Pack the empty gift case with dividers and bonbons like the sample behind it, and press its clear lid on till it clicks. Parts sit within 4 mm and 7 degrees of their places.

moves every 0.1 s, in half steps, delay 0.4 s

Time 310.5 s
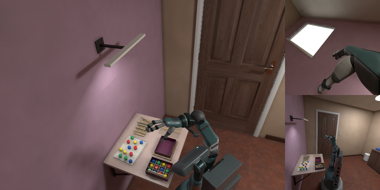C537 R501684404422554470446417491096t515488623i521606624m504606625e584763435

hold
Rm500498500
Ri498500500m500481499
Ri496500500m500456485
Ri495500500m501445462
Rm502459456
Ri498500500
Rm501496487
Rm501499493
Rm500500495
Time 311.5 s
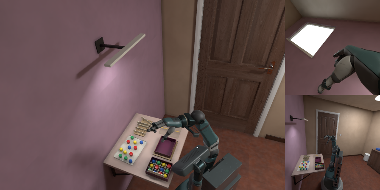C537 R501684404422554470446417491076t515488623i517605624m505553600e584763435

R500496500e500496500
R500484500e500484500
R500470500e500470500
R500458500e493460498
R500446500e477454492
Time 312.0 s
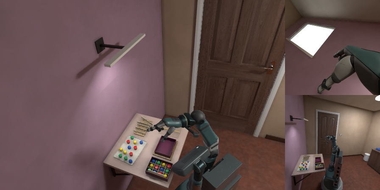C537 R501684404422554470446416491072t515488623i516605624m506544575e584763435

R500450500e486454495
R500456500e497456500
R503458500e503458500
R497458500e499458498
R500460500e503458500
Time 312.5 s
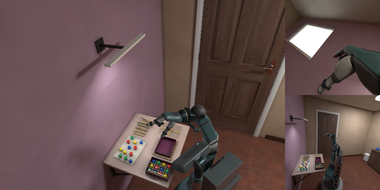C537 R501673404422554470446417491072t515488623i516605624m506544574e582755434

R501458502e503458500
R500458500e504458502
R499462498e510460503
R500472500e525464506
hold
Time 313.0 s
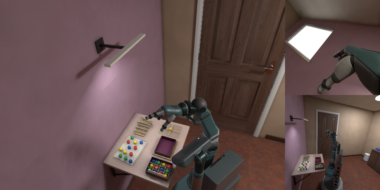C537 R501662404422554470446417491072t515488623i516605624m506544574e581744434

hold
R500498500
R500494500e497496500
R500492500e500492500
R500492500e501492502
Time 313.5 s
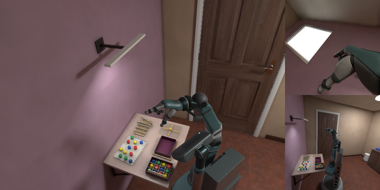C537 R501655404422554470446417491072t515488623i516605624m506544574e585735435

R500492500e500492500
R500490500e500492500
R500490500e500490500
R500490500e500490500
R501490502e500492500
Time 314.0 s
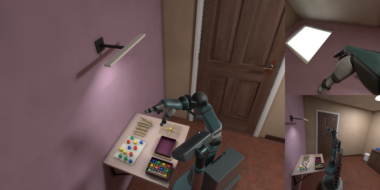C537 R501654404422554470446417491072t515488623i516605624m506544574e584734435

R501490502e500492500
R500492500e500492500
R500494500e500492500
R500494500e500494500
R500494500e500496500
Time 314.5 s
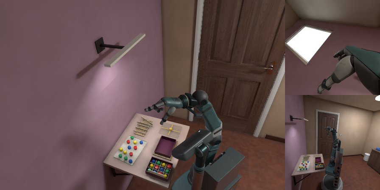C537 R501651404422554470446416492072t515488623i516605624m506544574e584731435

hold
hold
hold
hold
hold
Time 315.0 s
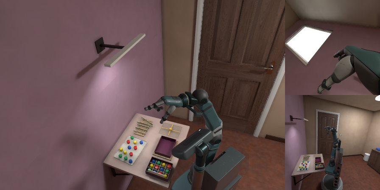C537 R501649404422554470446416491072t515488623i516605624m506544574e584729435

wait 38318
B499500499
B496500491
B490500479
B483501465
B476501453
B471501443
R500500500 B468502435
B465502427
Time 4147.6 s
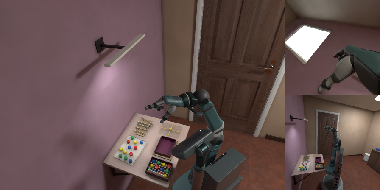C537 R502649405421554473445417494072t515488623i516605624m506544574e586729433

R501500502 B462503425
B461503424
B462503424
B464503429
B467502435
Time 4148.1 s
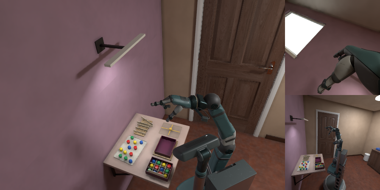C537 R509649408416554492445416506072t515488623i516605624m506544574e597729417

R498500501500500500500 B470502442
B476501451
R500500503 B481501462
B488501475
R500500500 B494501488
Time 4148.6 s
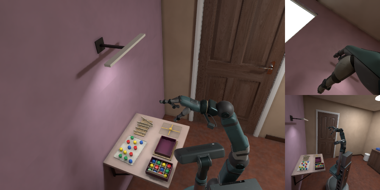C537 R518649409417554514449416521072t515488623i516605624m506544574e605729395

hold
hold
hold
B500500500
R500494500e500494500
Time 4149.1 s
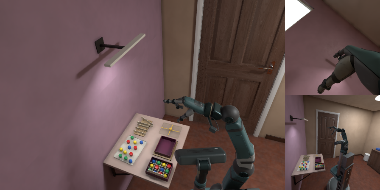C537 R521649409419554523451416526072t515488623i516605624m506544574e607729384

R500484500e500484500
R500472500e502472499
R500460500e498462501
R500448500e486454505
R500446500e482452506
R500450500e488454504
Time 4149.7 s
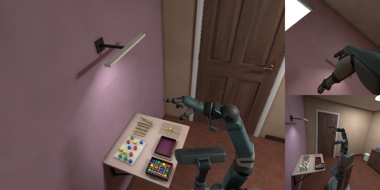C537 R521648409419554522451416526072t515488623i516605624m506544574e606728384

R500456500e498458501
R500458500e500458500
R500460500e506460498
R500458500e500458500
R500460500e504460499
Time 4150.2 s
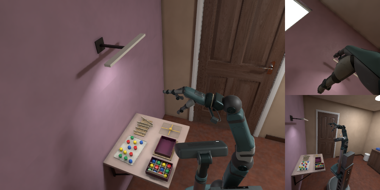C537 R521635409419554522451417526072t515488623i516605624m506544574e603716385

R500458500e500458500
R502456499e500458500
R500458500e502458499
R498460501e503458498
R500460500e506458498
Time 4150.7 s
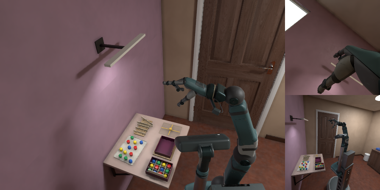C537 R521624410419554522451417526072t515488623i516605624m506544574e604705385

R502466499e520460493
R502480499e522472493
R503492500
hold
hold
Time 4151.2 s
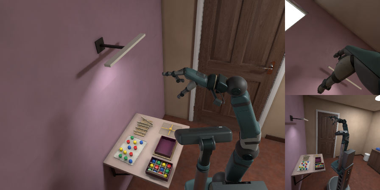C537 R521613410419554522451417526072t515488623i516605624m506544574e604694385

hold
hold
B500500497
B500500489
B500500479
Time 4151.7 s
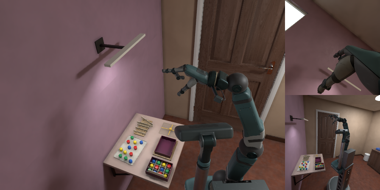C537 R521610410419554523451417526072t515488623i516605624m506544574e607690384

B500500468
B501500459
B501500450
B501500443
B501500436
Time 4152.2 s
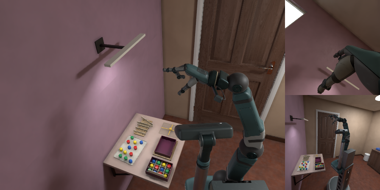C537 R522610412420554525452416527072t515488623i516605624m506544574e607690383

B501500431
B501500425
R501500502 B501500422
B501500418
B501500417
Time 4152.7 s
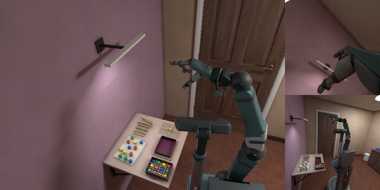C537 R530610424426554540458416536072t515488623i516605624m506544574e608690381

R500498500500500500500 B502500417
B502500419
R501500502 B501500421
B501500425
B501500430
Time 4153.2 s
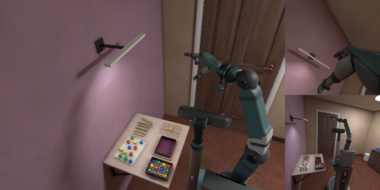C537 R547610440441554559470417546072t515488623i516605624m506544574e609690376

B501500437
R500500500 B501500443
B501500451
B501500460
B500500470
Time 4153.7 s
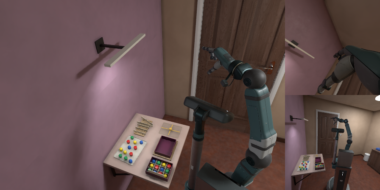C537 R568610450460554574484416553072t515488623i516605624m506544574e609690371

B500500479
B500500489
R500500500 B502500498
B505500504
R500500500 B509500508
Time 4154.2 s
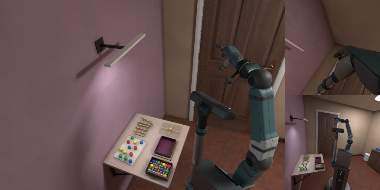C537 R581610453473554579494417555072t515488623i516605624m506544574e608690368

B514500512
B519500515
B523501518
B527501522
B532501524
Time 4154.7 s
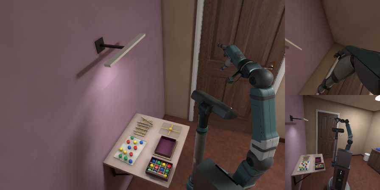C537 R583610454473554580494417555072t515488623i516605624m506544574e610690369

R500500500 B536501526
B540501531
B544501535
R498500501500500500500 B548502538
B552502541
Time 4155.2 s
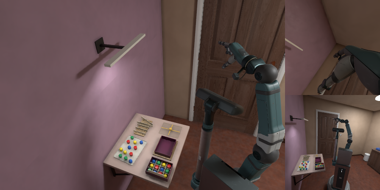C537 R587610460467554578490416554072t515488623i516605624m506544574e621690378

B555502543
B558502545
B561503549
B564503551
B566503552
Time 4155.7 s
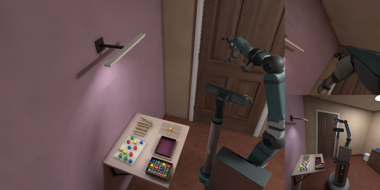C537 R596610473457554572483416552072t515488623i516605624m506544574e640690396

B569504554
B571504557
B572504556
B573504557
B574504559
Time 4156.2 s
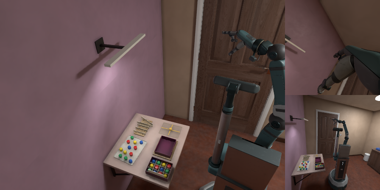C537 R604610493445554563473416548072t515488623i516605624m506544574e661690425

B575505559
B577505560
B577505559
B577505559
B576505559
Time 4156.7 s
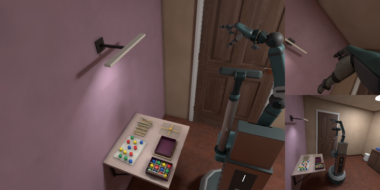C537 R609610517432554550464416541072t515488623i516605624m506544574e680690463

B576504558
B576504558
B574505558
B573505558
B571504554
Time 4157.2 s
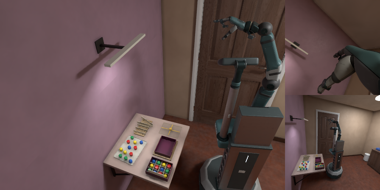C537 R609610543423554533455416532072t515488623i516605624m506544574e690690506

B569504551
B567504551
B564503549
B562503546
B559503544
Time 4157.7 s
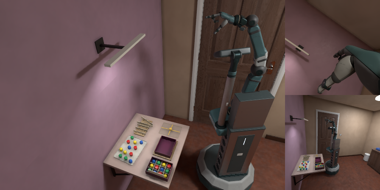C537 R602610568417554515449417521072t515488623i516605624m506544574e690690549

B556503542
B553502538
B549502534
R500500500 B545501532
B541501529
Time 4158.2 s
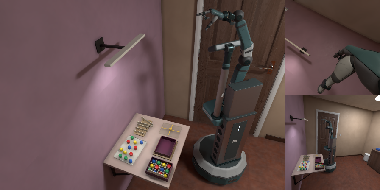C537 R593610587416554499446416511072t515488623i516605624m506544574e682690586

B538501527
B534501525
B529501520
B524500516
B520500513
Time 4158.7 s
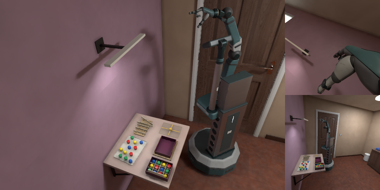C537 R583610601417554488445416504072t515488623i516605624m506544574e672690612

B516500511
B511500509
B506500506
hold
hold
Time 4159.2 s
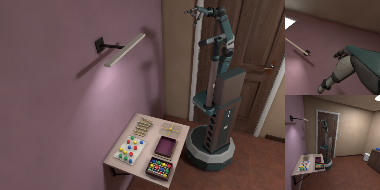C537 R577610608418554481445417499072t515488623i516605624m506544574e664690627

R479512496503500498500t500502501i500498501 B500500500
R454526489505500496500t500512501i499489501
R428538487507498492500i499489501
R417546482508498491500t500512501i500486501
R410552480510498493500t500507499i500487500
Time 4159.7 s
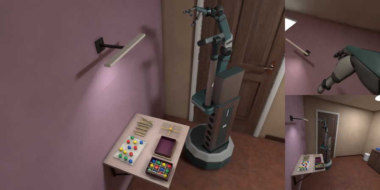C537 R575610610418554480445417498072t515488623i516605624m506544574e662690630

R410554480510498493500t500506499i500488500
R410556480510498493500t500509500i500489500
R410558480508498491500t500511500i500488500
R414558482508498491500t500510500i500488500
R414562482511498492500t500509500i500488500
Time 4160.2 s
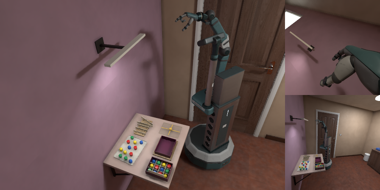C537 R557621606422560483440420492049t515502625i515588626m506544574e658689629

R417564479511498492500t500509500i500487500
R420568480510498493500t500509500i500494500
R424570482510498493500t500511500i500494500
R428574481510498493500t500512500
R430578480508498491500t500504499i501494499
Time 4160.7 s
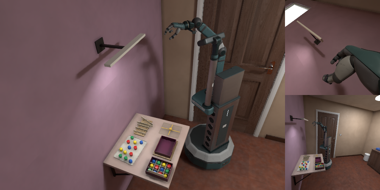C537 R534637601427568488434426484027t515515625i515570626m506544574e648689627

R433580480510498490500t501511496i502487495m500500497
R436582481511496492500t500503500i500501500m501500500
R438584481510496493500m500500501
R441588482510496493500i499507502
R444590482510496493500
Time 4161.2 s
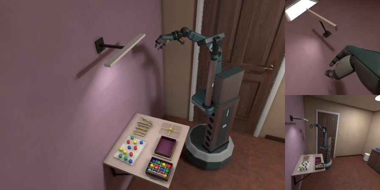C537 R514656596433574492429433477007t515530625i516560626m506544574e639689625

R447592482510496493500
R451594484508496491500
R455594486508496491500
R456594485510496493500
R461598484511496492500
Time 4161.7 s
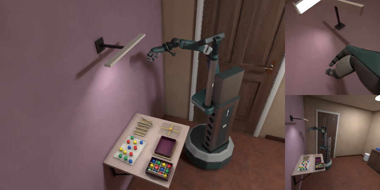C537 R498679591439579498425441468004t515533625i516560625m506544575e629690623

R465598486511496492500
R469600486508496491500
R472600486508496491500
R475602486510494493500
R479604488511494492500
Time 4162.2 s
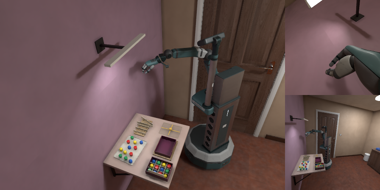C537 R486705588445584503422451461004t515533625i516560625m506544575e620693621

R484604489510494493500
R487604490508494491500
R490606490508494491500
R492606493508494491500
R498606494510494493500
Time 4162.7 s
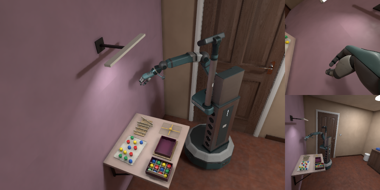C537 R478733584452587509421461453004t515533625i516560625m506544575e611696618

R502606493510494493500
R505606494508494491500
R509606496510494490500
R513604498510494490500
R515604496510494493500
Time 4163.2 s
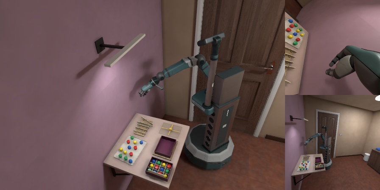C537 R476761582458590514421471446004t515533625i516560625m506544575e603701616

R515606496510494493500
R516604498507494492500
R512590499505496494500
R509572498505496496500
R504540499502498499500
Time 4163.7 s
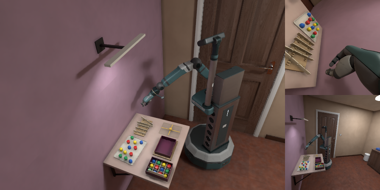C537 R479790582464591520422482440004t515533625i516560625m506544575e595707613

hold
hold
hold
R493510490
R486522478499498498500
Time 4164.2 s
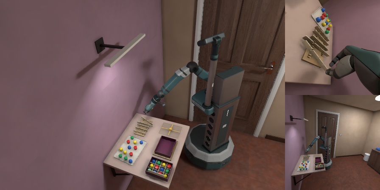C537 R482811581467592523424489436004t515533625i516560625m506544575e588713610

R481530472498498497500
R482530473
R489534478497500500500
R492538483
R496532491
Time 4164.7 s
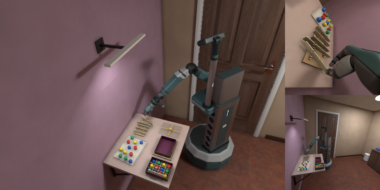C537 R480814578468592522424489436004t515533625i516560625m506544575e586715609

R499522496500500500500
R502510499
hold
hold
R500500500
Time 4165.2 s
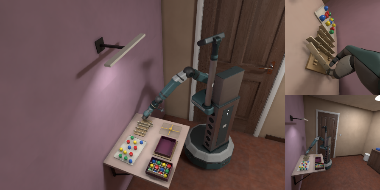C537 R477823574469593521424489436004t515533625i516560625m506544575e581722606

Rt500507500i500496501
hold
Rt500507500i501494500
Rt500505499i501493499
Rt500506498i501493498m500500499
Rt501510496i502489496m500500497
Rt502515494i503485494
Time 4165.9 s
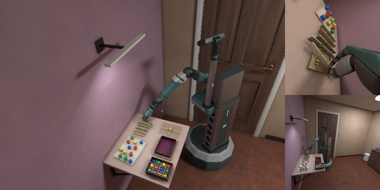C537 R477823574469593520424489436000t515537625i516558626m506544575e580723606

Rm500500497
Rt501514495m500500497
Rm500500497
R500498500m500500497
R500492500
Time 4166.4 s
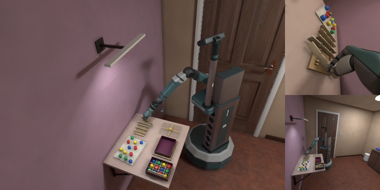C537 R477823574469593520424489436000t515541624i517553626m506544572e580723606

R500484500m500500497
R500476500
R500466500t502514495m500500497
R500450500
R500432500m500501498
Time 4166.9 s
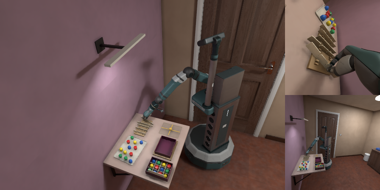C537 R477823574469593520424489436000t516541624i518553626m506544568e580723606

R503424500
R501428502
R500454500
hold
hold
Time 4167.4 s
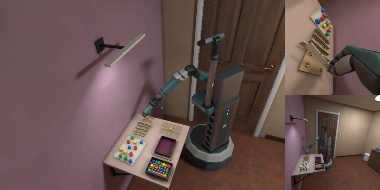C537 R477812574469593520424489436000t516542624i518553626m506544564e584718607

hold
hold
B498500499
B494500496
B489500493
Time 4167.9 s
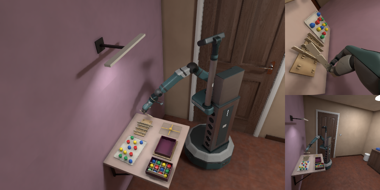C537 R477802574469593520424489436000t516542624i518553626m506545564e588714608

B484500489
Rt503513495m500500499 B480500487
B476500484
B471500481
B467501478
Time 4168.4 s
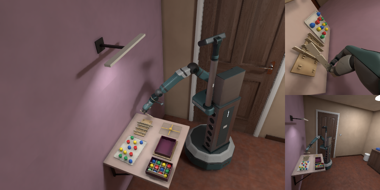C537 R478802574469593521423489437000t516542624i518553626m506545564e589714607

R501498502 B463501476
B459501474
B455501472
B452501468
B448502466
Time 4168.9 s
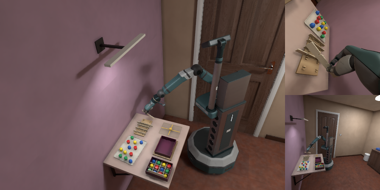C537 R482802573471593523419489442000t516541624i518553626m506545563e595714599

B444502463
B442502463
B438502461
B436503458
R500500500 B434503457
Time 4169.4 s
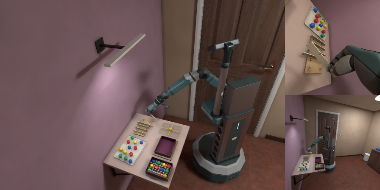C537 R490802570473593526413489452000t516541624i518553626m506545563e604714583

B432503457
B429503456
Rt504514495 B428503453
B427503452
B425504451
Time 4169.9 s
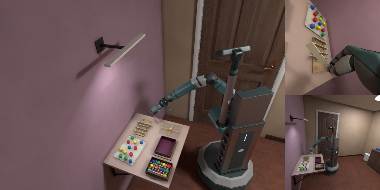C537 R499802565478593530407489466000t516541624i518553626m506545563e613714561

B424504451
B423504452
B423504452
R501500502 B423504451
B423504451
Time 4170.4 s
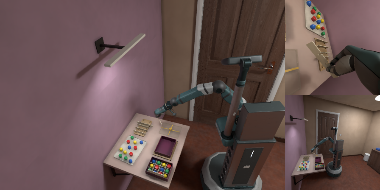C537 R508802557484593534402489483000t517541624i518553626m506545563e620714533

B424504452
B425504452
B426504453
B426503454
B428503455
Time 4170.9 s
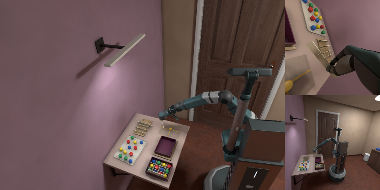C537 R516802547490593536401489502000t517541624i518553626m506545563e622714503

B429503454
B432503455
B435503459
B437503460
B439503462
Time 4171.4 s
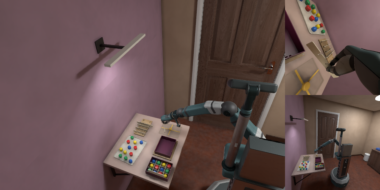C537 R522802536497593537403489519000t517541624i518553626m506545563e618714474

B442502464
R500500500 B446502467
B449502469
B452502471
B456501474
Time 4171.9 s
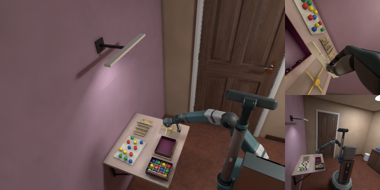C537 R525802527503593537407489535000t517541624i518553626m506545563e610714449

R500500500 B460501476
B464501479
B468501481
R499500498 B472501485
B476501487
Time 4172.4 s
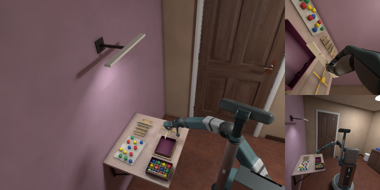C537 R527802518507593537411489545000t517541624i518553626m506545563e602714431

B481500491
B486500493
B490500494
B494500495
hold
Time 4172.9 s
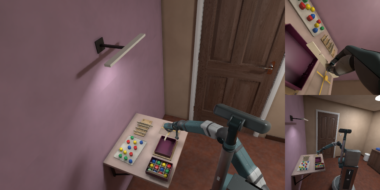C537 R527802514509593536415489551000t517541624i518553626m506545563e595714421

hold
hold
R491508484501500504500 B500500500
R480518470500502510500
R469526456498502514500
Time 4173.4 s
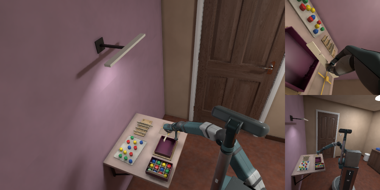C537 R526802512510593536415489552000t517541624i518553626m506545563e593714417

R464532449498502517500
R467534452499502516500
R472530463498502511500
R483520478498500507500
hold
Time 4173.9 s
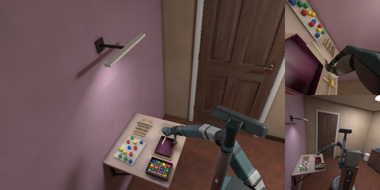C537 R521806505503593535417483553000t517541624i518553626m506545563e591713416

hold
hold
hold
R497506502506494495500
R494516502511488492500
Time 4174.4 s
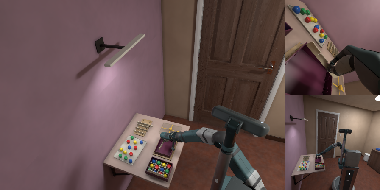C537 R516811499497594535419477554000t517541624i518553626m506545563e589714414

R496520501
R500518500
R502518503
R502518506
R502518503500500500500
R502518499t505513495i501485494
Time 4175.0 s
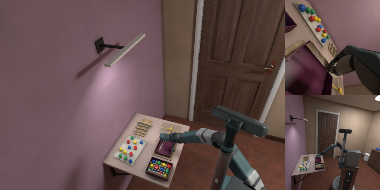C537 R515814499498592539416478549000t517541624i518553626m506545563e587716415

R500518497
R499518498
R500518500
R500518500
R500520500
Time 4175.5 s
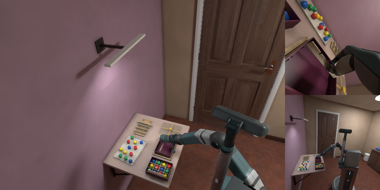C537 R516819500499592539416478549000t517541624i518553626m506545563e586718417

R500518497
R500518497
hold
hold
R503516500t504510496i500487494
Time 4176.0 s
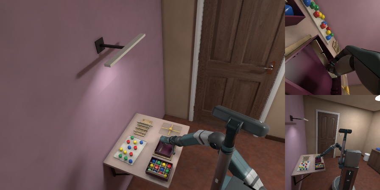C537 R515823500498592539416478549000t518541624i519553626m506545563e585720419

R503518500500500500500t503507498i500490496
R503518500t502505499i500492497
Rt501504499i500494498m500500501
Rt500503499i500495498m500500502
Rt500502499i500496499m500499503
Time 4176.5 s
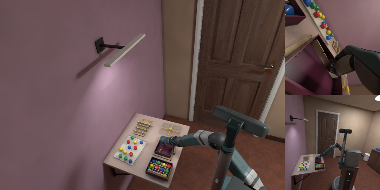C537 R515824499498592540416477549000t517542624i517554626m506545563e585721419

Rm500499504
Rt500501500m500499504
Ri501496499m500500504
Rt500501500
Rm500500502
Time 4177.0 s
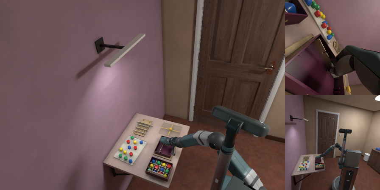C537 R515825499498592540416477549000t516541624i516555626m506544565e584721419

Ri500497499m500500502
Rt500503499i500495498
Rt500507498i501491497
Rt501513495i502487495m500500497
Rt502515494i503485494
hold
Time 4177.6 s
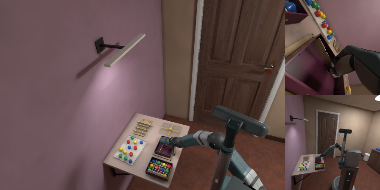C537 R515825500498592540416477549000t516540624i516555626m506544570e584721419

R501494502498500497500m500500497
R500490503495500494500i502485494
R501490502495500494500t501513495m500500497
hold
Rm500501497
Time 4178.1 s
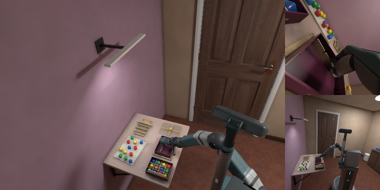C537 R516826500498592540416477549000t516542624i517553626m506544568e584722419

hold
hold
R498500501499504506500
R500500503498508511500
hold
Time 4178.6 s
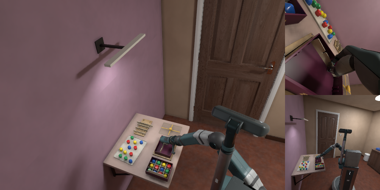C537 R516824500501593537415482549000t516542624i519553626m506544564e585721419

R501498502500502503500
hold
Rt502513495
hold
R501500502498502501500
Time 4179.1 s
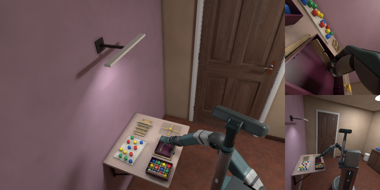C537 R516824500498593536418478552000t516542624i519553626m506545563e585721419

hold
R501500502500502503500
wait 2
R501506502
R501512502
R501516502498502501500
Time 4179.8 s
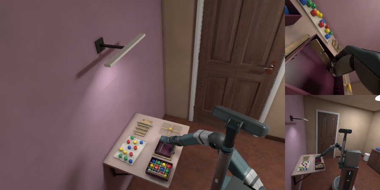C537 R516824500497593536419477554000t517541624i519553626m506545563e585721419

R501516502
hold
hold
R498502501
hold
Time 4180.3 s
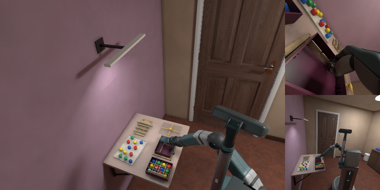C537 R516826501497594535419477554000t517542624i519553626m506545563e584722420

hold
Rt503513495i500484493
R500500500
hold
Ri503486494
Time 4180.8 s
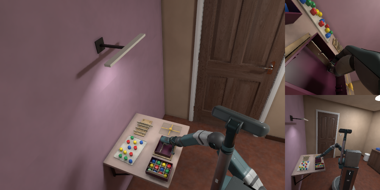C537 R516826500497594535419477555000t517542624i519553626m506545563e584722420

hold
R500500500
hold
Ri500485494
hold
hold
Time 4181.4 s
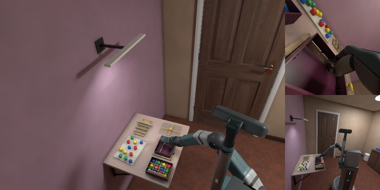C537 R516826500497594535419477555000t517541624i519553626m506545563e584722420

Rt502507498i500491497
Rt501501500i501499500
Rt501498500i501502500
Rt501496500i501504500
Rt500494500i500506499m500499502
Rt499493500i499506499m500499506
Rt499492501i498504500m500498507
Rt499492500i498501500m500499507
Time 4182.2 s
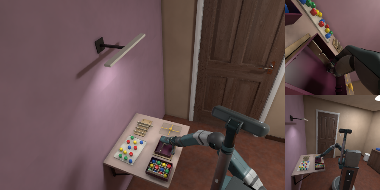C537 R515826500497594535419477554000t516540624i518554626m506545563e584722420

Rt499493501m500500505
Rt499494501
Rm500501502
R503500500
R503494500m500500501
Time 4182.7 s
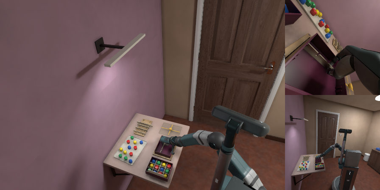C537 R515826500497594535419477554003t516535624i517561625m506543570e584722420

R503482500t499497501m500500501
R500462500t500501501
R500442500t500503500
R500428500t501504499
R500422500
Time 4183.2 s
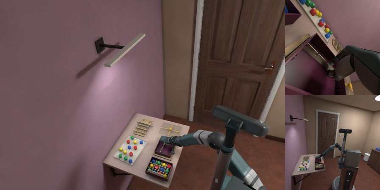C537 R516825500497594535419477555008t515530624i516560625m506543574e585722420

R502438499
R500468500
R500492500
hold
hold
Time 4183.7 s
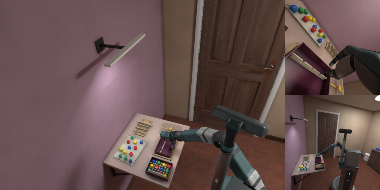C537 R516808501497594535419477555004t515533624i516560625m506543574e589714415

hold
B503500502
B508500505
B513500508
B516500511
B520500513
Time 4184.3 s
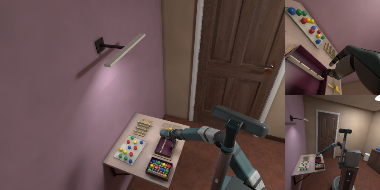C537 R516806500497594535419477555004t515533624i516560625m506543574e590713414

B524500516
B529500518
B533501522
B537501524
R499500498 B540501526
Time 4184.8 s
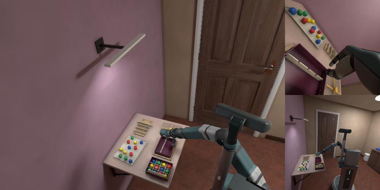C537 R516806503496594535417477552004t515533624i516560625m506543574e593713418

B544501526
B547501530
B551502532
B554502535
B557502536
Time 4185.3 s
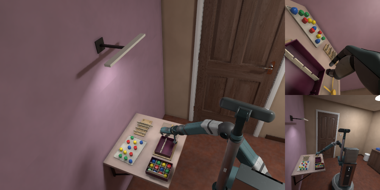C537 R517806508493594534413477544004t515533624i516560625m506543574e600713429

B559502537
B562502539
B565503541
R500500500 B567503543
B569503543
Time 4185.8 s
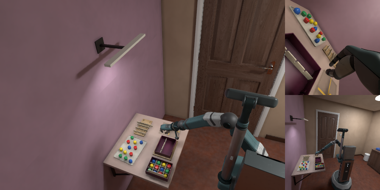C537 R517806515488594533408477533004t515533624i516560625m506543574e609713447

B570503543
B572503546
B574503547
B576504547
B576504548
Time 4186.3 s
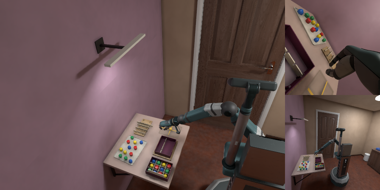C537 R515806525483594531404477518004t515533624i516560625m506543574e617713472

B576504547
B577504548
B578504548
B577504547
B577504548
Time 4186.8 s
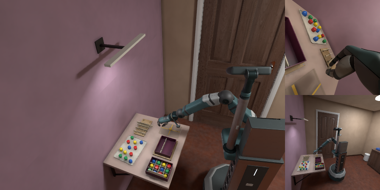C537 R512806535478594527403477501004t515533624i516560625m506543574e622713501

B576504548
B576504547
B575504546
B574503545
B572503544
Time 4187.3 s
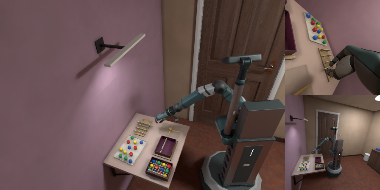C537 R507806545473594523404477483004t515533624i516560625m506543574e621713531

B571503544
B568503543
B566503541
B564503540
B562503537
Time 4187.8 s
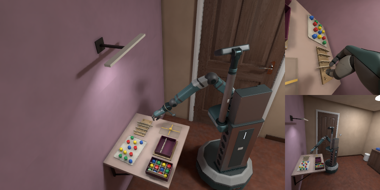C537 R500806554470594518409477466004t515533624i516560625m506543574e615713561

B560502535
B556502533
B553502532
B549502529
B546501526
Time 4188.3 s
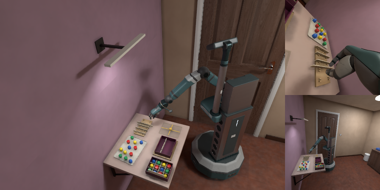C537 R493806559467594513415477452004t515533624i516560625m506543574e605713584

B543501524
B540501523
B536501521
R500498500 B531501517
B528500515
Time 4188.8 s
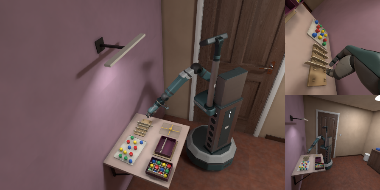C537 R487806564466594509421477443004t515533624i516560625m506543574e595713603

R500500503 B524500512
B519500511
B515500509
B511500507
B507500505
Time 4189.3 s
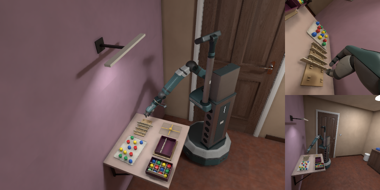C537 R483806567465594506426477437004t515533624i516560625m506543574e587713614

hold
hold
hold
R488510491507494502500 B500500500
R475520484516486505500
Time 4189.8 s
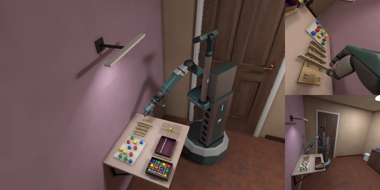C537 R481806569465594505427477435004t515533624i516560625m506543574e583713619

R470528480520482507500
R470528477520482507500
R470528477519482506500
R473528480516484505500
R484518489511490504500
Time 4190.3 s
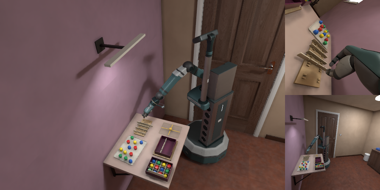C537 R477809567463592510432480429004t515533624i516560625m506543574e581715617

hold
hold
hold
R502514499
R502526499
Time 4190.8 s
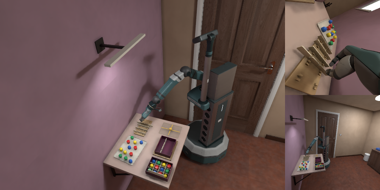C537 R471815562457589518443489419004t515533624i516560625m506543574e575724613

R500532497
R502530499
R502524499
R500516500500500500500
R500510500
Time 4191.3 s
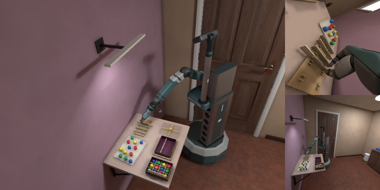C537 R471819562457589517443488419004t515533624i516560625m506543574e574726613

hold
hold
hold
hold
Rt500503500i500496500
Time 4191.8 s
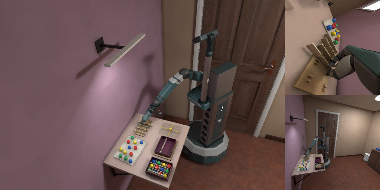C537 R471824562457589517443488419004t515533624i516560625m506543574e572729612

hold
Ri500496500
Rt500503500i500496500
Ri501496500
Rt500503500i501495500
Rt500503501
Rt500500501i500499499
Rt500504498i500494497m500500499
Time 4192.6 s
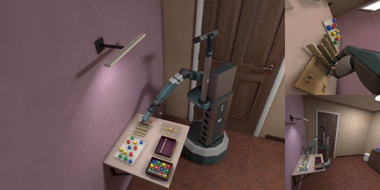C537 R471823562457589517443488419000t515536624i516556625m506543574e572729612

Rt501510496i502489496m500500497
Rt501514494i502486495
Ri502487495m500500497
Rt501514495m500500497
Rt502513495m500500497
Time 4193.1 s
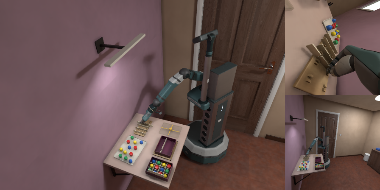C537 R471823562457589517443488419000t515538625i517552625m506544574e572729612

Rm500500497
Rm500500497
R500498500
R500492500m500500497
R500484500
R501476502
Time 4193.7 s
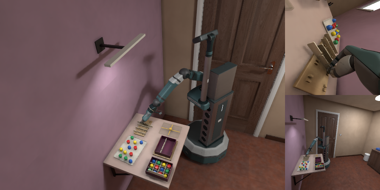C537 R471824562457589517443488419000t515539624i517551625m506544568e572729612

R501466502m500501498
R501448502
R500432500
R500424500
R500428500
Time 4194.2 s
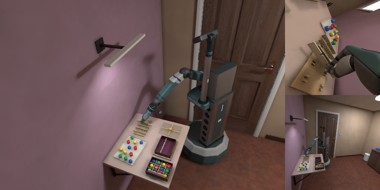C537 R471820562457589517443488419000t515539624i517551625m506544564e573727612

R501454502
hold
R500500500
hold
hold
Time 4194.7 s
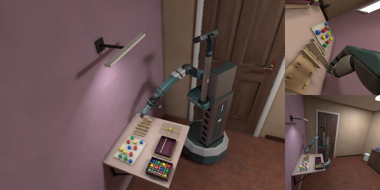C537 R471802562457588517443488419000t515539624i517551625m506545563e578720615

B498500498
B494500496
B490500493
B486500490
B481500487
B477500484
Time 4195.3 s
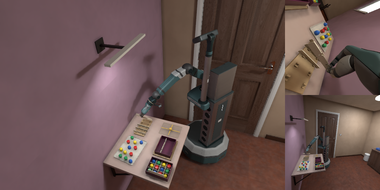C537 R471802562457589517443488419000t515539624i517551625m506545563e579719615

B473500482
B469501479
R500498503 B465501476
B461501474
B457501473
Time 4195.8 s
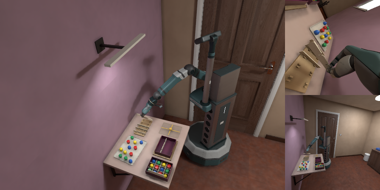C537 R473802562458589519439488421000t515539624i517551625m506545563e582719610

R500500500 B453501469
B450501466
B447502463
B445502461
B442502460
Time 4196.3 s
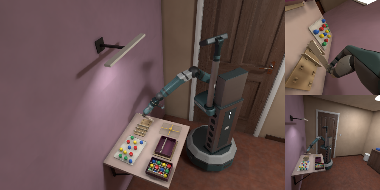C537 R477802561460589523432488428000t515539624i517551625m506545563e590719600

B438502459
B436503456
B433503454
B432503454
R500500500 B430503454
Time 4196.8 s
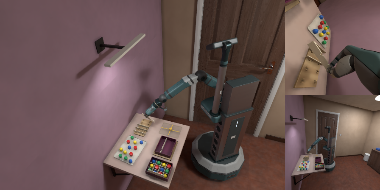C537 R483802560464589529422488438000t515539624i517551625m506545563e600719582

B428503451
B426504450
R500500500 B426504449
B424504449
B423504450
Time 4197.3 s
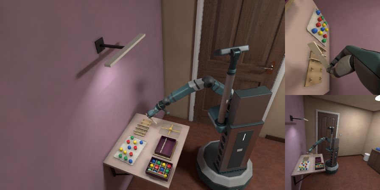C537 R489802557469589535413488452000t515539624i517551625m506545563e608719559

B423504449
B423504448
B423504448
B423504448
B423504449
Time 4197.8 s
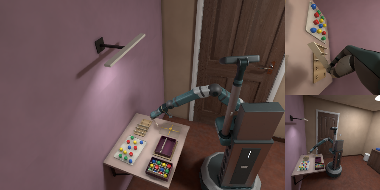C537 R496802552476589540405488470000t515539624i517551625m506545563e613719531

B424504449
B425504450
B426504450
Rt503514495 B428504452
B430504453
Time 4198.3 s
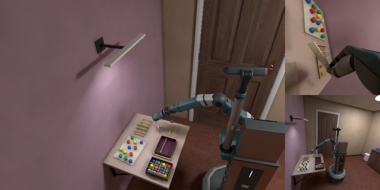C537 R502802546485589544401488489000t515539624i517551625m506545563e612719503

B432503455
B433503457
B435503458
B438503460
B441503462
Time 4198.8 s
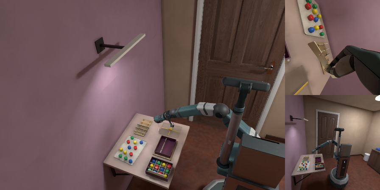C537 R506802540493589546401488508000t516539624i517551625m506545563e607719476

B444502464
B447502467
B451502469
B454502471
R500500500 B457501474
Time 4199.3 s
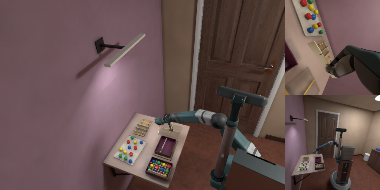C537 R509802533501589546404488524000t516539624i517551625m506545563e598719454

B461501477
B464501479
B468501482
R499500498 B472500485
B477500488
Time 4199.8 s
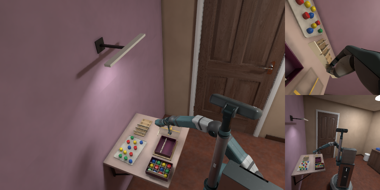C537 R509802528506589546407488535000t516539624i517551625m506545563e588719439

B481500489
B485500490
B489500492
B494500495
hold
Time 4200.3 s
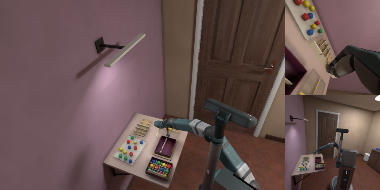C537 R509802524509589546410488541000t516539624i517551625m506545563e581719429

hold
hold
hold
hold
hold
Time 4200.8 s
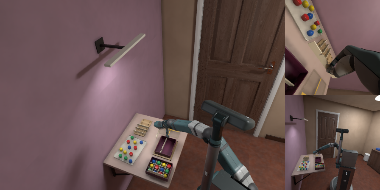C537 R508802523510589545410488543000t516539624i517551625m506545563e578719426

hold
hold
R512504479498502501500
R523508458495504504500
R535510436494504505500
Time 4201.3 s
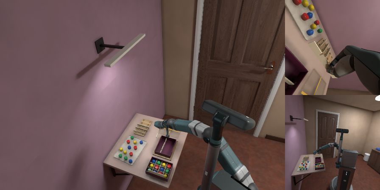C537 R509802524510589545410488543000t516539624i517551625m506545563e579719426

R541516424492506506500
R546522418491506504500
R544524419491506504500
R537528432492506503500
R527528450492504503500
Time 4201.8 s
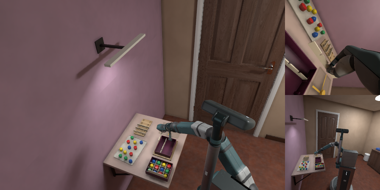C537 R514804514509590542412487546000t516539624i517551625m506545563e581714422

R517520472
hold
R502500499500500500500
hold
R500500500
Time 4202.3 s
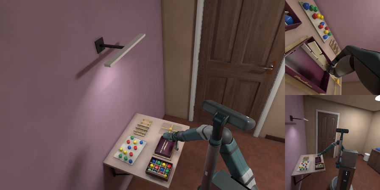C537 R524811496507593536415487551000t516539624i517551625m506545563e586705414

hold
R499508498502498499500
R499514498503496498500
R500518500
R501516502
R501518502
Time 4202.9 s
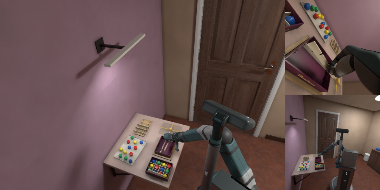C537 R524811496507593536415487551000t516539624i517551625m506545563e587705414

R501518502
R500518503
R501516502
R500516500
R500516500t501515495i502489496
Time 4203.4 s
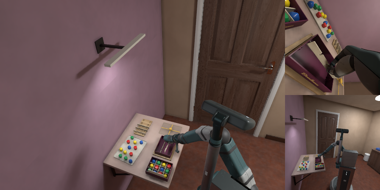C537 R524816496507592537414487549000t516539624i517551625m506545563e585707416

R500516500
R500516500
R500516500
R500518500
R500518500
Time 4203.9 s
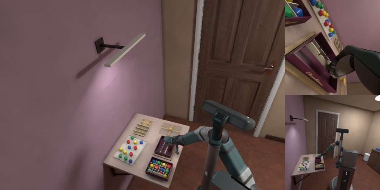C537 R524820496508592537414487549000t516539624i517551625m506545563e583709418

R499516498
hold
R500504500
hold
hold
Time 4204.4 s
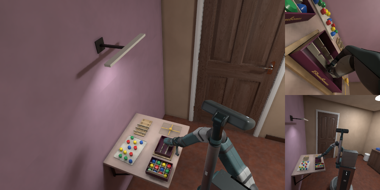C537 R524825496507592537414487549000t515540624i517552626m506545563e582711420

R500500500
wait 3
Rt502511496i502489496
Rt501505498i501495498
Rt500499500i500501500
Rt500497500i499503500
Rt500496500i499505500
Rt500494500i499508499m500500502
Rm500499507
Rt500498500i499504500m500500505
Rm500500503
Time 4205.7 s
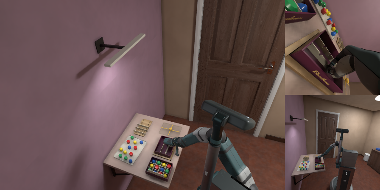C537 R524825496507592537414487549000t515538624i517554626m506545563e582711420

Rm500499504
Ri500499500
R500496500m500499504
R500490500
R499482498m500501502
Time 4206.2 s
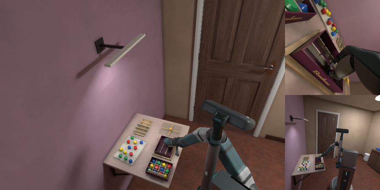C537 R524825496507592537414487549005t515533624i515561625m506544568e582712420

R499474498
R500458500
R502444499
R502434499
R500432500
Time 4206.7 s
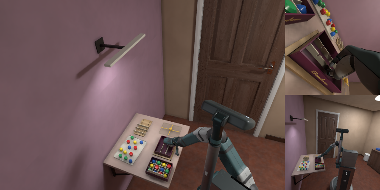C537 R524823496507592537414487549004t515533624i516560625m506543573e582711419

R500452500
R500480500
hold
hold
hold
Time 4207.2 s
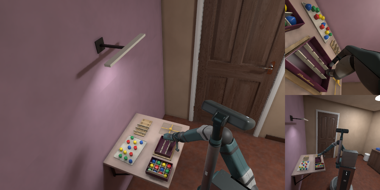C537 R524809495507592537414487549004t515533624i516560625m506544574e587704413

B502500501
B505500503
B509500506
B514500510
B518500513
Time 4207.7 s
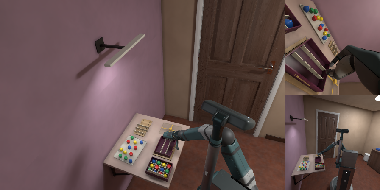C537 R524806496507592537414487549004t515533624i516560625m506544574e588703412

B523500516
B527500518
B531501521
B534501524
B538501526
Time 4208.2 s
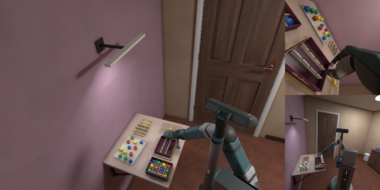C537 R525806497506592538412487546004t515533624i516560625m506544574e591703415

B542501528
R500500500 B546501532
B549502534
B553502537
B556502538
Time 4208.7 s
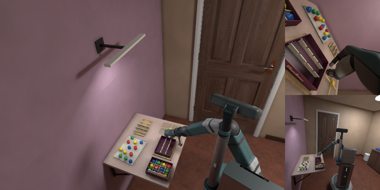C537 R526806502503592538409487538004t515533624i516560625m506544574e599703425

R500500500 B559502539
B561502541
B563503544
B566503546
B569503546
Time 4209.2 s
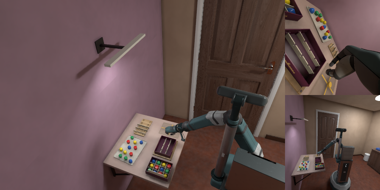C537 R528806510498592538404487526004t515533624i516560625m506544574e610703443

B571503547
B571504550
B574504551
R500500500 B574504549
B576504550
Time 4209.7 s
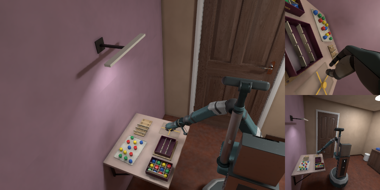C537 R529806520491593537401487509004t515533624i516560625m506544574e621703467

B577504552
B577504551
B577504552
B577504552
B576504552
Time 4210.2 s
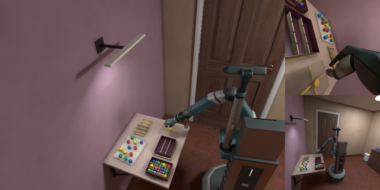C537 R527806531484592535401487490004t515533624i516560625m506544574e628703497

B576504552
B576504552
B575504551
B573504549
B572504548
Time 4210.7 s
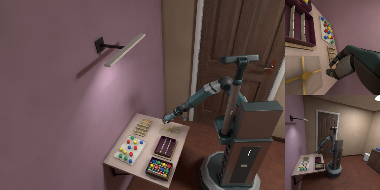C537 R524806542478593531405487471004t515533624i516560625m506544574e629703529

B571504547
B569504546
B566503543
B564503541
B562503540
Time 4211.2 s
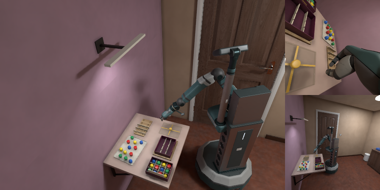C537 R519806552472593526413487453004t515533624i516560625m506544574e625703559

B559503538
B556502534
B552502532
B549502530
B546501528
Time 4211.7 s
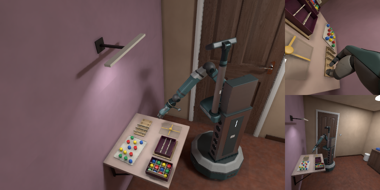C537 R512806559468593521422487439004t515533624i516560625m506544574e616703585

B543501525
R500500503 B539501524
B535501522
B531500517
B527500515
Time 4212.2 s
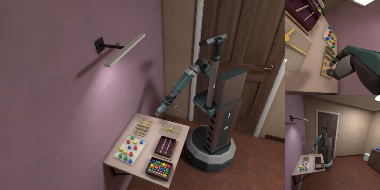C537 R507806565466593517430487430004t515533624i516560625m506544574e605703604

B522500513
B518500512
B514500509
B510500507
B506500505
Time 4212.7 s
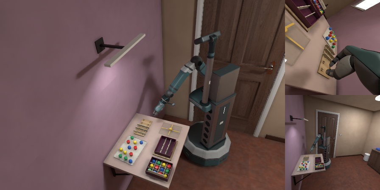C537 R502806569465593514436487424004t515533624i516560625m506544574e597703616

hold
hold
hold
R484502485500498500500 B500500500
R466504468501496502500
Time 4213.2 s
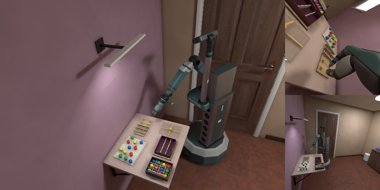C537 R501806570464592513438487423004t515533624i516560625m506544574e594703620

R450506453501494502500
R440506443502494503500
R434506435502492503500
R431506432502492503500
R431506432502492503500
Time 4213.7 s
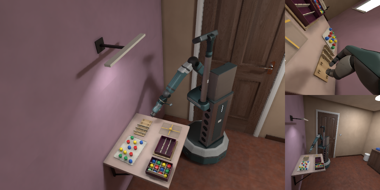C537 R496807566464592513439487422004t515533624i516560625m506544574e591705618

R431508432502492503500
R432514433502494503500
R435518436501494504500
R448526447501494504500
R464530462
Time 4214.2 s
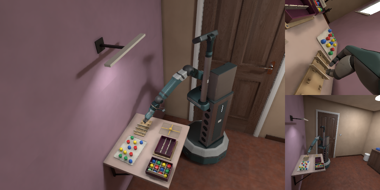C537 R478809549461591514445489418004t515533624i516560625m506544574e579720609

R480522480500498503500
hold
hold
hold
R502512499
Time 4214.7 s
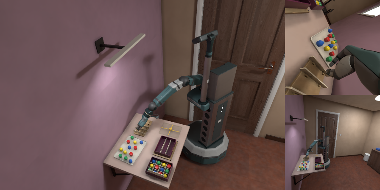C537 R464815536459590514448489415004t515533624i516560625m506544574e569742601

R503526500
R503532500
R501530502
R500524500
R500516500
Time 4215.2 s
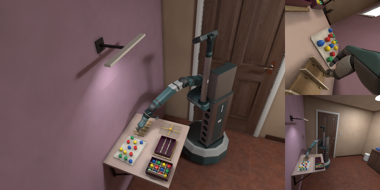C537 R464817535458590513449489415004t515533624i516560625m506544574e568744600

R500508500
hold
hold
hold
Rt500503500i500496500
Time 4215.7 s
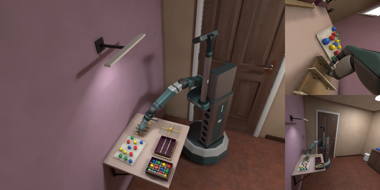C537 R464823535458590513449489415004t515533624i516560625m506544574e568747599

hold
Rt500503500i500495500
Rt500503500i500495500
Rt500503500i501495500
Rt500503501i501495500
Rt500503500
Rt500502499i500496498
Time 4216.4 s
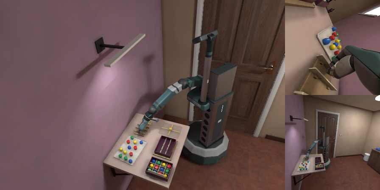C537 R464824535458590513449489415000t515536624i516557626m506544574e567747599

Rt501507497i501492497m500500498
Rt502512495i502489495m500500497
Rt502514495m500500497
Rm500500497
Rt501513496i501492497m500500497
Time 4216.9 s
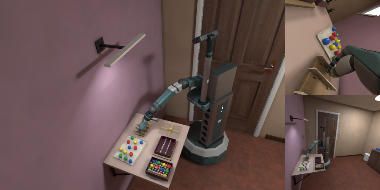C537 R464824535458590513449489415000t515537625i517551626m506544574e567747599

Rm500500497
Rm500500497
Rt502514495i501493497m500500497
R501496502
R501490502m500500497
R500480500
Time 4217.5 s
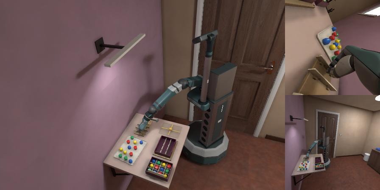C537 R464824535458590513449489415000t515537624i517548625m506544568e567747599

R500472500
R500458500m500501498
R500440500
R500428500
R500422500
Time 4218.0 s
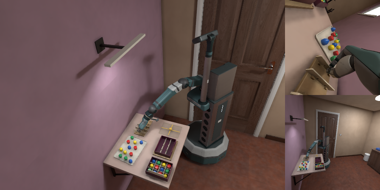C537 R464821535458590513449489415000t515537624i517548625m506544564e568746600

R500442500
R500470500
hold
hold
R501500502
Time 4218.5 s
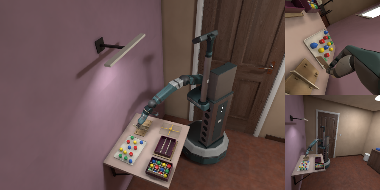C537 R464804535458590513449489415000t515537624i517548625m506545562e570739601

hold
hold
B497500501
B486500503
B472500506
B458500510
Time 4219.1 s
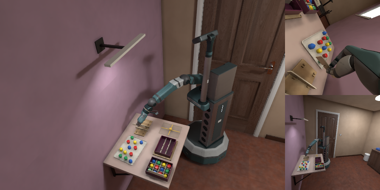C537 R464802535458590513449489415000t515537624i517548625m506545562e571738601

B447499513
B441499514
B440499513
B442499511
B449499510
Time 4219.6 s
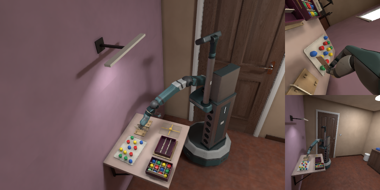C537 R471802524458590512450489414000t515537624i517548625m506545562e577738592

Rt503515495i501494498 B459500508
B473500505
B488500503
hold
Ri502491497
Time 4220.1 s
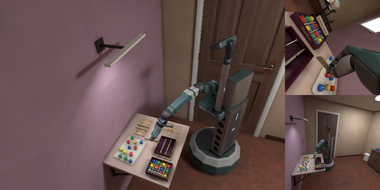C537 R493802491458590511454489412000t515537624i517548625m506545562e595738563

hold
hold
hold
R516506501501502494500
R533512500500504487500
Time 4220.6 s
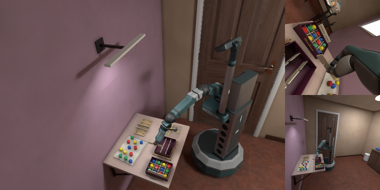C537 R498802483458590510455489411000t515538624i517550625m506545562e600738557

R549518498501506482500
R556524498502508479500
R552526499500508480500
R542524499501506484500
R523514500501504492500
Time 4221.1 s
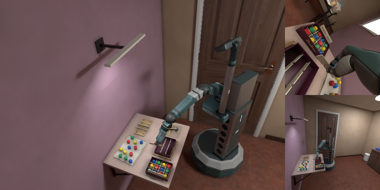C537 R501804483461592511453491412000t516538624i518550625m506545562e601737557

R507506500
R502502499502500499500
hold
hold
R502506503490502510500
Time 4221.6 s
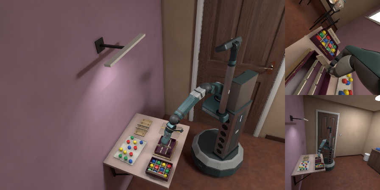C537 R513810483476596513448498415000t516538624i518550625m506545562e603733556

R503514508483502518500
R503518508488502514500
R500518503
R497520500t503514494
R498520501
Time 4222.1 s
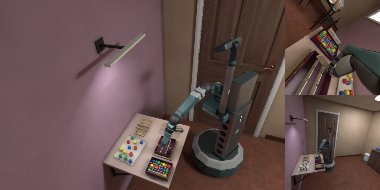C537 R513811483474596511447496415000t516538624i518550625m506545562e604732556

R501522502
R500522500
R500520500
R500518500
R500518503
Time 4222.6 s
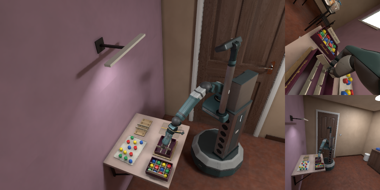C537 R513816484468595506447488416000t516539623i518551626m506545562e604731557

R500516500
R500514500t503512496i501490496
R502514499
R502516499
R502518499t502510497i501487495
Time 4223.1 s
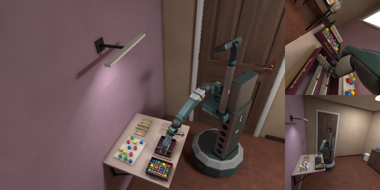C537 R513821484468595506447488416000t516540623i518551626m506545562e603733556

R502516499500500500500
hold
hold
R501510502500496507500
R502504503499492516500
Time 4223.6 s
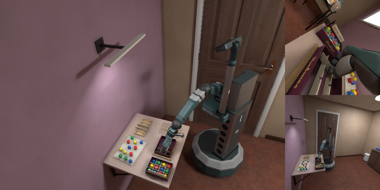C537 R513824484468595506447487416000t516541623i518553626m506545562e603735555

R502500503499490518500
R502496503499492518500
R501496502498496511500
R498496501499498506500
hold
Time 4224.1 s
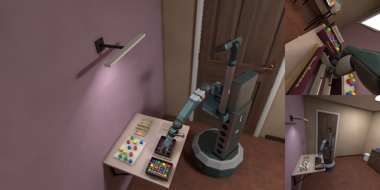C537 R513824484462593504450484415000t516541623i517553626m506545562e603733556

R500498503
hold
hold
R500502500506494505500
R500502500511488512500
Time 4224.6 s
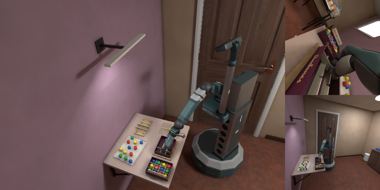C537 R513823484454589502456479413000t517541623i517553626m506545562e604732556

R500500500509490508500t501510496
hold
hold
hold
R498506501503498500500
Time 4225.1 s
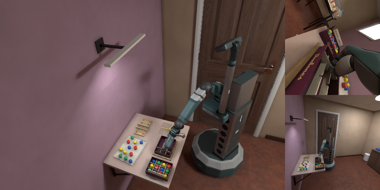C537 R513823484451587503460481410000t517541623i517553626m506545562e604732556

R500512500504498499500t500509497
R501516502504498499500
R501522502506498498500
R500518500504498499500
hold
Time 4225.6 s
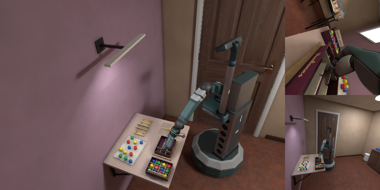C537 R513823484449586505463483409000t517541623i517553626m506545562e604732556

hold
R501510502504496502500
R504508502506494505500
R504504502508492507500
R505502504508492507500
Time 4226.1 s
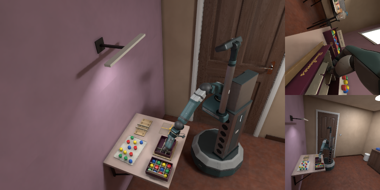C537 R513824484449586506464485408000t516541623i517553626m506545562e604733555

R507498502506492508500
R506494501506492508500
hold
R503498500
hold
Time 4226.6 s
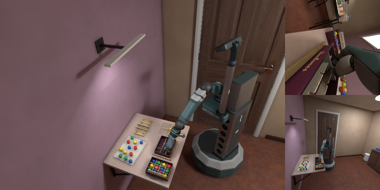C537 R514824485444583507470488405000t516541623i517553626m506545562e605732556

hold
Rt499509496i502486494
hold
R501504502
R503508500
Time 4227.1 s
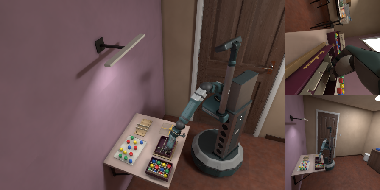C537 R514823484442581507473489404000t516541623i517553626m506545562e605731556

R503512500
R503514500502500499500
R503512500
hold
R501502502
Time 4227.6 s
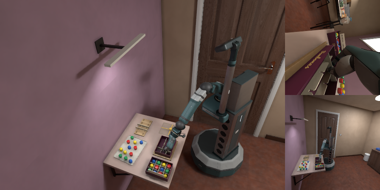C537 R514824484442581507473489404000t516541623i516553626m506545562e605731555

Rt501508498
hold
Rt500504499i501493498
Rt500500499i500499500
Rt500498500i500502500
Rt500496500i500503499
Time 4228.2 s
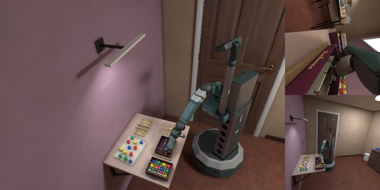C537 R515826484442581507473489404000t515541623i516553626m506545562e605732555

Rt500496500i500503499
R502500499t500498500
Rt500501500
hold
hold
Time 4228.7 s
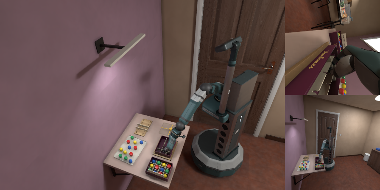C537 R515826484442581507473490404000t516539623i516556626m506545562e605732555

Ri499501501
R500496500
R501490502
R501480502i500501500m500500501
R500474500t500498501i500502499m500500502
R500462500t500496501m500499507
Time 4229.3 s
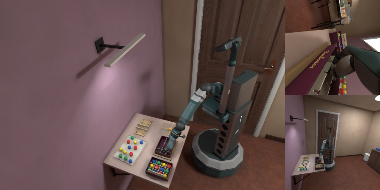C537 R515826484442581507473490404000t516539623i516558626m507545562e605732555

R500446500m500497506
R500432500t500497501m500499507
R500428503m500500505
R500442503
R498472501t500499500m500500502
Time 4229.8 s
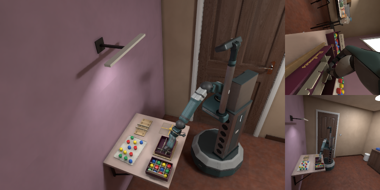C537 R515821484442581507473490404000t515537624i516560625m507544565e606729556

Rm500500502
hold
hold
B504500498
B514500492
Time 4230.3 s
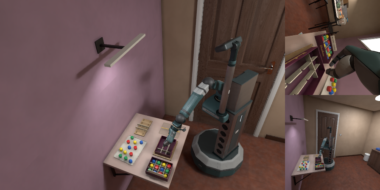C537 R515806485442581507473490404003t515534624i516561625m507543573e610722559

B529500482
B543499472
R498498504 B553498465
B558498462
R501498502 B558498464
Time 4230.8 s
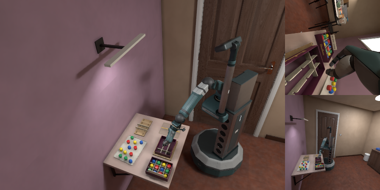C537 R513806487442581508472490404004t515533624i516561625m507543574e608723561

B553498467
B544499473
R503500498 B531499482
R504500495500500500500 B516500490
hold
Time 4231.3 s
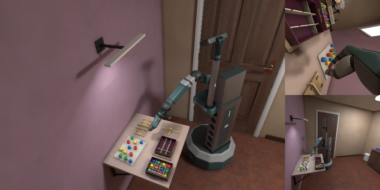C537 R486806531444581515461490409004t515533624i516561625m507543574e590722592

hold
hold
hold
hold
hold
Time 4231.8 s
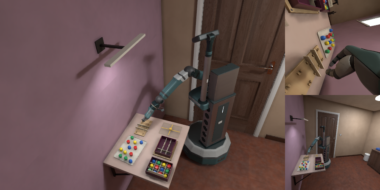C537 R475806554445581518455489411004t515533624i516561625m507543574e582722609

R494514502498504497500
R488530504496506495500
R484542505495508494500
R485540504494508495500
R492526503
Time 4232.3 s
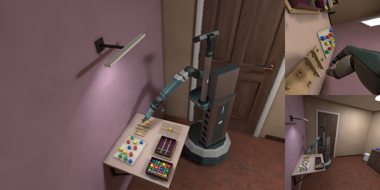C537 R475806553445582518455489411004t515533624i516561625m507543574e582722609

hold
hold
hold
R502512499
R502526499
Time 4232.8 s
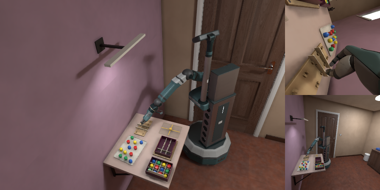C537 R472815554450585518450488414004t515533624i516561625m507543574e578729607

R503532500
R501530502
R503524500
R500518500
hold
R500502500
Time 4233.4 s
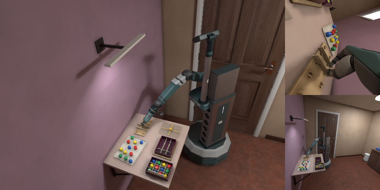C537 R472819554449584518450488414004t515533624i516561625m507543574e577731607

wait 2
Rt500505500i500495500
hold
Rt500505500i501495500
Rt500504500i501495500
Rt500504500i501495500
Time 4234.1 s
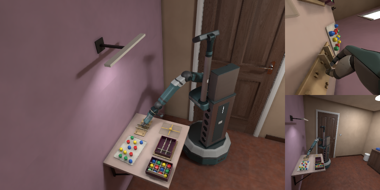C537 R473823554449584518450488414004t515533624i516561625m507543574e576733606

Rt500504500
Rt500503499i500496499
Rt501508497i501492497m500500498
Rt501512495i502487494m500500497
Rt501513495m500500497
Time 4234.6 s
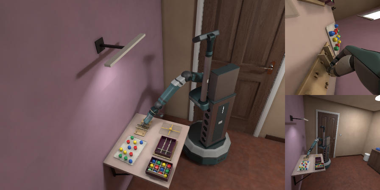C537 R473823554449584518450488414000t515539625i517554626m507543574e576733606

Rt501514495i502487495m500500497
Rm500500497
Rm500500497
hold
Ri503486495m500500497
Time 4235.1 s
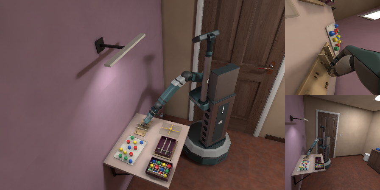C537 R473824554449584518450488414000t515541624i516553625m507543572e576733606

hold
Rm500500497
R500494500
R500486500t501512496m500501498
R500474500
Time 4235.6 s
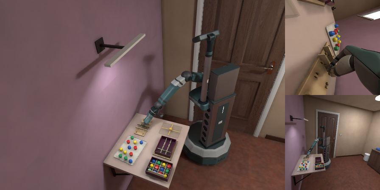C537 R473823554449584518450488414000t515541624i517553626m507543567e576733606

R501466502
R501450502t502513495i500486494m500501498
R500436500
R500426500
R502428499
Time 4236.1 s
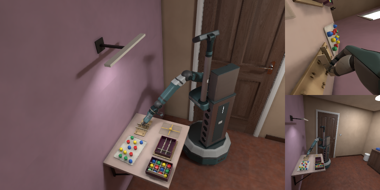C537 R472820554449584518450488414000t516541624i519553626m507544564e577731607

R500456500
R500484500
hold
hold
B499500500
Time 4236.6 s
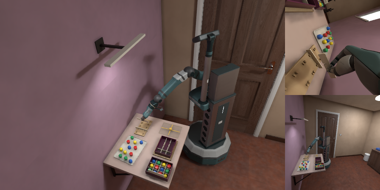C537 R473803554449584518450488414000t515541624i516553626m507545562e581724609

B492500501
B480500504
B465500508
B453499511
B444499513
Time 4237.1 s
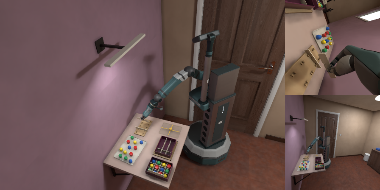C537 R473803554450585518450488414000t515541624i516553626m507545562e582723609

B440499512
B439499511
B442499511
B449499509
B460500506
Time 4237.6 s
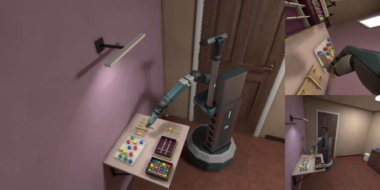C537 R485803528449585516453488413000t515541624i516553626m507545562e591723590

B473500504
hold
hold
hold
hold
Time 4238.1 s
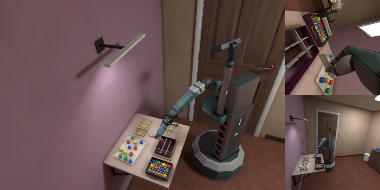C537 R500803499448584515455488411000t515541624i516553626m507545562e605723562

hold
hold
hold
hold
R518506497497500500500
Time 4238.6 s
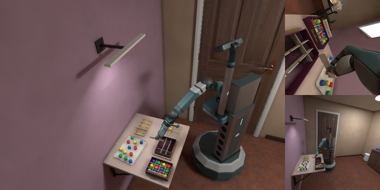C537 R501803497448584514456488411000t515541624i516553626m507545562e606723560

R538516491493500498500
R558524487492500496500
R566530485491500494500
R560532487491500494500
R547530490492500496500
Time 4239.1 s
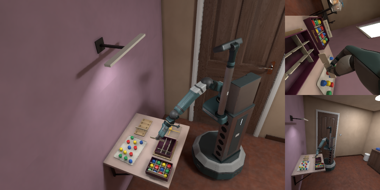C537 R503804497449585513456487411000t515541624i516553626m507545562e607722560

R527518492
hold
hold
hold
R502506499
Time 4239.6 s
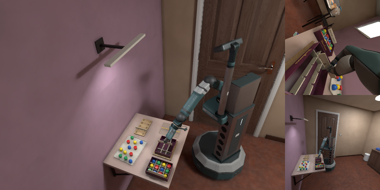C537 R518811493452587507455482413000t515541624i516553626m507545562e612718559

R502512499
R502516499
R500518500
R498520501
R497522502500502500500
R497520502
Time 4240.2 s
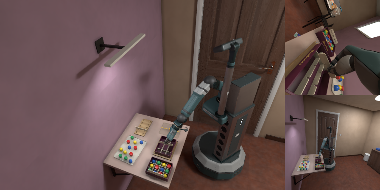C537 R518813493452587507455482413000t515541624i516553626m507545562e612718558

R500518500
R502518499500500500500
R502520499
R500518500
R501518502
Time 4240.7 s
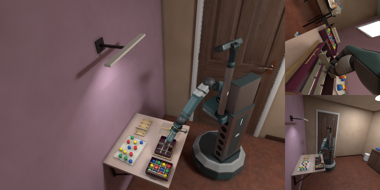C537 R518818493452588507454482413000t515541624i516553626m507545562e610721557

R503518500
R503518500
R502510499
hold
hold
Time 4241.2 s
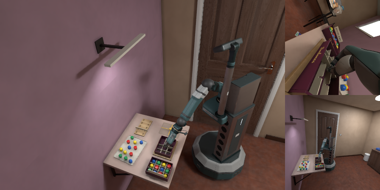C537 R518824493452588507454482413000t515541624i516553626m507545562e608724556

Rt502510497i502490496
Rt501503499i501497499
Rt500499500i500501500
Rt500497500i499503500
R500502500t500495500i499504500
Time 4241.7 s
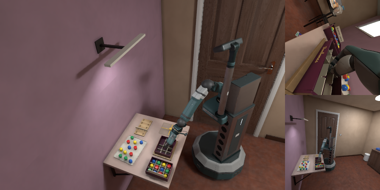C537 R518825493452587507454482413000t515541624i516553626m507545562e608725555

Rt500493500i499507499m500499505
Rt500495500i499505500m500499504
Rm500499508
Rm500500505
hold
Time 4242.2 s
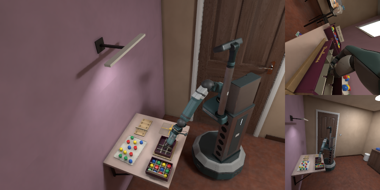C537 R518826493452588507454482413000t515537624i516557626m507545562e608725555

Rm499500502
R500494500m499500502
R500486500m500500502
R501478502m500500502
R501470502m500500502
R500456500
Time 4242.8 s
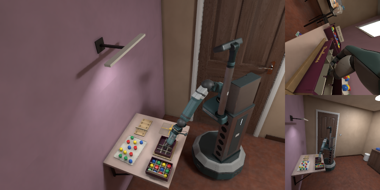C537 R518825493452588507454482413005t515533624i515561626m507544571e608725555

R500442500
R500432500
R500434500
R500458500
hold
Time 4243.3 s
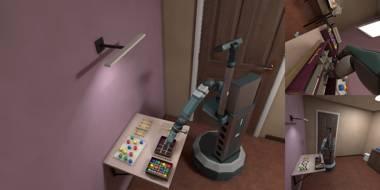C537 R518819493452588507454482413005t515533624i515561626m506544574e610721557

R500498500
R500500500
hold
B508500501
B521500502
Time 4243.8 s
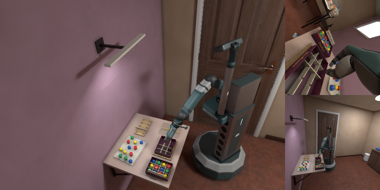C537 R518806493452588507454482413005t515533624i515561626m506544574e614716559

B536500503
B547500503
B555500504
B560500504
B560500504
B556500505
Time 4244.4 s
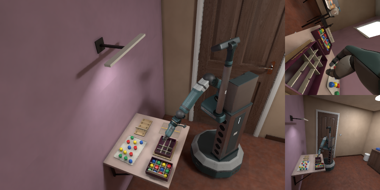C537 R515806499452588507455482413005t515533624i515561626m506544574e610716566

B548500504
B536500503
B522500502
hold
hold
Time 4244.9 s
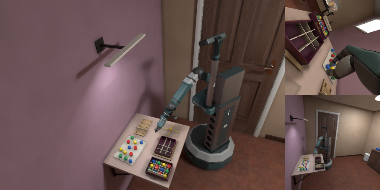C537 R501806523452588506456482412005t515533624i515561626m506544574e595716592

hold
hold
hold
hold
R480504510503502500500
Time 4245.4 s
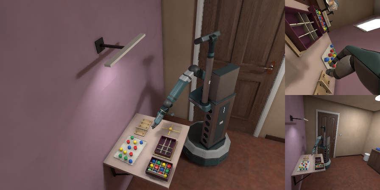C537 R497806531452588505457482412005t515533624i515561626m506544574e590716600

R457508520503504500500
R436514531506506501500
R423516538506508501500
R414518542507508502500
R414522539507506502500
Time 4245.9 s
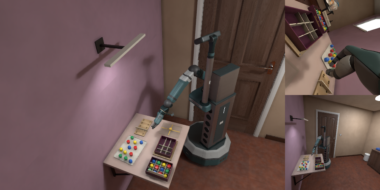C537 R495806532452587506456482412005t515533624i515561626m506544574e589716600

R428528534506506501500
R448528527504504502500
R472518516
R490504507
R500498503500500500500
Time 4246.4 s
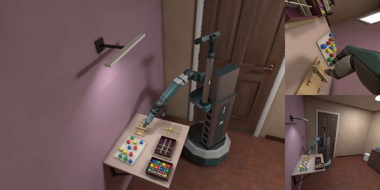C537 R475811541452587514451487414005t515533624i515561626m506544574e579727601

hold
R500500500
R500502500
R503514500
R504526502
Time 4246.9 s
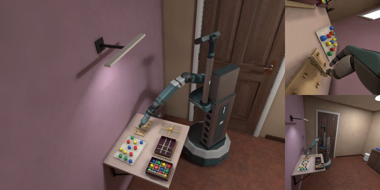C537 R468815545452586517450488414005t515533624i515561626m506544574e574733601

R503532500
R503530500501498502500
R502524499
R502518499
R500508500
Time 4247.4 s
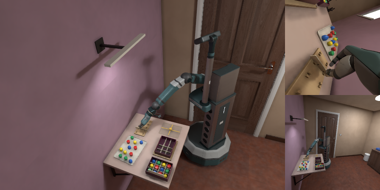C537 R468818545452586517449489414005t515533624i515561626m506544574e574734601

hold
hold
Rt500505500i501494500
hold
Ri501493500
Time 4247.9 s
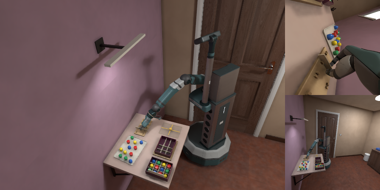C537 R468824545451586517450489414005t515533624i515561626m506544574e573737600

Rt500504500i501494499
Rt500504500
Rt500503500i500498499
Rt501504498i501494498
Rt501508496i502489496m500500497
Rt501512495i502485494
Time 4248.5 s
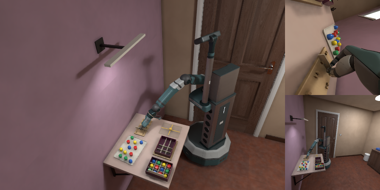C537 R468824545451586517450489414000t515538624i516554626m506544574e573737600

Ri502487495m500500497
Rm500500497
Rm500500497
Rt502512496m500500497
hold
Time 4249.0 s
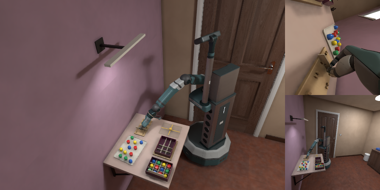C537 R468824545451586517450489414000t515539624i517552625m506544572e573737600

Rm500500497
hold
R501496502
R501488502m500500497
R500480500
R500472500
R500460500
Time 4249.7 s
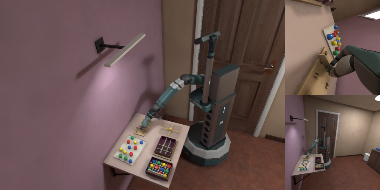C537 R468824545451586517450489414000t515540624i517552625m506544566e573737600

R501442502
R501428502
R501424502
R500440500
R500470500
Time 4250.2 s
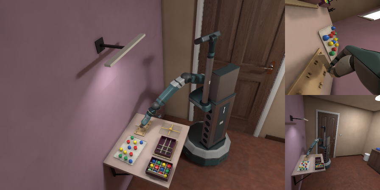C537 R468816545451586517450489414000t515539624i517551625m506544563e574734601

hold
hold
hold
B496500499
B485500494
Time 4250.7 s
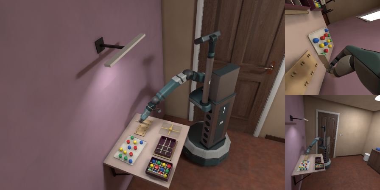C537 R468802545451586517450489414000t515539624i517551625m506544563e578727603

B470500487
B457501481
B447501477
R500500503 B442501475
B441501476
B447501477
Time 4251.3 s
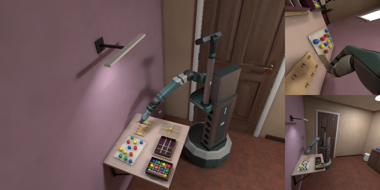C537 R470803543452586517449489415000t515539624i517551625m506544563e580727599

B457501481
R498500501 B470501487
B486500495
R500500500
hold
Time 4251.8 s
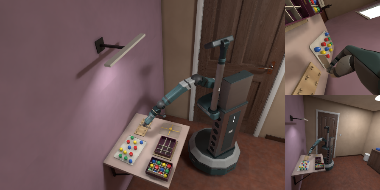C537 R478803533453586522442489420000t515539624i517551625m506544563e592727579

hold
hold
hold
hold
R519500488499498498500
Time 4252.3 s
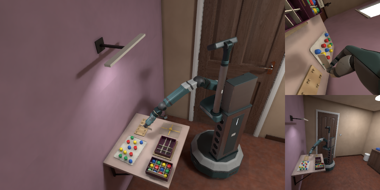C537 R479803530454586523440489421000t515539624i517551625m506544563e595727574

R539502476498498497500
R560502463496496495500
R572504453496494495500
R582506449495494494500
R583504448495494494500
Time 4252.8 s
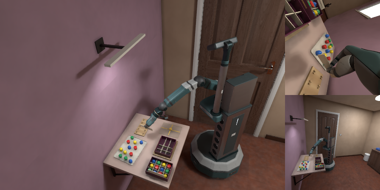C537 R482803528454586522440489421000t515539624i517551625m506544563e596726573

R580504447495492494500
R582508446497492492500
R580512447497492492500
R579516448497492492500
R564524459496494495500
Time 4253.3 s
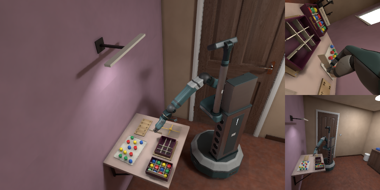C537 R502804516457589516444488418000t515539624i517551625m506544563e604717570

R546530471498496497500
R525522484
hold
hold
hold
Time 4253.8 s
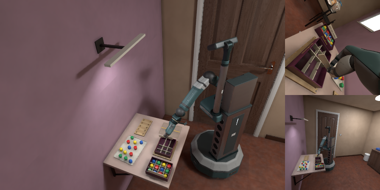C537 R521809504461591511449488415000t515539624i517551625m506544563e612713567

R499506498500500500500
R500512500498500501500
R500516500
R498518501498500501500
R498520501
R498518501
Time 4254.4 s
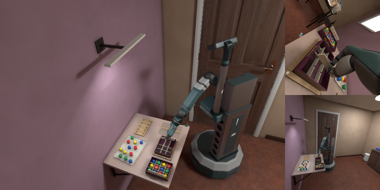C537 R522811502462592510450488414000t515539624i517551625m506544563e612713565

R498518501
R498518501
R500518500
R501516502
R503516500
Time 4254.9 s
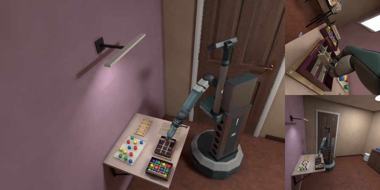C537 R522816502461592509450487415000t515539624i517551625m506544563e611715564

R502518499
R502518499
R502516499
R503516500
R503516500
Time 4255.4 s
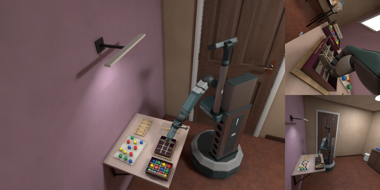C537 R522821502461592509449487415000t515539624i517551625m506544563e609718563

hold
hold
R500502500
hold
Rt502509497i501491497m500501500
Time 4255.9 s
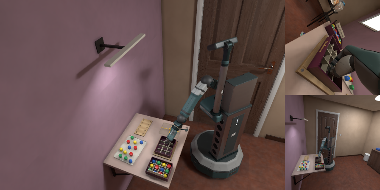C537 R522825502461592509450487415000t515539624i517551625m506544563e607720562

Rt501503499i501497499
Rt500499500i500501500m500499500
Rt500497500i500503500m500499500
Rt500495500i499505500
Rt500494500i499508499m500501504
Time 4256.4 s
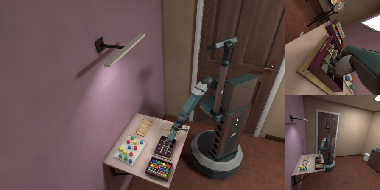C537 R522825502461592509450487415000t515540624i517552625m506544563e607720562

Rt500496501i499506500m500500504
Rt500499500m500500508
hold
Rm500500505
R500498500
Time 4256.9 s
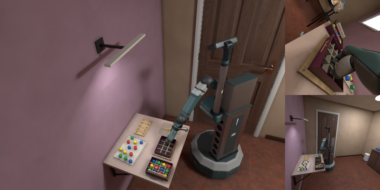C537 R522826502461592509450487415001t515535624i516557625m506544564e607720562

R500492500m500500502
R500486500
R500480500
R501472502
R500456500
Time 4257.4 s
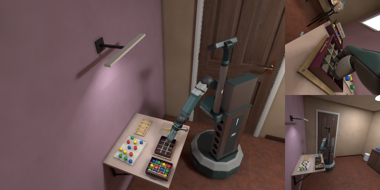C537 R522826502461592509450487415004t515534624i516561625m506544573e607720562

R500440500
R500432500
R500434500
R500458500
hold
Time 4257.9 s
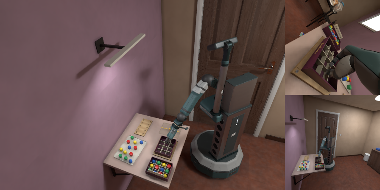C537 R522819502461592509450487415004t515534624i516561625m506544574e610717564

hold
hold
R501498502
B497500496
B491500489
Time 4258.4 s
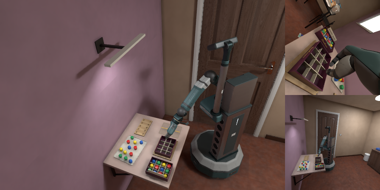C537 R522806502461592509450487415004t515534624i516561625m506544574e614711567

B483500480
R500500500 B476501471
B469501462
B463502456
R500500500 B457502450
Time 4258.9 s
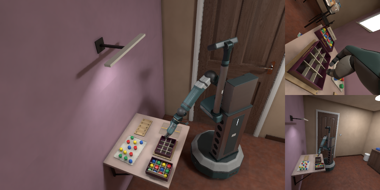C537 R522806503461592510448487416004t515534624i516561625m506544574e614711566

B452503444
R498500501500500500500 B446503438
B442504433
R500500500 B438504428
B435505424
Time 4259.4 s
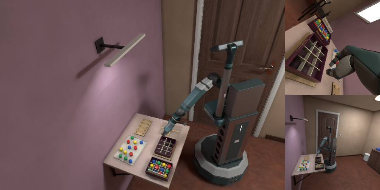C537 R517806509463592516436487425004t515534624i516561625m506544574e618711557

B432505421
B430505419
B429506418
R500500503 B428506416
B428506417
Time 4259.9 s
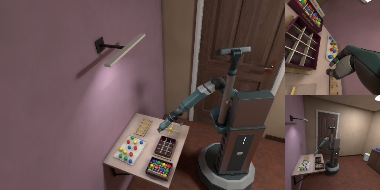C537 R510806520469592525418487445004t515534624i516561625m506544574e621711541

B429506419
B430506420
B432506422
B436505427
B439505431
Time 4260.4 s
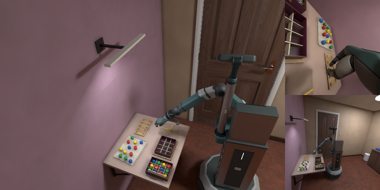C537 R507806535478591534405487473004t515534624i516561625m506544574e619711521

R500500500 B443504435
B447504439
R500500500 B452504445
B458503452
B464502462
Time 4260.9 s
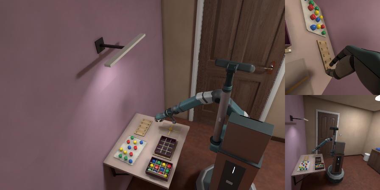C537 R508806549488591539401487501004t515534624i516561625m506544574e611711503

R500500500 B470502469
B477502476
R500500500 B484501484
R499500498 B491501493
B496501499
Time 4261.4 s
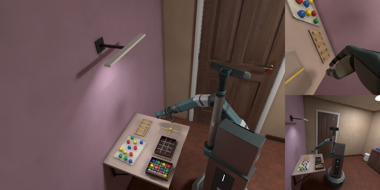C537 R511806557496592540403487519004t515534624i516561625m506544574e603711493

B494501508
B486501519
R498500497 B477500534
R496500495 B468499552
B461498565
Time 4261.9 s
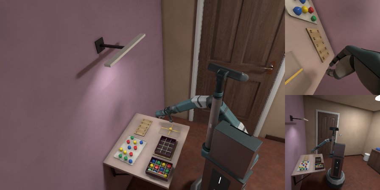C537 R510806558497592540404487523004t515534624i516561625m506544574e599711489

R500498497 B455497573
B451496580
R499498498 B447496584
R499500498 B445495585
B444495586
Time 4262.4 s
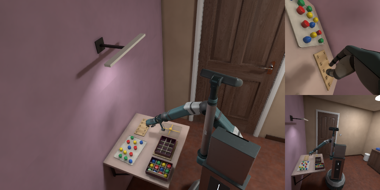C537 R485806529492592539401487510004t515534624i516561625m506544574e584711476

B445494584
B448495578
B452495570
B457496561
B464496552
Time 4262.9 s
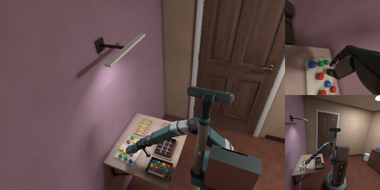C537 R447806462481592535403487481004t515534624i516561625m506544574e559711440

B472497539
R502498503 B480498526
B488498512
R501500504
hold
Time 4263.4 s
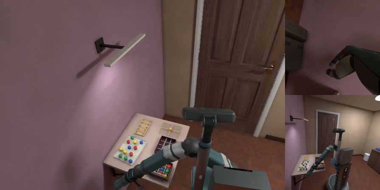C537 R433806400473592530410487458004t515534624i516561625m506544574e545711404

hold
hold
hold
hold
hold
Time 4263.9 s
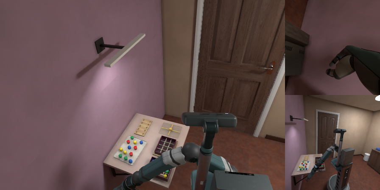C537 R432806392472592529411487456004t515534624i516561625m506544574e544711396

R499500526494510499500t500488501i499511500 B500500500
R495502554488520497500
R495504574482528496500i500510500
R494504579480532497500i500504500
R493502585480532497500
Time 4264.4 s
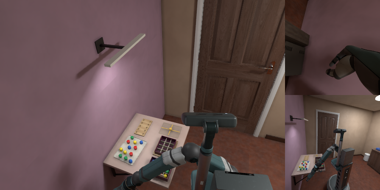C537 R432806392472592529411487456004t515533624i516561625m506544574e544711396

R495502586480532497500
R495504586482532499500
R496504588482532499500
R496504588482532499500
R496504588480534500500
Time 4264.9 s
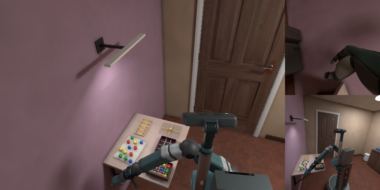C537 R430807411482596519402485484021t515522625i515572626m506544574e542713403

R496504585481532502500
R495504586483532500500
R496504588481532502500
R497504590481534502500
R499504588481532502500
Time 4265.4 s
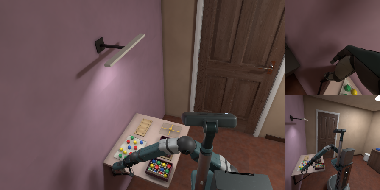C537 R429809433487599506402486517021t515522625i515572626m506544574e540716411

R499508588482532503500
R499512588482532503500
R499514588482532503500
R498524577485528504500
R498532561488522504500
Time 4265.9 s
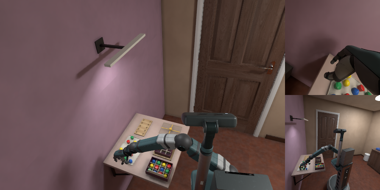C537 R428810455486599493412491547021t515522625i515572626m506544574e537722421

R501524534494512502500
hold
hold
hold
R494506512500502500500
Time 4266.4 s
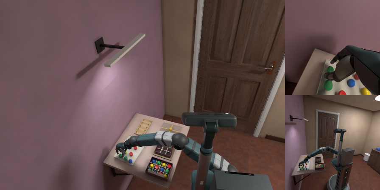C537 R427816474480597484427497568021t515522625i515572626m506544574e534731430

R491514522
R492526519
R494530509
R498526504501500502500
R501520502
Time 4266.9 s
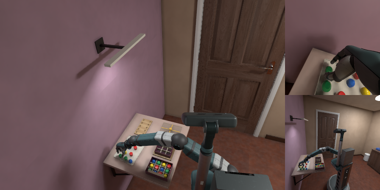C537 R426817476480597484428497569021t515522625i515572626m506544574e534733431

hold
hold
hold
hold
R500500500t501508500i500494500
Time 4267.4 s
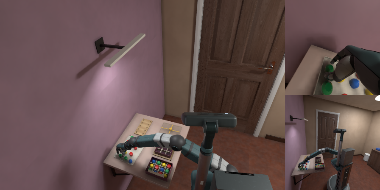C537 R425824478479597484428496569021t515522625i515572626m506544574e532738433

hold
Rt500507500i500494500
Rt500502499i500498499
Rt500505498i501494498
Rt500509497i501490497m500500497
Rt501512497i501489498
Rm500500497
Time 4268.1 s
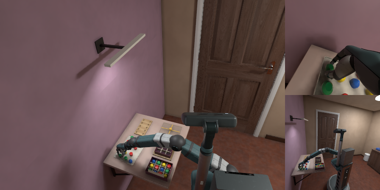C537 R425824478479597484428496569014t515527625i515568626m506544574e532739433

Rm500500497
Rm500500497
R500496500m500500497
R500480500
R503460500m500500497
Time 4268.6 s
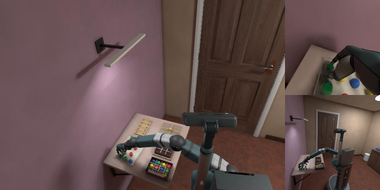C537 R425824478479597484428496569013t515528624i515567625m507544571e532739433

R507436502
R516422505500502500500
R545432516500506500500m500500497
R576456528500510500500
R594478535499512498500
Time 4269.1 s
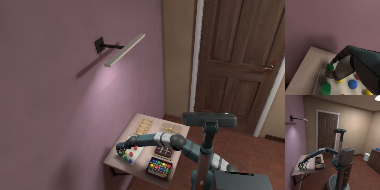C537 R425820478479597484428496569013t515528624i515567626m507544567e533736433

R599492536499512498500
R600500537499514498500
R602502539500514500500
R602502539500514500500
R600502537499514498500
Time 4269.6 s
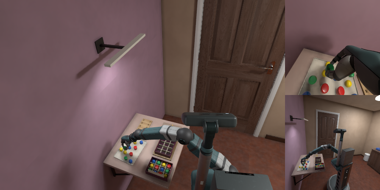C537 R440806483478597486433496574013t515528624i515567626m507544563e543721432

R600502537499516498500
R602502539499516498500
R603502541499516498500
R602502539500516500500
R600504540500518500500
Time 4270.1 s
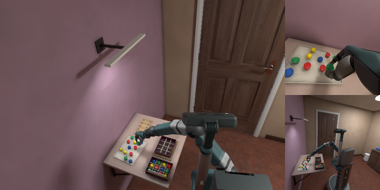C537 R466806493476596489443496582013t515528624i515567626m507544563e557709432

R600504540499518498500
R602508539499518498500
R598512537502518499500
R581524532500516500500
R560530523500512500500
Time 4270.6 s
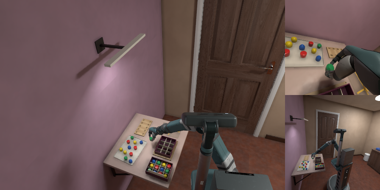C537 R492807502474596492457496590013t515528624i515567626m507544563e569703433

R532522513
R514508505
hold
R502500503499500498500
hold
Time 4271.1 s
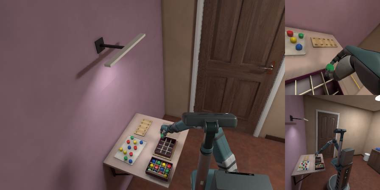C537 R514811510474596496471496596013t515528624i515567626m507544563e576701435

R500500500500500500500
hold
R500498500
hold
hold
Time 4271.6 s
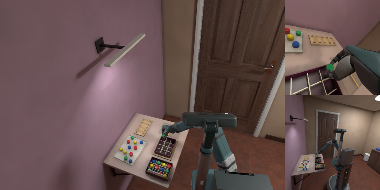C537 R516813511475597496471497596013t515528624i515567626m507544563e576701436

R503512500
R506524501
R504526502
R503520500
R500510500
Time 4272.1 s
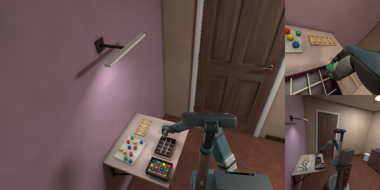C537 R516812511474597496471496596013t515528624i515567626m507544563e576701436

R500504500
hold
hold
Rt500508498i501492498m500501500
Rt500503499i500497499
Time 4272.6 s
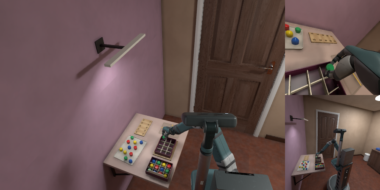C537 R516817511475597496472496596013t515528624i515567626m507544563e575703438

Rt500499500i500501500m500499500
Rt500497500i500503500m500499500
Rt500496500i500504500
Rt500497500
Ri500501500m500500503
Rm500500506
Rm500500508
hold
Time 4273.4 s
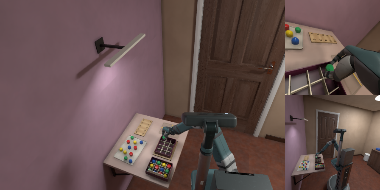C537 R516818511475597496472496596017t515525624i515570626m507544563e574703438

Rm500500505
R500490500i500499500m500500502
R497480500m499500502
R478468497500496500500m499500502
R452464496502490499500
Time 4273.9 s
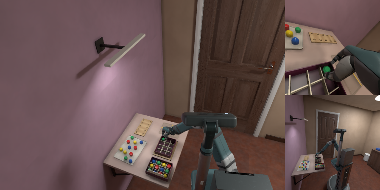C537 R516818511475597496472496596019t515524624i515571626m507543570e574703438

R421472492502484499500
R400486487500480497500
R389496485500480497500
R386502485502480499500
R386510485502480499500
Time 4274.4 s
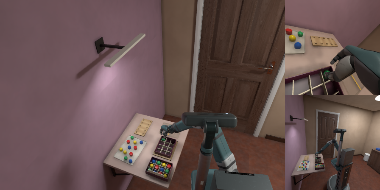C537 R511812511475597496468496595019t515524624i515571626m506543574e574702436

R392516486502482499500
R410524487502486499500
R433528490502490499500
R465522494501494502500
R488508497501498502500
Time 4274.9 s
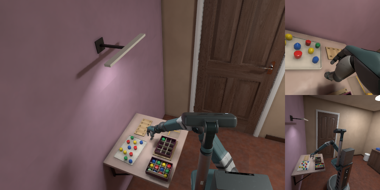C537 R484811508479597492451496587019t515524624i515571626m506543574e562709438

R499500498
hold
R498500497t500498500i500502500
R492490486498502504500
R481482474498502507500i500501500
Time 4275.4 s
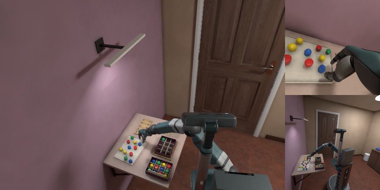C537 R469816506480598491444496583019t515524624i515571626m506543574e553717441

R465488456493504510500
R452500443491506514500
R455512444491506514500
R466516455493504510500
R481512474
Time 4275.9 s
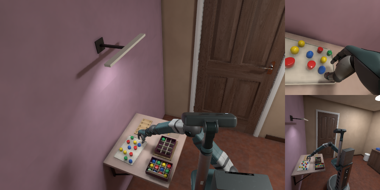C537 R467814503478597490445496583021t514522624i515572626m506543574e553716439

hold
hold
hold
R494514512
R490526523500502500500
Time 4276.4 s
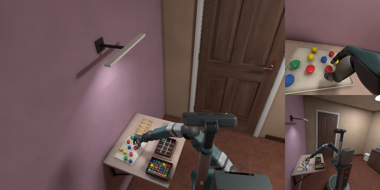C537 R457816492468594485449496586021t515522624i515572626m506543574e549717436

R493532520
R499528508
R501516502
hold
hold
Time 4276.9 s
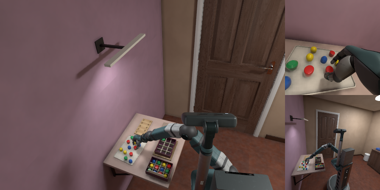C537 R455820494468594485449496586021t515522624i515572626m506543574e548720437

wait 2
Rt500505500i500494500
hold
Rt500505500i500494500
Rt500504500i500494500
Rt501500500i500498500
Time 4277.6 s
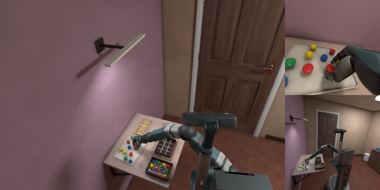C537 R455823495468594485450496586021t515522624i515572626m506543574e546722439

Rt501504499i501495498m500500499
Rt501508498i501491497m500500497
Rt500511497i501489497
Rt501511497m500500497
Rm500500497
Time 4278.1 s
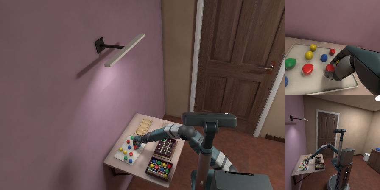C537 R455823495468594485450496586014t515526625i515566626m506543574e546722439

Rm500500497
Rm500500497
R500496500
R502480499m500500497
R502458499
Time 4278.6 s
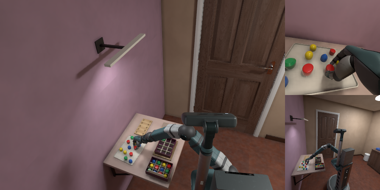C537 R455823495468594485450496586012t515527624i515565625m506543570e546722439

R504430499m500500497
R510410497
R537412490500502500500m500501498
R564426479500504500500
R587450473500506500500
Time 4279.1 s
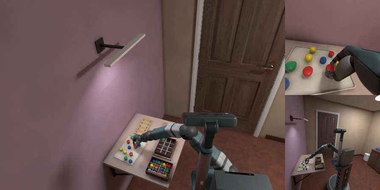C537 R455817495468594485450496586012t515527624i515565625m506544566e548720438

R600474467500506500500
R606492468499508498500
R608498467499508498500
R608500467499508498500
R608502467499510498500
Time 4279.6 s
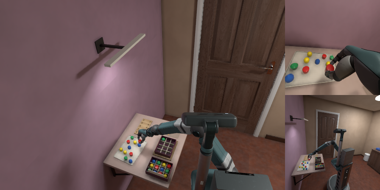C537 R470798490467593487453495588013t515527624i515565625m506544563e561705430

R608506467499510498500t500510498m500501499
R609512469499510498500
R603528471499510498500
R592548473499510498500
R564562482499508498500
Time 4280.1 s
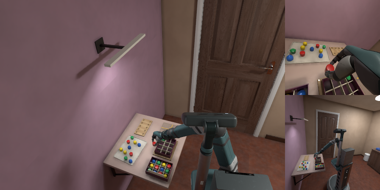C537 R498798482466593489460496592013t515527624i515565625m506545563e579694419

R536562491
R516540498
R506516501
R503502500500500500500
hold
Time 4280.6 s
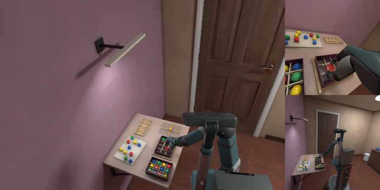C537 R520808475465593492468496595013t514527624i515565625m506545563e588691413

R500502500
R501512502
R505522504500502500500
R505524504
R503520500
R500512500
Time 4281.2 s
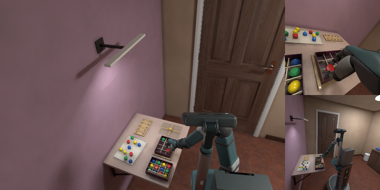C537 R521812475465594492468496595013t514527624i515565625m506545563e585692417

hold
hold
hold
Rt500505499i501495499
Rt500501500i500499500
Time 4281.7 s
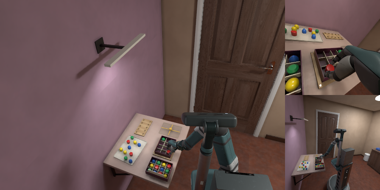C537 R522817475465594492469496595013t514527624i515565625m506545563e582694421

Rt500498500i500502500
Rt500497500i500503500
Rt500497500
hold
Rt500498500
Rt500498500
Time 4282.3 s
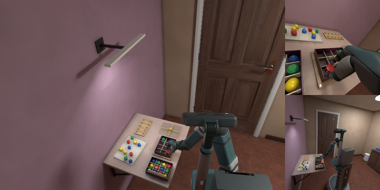C537 R522817475465594492469496595015t514526624i515567626m506545563e582694421

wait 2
R500496500t499498500
R500486500
R496470501t499500500i500501500m500499502
R488452504500498500500t500501500m500499505
R464442509502492499500t501501500m500500506
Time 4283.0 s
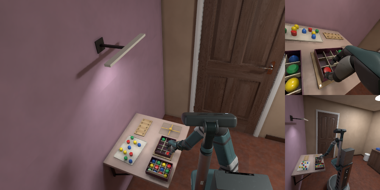C537 R522817475465593492469496595019t515524624i515569626m506545563e582694421

R435444516502486496500m500499504
R412458523502484496500m500500502
R401476524502482496500m500498504
R395490523502482496500m500499504
R394496525502484496500m500499504
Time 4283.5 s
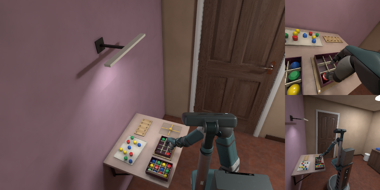C537 R518808476466594492467496594019t514523624i515570626m506544567e586692415

R395498523502484496500
R395500523503484498500m500501502
R394500525505486496500
R394500525503486498500
R394502525503486498500
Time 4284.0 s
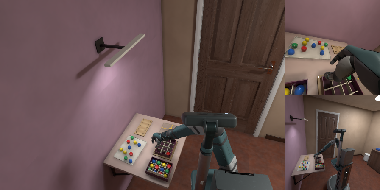C537 R493802483472595489452496588018t515523624i515570626m506543572e575696422

R396508525505486496500
R401520524503488498500
R407540522503490498500
R428556517504492499500
R457564512503496500500
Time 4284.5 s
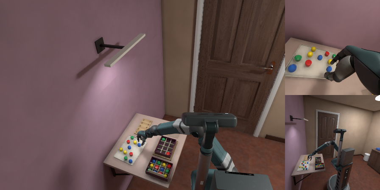C537 R465802490478597488441497580019t515523624i515570626m506543574e558707430

R482550506
R494526502501500502500
hold
hold
hold
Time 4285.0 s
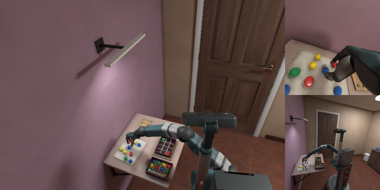C537 R445813495482598488434497575019t515523624i515570626m506543574e543726438

R496510511t500498500i500502500
R488520521500502500500
R490532517
R496536508
R501530502
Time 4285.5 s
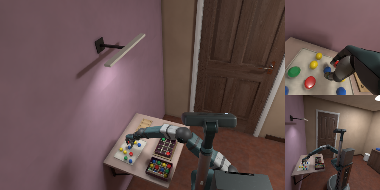C537 R444816495482598489434496575019t515523624i515570626m506543574e541728438

R501524502
R500512500
R500504500
hold
hold
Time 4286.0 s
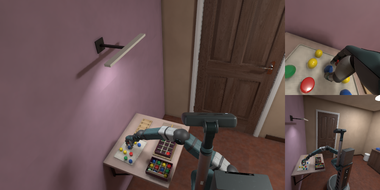C537 R442824498482598489434496575022t515521624i515572626m506543574e539734441

Rt500505500i500494499
hold
Ri500495500
Rt500504500i500496500
Rt500501500i500499500
Rt501505499i501495499m500500498
Rt501509498i501492498m500500497
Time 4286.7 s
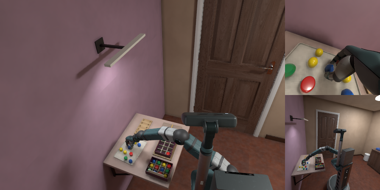C537 R442826498482598489434496575016t515525624i515568625m506543574e538735441

Ri501491498m500500497
Rt501510498i501490498m500500497
Rt501510498m500500497
Rm500500497
Ri501490497m500500497
R501488502
R501470502m500500497
R507444500
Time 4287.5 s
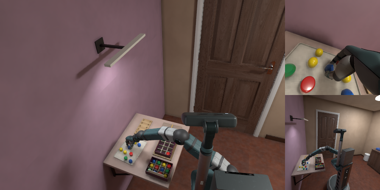C537 R442825498482598489434496575013t515527624i515566626m506544569e538735441

R514420499500502500500m500500497
R540422500500504500500
R577446502500508500500
R604472505500510500500m500501499
R612490506499512498500
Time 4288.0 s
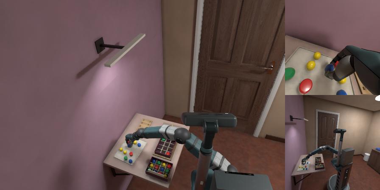C537 R443817498481598489434496575013t515527624i515565625m507544565e540732440

R614498505499512498500
R612502506499512498500
R615504507500514500500
R615504507499514498500
R615504507499516498500
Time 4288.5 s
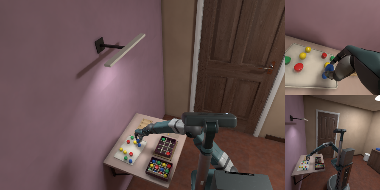C537 R465807499480598491441496581014t515527624i515565625m507545563e554714436

R616504508499516498500
R616504508499518498500
R614504509499518498500
R614506509500518500500
R616510508502520499500
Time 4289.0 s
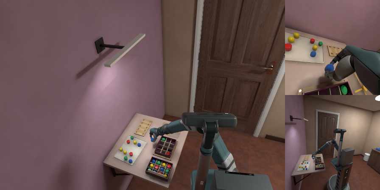C537 R495808500479597493452496588014t515527624i515565625m507545563e569702432

R603518508499518498500t500511497
R583530508499516498500
R555530506499510498500
hold
hold
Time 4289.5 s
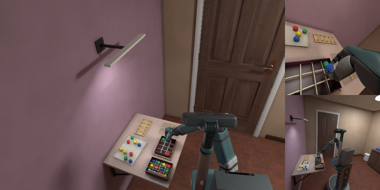C537 R525810501478597497468495595014t515527624i515565625m507545563e581696428

hold
R501500502
hold
R501502502
R503508500
R502516499
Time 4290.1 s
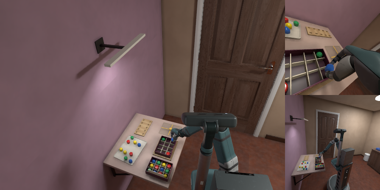C537 R534814502479598498474496596013t515527624i515566625m507545563e584696429

R500518500
R500514500500500500500
R500506500
hold
hold
Rt500505499i501495499
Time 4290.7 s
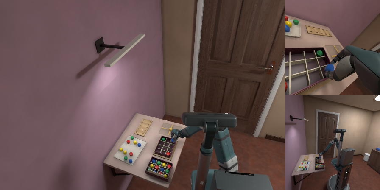C537 R534817502479598498474496596013t515527624i515566625m507545563e583697431

Rt500501500i500499500
Rt500498500i500502500
Rt500497500i500502500
Rt500498500
Ri500501500
hold
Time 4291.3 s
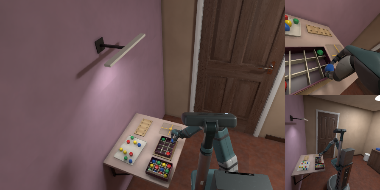C537 R534818502479598498474496596014t515526624i515566625m507545563e583697432

hold
R502496499t500498500
R502486499
R490474500
R471464502501496502500t500501500m500499504
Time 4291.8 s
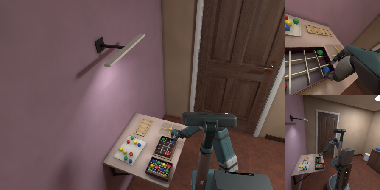C537 R534818503479598498474496596017t515525624i515569625m507545563e583697431

R445464504500492503500t500501500i500501500m500498507
R418472504498490504500m500498507
R398486504499488506500m500500503
R391496504499488506500m500500502
R391500504498490507500m500500502
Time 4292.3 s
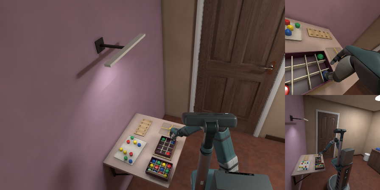C537 R530812503478598498472496596018t515524624i515569625m507544565e583696429

R390504503498490507500
R390504503498492507500m500500502
R391504504498492507500m500500502
R391504504498492507500
R392504503498494507500m500501502
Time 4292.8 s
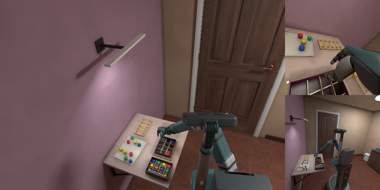C537 R503809504474596494463496593017t515524624i515570625m507542571e574700432

R392506503498494507500
R392510503500494507500
R405520503499496506500
R427530502499498506500
R454528502
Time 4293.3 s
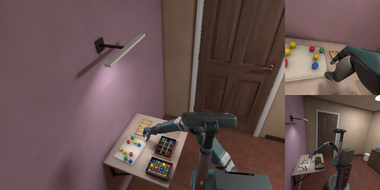C537 R475810505470595489457497590018t515524624i515570625m507543574e560710438

R480516500500500503500
hold
hold
hold
R497514512t500497500i500502500
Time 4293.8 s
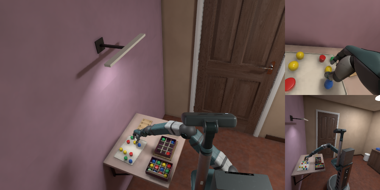C537 R455816506467594487454496589018t515524624i515570625m507543574e548723442

R494528525500502500500
R494534519
R499528508
R501516502
hold
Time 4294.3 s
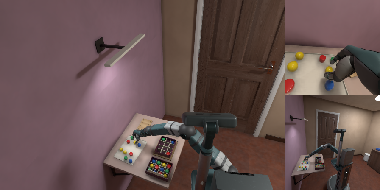C537 R455818508467594487455496589019t515523624i515571625m507543574e547725443

hold
hold
hold
Rt500505500i500495500
hold
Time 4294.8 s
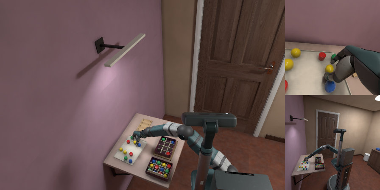C537 R454823510467593487455496589022t515521624i515572625m507543574e545729445

Rt500505500i500494500
Rt500504500i500494500
Rt500504500i500494500
Rt500499500i500498500
Rt501503499i501495498m500500499
Rt501508498i502492497m500500497
Rt501511497i502491497
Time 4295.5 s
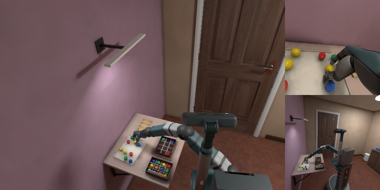C537 R454823510467593487455496589013t515527624i515566626m507543574e545729445

Ri501492498m500500497
Ri501492498m500500497
Ri501491498m500500497
R500496500m500500497
R500478500t501509498m500500497
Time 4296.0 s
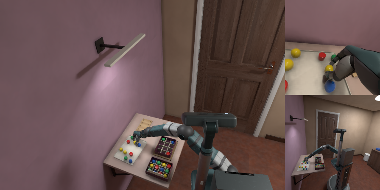C537 R454823510467593487455496589012t515527624i516563625m507543572e545729445

R502458499
R509432496m500500497
R522420489
R551434472500502500500
R579462456m500501498
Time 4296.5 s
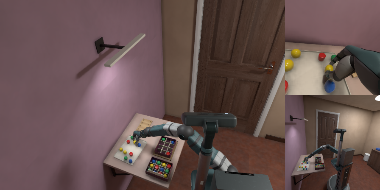C537 R454822510467593487455496589011t515528624i516564625m507544567e546728445

R594484449500502500500
R598496447499504498500
R599504446499504498500
R599508446499504498500
R599512446499504498500
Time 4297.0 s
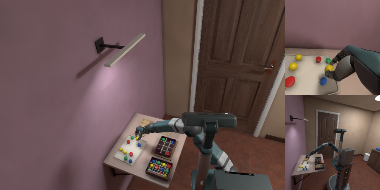C537 R464806504466593488456495590011t515528624i516564625m507544564e555713438

R594516449499506498500
R579526458
R557534470499504498500
R531526484
hold
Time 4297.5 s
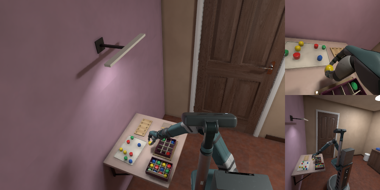C537 R490807490466593490460495591012t515528624i516564625m507545563e570700427

hold
hold
R499514498
R500526497
R502528499
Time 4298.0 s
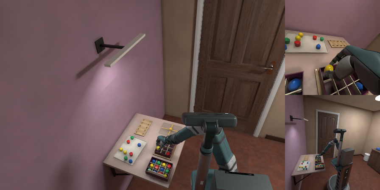C537 R503812483466593490462496593012t515528624i516564625m507545563e575697425

R502520499
R502510499
R500504500
hold
hold
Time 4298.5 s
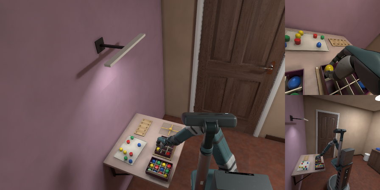C537 R503816483466594490462496593012t515528624i516564625m507545563e572699427

Rt501507499i500493498
Rt500502500i500498500
Rt500499500i500501500
Rt500497500i501503500
Rt500497500i500503500
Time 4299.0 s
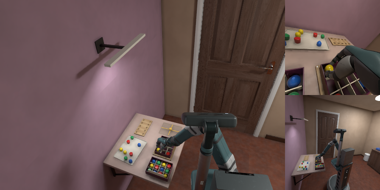C537 R503818483466594490462496593012t515528624i516564625m507545563e572699427

Ri500505500m500500502
Rt500499500m500499506
Rm500498507
Rm499499507
Rm499500505
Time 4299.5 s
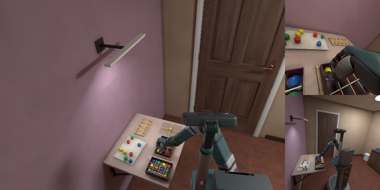C537 R503818483466594490462496593016t515525624i516567626m507545563e572699427

R500498500
R500492500
R497482500m500500501
R485472506
R466468515500500503500
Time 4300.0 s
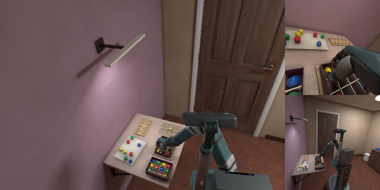C537 R503818483466594490462496593018t515524624i516570626m506543572e572699427

R439476526498500504500
R418488534498500507500m500501501
R409498538498500507500
R409504538498500507500
R409508538497502510500
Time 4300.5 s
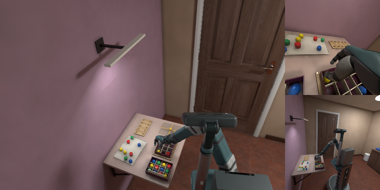C537 R498812485465593490462496593018t515524624i516570626m506543573e573698426

R413514537497502510500
R428524531498502507500
R448528524499502506500
R472518513
R491506504
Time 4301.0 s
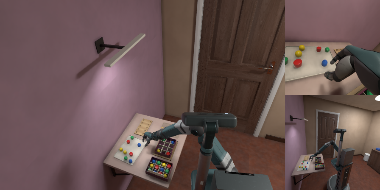C537 R473812495459590487463496593018t515524624i516570626m506544574e561707433

hold
hold
R498510511t500497500i499502500
R497520522500502500500
R497532520
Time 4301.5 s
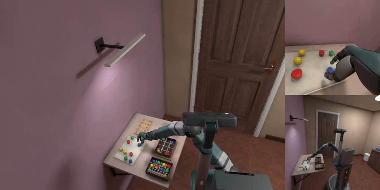C537 R464816499457589487464496593018t515524624i516570626m506544574e553716438

R500538507
R501532502
R501522502
R500510500
R500504500
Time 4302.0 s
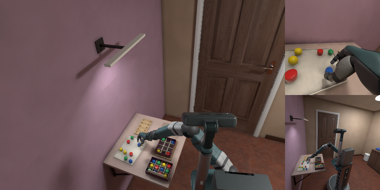C537 R463822503457589487465496594022t515521624i515572626m506544574e551719441

hold
hold
Rt500505500i500494500
hold
Rt500505500i500493499
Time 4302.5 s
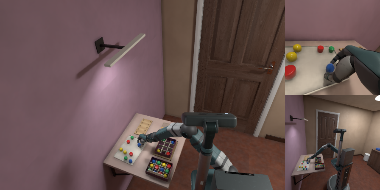C537 R463826503457589487465496594022t515521624i515572626m506544574e549722442

Rt500504500i500493499
Rt500501500i500497499
Rt501505499i501494499m500500498
Rt501509498i502491498m500500497
Rt501510497i502490497m500500497
Rt501511497i501489497m500500497
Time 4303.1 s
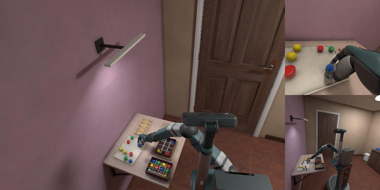C537 R463826503457589487465496594015t515525624i515566625m506544574e549722442

Rm500500497
Rm500500497
Rm500500497
R502496499
R500482500m500500497
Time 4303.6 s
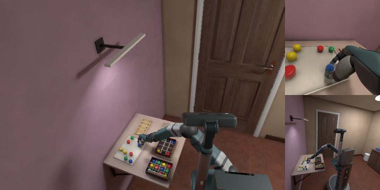C537 R463826503457589487465496594014t515526624i516565625m506544571e549722442

R500464500
R503440500m500500497
R513424500500502500500
R544434499500506500500
R576458498500508500500m500501498
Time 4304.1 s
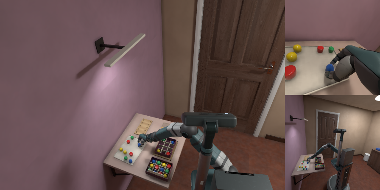C537 R463824503457589487465496594014t515526624i515565625m506544567e550721442

R595480497500510500500
R600492497500512500500
R600502497500512500500
R602506499499514498500
R602510499499514498500
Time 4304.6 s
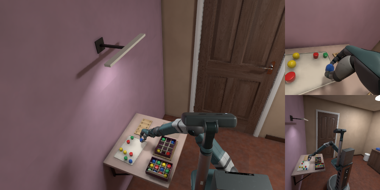C537 R472809503456589489468496595014t515526624i515565625m506544564e559710437

R597516500499514498500
R580524500500512500500
R557530500500510500500
R531522502
hold
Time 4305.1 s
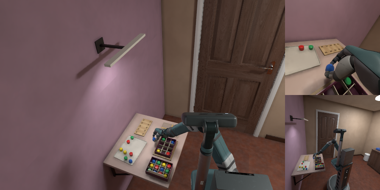C537 R498809502455589494480496598014t515526624i515565625m506545562e572701432

hold
hold
R503514500499500498500
R503528500
R502532499
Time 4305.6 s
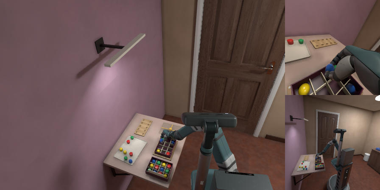C537 R511815502454589497487496599014t515526624i515565625m506545562e575700433

R502524499
R502512499
hold
hold
R500500500
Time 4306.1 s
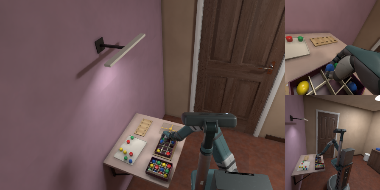C537 R511819502455589497487497599014t515526624i515565625m506545562e573702436

Rt500508498i501492498
Rt500503500i500497500
Rt500499500i500501500
Rt500497500i500503500
hold
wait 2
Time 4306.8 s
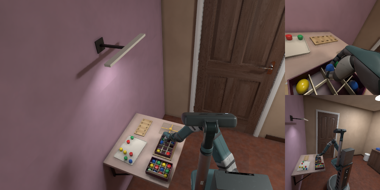C537 R512821502455589497487497599015t515526624i515566626m506545562e572703437

hold
R500498500t500501500i500502500m500499503
R500490500m500498507
R498478501t500500501m500499508
R490460503502496499500m500499507
R476448508502492496500m500500505
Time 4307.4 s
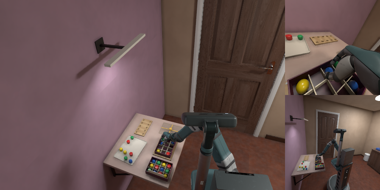C537 R512821502455589497487497599019t515523624i515568625m506545562e572703437

R446454515504482489500m500500502
R415470523506474485500m500501502
R399486528508470481500
R394494529508468481500
R395500526510468483500
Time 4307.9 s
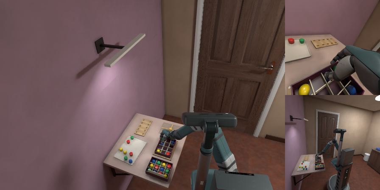C537 R509813503456590497484496599019t515523625i515571625m506543572e575700433

R393504527510468483500
R392504529511468484500
R392506529511468484500
R393510527511468484500
R396516528511470484500
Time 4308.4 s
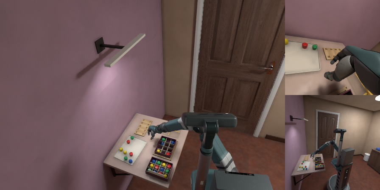C537 R485809510473596493457494590019t515523625i515571625m506544574e563708438

R414526522509476488500
R436534515507482492500
R468524507
hold
R500498500501500502500
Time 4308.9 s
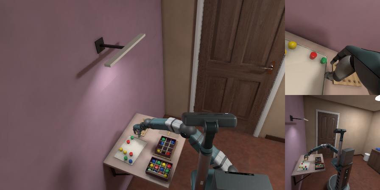C537 R457812518491600497432496574019t515523625i515571625m506544574e547729447

hold
R498502501t500498500i500502500
R493508508
R488516517
R489526516
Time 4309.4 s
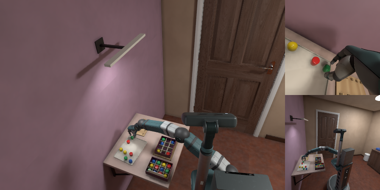C537 R449816520495600499427497568019t515523625i515571625m506544574e541740449

R495530506
R498524501
R500518500
hold
hold
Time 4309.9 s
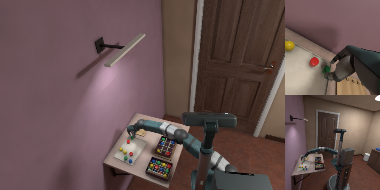C537 R447820522495600499427497568022t515521625i515572626m506544574e539746451

hold
R500500500
Rt500508500i500494500
hold
Ri500494500
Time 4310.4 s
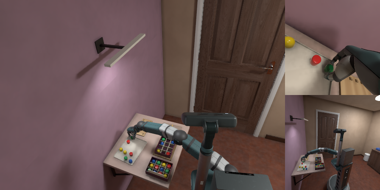C537 R447824522495600499427496568022t515521625i515572626m506544574e539749451

Rt500502499i500498499
Rt501505499i501495499
Rt501509498i501491498m500500497
Rt501512497i501489497
Rm500500497
Rt501512497i502489498m500500497
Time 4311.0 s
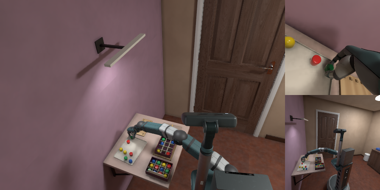C537 R447824522495600499427496568014t515527625i515568626m506544574e539749451

Ri502489498m500500497
R500496500t501511497m500500497
R500480500
R502458499m500500497
R509432496
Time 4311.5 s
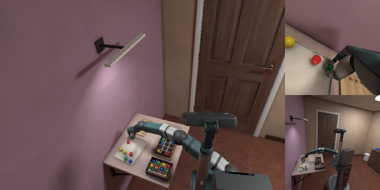C537 R447824522495600499427496568012t515528625i515567625m507544570e539749451

R519420488
R546434471m500500497
R573460450500502500500
R590480440
R593494438
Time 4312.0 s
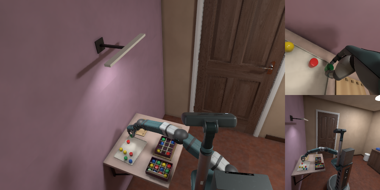C537 R447816522494600500427496568012t515529624i515567626m507544566e540744450

R593502438499502498500
R593502438
R593504438499502498500
R592504439499504498500
R590504440
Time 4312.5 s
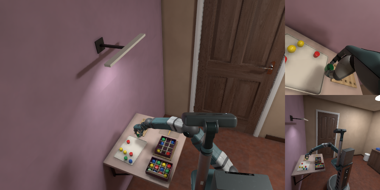C537 R465806510494600500427495569012t515529624i515567626m507544563e553717440

R592506439499504498500
R592510439
R588514441499504498500
R572526453
R553532468499502498500
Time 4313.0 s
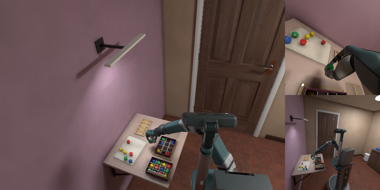C537 R490806493494600500429495570012t515529624i515567626m507544563e568701429

R528524484
R511508494
hold
R500500500
R500502500
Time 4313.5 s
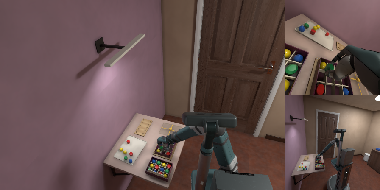C537 R510811480494600500431495572012t515529624i515567626m507544563e578695421

R500512500
R503524500
R503530500
R501530502
R500526500
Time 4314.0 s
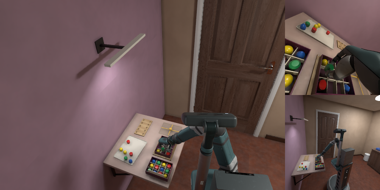C537 R511813479494600500431496573012t515529624i515567626m507544563e579695421

R500518500
R500510500
hold
hold
Rt500508498i501491498m500501500
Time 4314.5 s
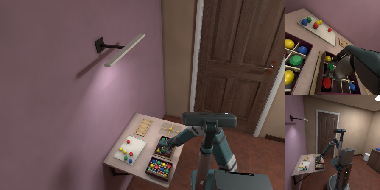C537 R512820479495600500431496573012t515529624i515567626m507544563e575697425

Rt500503499i500497499
Rt500499500i500501500m500499500
Rt500497500i500503500m500499500
Rt500496500i500504500
hold
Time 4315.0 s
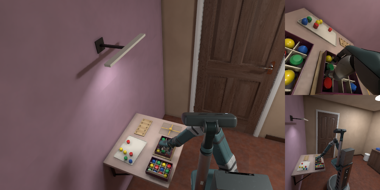C537 R512821479495600500431496573013t515528624i515567626m507545563e574698425

Rt500497500i500501500
Rt500497500
Rm500500501
Rt500499500m500500503
R502498499i500499500m500500505
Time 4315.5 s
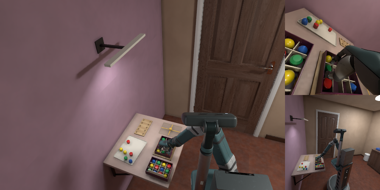C537 R512821479495600500431496573018t515525624i515572626m507544563e574698425

R500490500m500500506
R500478500m500500506
R498460501m500500506
R493444500m500500502
R467434502500496500500m499500502
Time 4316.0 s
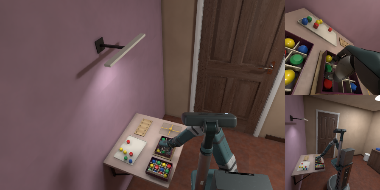C537 R512821479495600500431496573020t515523624i515571626m507544567e574698425

R438434504500490500500m499500502
R414450505502486499500
R401472504502484499500m500500501
R395488503502486499500
R392496503500486500500
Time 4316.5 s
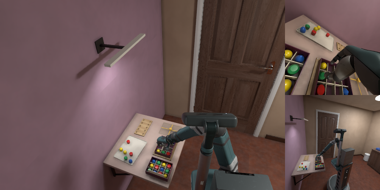C537 R507808479494600500430496571019t515523624i515571626m506543573e579694420

R392500503502486499500
R394500505503488500500
R394500505501488502500
R392502503501488502500
R392506503503488500500
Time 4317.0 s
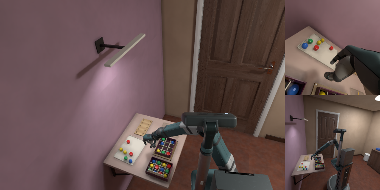C537 R481802481496600500421497561019t515523624i515571626m506543574e568699423

R395514503503490500500
R402530503501492502500
R415548503501494502500
R442560503501494502500
R471560502
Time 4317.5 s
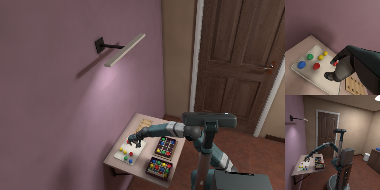C537 R452803483497600501414497552019t515523624i515571626m506543574e551712429

R490538500
R497514500
hold
hold
hold
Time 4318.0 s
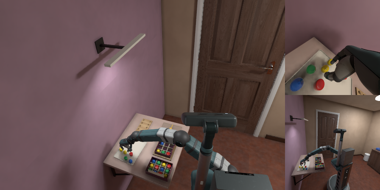C537 R436816483497600501412497547019t515523624i515571626m506543574e537729433

R492514509t500498500i500501499
R484528515
R487534512500500500500i500501500
R496528505
R501516502
hold
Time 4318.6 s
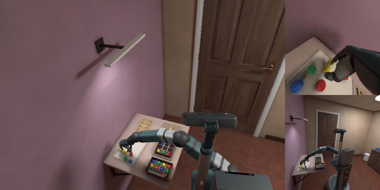C537 R436817484496600502412496548020t515523624i515571626m506543574e536732434

hold
hold
hold
Rt500505500i500495500
R499500498
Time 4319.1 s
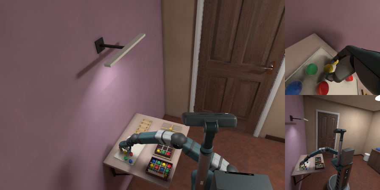C537 R434824486497600502412496548022t515521624i515572626m506543574e534737436

Ri500494500
Rt500504500i500494500
Rt500504500i500494500
R500496500t500499500i500498499
R500482500t500503499i500495498
R503462500t501508498i501492497m500500497
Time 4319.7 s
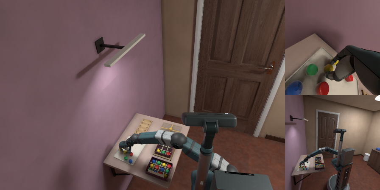C537 R434823485497600502412496548015t515526624i515567626m506543574e534737436

R506436501t501512497i501491497
R514424505500502500500i501491498m500500497
R543434510500506500500m500500497
R576454518500508500500t501510498m500500497
R596474521500510500500m500500497
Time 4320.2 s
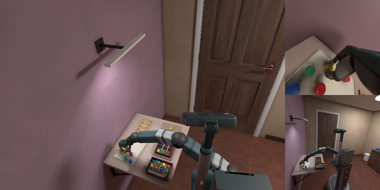C537 R434818486497600502412496548012t515526624i515564625m506543573e535735435

R600490523499512498500m500500497
R598500524499512498500
R602502526499512498500m500500497
R604502525499514498500
R601502525499514498500m500500497
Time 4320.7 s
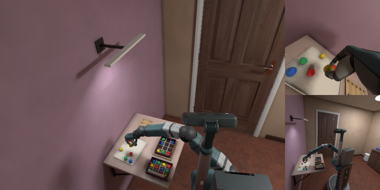C537 R450805489496600502416495553012t515528624i515564625m506544568e546719433

R602502526500514500500
R603502528500514500500
R603502528499516498500t500509498m500501499
R602504526499516498500
R602504526499516498500
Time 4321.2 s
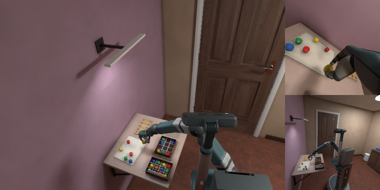C537 R477806495497600502423496563012t515528624i515564625m506544564e559707432

R603504528499518498500
R603508528500518500500
R599514526500518500500
R580524520500514500500
R559530516499510498500
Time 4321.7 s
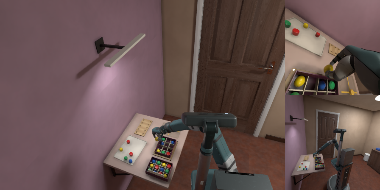C537 R503806501497600503433496574012t515527624i515564625m506545563e572700430

R533522510499506498500
R514508505
hold
hold
hold
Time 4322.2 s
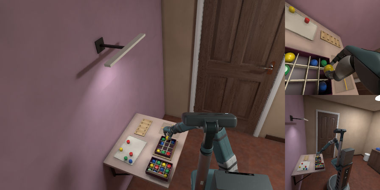C537 R523812506498600503444496583012t515527624i515564625m506545563e579698431

hold
R501512502
R501524502
R498532501
R500532500
R500526500
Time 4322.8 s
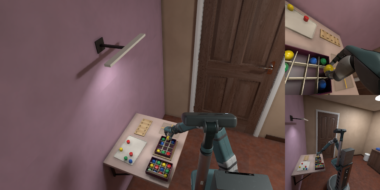C537 R524812507498600503444496583012t515527624i515564625m506545563e579698432

R500520500
R500510500
hold
hold
Rt500505499i501495499
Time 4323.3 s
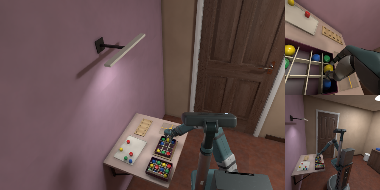C537 R524820507498600503444497583012t515527624i515564625m506545563e577701436

Rt500501500i500499500
Rt500498500i500502500
Rt500496500i500504500
hold
hold
Rt500498500
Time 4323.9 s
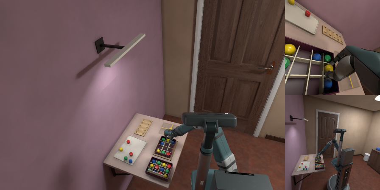C537 R524821507498600503444496583013t515527624i515565626m506545563e576702437

Rt500498500
Rt500498500
Rt500498500
R500496500
R500488500
R499472498501500502500t501501501i500501500m500499503
R493454498m500499507
R474450489499500506500m500498507
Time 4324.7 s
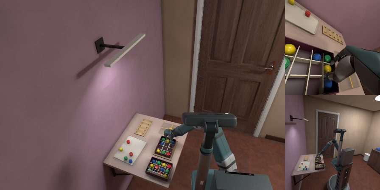C537 R524821507498600503444496583019t514523624i515569626m506545563e576702437

R443458478496500511500t500501500m500500506
R420474467494502515500m500500505
R410486463493502518500m500501503
R406496461493502518500m500500502
R403502460493502518500m500501502
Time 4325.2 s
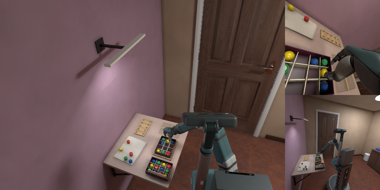C537 R522813506496600503444495583018t515523625i515570626m506543569e578699432

R406504461490502517500
R406504461490502517500
R404504459490502517500
R406506461490502517500
R408504461489504518500
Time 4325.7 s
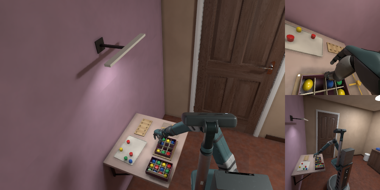C537 R498809497481598497446492584018t515524625i515570626m506543573e571700430

R408504461489504518500
R406508461488504517500
R407514462486504515500
R419520466488504514500
R440528473491504512500
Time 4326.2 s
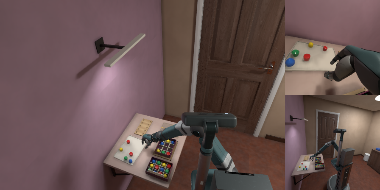C537 R473810487467594489450493586018t515524625i515570626m506544574e560706430

R461528482494502509500
hold
R496502498
hold
hold
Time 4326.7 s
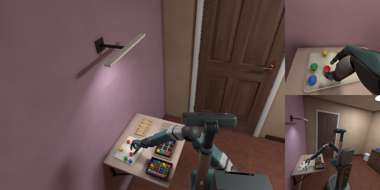C537 R451814478455587480454496589018t515524625i515570626m506544574e549715430

R498514514500502500500t500497500i500503500
R495526526500504500500
R494534522i500502500
R497528510
R501516502
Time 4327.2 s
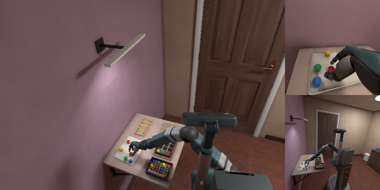C537 R448816477453586480454496589018t515524625i515570626m506544574e547716430

hold
R503502500
hold
Rt500507500i500494500
hold
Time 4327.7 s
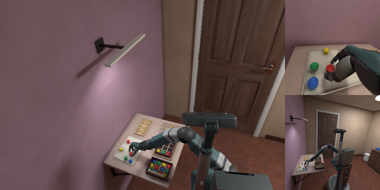C537 R447823480453586480456496589022t515521625i515572626m506544575e544721433

Rt500506500i500494500
Rt500506500i500494500
Rt500503499i500496499
Rt501506498i501493498m500500498
Rt501510497i502490497m500500497
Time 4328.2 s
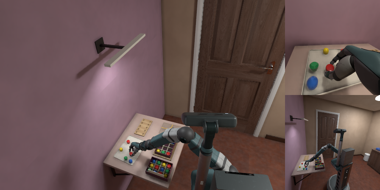C537 R447823480453586481456496590015t515526625i515568626m506544575e544721433

Rt501511497i502490497m500500497
Rt501512497i501489497m500500497
Rm500500497
Rm500500497
Rm500500497
R500496500
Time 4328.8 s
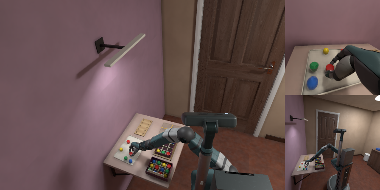C537 R447823480453586481456496589013t515528624i516565625m507544572e544721433

R500482500m500500497
R500462500
R506436501m500500497
R514422502500502500500
R546432508500506500500m500501497
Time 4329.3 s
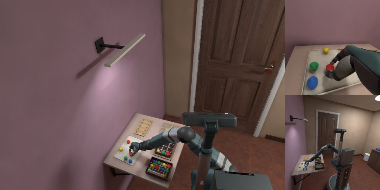C537 R447823480453586481456496590012t515528624i515565625m507544568e544721433

R578456514499510498500
R596478518499512498500
R600492520500512500500
R603502521500514500500
R604504522500514500500
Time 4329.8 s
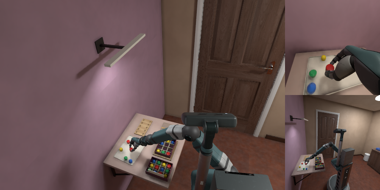C537 R452808481452586481457496590013t515528624i515565625m507545564e551712430

R604504522499516498500
R604506522499516498500
R603510521500516500500
R598516521502516499500
R580526517499514498500
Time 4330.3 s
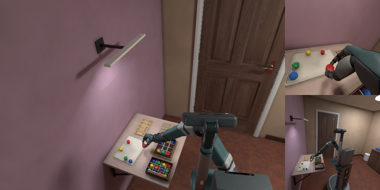C537 R478805486450586487469496595013t515528624i515565625m507545562e566702427

R560532513499510498500
R532522509
Rt500511497
R504500502500500500500
hold
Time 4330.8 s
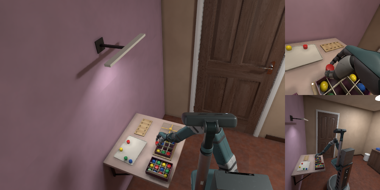C537 R503809491449586494483496598013t515528624i515565625m507545562e575698427

R501502502
R501514502500500500500
R502526503
R501532502
R500532500
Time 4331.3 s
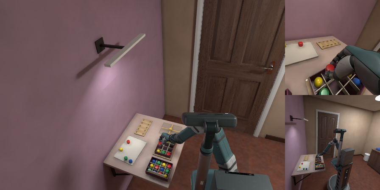C537 R507812492449586496485496599013t515528624i515565625m507545562e575698428

R500526500
R501520502
hold
R502504499
hold
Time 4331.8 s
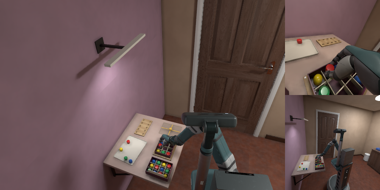C537 R507818493449586496485496599013t515528624i515565625m507545562e572701432

R500500500
Rt500508498i501492498
Rt500503499i500497499
Rt500499500i500501500
Rt500497500i500503500
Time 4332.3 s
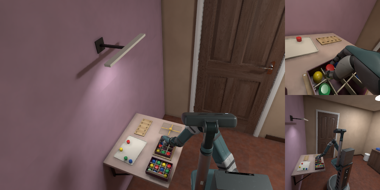C537 R507821493449586496485496599013t515528624i515565625m507545562e571702434

Rt500497500i500503500
hold
Rm500499503
Rm500499506
R500498500
R500490500m500500506
R500480500m499499505
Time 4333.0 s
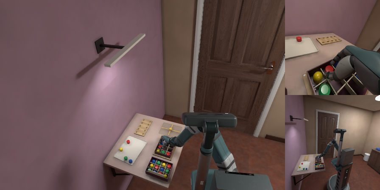C537 R507821493449586496485496599018t514524624i515569625m507545562e571702434

R499462498
R493446498m500500503
R472434489498494501500t501500500
R446434481498490501500
R422450473500486503500m500500501
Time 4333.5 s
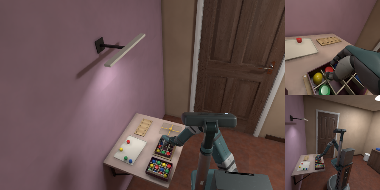C537 R507819493449586496485496599018t514524624i515570625m507544571e572701433

R410470470500484503500
R402486466500484503500
R401494464500484503500
R400500463500484503500
R400500463498486504500
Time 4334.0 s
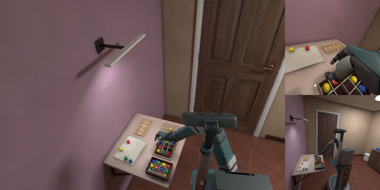C537 R497804489448585492479496598018t515524624i515570625m507543573e575697424

R400500463498486504500
R402500463498488504500
R402506463499488506500
R404514465501488504500
R410530467500490503500
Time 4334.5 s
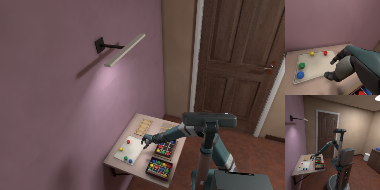C537 R471802480449584484465497594018t515524624i515570625m507543574e564702425

R423548470498492504500
R447560480
R473560490500498503500
R490536497
R499514498
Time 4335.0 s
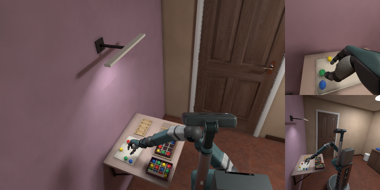C537 R446805471449583477455497589018t515524624i515570625m507543574e550711426

hold
hold
hold
hold
R498506511t500498500i500503500
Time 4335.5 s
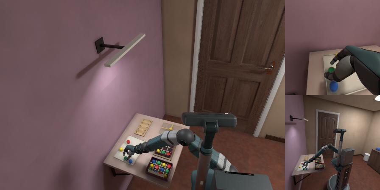C537 R438816468448582476453496588018t515524624i515570625m507543574e542720428

R497514522502502499500
R496524521t500498500i500502500
R497528512
R501528504
R502520503
R501510502
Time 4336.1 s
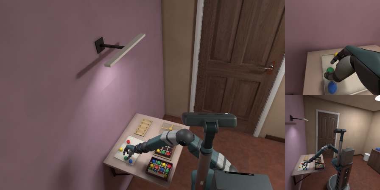C537 R437819471448582476454496589021t515522624i515572625m507543574e541721429

hold
hold
hold
Rt500505500i500495500
hold
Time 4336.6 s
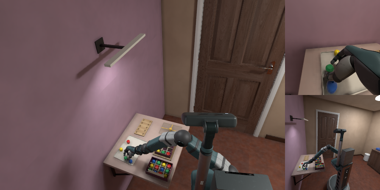C537 R437824472448582477454496589021t515522624i515572625m507543574e539725430

Rt500505500i500495500
Rt500504500i500495500
Rt500499500i500499500
Rt500503499i501496499
Rt500507498i501492498m500500497
Rt501511497i501490497
Rt501510498m500500497
Rt501510498i501490498m500500497
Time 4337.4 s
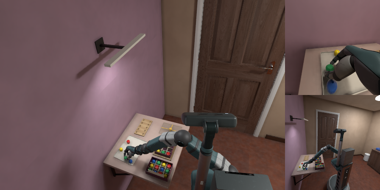C537 R437824472448582477454496589015t515526624i515567626m507543574e539725430

Rm500500497
Rm500500497
R500490500m500500497
R500472500
R502448499m500500497
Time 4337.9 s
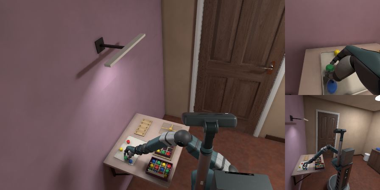C537 R437824472448582477454496589013t515527624i515566625m507543570e539725430

R503426500
R518414504500502500500
R542416509500504500500m500501498
R567434512500508500500
R584456519499510498500
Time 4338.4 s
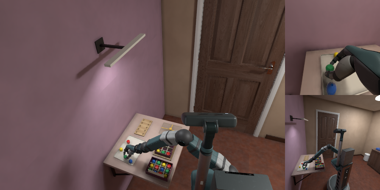C537 R437818472448582477454496589013t515527624i515566626m507544566e541722429

R596478521499512498500
R601492522500512500500
R602498523500514500500
R604500525499514498500
R602502523499514498500
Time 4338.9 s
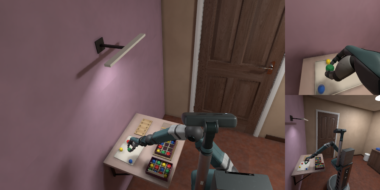C537 R450800475447582479459496591013t515527624i515566626m507545563e555708426

R602502523500514500500
R602500523500516500500
R604500525499516498500
R604502525499518498500
R604502525499518498500
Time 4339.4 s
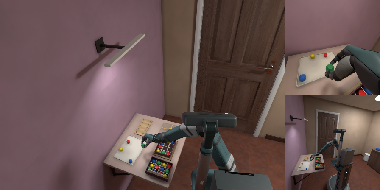C537 R477798481444582486470496595013t515527624i515566626m507545563e569699423

R604504525500520500500
R604508525500520500500
R601520525500520500500
R592538523499520498500
R573556518499516498500
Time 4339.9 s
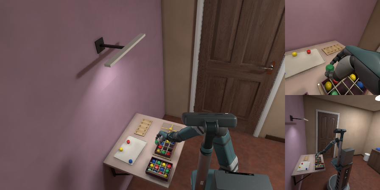C537 R504799487443582495486496599013t515527624i515566626m507545563e582693419

R547564512502510499500
R523550508502504499500
R508524504
hold
hold
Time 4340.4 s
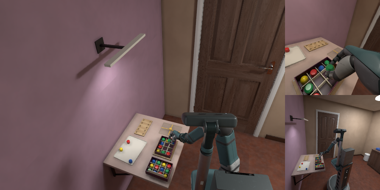C537 R527806492443582505503497600013t515527624i515566626m507545563e587693420

R501500502
hold
R503502500
R503514500
R503528500500502500500
R503532500
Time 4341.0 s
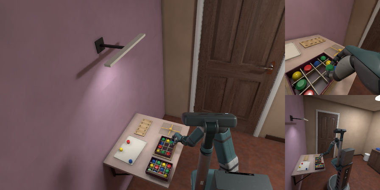C537 R530813493443582506505496600013t515527624i515566626m507545563e584695426

R502528499
R502516499500500500500
hold
hold
Rt501507499i502492498
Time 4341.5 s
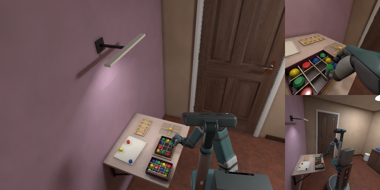C537 R531818493443582507506496600013t515527624i515566626m507545563e581697430

Rt500502499i500497499
Rt500499500i500501500
Rt500497500i499504500
hold
Rt500498500i500502500
Rt500499500i500502500m500499504
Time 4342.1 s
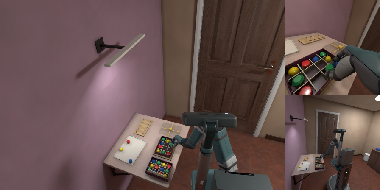C537 R531819493443582506506496600014t515526624i515566625m507545563e580698432

Rm500498507
Rm500500506
Rm500500504
R500498500
R500490500
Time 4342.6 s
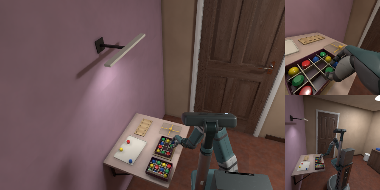C537 R531819493443582506506496600019t515524624i515570626m507544564e580698432

R497478500i500499500m499500501
R484464499500496500500m499500502
R464454499500494500500
R434460499500488500500m500500502
R406474498500482500500m500500502
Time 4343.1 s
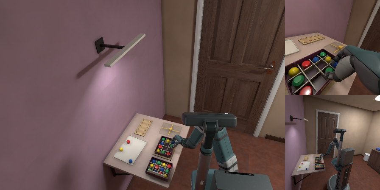C537 R531818493443582506506496600019t515523624i514571626m507543570e581698431

R389488498500480500500
R386498495500480500500m500501502
R386502495500482500500
R386502495500482500500
R388502497501484502500
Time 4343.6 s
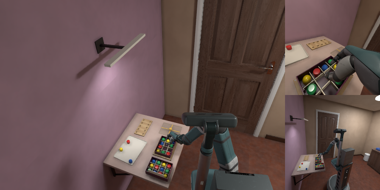C537 R518809493443582502497496600019t515523624i515571626m506543573e581695426

R386504495500486503500
R386504495498486501500
R388504497500486500500
R389502495501488502500
R389504495501488502500
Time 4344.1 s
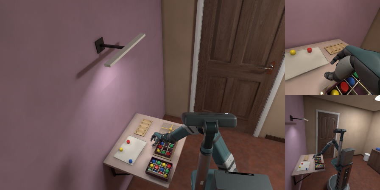C537 R488809492444582492480496598019t515523624i515571626m506544574e568702430

R388504497501488502500
R388506497501490502500
R390508497498490501500
R393514497500492500500
R412524499501492502500
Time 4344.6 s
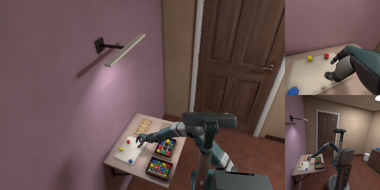C537 R459810491445582485469497595019t515523624i515571626m506544574e553712434

R436532498
R467524500
hold
hold
R500498500500500500500
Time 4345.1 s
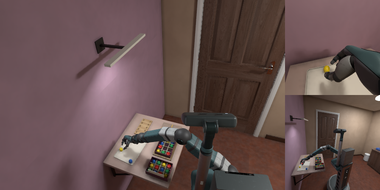C537 R431813490447583480460497592019t515523624i515571626m506544574e539730436

R500500500
hold
hold
hold
R498514514500502500500t500498500i500501500
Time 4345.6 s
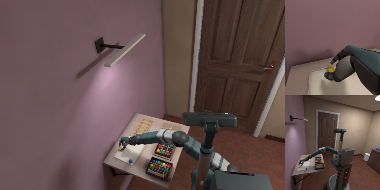C537 R426816490447582480460496591019t515523624i515571626m506544574e536734437

R495528526
R496534521501502502500
R499528506
R502516499
hold
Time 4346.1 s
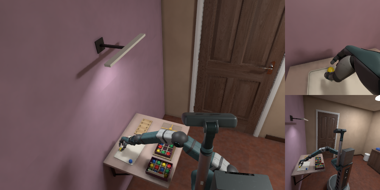C537 R426818492447582480460497592020t515523624i515571626m506544574e536736437

hold
hold
Rt500505500i500494500
hold
Ri500493500
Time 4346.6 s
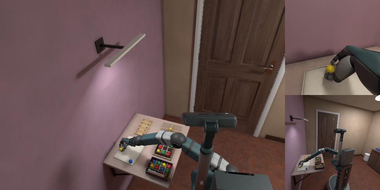C537 R426823494446582481461496592022t515522624i515572626m506544574e534740439

Rt500504500i500493500
Ri501493500
Rt501500500i501497499
Rt501505499i501494498m500500499
Rt501509498i501491497m500500497
Rt501512497i501491497
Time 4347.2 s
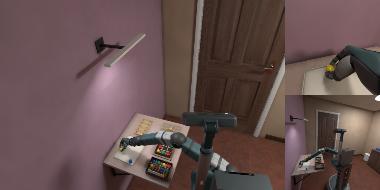C537 R426823494446582481461496592013t515526624i515565626m506544574e534740439

Rt501512497i502490497m500500497
Rm500500497
Rm500500497
R500496500i501489497m500500497
R500482500
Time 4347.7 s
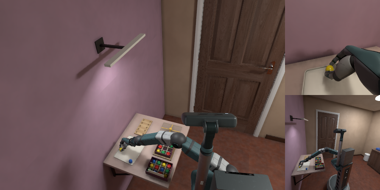C537 R426823494446582481461496592012t515527624i515562625m506544572e534740439

R501460502m500500497
R503432500
R509412498
R535410496499502498500m500500497
R562424493499504498500
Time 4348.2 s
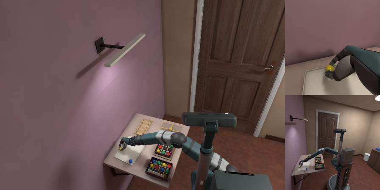C537 R426821494446582481461496592011t515527624i516563626m506544568e534740439

R586448491500506500500
R600472490500506500500
R607488490500508500500
R609496489499508498500
R609500489499508498500
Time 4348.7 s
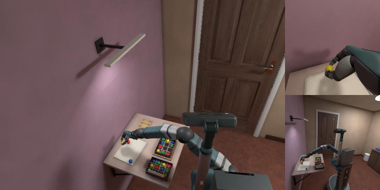C537 R435801493446582482463496593011t515527624i516563626m506544564e542724435

R609502489499510498500
R609502489499510498500
R609500489499510498500
R610500490500512500500
R610502490500512500500
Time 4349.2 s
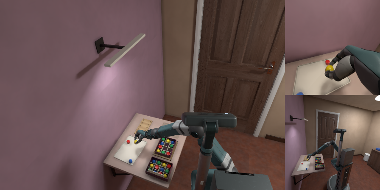C537 R463798490444582486470496595011t515527624i516562626m506544563e559707430

R609502489499512498500
R610502490499514498500
R610506490499516498500
R608512491499516498500
R603528491499516498500
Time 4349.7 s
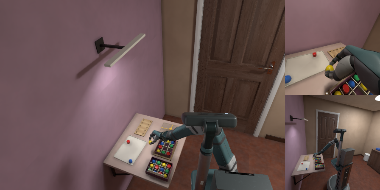C537 R491798487443582492480496598011t515527624i516562626m506544563e574697423

R591546492500514500500
R564560495502510499500
R537562500499506498500
R516540501
hold
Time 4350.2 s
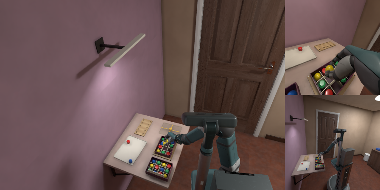C537 R519802484442582499494497600011t515527624i516562626m506544563e587691416

R503500500
R501500502
R501502502500500500500
R501510502
R501522502
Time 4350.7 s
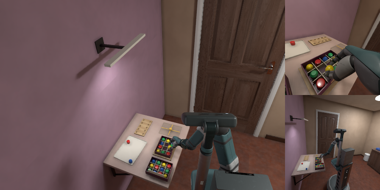C537 R526812483443582501498497600011t515527624i516562626m506544563e584694422

R500528503
R500526500
R500520500
R502516499
hold
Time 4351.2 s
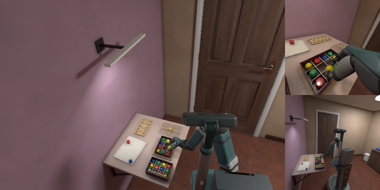C537 R526815484443582502498497600011t515527624i516562626m506544563e582695424

hold
R500500500
hold
Rt501508498i501492498m500501499
Rt500503499i500497499m500501500
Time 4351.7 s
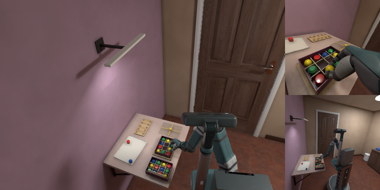C537 R526820484443582502498497600011t515527624i516562626m506544563e579697429

Rt500499500i500501500m500499500
Rt500497500i500503500m500499501
Rt500495500i500505500
Ri500507500m500501504
Rt500499500i500505500m500500506
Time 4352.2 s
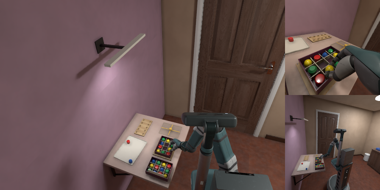C537 R526820484443582502498497600013t515526624i515563626m507545563e579697429

Rm500499507
Rm500500506
Rm500500502
R500498500m500500502
R500490500m500500502
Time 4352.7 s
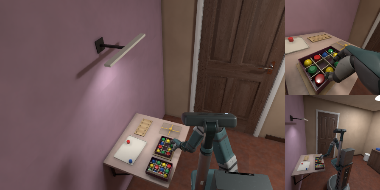C537 R526820484443582502498497600020t515522624i515570626m507544568e579697429

R500478500
R496458498502498499500
R485440496502494499500
R457434490502486496500
R428442481501478494500
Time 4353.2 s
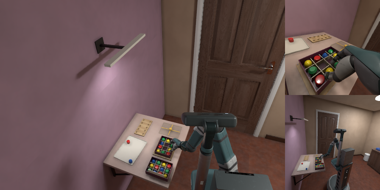C537 R526818484443582502498497600019t515523624i515571626m507543573e579697428

R406460475501474492500
R396478471501470492500
R392492469503470490500
R390496470503470490500
R390498467504472492500
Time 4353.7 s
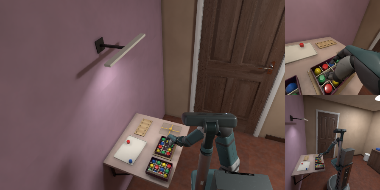C537 R515804481446584496486495599020t515523624i515571626m507544574e586692417

R390500467502474493500
R390502467504474492500
R390502467504474492500
R390504467505476494500
R393512467505478494500
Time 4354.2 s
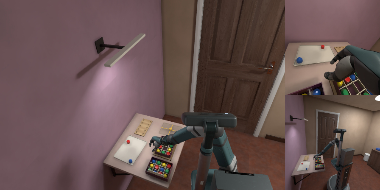C537 R487802473456589486460495592020t515523624i515571626m507544574e576695419

R400530470505480494500
R410548473504482495500
R437562480503488498500
R467564490502494499500
R489540496
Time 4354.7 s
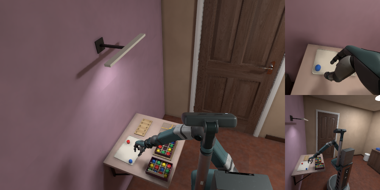C537 R460804465467593481441496580020t515523624i515571626m507544574e560703421

hold
R502502499
hold
R500502503t500498500i500501500
R495510514
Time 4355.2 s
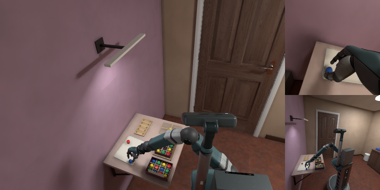C537 R448816462472594480434496575020t515523624i515571626m507544574e547713424

R490518523500502500500
R492530519
R496536508
R500532503
R500526500
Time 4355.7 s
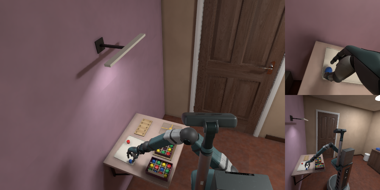C537 R448818464471594480435496576021t515522624i515572626m507544574e546714425

R502512499
R502504499
hold
hold
Rt500504501i500494500
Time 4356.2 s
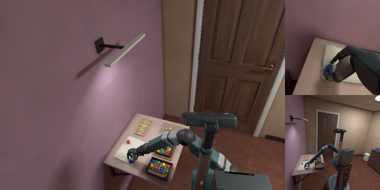C537 R446825465471594480435496576021t515522624i515572626m507544574e542719428

hold
R501500502t500504500i500494500
Rt500506500i500494500
Rt500503499i500497499
Rt500507498i501493498m500500499
Rt500511497i501490497m500500497
Rt500512497i501489497
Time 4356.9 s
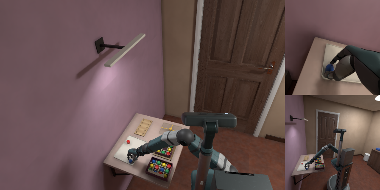C537 R447826465471594480435496576015t516525625i515567626m507544574e542720428

Rm500500497
Rm500500497
Ri502489497m500500497
hold
R502490499m500500497
R502474499
R502448499
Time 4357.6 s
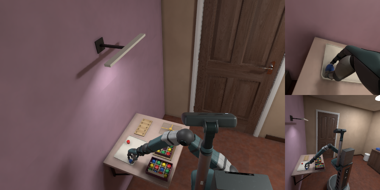C537 R447826465471594480435496576013t515527624i515565625m507544570e542720428

R501424502t501511498m500500497
R516414505500502500500
R540418513500506500500
R566434521500510500500m500501499
R583458528500512500500
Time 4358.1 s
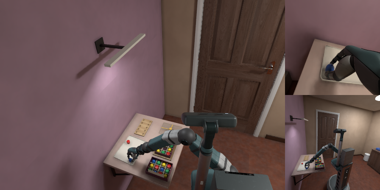C537 R447820465471594480435496576013t515527624i515565625m507544566e544717427

R593478531500514500500
R597492533499514498500
R600498533499514498500
R600500533500516500500
R601500535500516500500
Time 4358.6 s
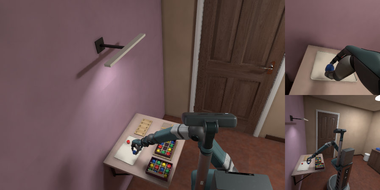C537 R459802469469593482440496580014t515527625i515565625m507545563e558704423

R601500535499518498500
R601502535499518498500
R599508536502518499500
R598520534502518499500
R591538532499518498500
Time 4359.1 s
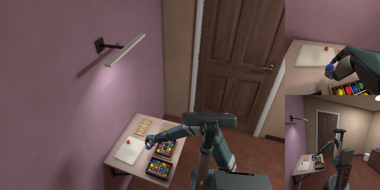C537 R485801478467593486452496588014t515527625i515565625m507545563e573697421

R572552526499516498500
R543562518500510500500
R522550509
R508524504
R504504502
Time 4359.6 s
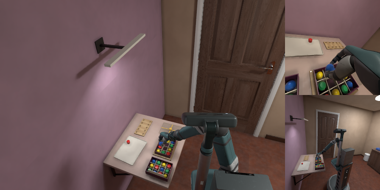C537 R510805486465593492468496595014t515527625i515565625m507545563e582694420

Rt502511497
R501500502
hold
R501502502500500500500
R501514502
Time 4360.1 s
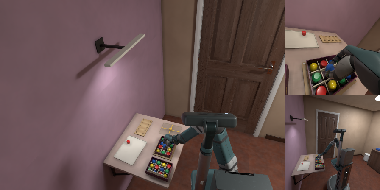C537 R516814488465593494472496596014t515527625i515565625m507545563e579696426

R500528503
R500534503
R500528500
R502514499
R502504499
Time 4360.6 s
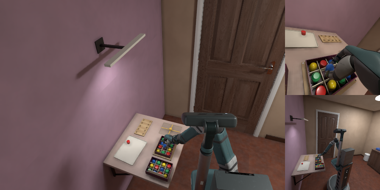C537 R516816488465593494472496596014t516527624i515565625m507545563e578697426

hold
hold
Rt501508498i501492498
Rt500503499i500497499
Rt500499500i500501500
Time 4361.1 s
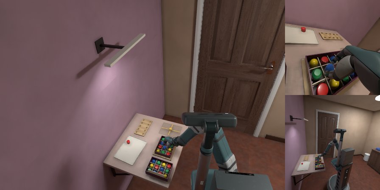C537 R516821488465593494472496596014t516527624i515565625m507545563e575699430

Rt500497500i500503500
Rt500497500
Rt500497500
Ri500501500
Rt500497500
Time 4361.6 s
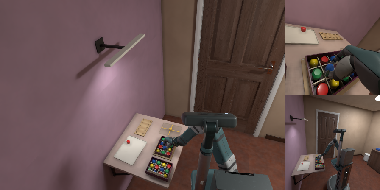C537 R516821488465593494472496596015t516526624i515567626m507545563e575699430

R500498500
R500490500
R498480501
R492460503502498499500t499501500i500501500m500499504
R478446507502494496500m500500506
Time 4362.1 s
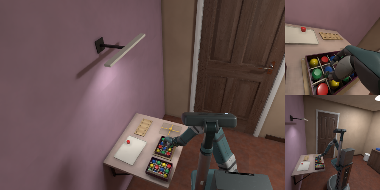C537 R516821488465594494472496596018t516524624i515569626m507545563e575699430

R446452515504484492500m500500506
R412468523506474488500m499500506
R394484529509470486500m499499505
R390494527510470487500m500500502
R392500526510470487500m500500502
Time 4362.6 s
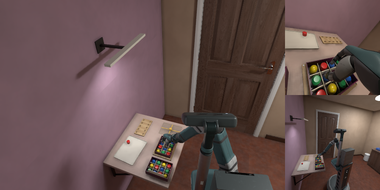C537 R513812489467594493469496595019t515523624i515570626m507544568e578696426

R390504527510472487500
R390504527510472487500
R390504527512472489500m500500501
R392504526512474489500
R392506526510474490500
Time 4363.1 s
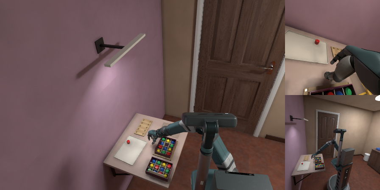C537 R486809497481598494444494582019t515523624i515570626m506544573e567703431

R393510527512474489500
R395516526513474490500
R414526522510480493500
R439534516506486495500
R468524507504492499500
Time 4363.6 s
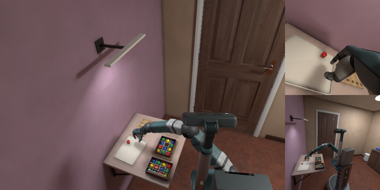C537 R458811505494600500424496565019t515523624i515570626m506544574e550719439

hold
hold
hold
R492514509t500498501i500502500
R484528515
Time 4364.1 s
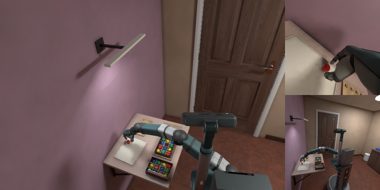C537 R441817509500600505416497554019t515523624i515570626m506544574e538741445

R487534512t500498500
R495526504
R500514500
hold
hold
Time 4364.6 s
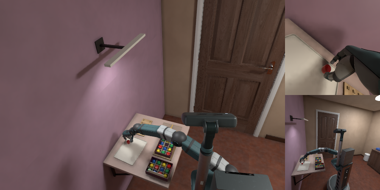C537 R439820511499600506416496554022t515522625i515572626m506544574e536745446

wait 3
Rt500505500i500494500
hold
Rt500505500i500494500
Rt500504500i500494500
Rt500504500i500494500
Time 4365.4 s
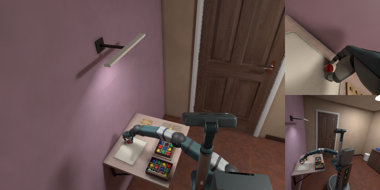C537 R439823511499600506416496554022t515521624i515572626m506544574e535748446

R499496498t500502500i500496499
R499482498t501506498i501493497m500500498
R502462499t501511497i502490496m500500497
R506438501i501491497m500500497
R514422499i501490498m500500497
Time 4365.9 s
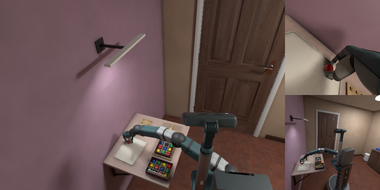C537 R439823511499600506416496554014t515526625i515566626m506544574e535748446

R544432492500504500500m500500497
R578454487500506500500m500500497
R595474484500506500500
R600490483499508498500m500500497
R602500483499508498500
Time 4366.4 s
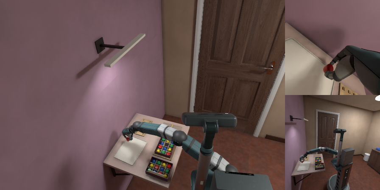C537 R440811511499600506416496554013t515526624i515564625m506544571e537741445

R604502482499508498500
R602502483499508498500m500500497
R602504483499510498500
R604504485499510498500
R604504485499510498500m500501498
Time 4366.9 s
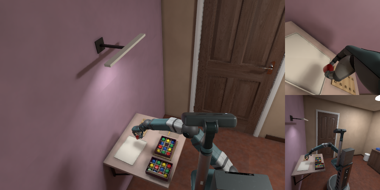C537 R464805507499600506419495559013t515526624i515564626m507544567e552717439

R604504485499512498500
R601504485499512498500
R602508486499512498500
R599514486499512498500
R580524490499510498500
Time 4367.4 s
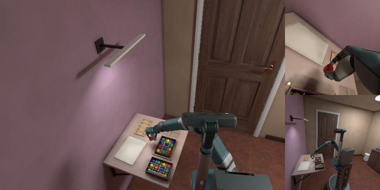C537 R491806502499600506425495566013t515526624i515564626m507544563e567703432

R558530494499508498500
R532524499
hold
R503500500
hold
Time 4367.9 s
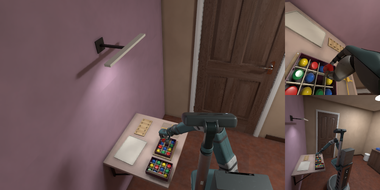C537 R516809497500600506433496574014t515526624i515564626m507545562e578697427

R501502502
R502512503
R502524503
R502532503500502500500
R500532503
R500528500
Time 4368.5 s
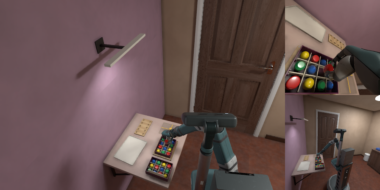C537 R520812497501600505434497575014t515526624i515564626m507545562e579697427

R500520500
hold
R500502500
hold
hold
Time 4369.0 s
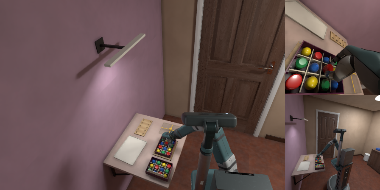C537 R520819498501600505435497576014t515526624i515564626m507545562e576699432

hold
hold
hold
Rt500509498i501492498
Rt500504499i500496499
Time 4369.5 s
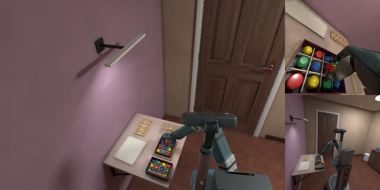C537 R520821498501600505435497576014t515526624i515564626m507545562e575700433

Rt500499500i500501500
Rt500497500i500503500
Rt500496500i500504500
hold
Rt500499500i500503500m500499503
Rt500501500m500499506
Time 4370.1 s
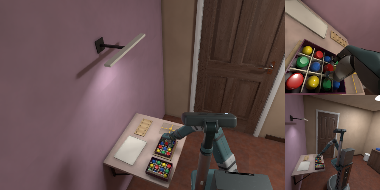C537 R520821498501600505435497576015t515526624i515565626m507545562e575700433

Rm500500507
Rm500500506
Rm500499505
R500494500m500499504
R500488500m500500502
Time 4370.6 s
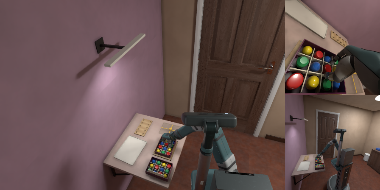C537 R520821498501600505435497576020t515523624i515570626m507544565e575700433

R500476500m500500502
R500464500
R502452499
R500446500
R500460500
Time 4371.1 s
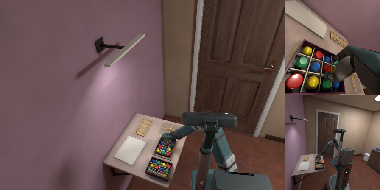C537 R520820498501600505435497576019t515523624i515571626m507543573e576700432

R500482500500500500500
hold
hold
hold
Rt509504501i500504500m499500502
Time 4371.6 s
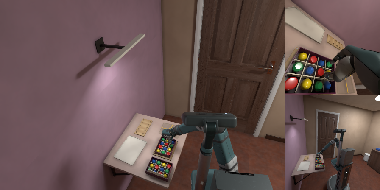C537 R520809498501600505435496576019t515523624i515571626m507543574e580696426

Rt536521495i501527499m498506525
Rt550541480i506556485m496544550
Rt541557464i507558478m499589538
Rt507561455i505543474m501597506
Rt489544467i506520484m499569478
Rt492520483i504505495m500522488
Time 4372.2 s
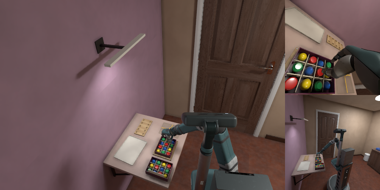C537 R520808498501600505435496576017t538534624i517588626m504544589e581695425

Rt496504497i500493507m499502499
Rt498489508i493466523m498469516
Rt490474513i490434527m499420507
Rt478461509i494425517m501407473
Rt467454496i499443503m503434455
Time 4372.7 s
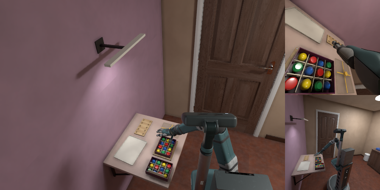C537 R520808498501600505435496576028t560601576i526640601m505647608e581695425

Rt474466493i501472497m502475463
Rt484480494m501495486
Rt494496498i500496499m500498493
R501500502t498498499i500496499m500499494
R516510511498506501500t499499499
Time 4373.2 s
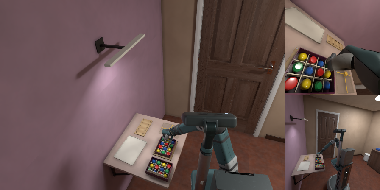C537 R520808498501600505435496576000t532557585i517556627m506546587e581695425

R532524523496514501500
R544532532493518500500
R546532535493520500500
R534522525496514501500
hold
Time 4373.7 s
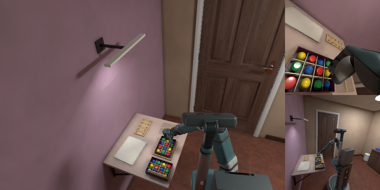C537 R522810499500600505437497578000t522545581i517549625m506543575e581696426

R505500504500502500500
hold
R503500500
R507504480500498500500
R513510458
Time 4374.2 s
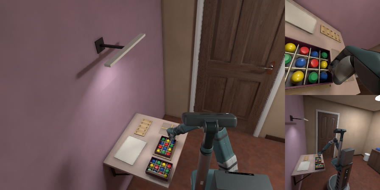C537 R529815505500600500446500584000t521544580i517548625m506543574e580698432

R517512450500496500500
R517512450
R510514467500498500500
R502514486
R500514497
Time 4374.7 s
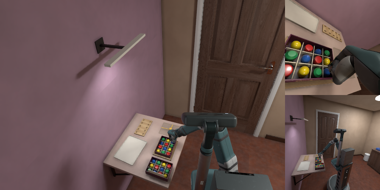C537 R532816499500600500446500584000t521544580i517548625m506543574e581697430

R500508500
R500504500
hold
R497504500
R494504499499498498500
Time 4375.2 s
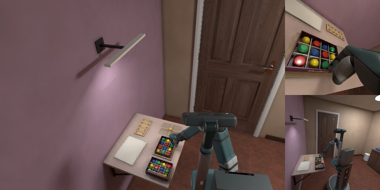C537 R533820494500600500444500583000t521544580i517548625m506543574e582696428

R494502499
hold
R500498500
R500490500
R497474500
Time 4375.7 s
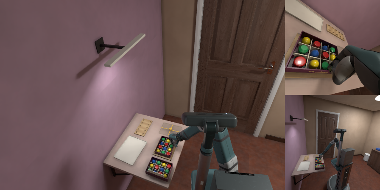C537 R533820494500600500444500583000t521544580i517547624m506543574e581696429

R496460501
R490454500500498500500
R484452499500496500500
R489466498
hold
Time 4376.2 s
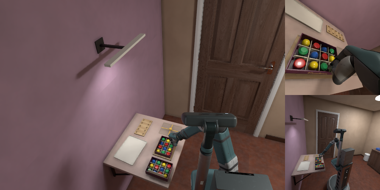C537 R532816493500600500444500583000t521544580i517548625m506543574e582695427

R498498501
hold
hold
Rt499500505i499506502
Rt498495523i498523504
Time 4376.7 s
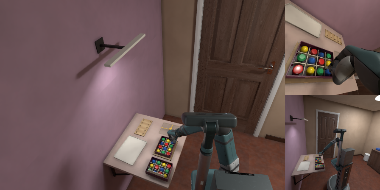C537 R530808493500600500442500582000t521544580i517548625m506543574e586693421

Rt496475541i498538503
Rt495452537i499547498
Rt496449520
Rt498468504i500525495
Rt499486498
Rt500495498
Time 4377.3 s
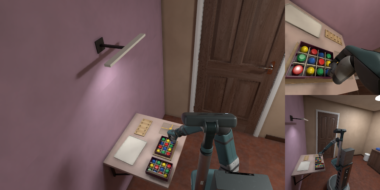C537 R530808493500600500442500582000t519539604i515566628m506543574e586693421

Rt500497499
hold
B503500495
B510500484
B520499470
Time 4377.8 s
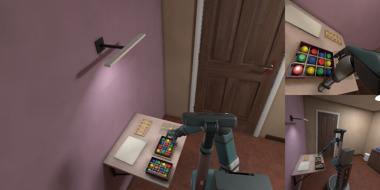C537 R530808493500600500442500582070t515490624i515605624m506543574e586693421

B528499457
R502500503 B535498446
B541498437
B546497431
B549497426
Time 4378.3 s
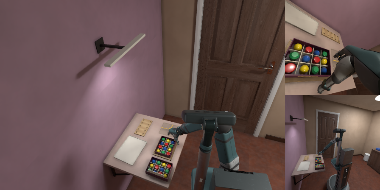C537 R535808500500600500446500584072t515488623i515606624m506543574e588693426

B550496423
R502500499 B550496424
B549497427
B546497433
B541497438
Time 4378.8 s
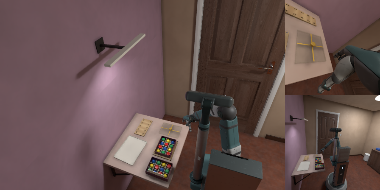C537 R571808534500600500467500594072t515488623i515606624m506543574e604693449

B534498448
B526499461
R499498498 B518499474
B509499485
R497500500
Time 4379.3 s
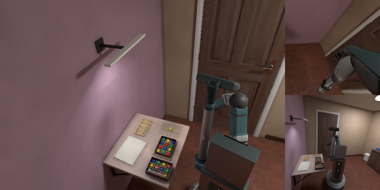C537 R619808560500600500493500600072t515488623i515606624m506543574e628693469

hold
hold
hold
hold
hold
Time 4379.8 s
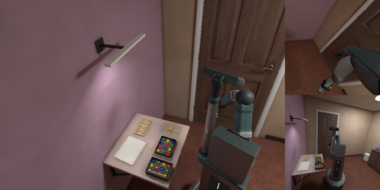C537 R635808565500600500502500600072t515488623i515606624m506543574e637693474

R475500494500494500500t500512502i500494502 B500500500
R448502487500488500500t500516502i500489502
R423502480502480499500t500515501i500488502
R405504476500476500500t500510500i500489500
R395504473501474502500t500508499i500491499
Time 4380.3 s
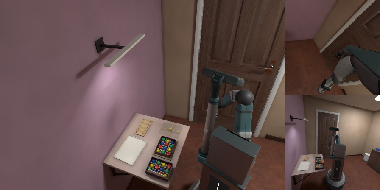C537 R634808565500600500501500600071t515488623i515606624m506543574e637693474

R390504473501474502500t500511499i500491499
R390502473501474502500t500512500i500489500
R391504471501474502500t500510500i500487500
R388504471501474502500t500501500i500496500
R386504471501474502500t500501500i500497500
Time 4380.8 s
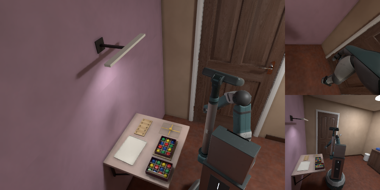C537 R612809560500600501481499598042t515509624i515587625m506543574e633693472

R387504469501474502500t500502500i500497500
R387502469501474502500t500502500i500495500
R387502469501476502500t500502500i500498500
R388504471500476503500t500504499i500496499
R388504471501476502500t500501500i499500500
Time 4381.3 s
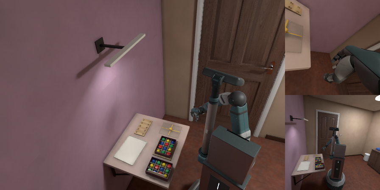C537 R585810553500600502458498591028t515518624i515576625m506543574e626693472

R387504469501478502500i500501500
R389508468500478503500
R394514469501480502500
R414526475501484502500
R436532481501490502500
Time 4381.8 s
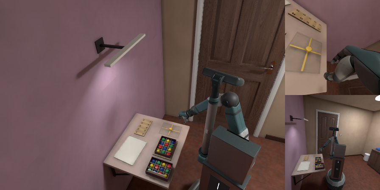C537 R557811546499600503439497579022t515521624i515572625m506543574e616696475

R464522489500494503500
R486508495
R498500497
R499500498500500500500
hold
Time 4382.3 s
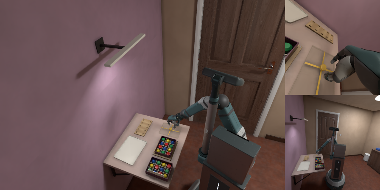C537 R535817540498600502428497570023t515520624i515574625m506543574e604701478

R500502500
R496516498
R493532498500498500500
R493536498
R497530500
R500516500
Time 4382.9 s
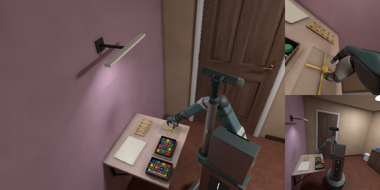C537 R534817540497600502428496569023t515520624i515574625m506543574e603702479

hold
hold
Rt500505500i500496500
hold
Rt500505500i500496500
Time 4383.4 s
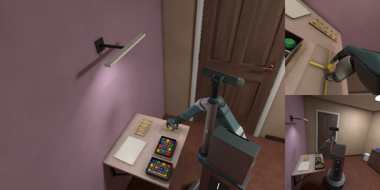C537 R533824540497600502428497569023t515520624i515574625m506543574e599706482

Rt500504500i500496500
Rt500504500i500496500
Rt500504500i500496500
Rt500504500i500495500
Rt500504500i500495500
Rt500502499i500497499
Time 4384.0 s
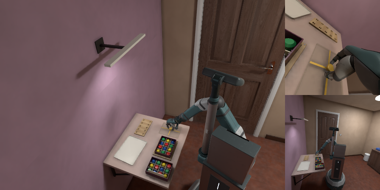C537 R533824540497600502428496569016t515526624i516569625m506543574e599706482

Rt500510497i501491497m500500498
Rt501517494i502484494m500500497
Rt501519494i502482494m500500497
Rt502519494i503482494m500500497
Rm500500497
Rm500500497
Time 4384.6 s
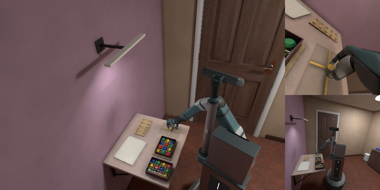C537 R533824540497600502428496569010t515530624i516565625m506543573e599706482

Rm500500497
hold
Rm500500497
R500496500
R500486500m500500497
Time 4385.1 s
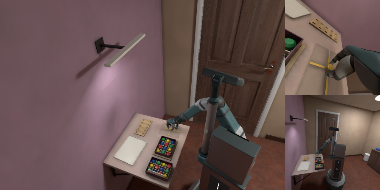C537 R533824540497600502428496569009t515530624i516564625m506544568e599706482

R500470500
R502446499
R502426499m500501499
R502412499
R500414500
R500444500
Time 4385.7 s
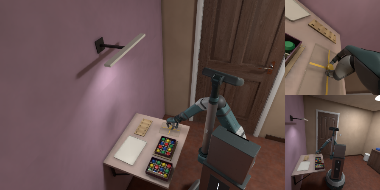C537 R533820540497600502428496569009t515530624i516564625m506544564e601704481

hold
hold
hold
hold
B503500503
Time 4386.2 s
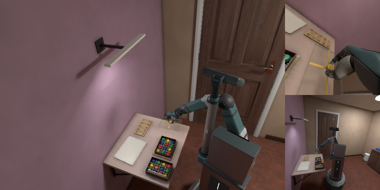C537 R533802540497600503428496569009t515530624i516564625m506544563e609697473

B509500509
B516500517
B522501524
R499498498 B528501531
B535501536
B541502542
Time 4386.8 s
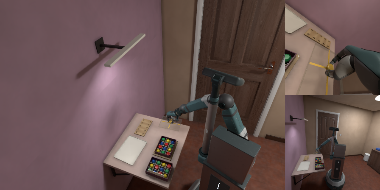C537 R533802540497600503427496568009t515530624i516564625m506544563e610697474

B546502549
R499500498 B550503552
B555503557
B560503561
B564504564
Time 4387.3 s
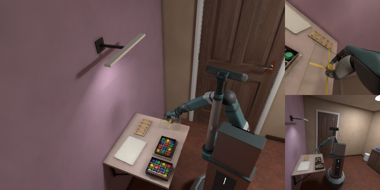C537 R532802540497600502419496559009t515530624i516564625m506544563e616697483

R500500500 B567504569
Rt504519494 B569505572
B571505573
B573505574
B575505575
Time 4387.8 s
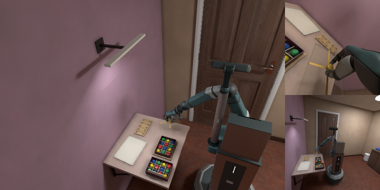C537 R531802540497600501408496540009t515530624i516564625m506544563e625697503

B575506577
B575506577
B574506575
B573505573
B570505571
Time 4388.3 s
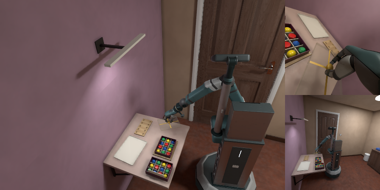C537 R530802541496600500401496514009t517531624i516564625m506544563e631697531

B568505570
B566505568
Rt501518494 B563505563
B558504558
B553504553
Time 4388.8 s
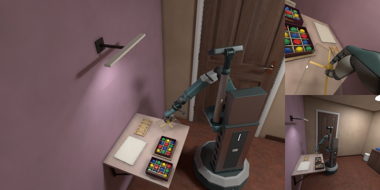C537 R528802541496600499401496485009t517531624i516564625m506544563e628697559

B548503548
B544503543
B538502536
R500500500 B532502530
B526501523
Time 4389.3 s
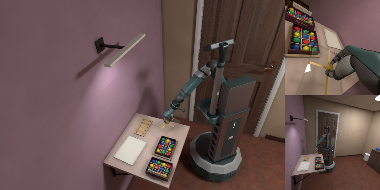C537 R527802540497600498407496462009t516531624i516564625m506544563e619697581

B520501516
R500498503 B513501510
B506501505
hold
hold
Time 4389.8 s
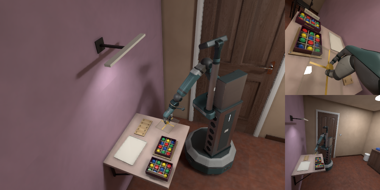C537 R526802539497600498414496450009t516531624i516564625m506544563e612698594

hold
R499500496 B500500500
R495502474500496500500
R492504446500492500500
R487508420500488500500
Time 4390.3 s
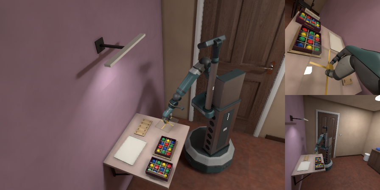C537 R526802541497600498414496448009t516531624i516564625m506544563e610697596

R486508401500486500500
R484508392500486500500
R485510389497488500500
R485514389497488500500
R487518392498488501500
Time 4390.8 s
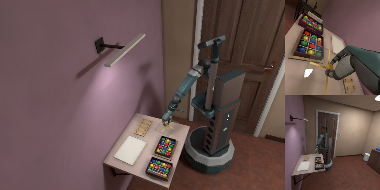C537 R524803531497600498417497444009t516531624i516564625m506544563e607701591

R490526410498490501500
R492532433498494501500
R496522465
R500508487
R502500499
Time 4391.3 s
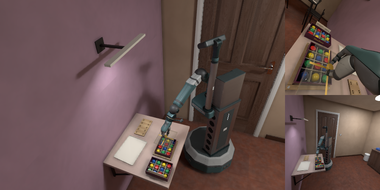C537 R519807502498600498424497435009t516531624i516564625m506544563e598713576

hold
R500502500500500500500
R501508502501498502500
R501516502501496502500
R500518500503496500500
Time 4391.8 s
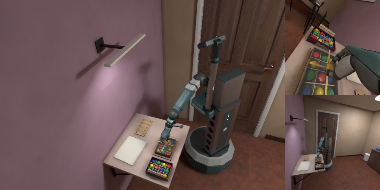C537 R518811493498600497426496432009t516531624i516564625m506544563e595719571

R500514500
R500510500500500500500
R500510500
hold
hold
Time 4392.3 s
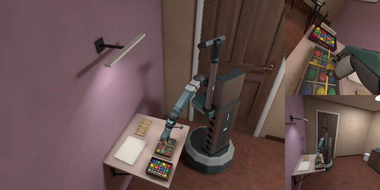C537 R518814493497600498428497431009t516531624i516564625m506544563e594721570

hold
R501504502
R501508502
R501510502
R500512500
R500516500
R501518502
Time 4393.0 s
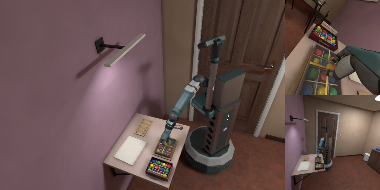C537 R518816493497600498428497431009t516531624i516564625m506544563e594722570

R501522502
R501524502
R501528502
R500530500
R501534502
R501538502
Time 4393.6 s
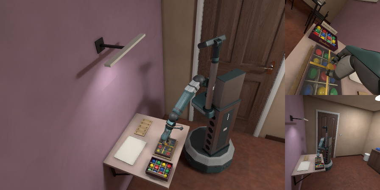C537 R518816493497600498428496431009t516531624i516564625m506544563e593722569

R500540503
R498542501
hold
hold
hold
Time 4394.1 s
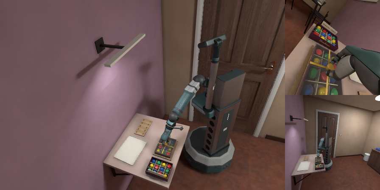C537 R518817493497600498428496431009t516531624i516564625m506544563e593722569

R500530503t501509498i501491498
R500518503t501500500i500499500
R500510503t500498500i500502500
R500502503t500495500i500504500
R500500503t500491501i500507500m500499503
R500498500t499490501i499507500m500500506
R500490500t499490501i499504500m500499507
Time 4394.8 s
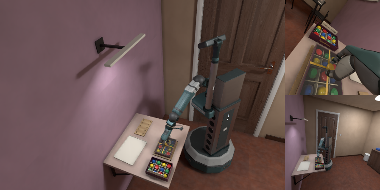C537 R518817493497600498428497431010t516530623i516565625m506544563e593722569

R500480500m500500506
R501462502t500499500m500500505
R502458503t500502500
R501472502m500500502
hold
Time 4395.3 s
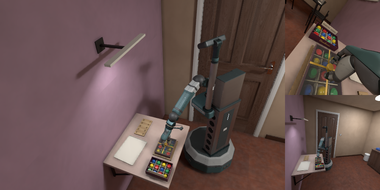C537 R518816493498600498428497431023t515520624i515573625m506544568e594722570

Rm500500501
hold
hold
hold
hold
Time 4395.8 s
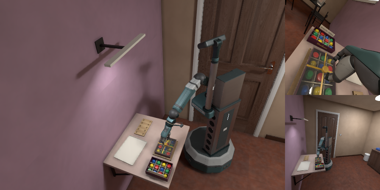C537 R518809494497600498428497431024t515520624i515573625m506543573e596719571

hold
R500496500
R500484500e500484500
R500466500e500466500
R501452502e501454502
R501446502e502454503
R500452500e501456502
R500458500e500458500
R502462499e499460498
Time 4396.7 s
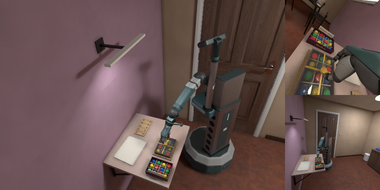C537 R518805493497600498428497431024t515520624i515573625m506543574e596715571

R500462500e499460498
R500470500e498462497
hold
hold
hold
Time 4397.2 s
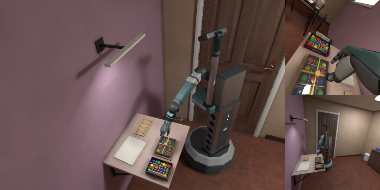C537 R518793494497600498428497431024t515520624i515573625m506543574e596703572

hold
hold
hold
hold
hold
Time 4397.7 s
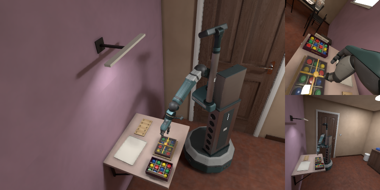C537 R518789493497600498428497431024t515520624i515573625m506543574e595699571

hold
hold
hold
hold
hold
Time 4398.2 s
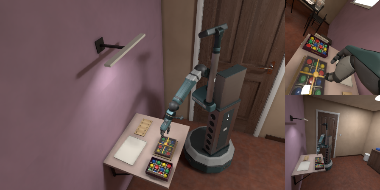C537 R518789493497600498428497431024t515520624i515573625m506543574e595699571

hold
hold
hold
hold
hold
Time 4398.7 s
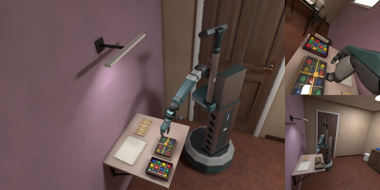C537 R518789493497600498428497431024t515520624i515573625m506543574e595699571

done
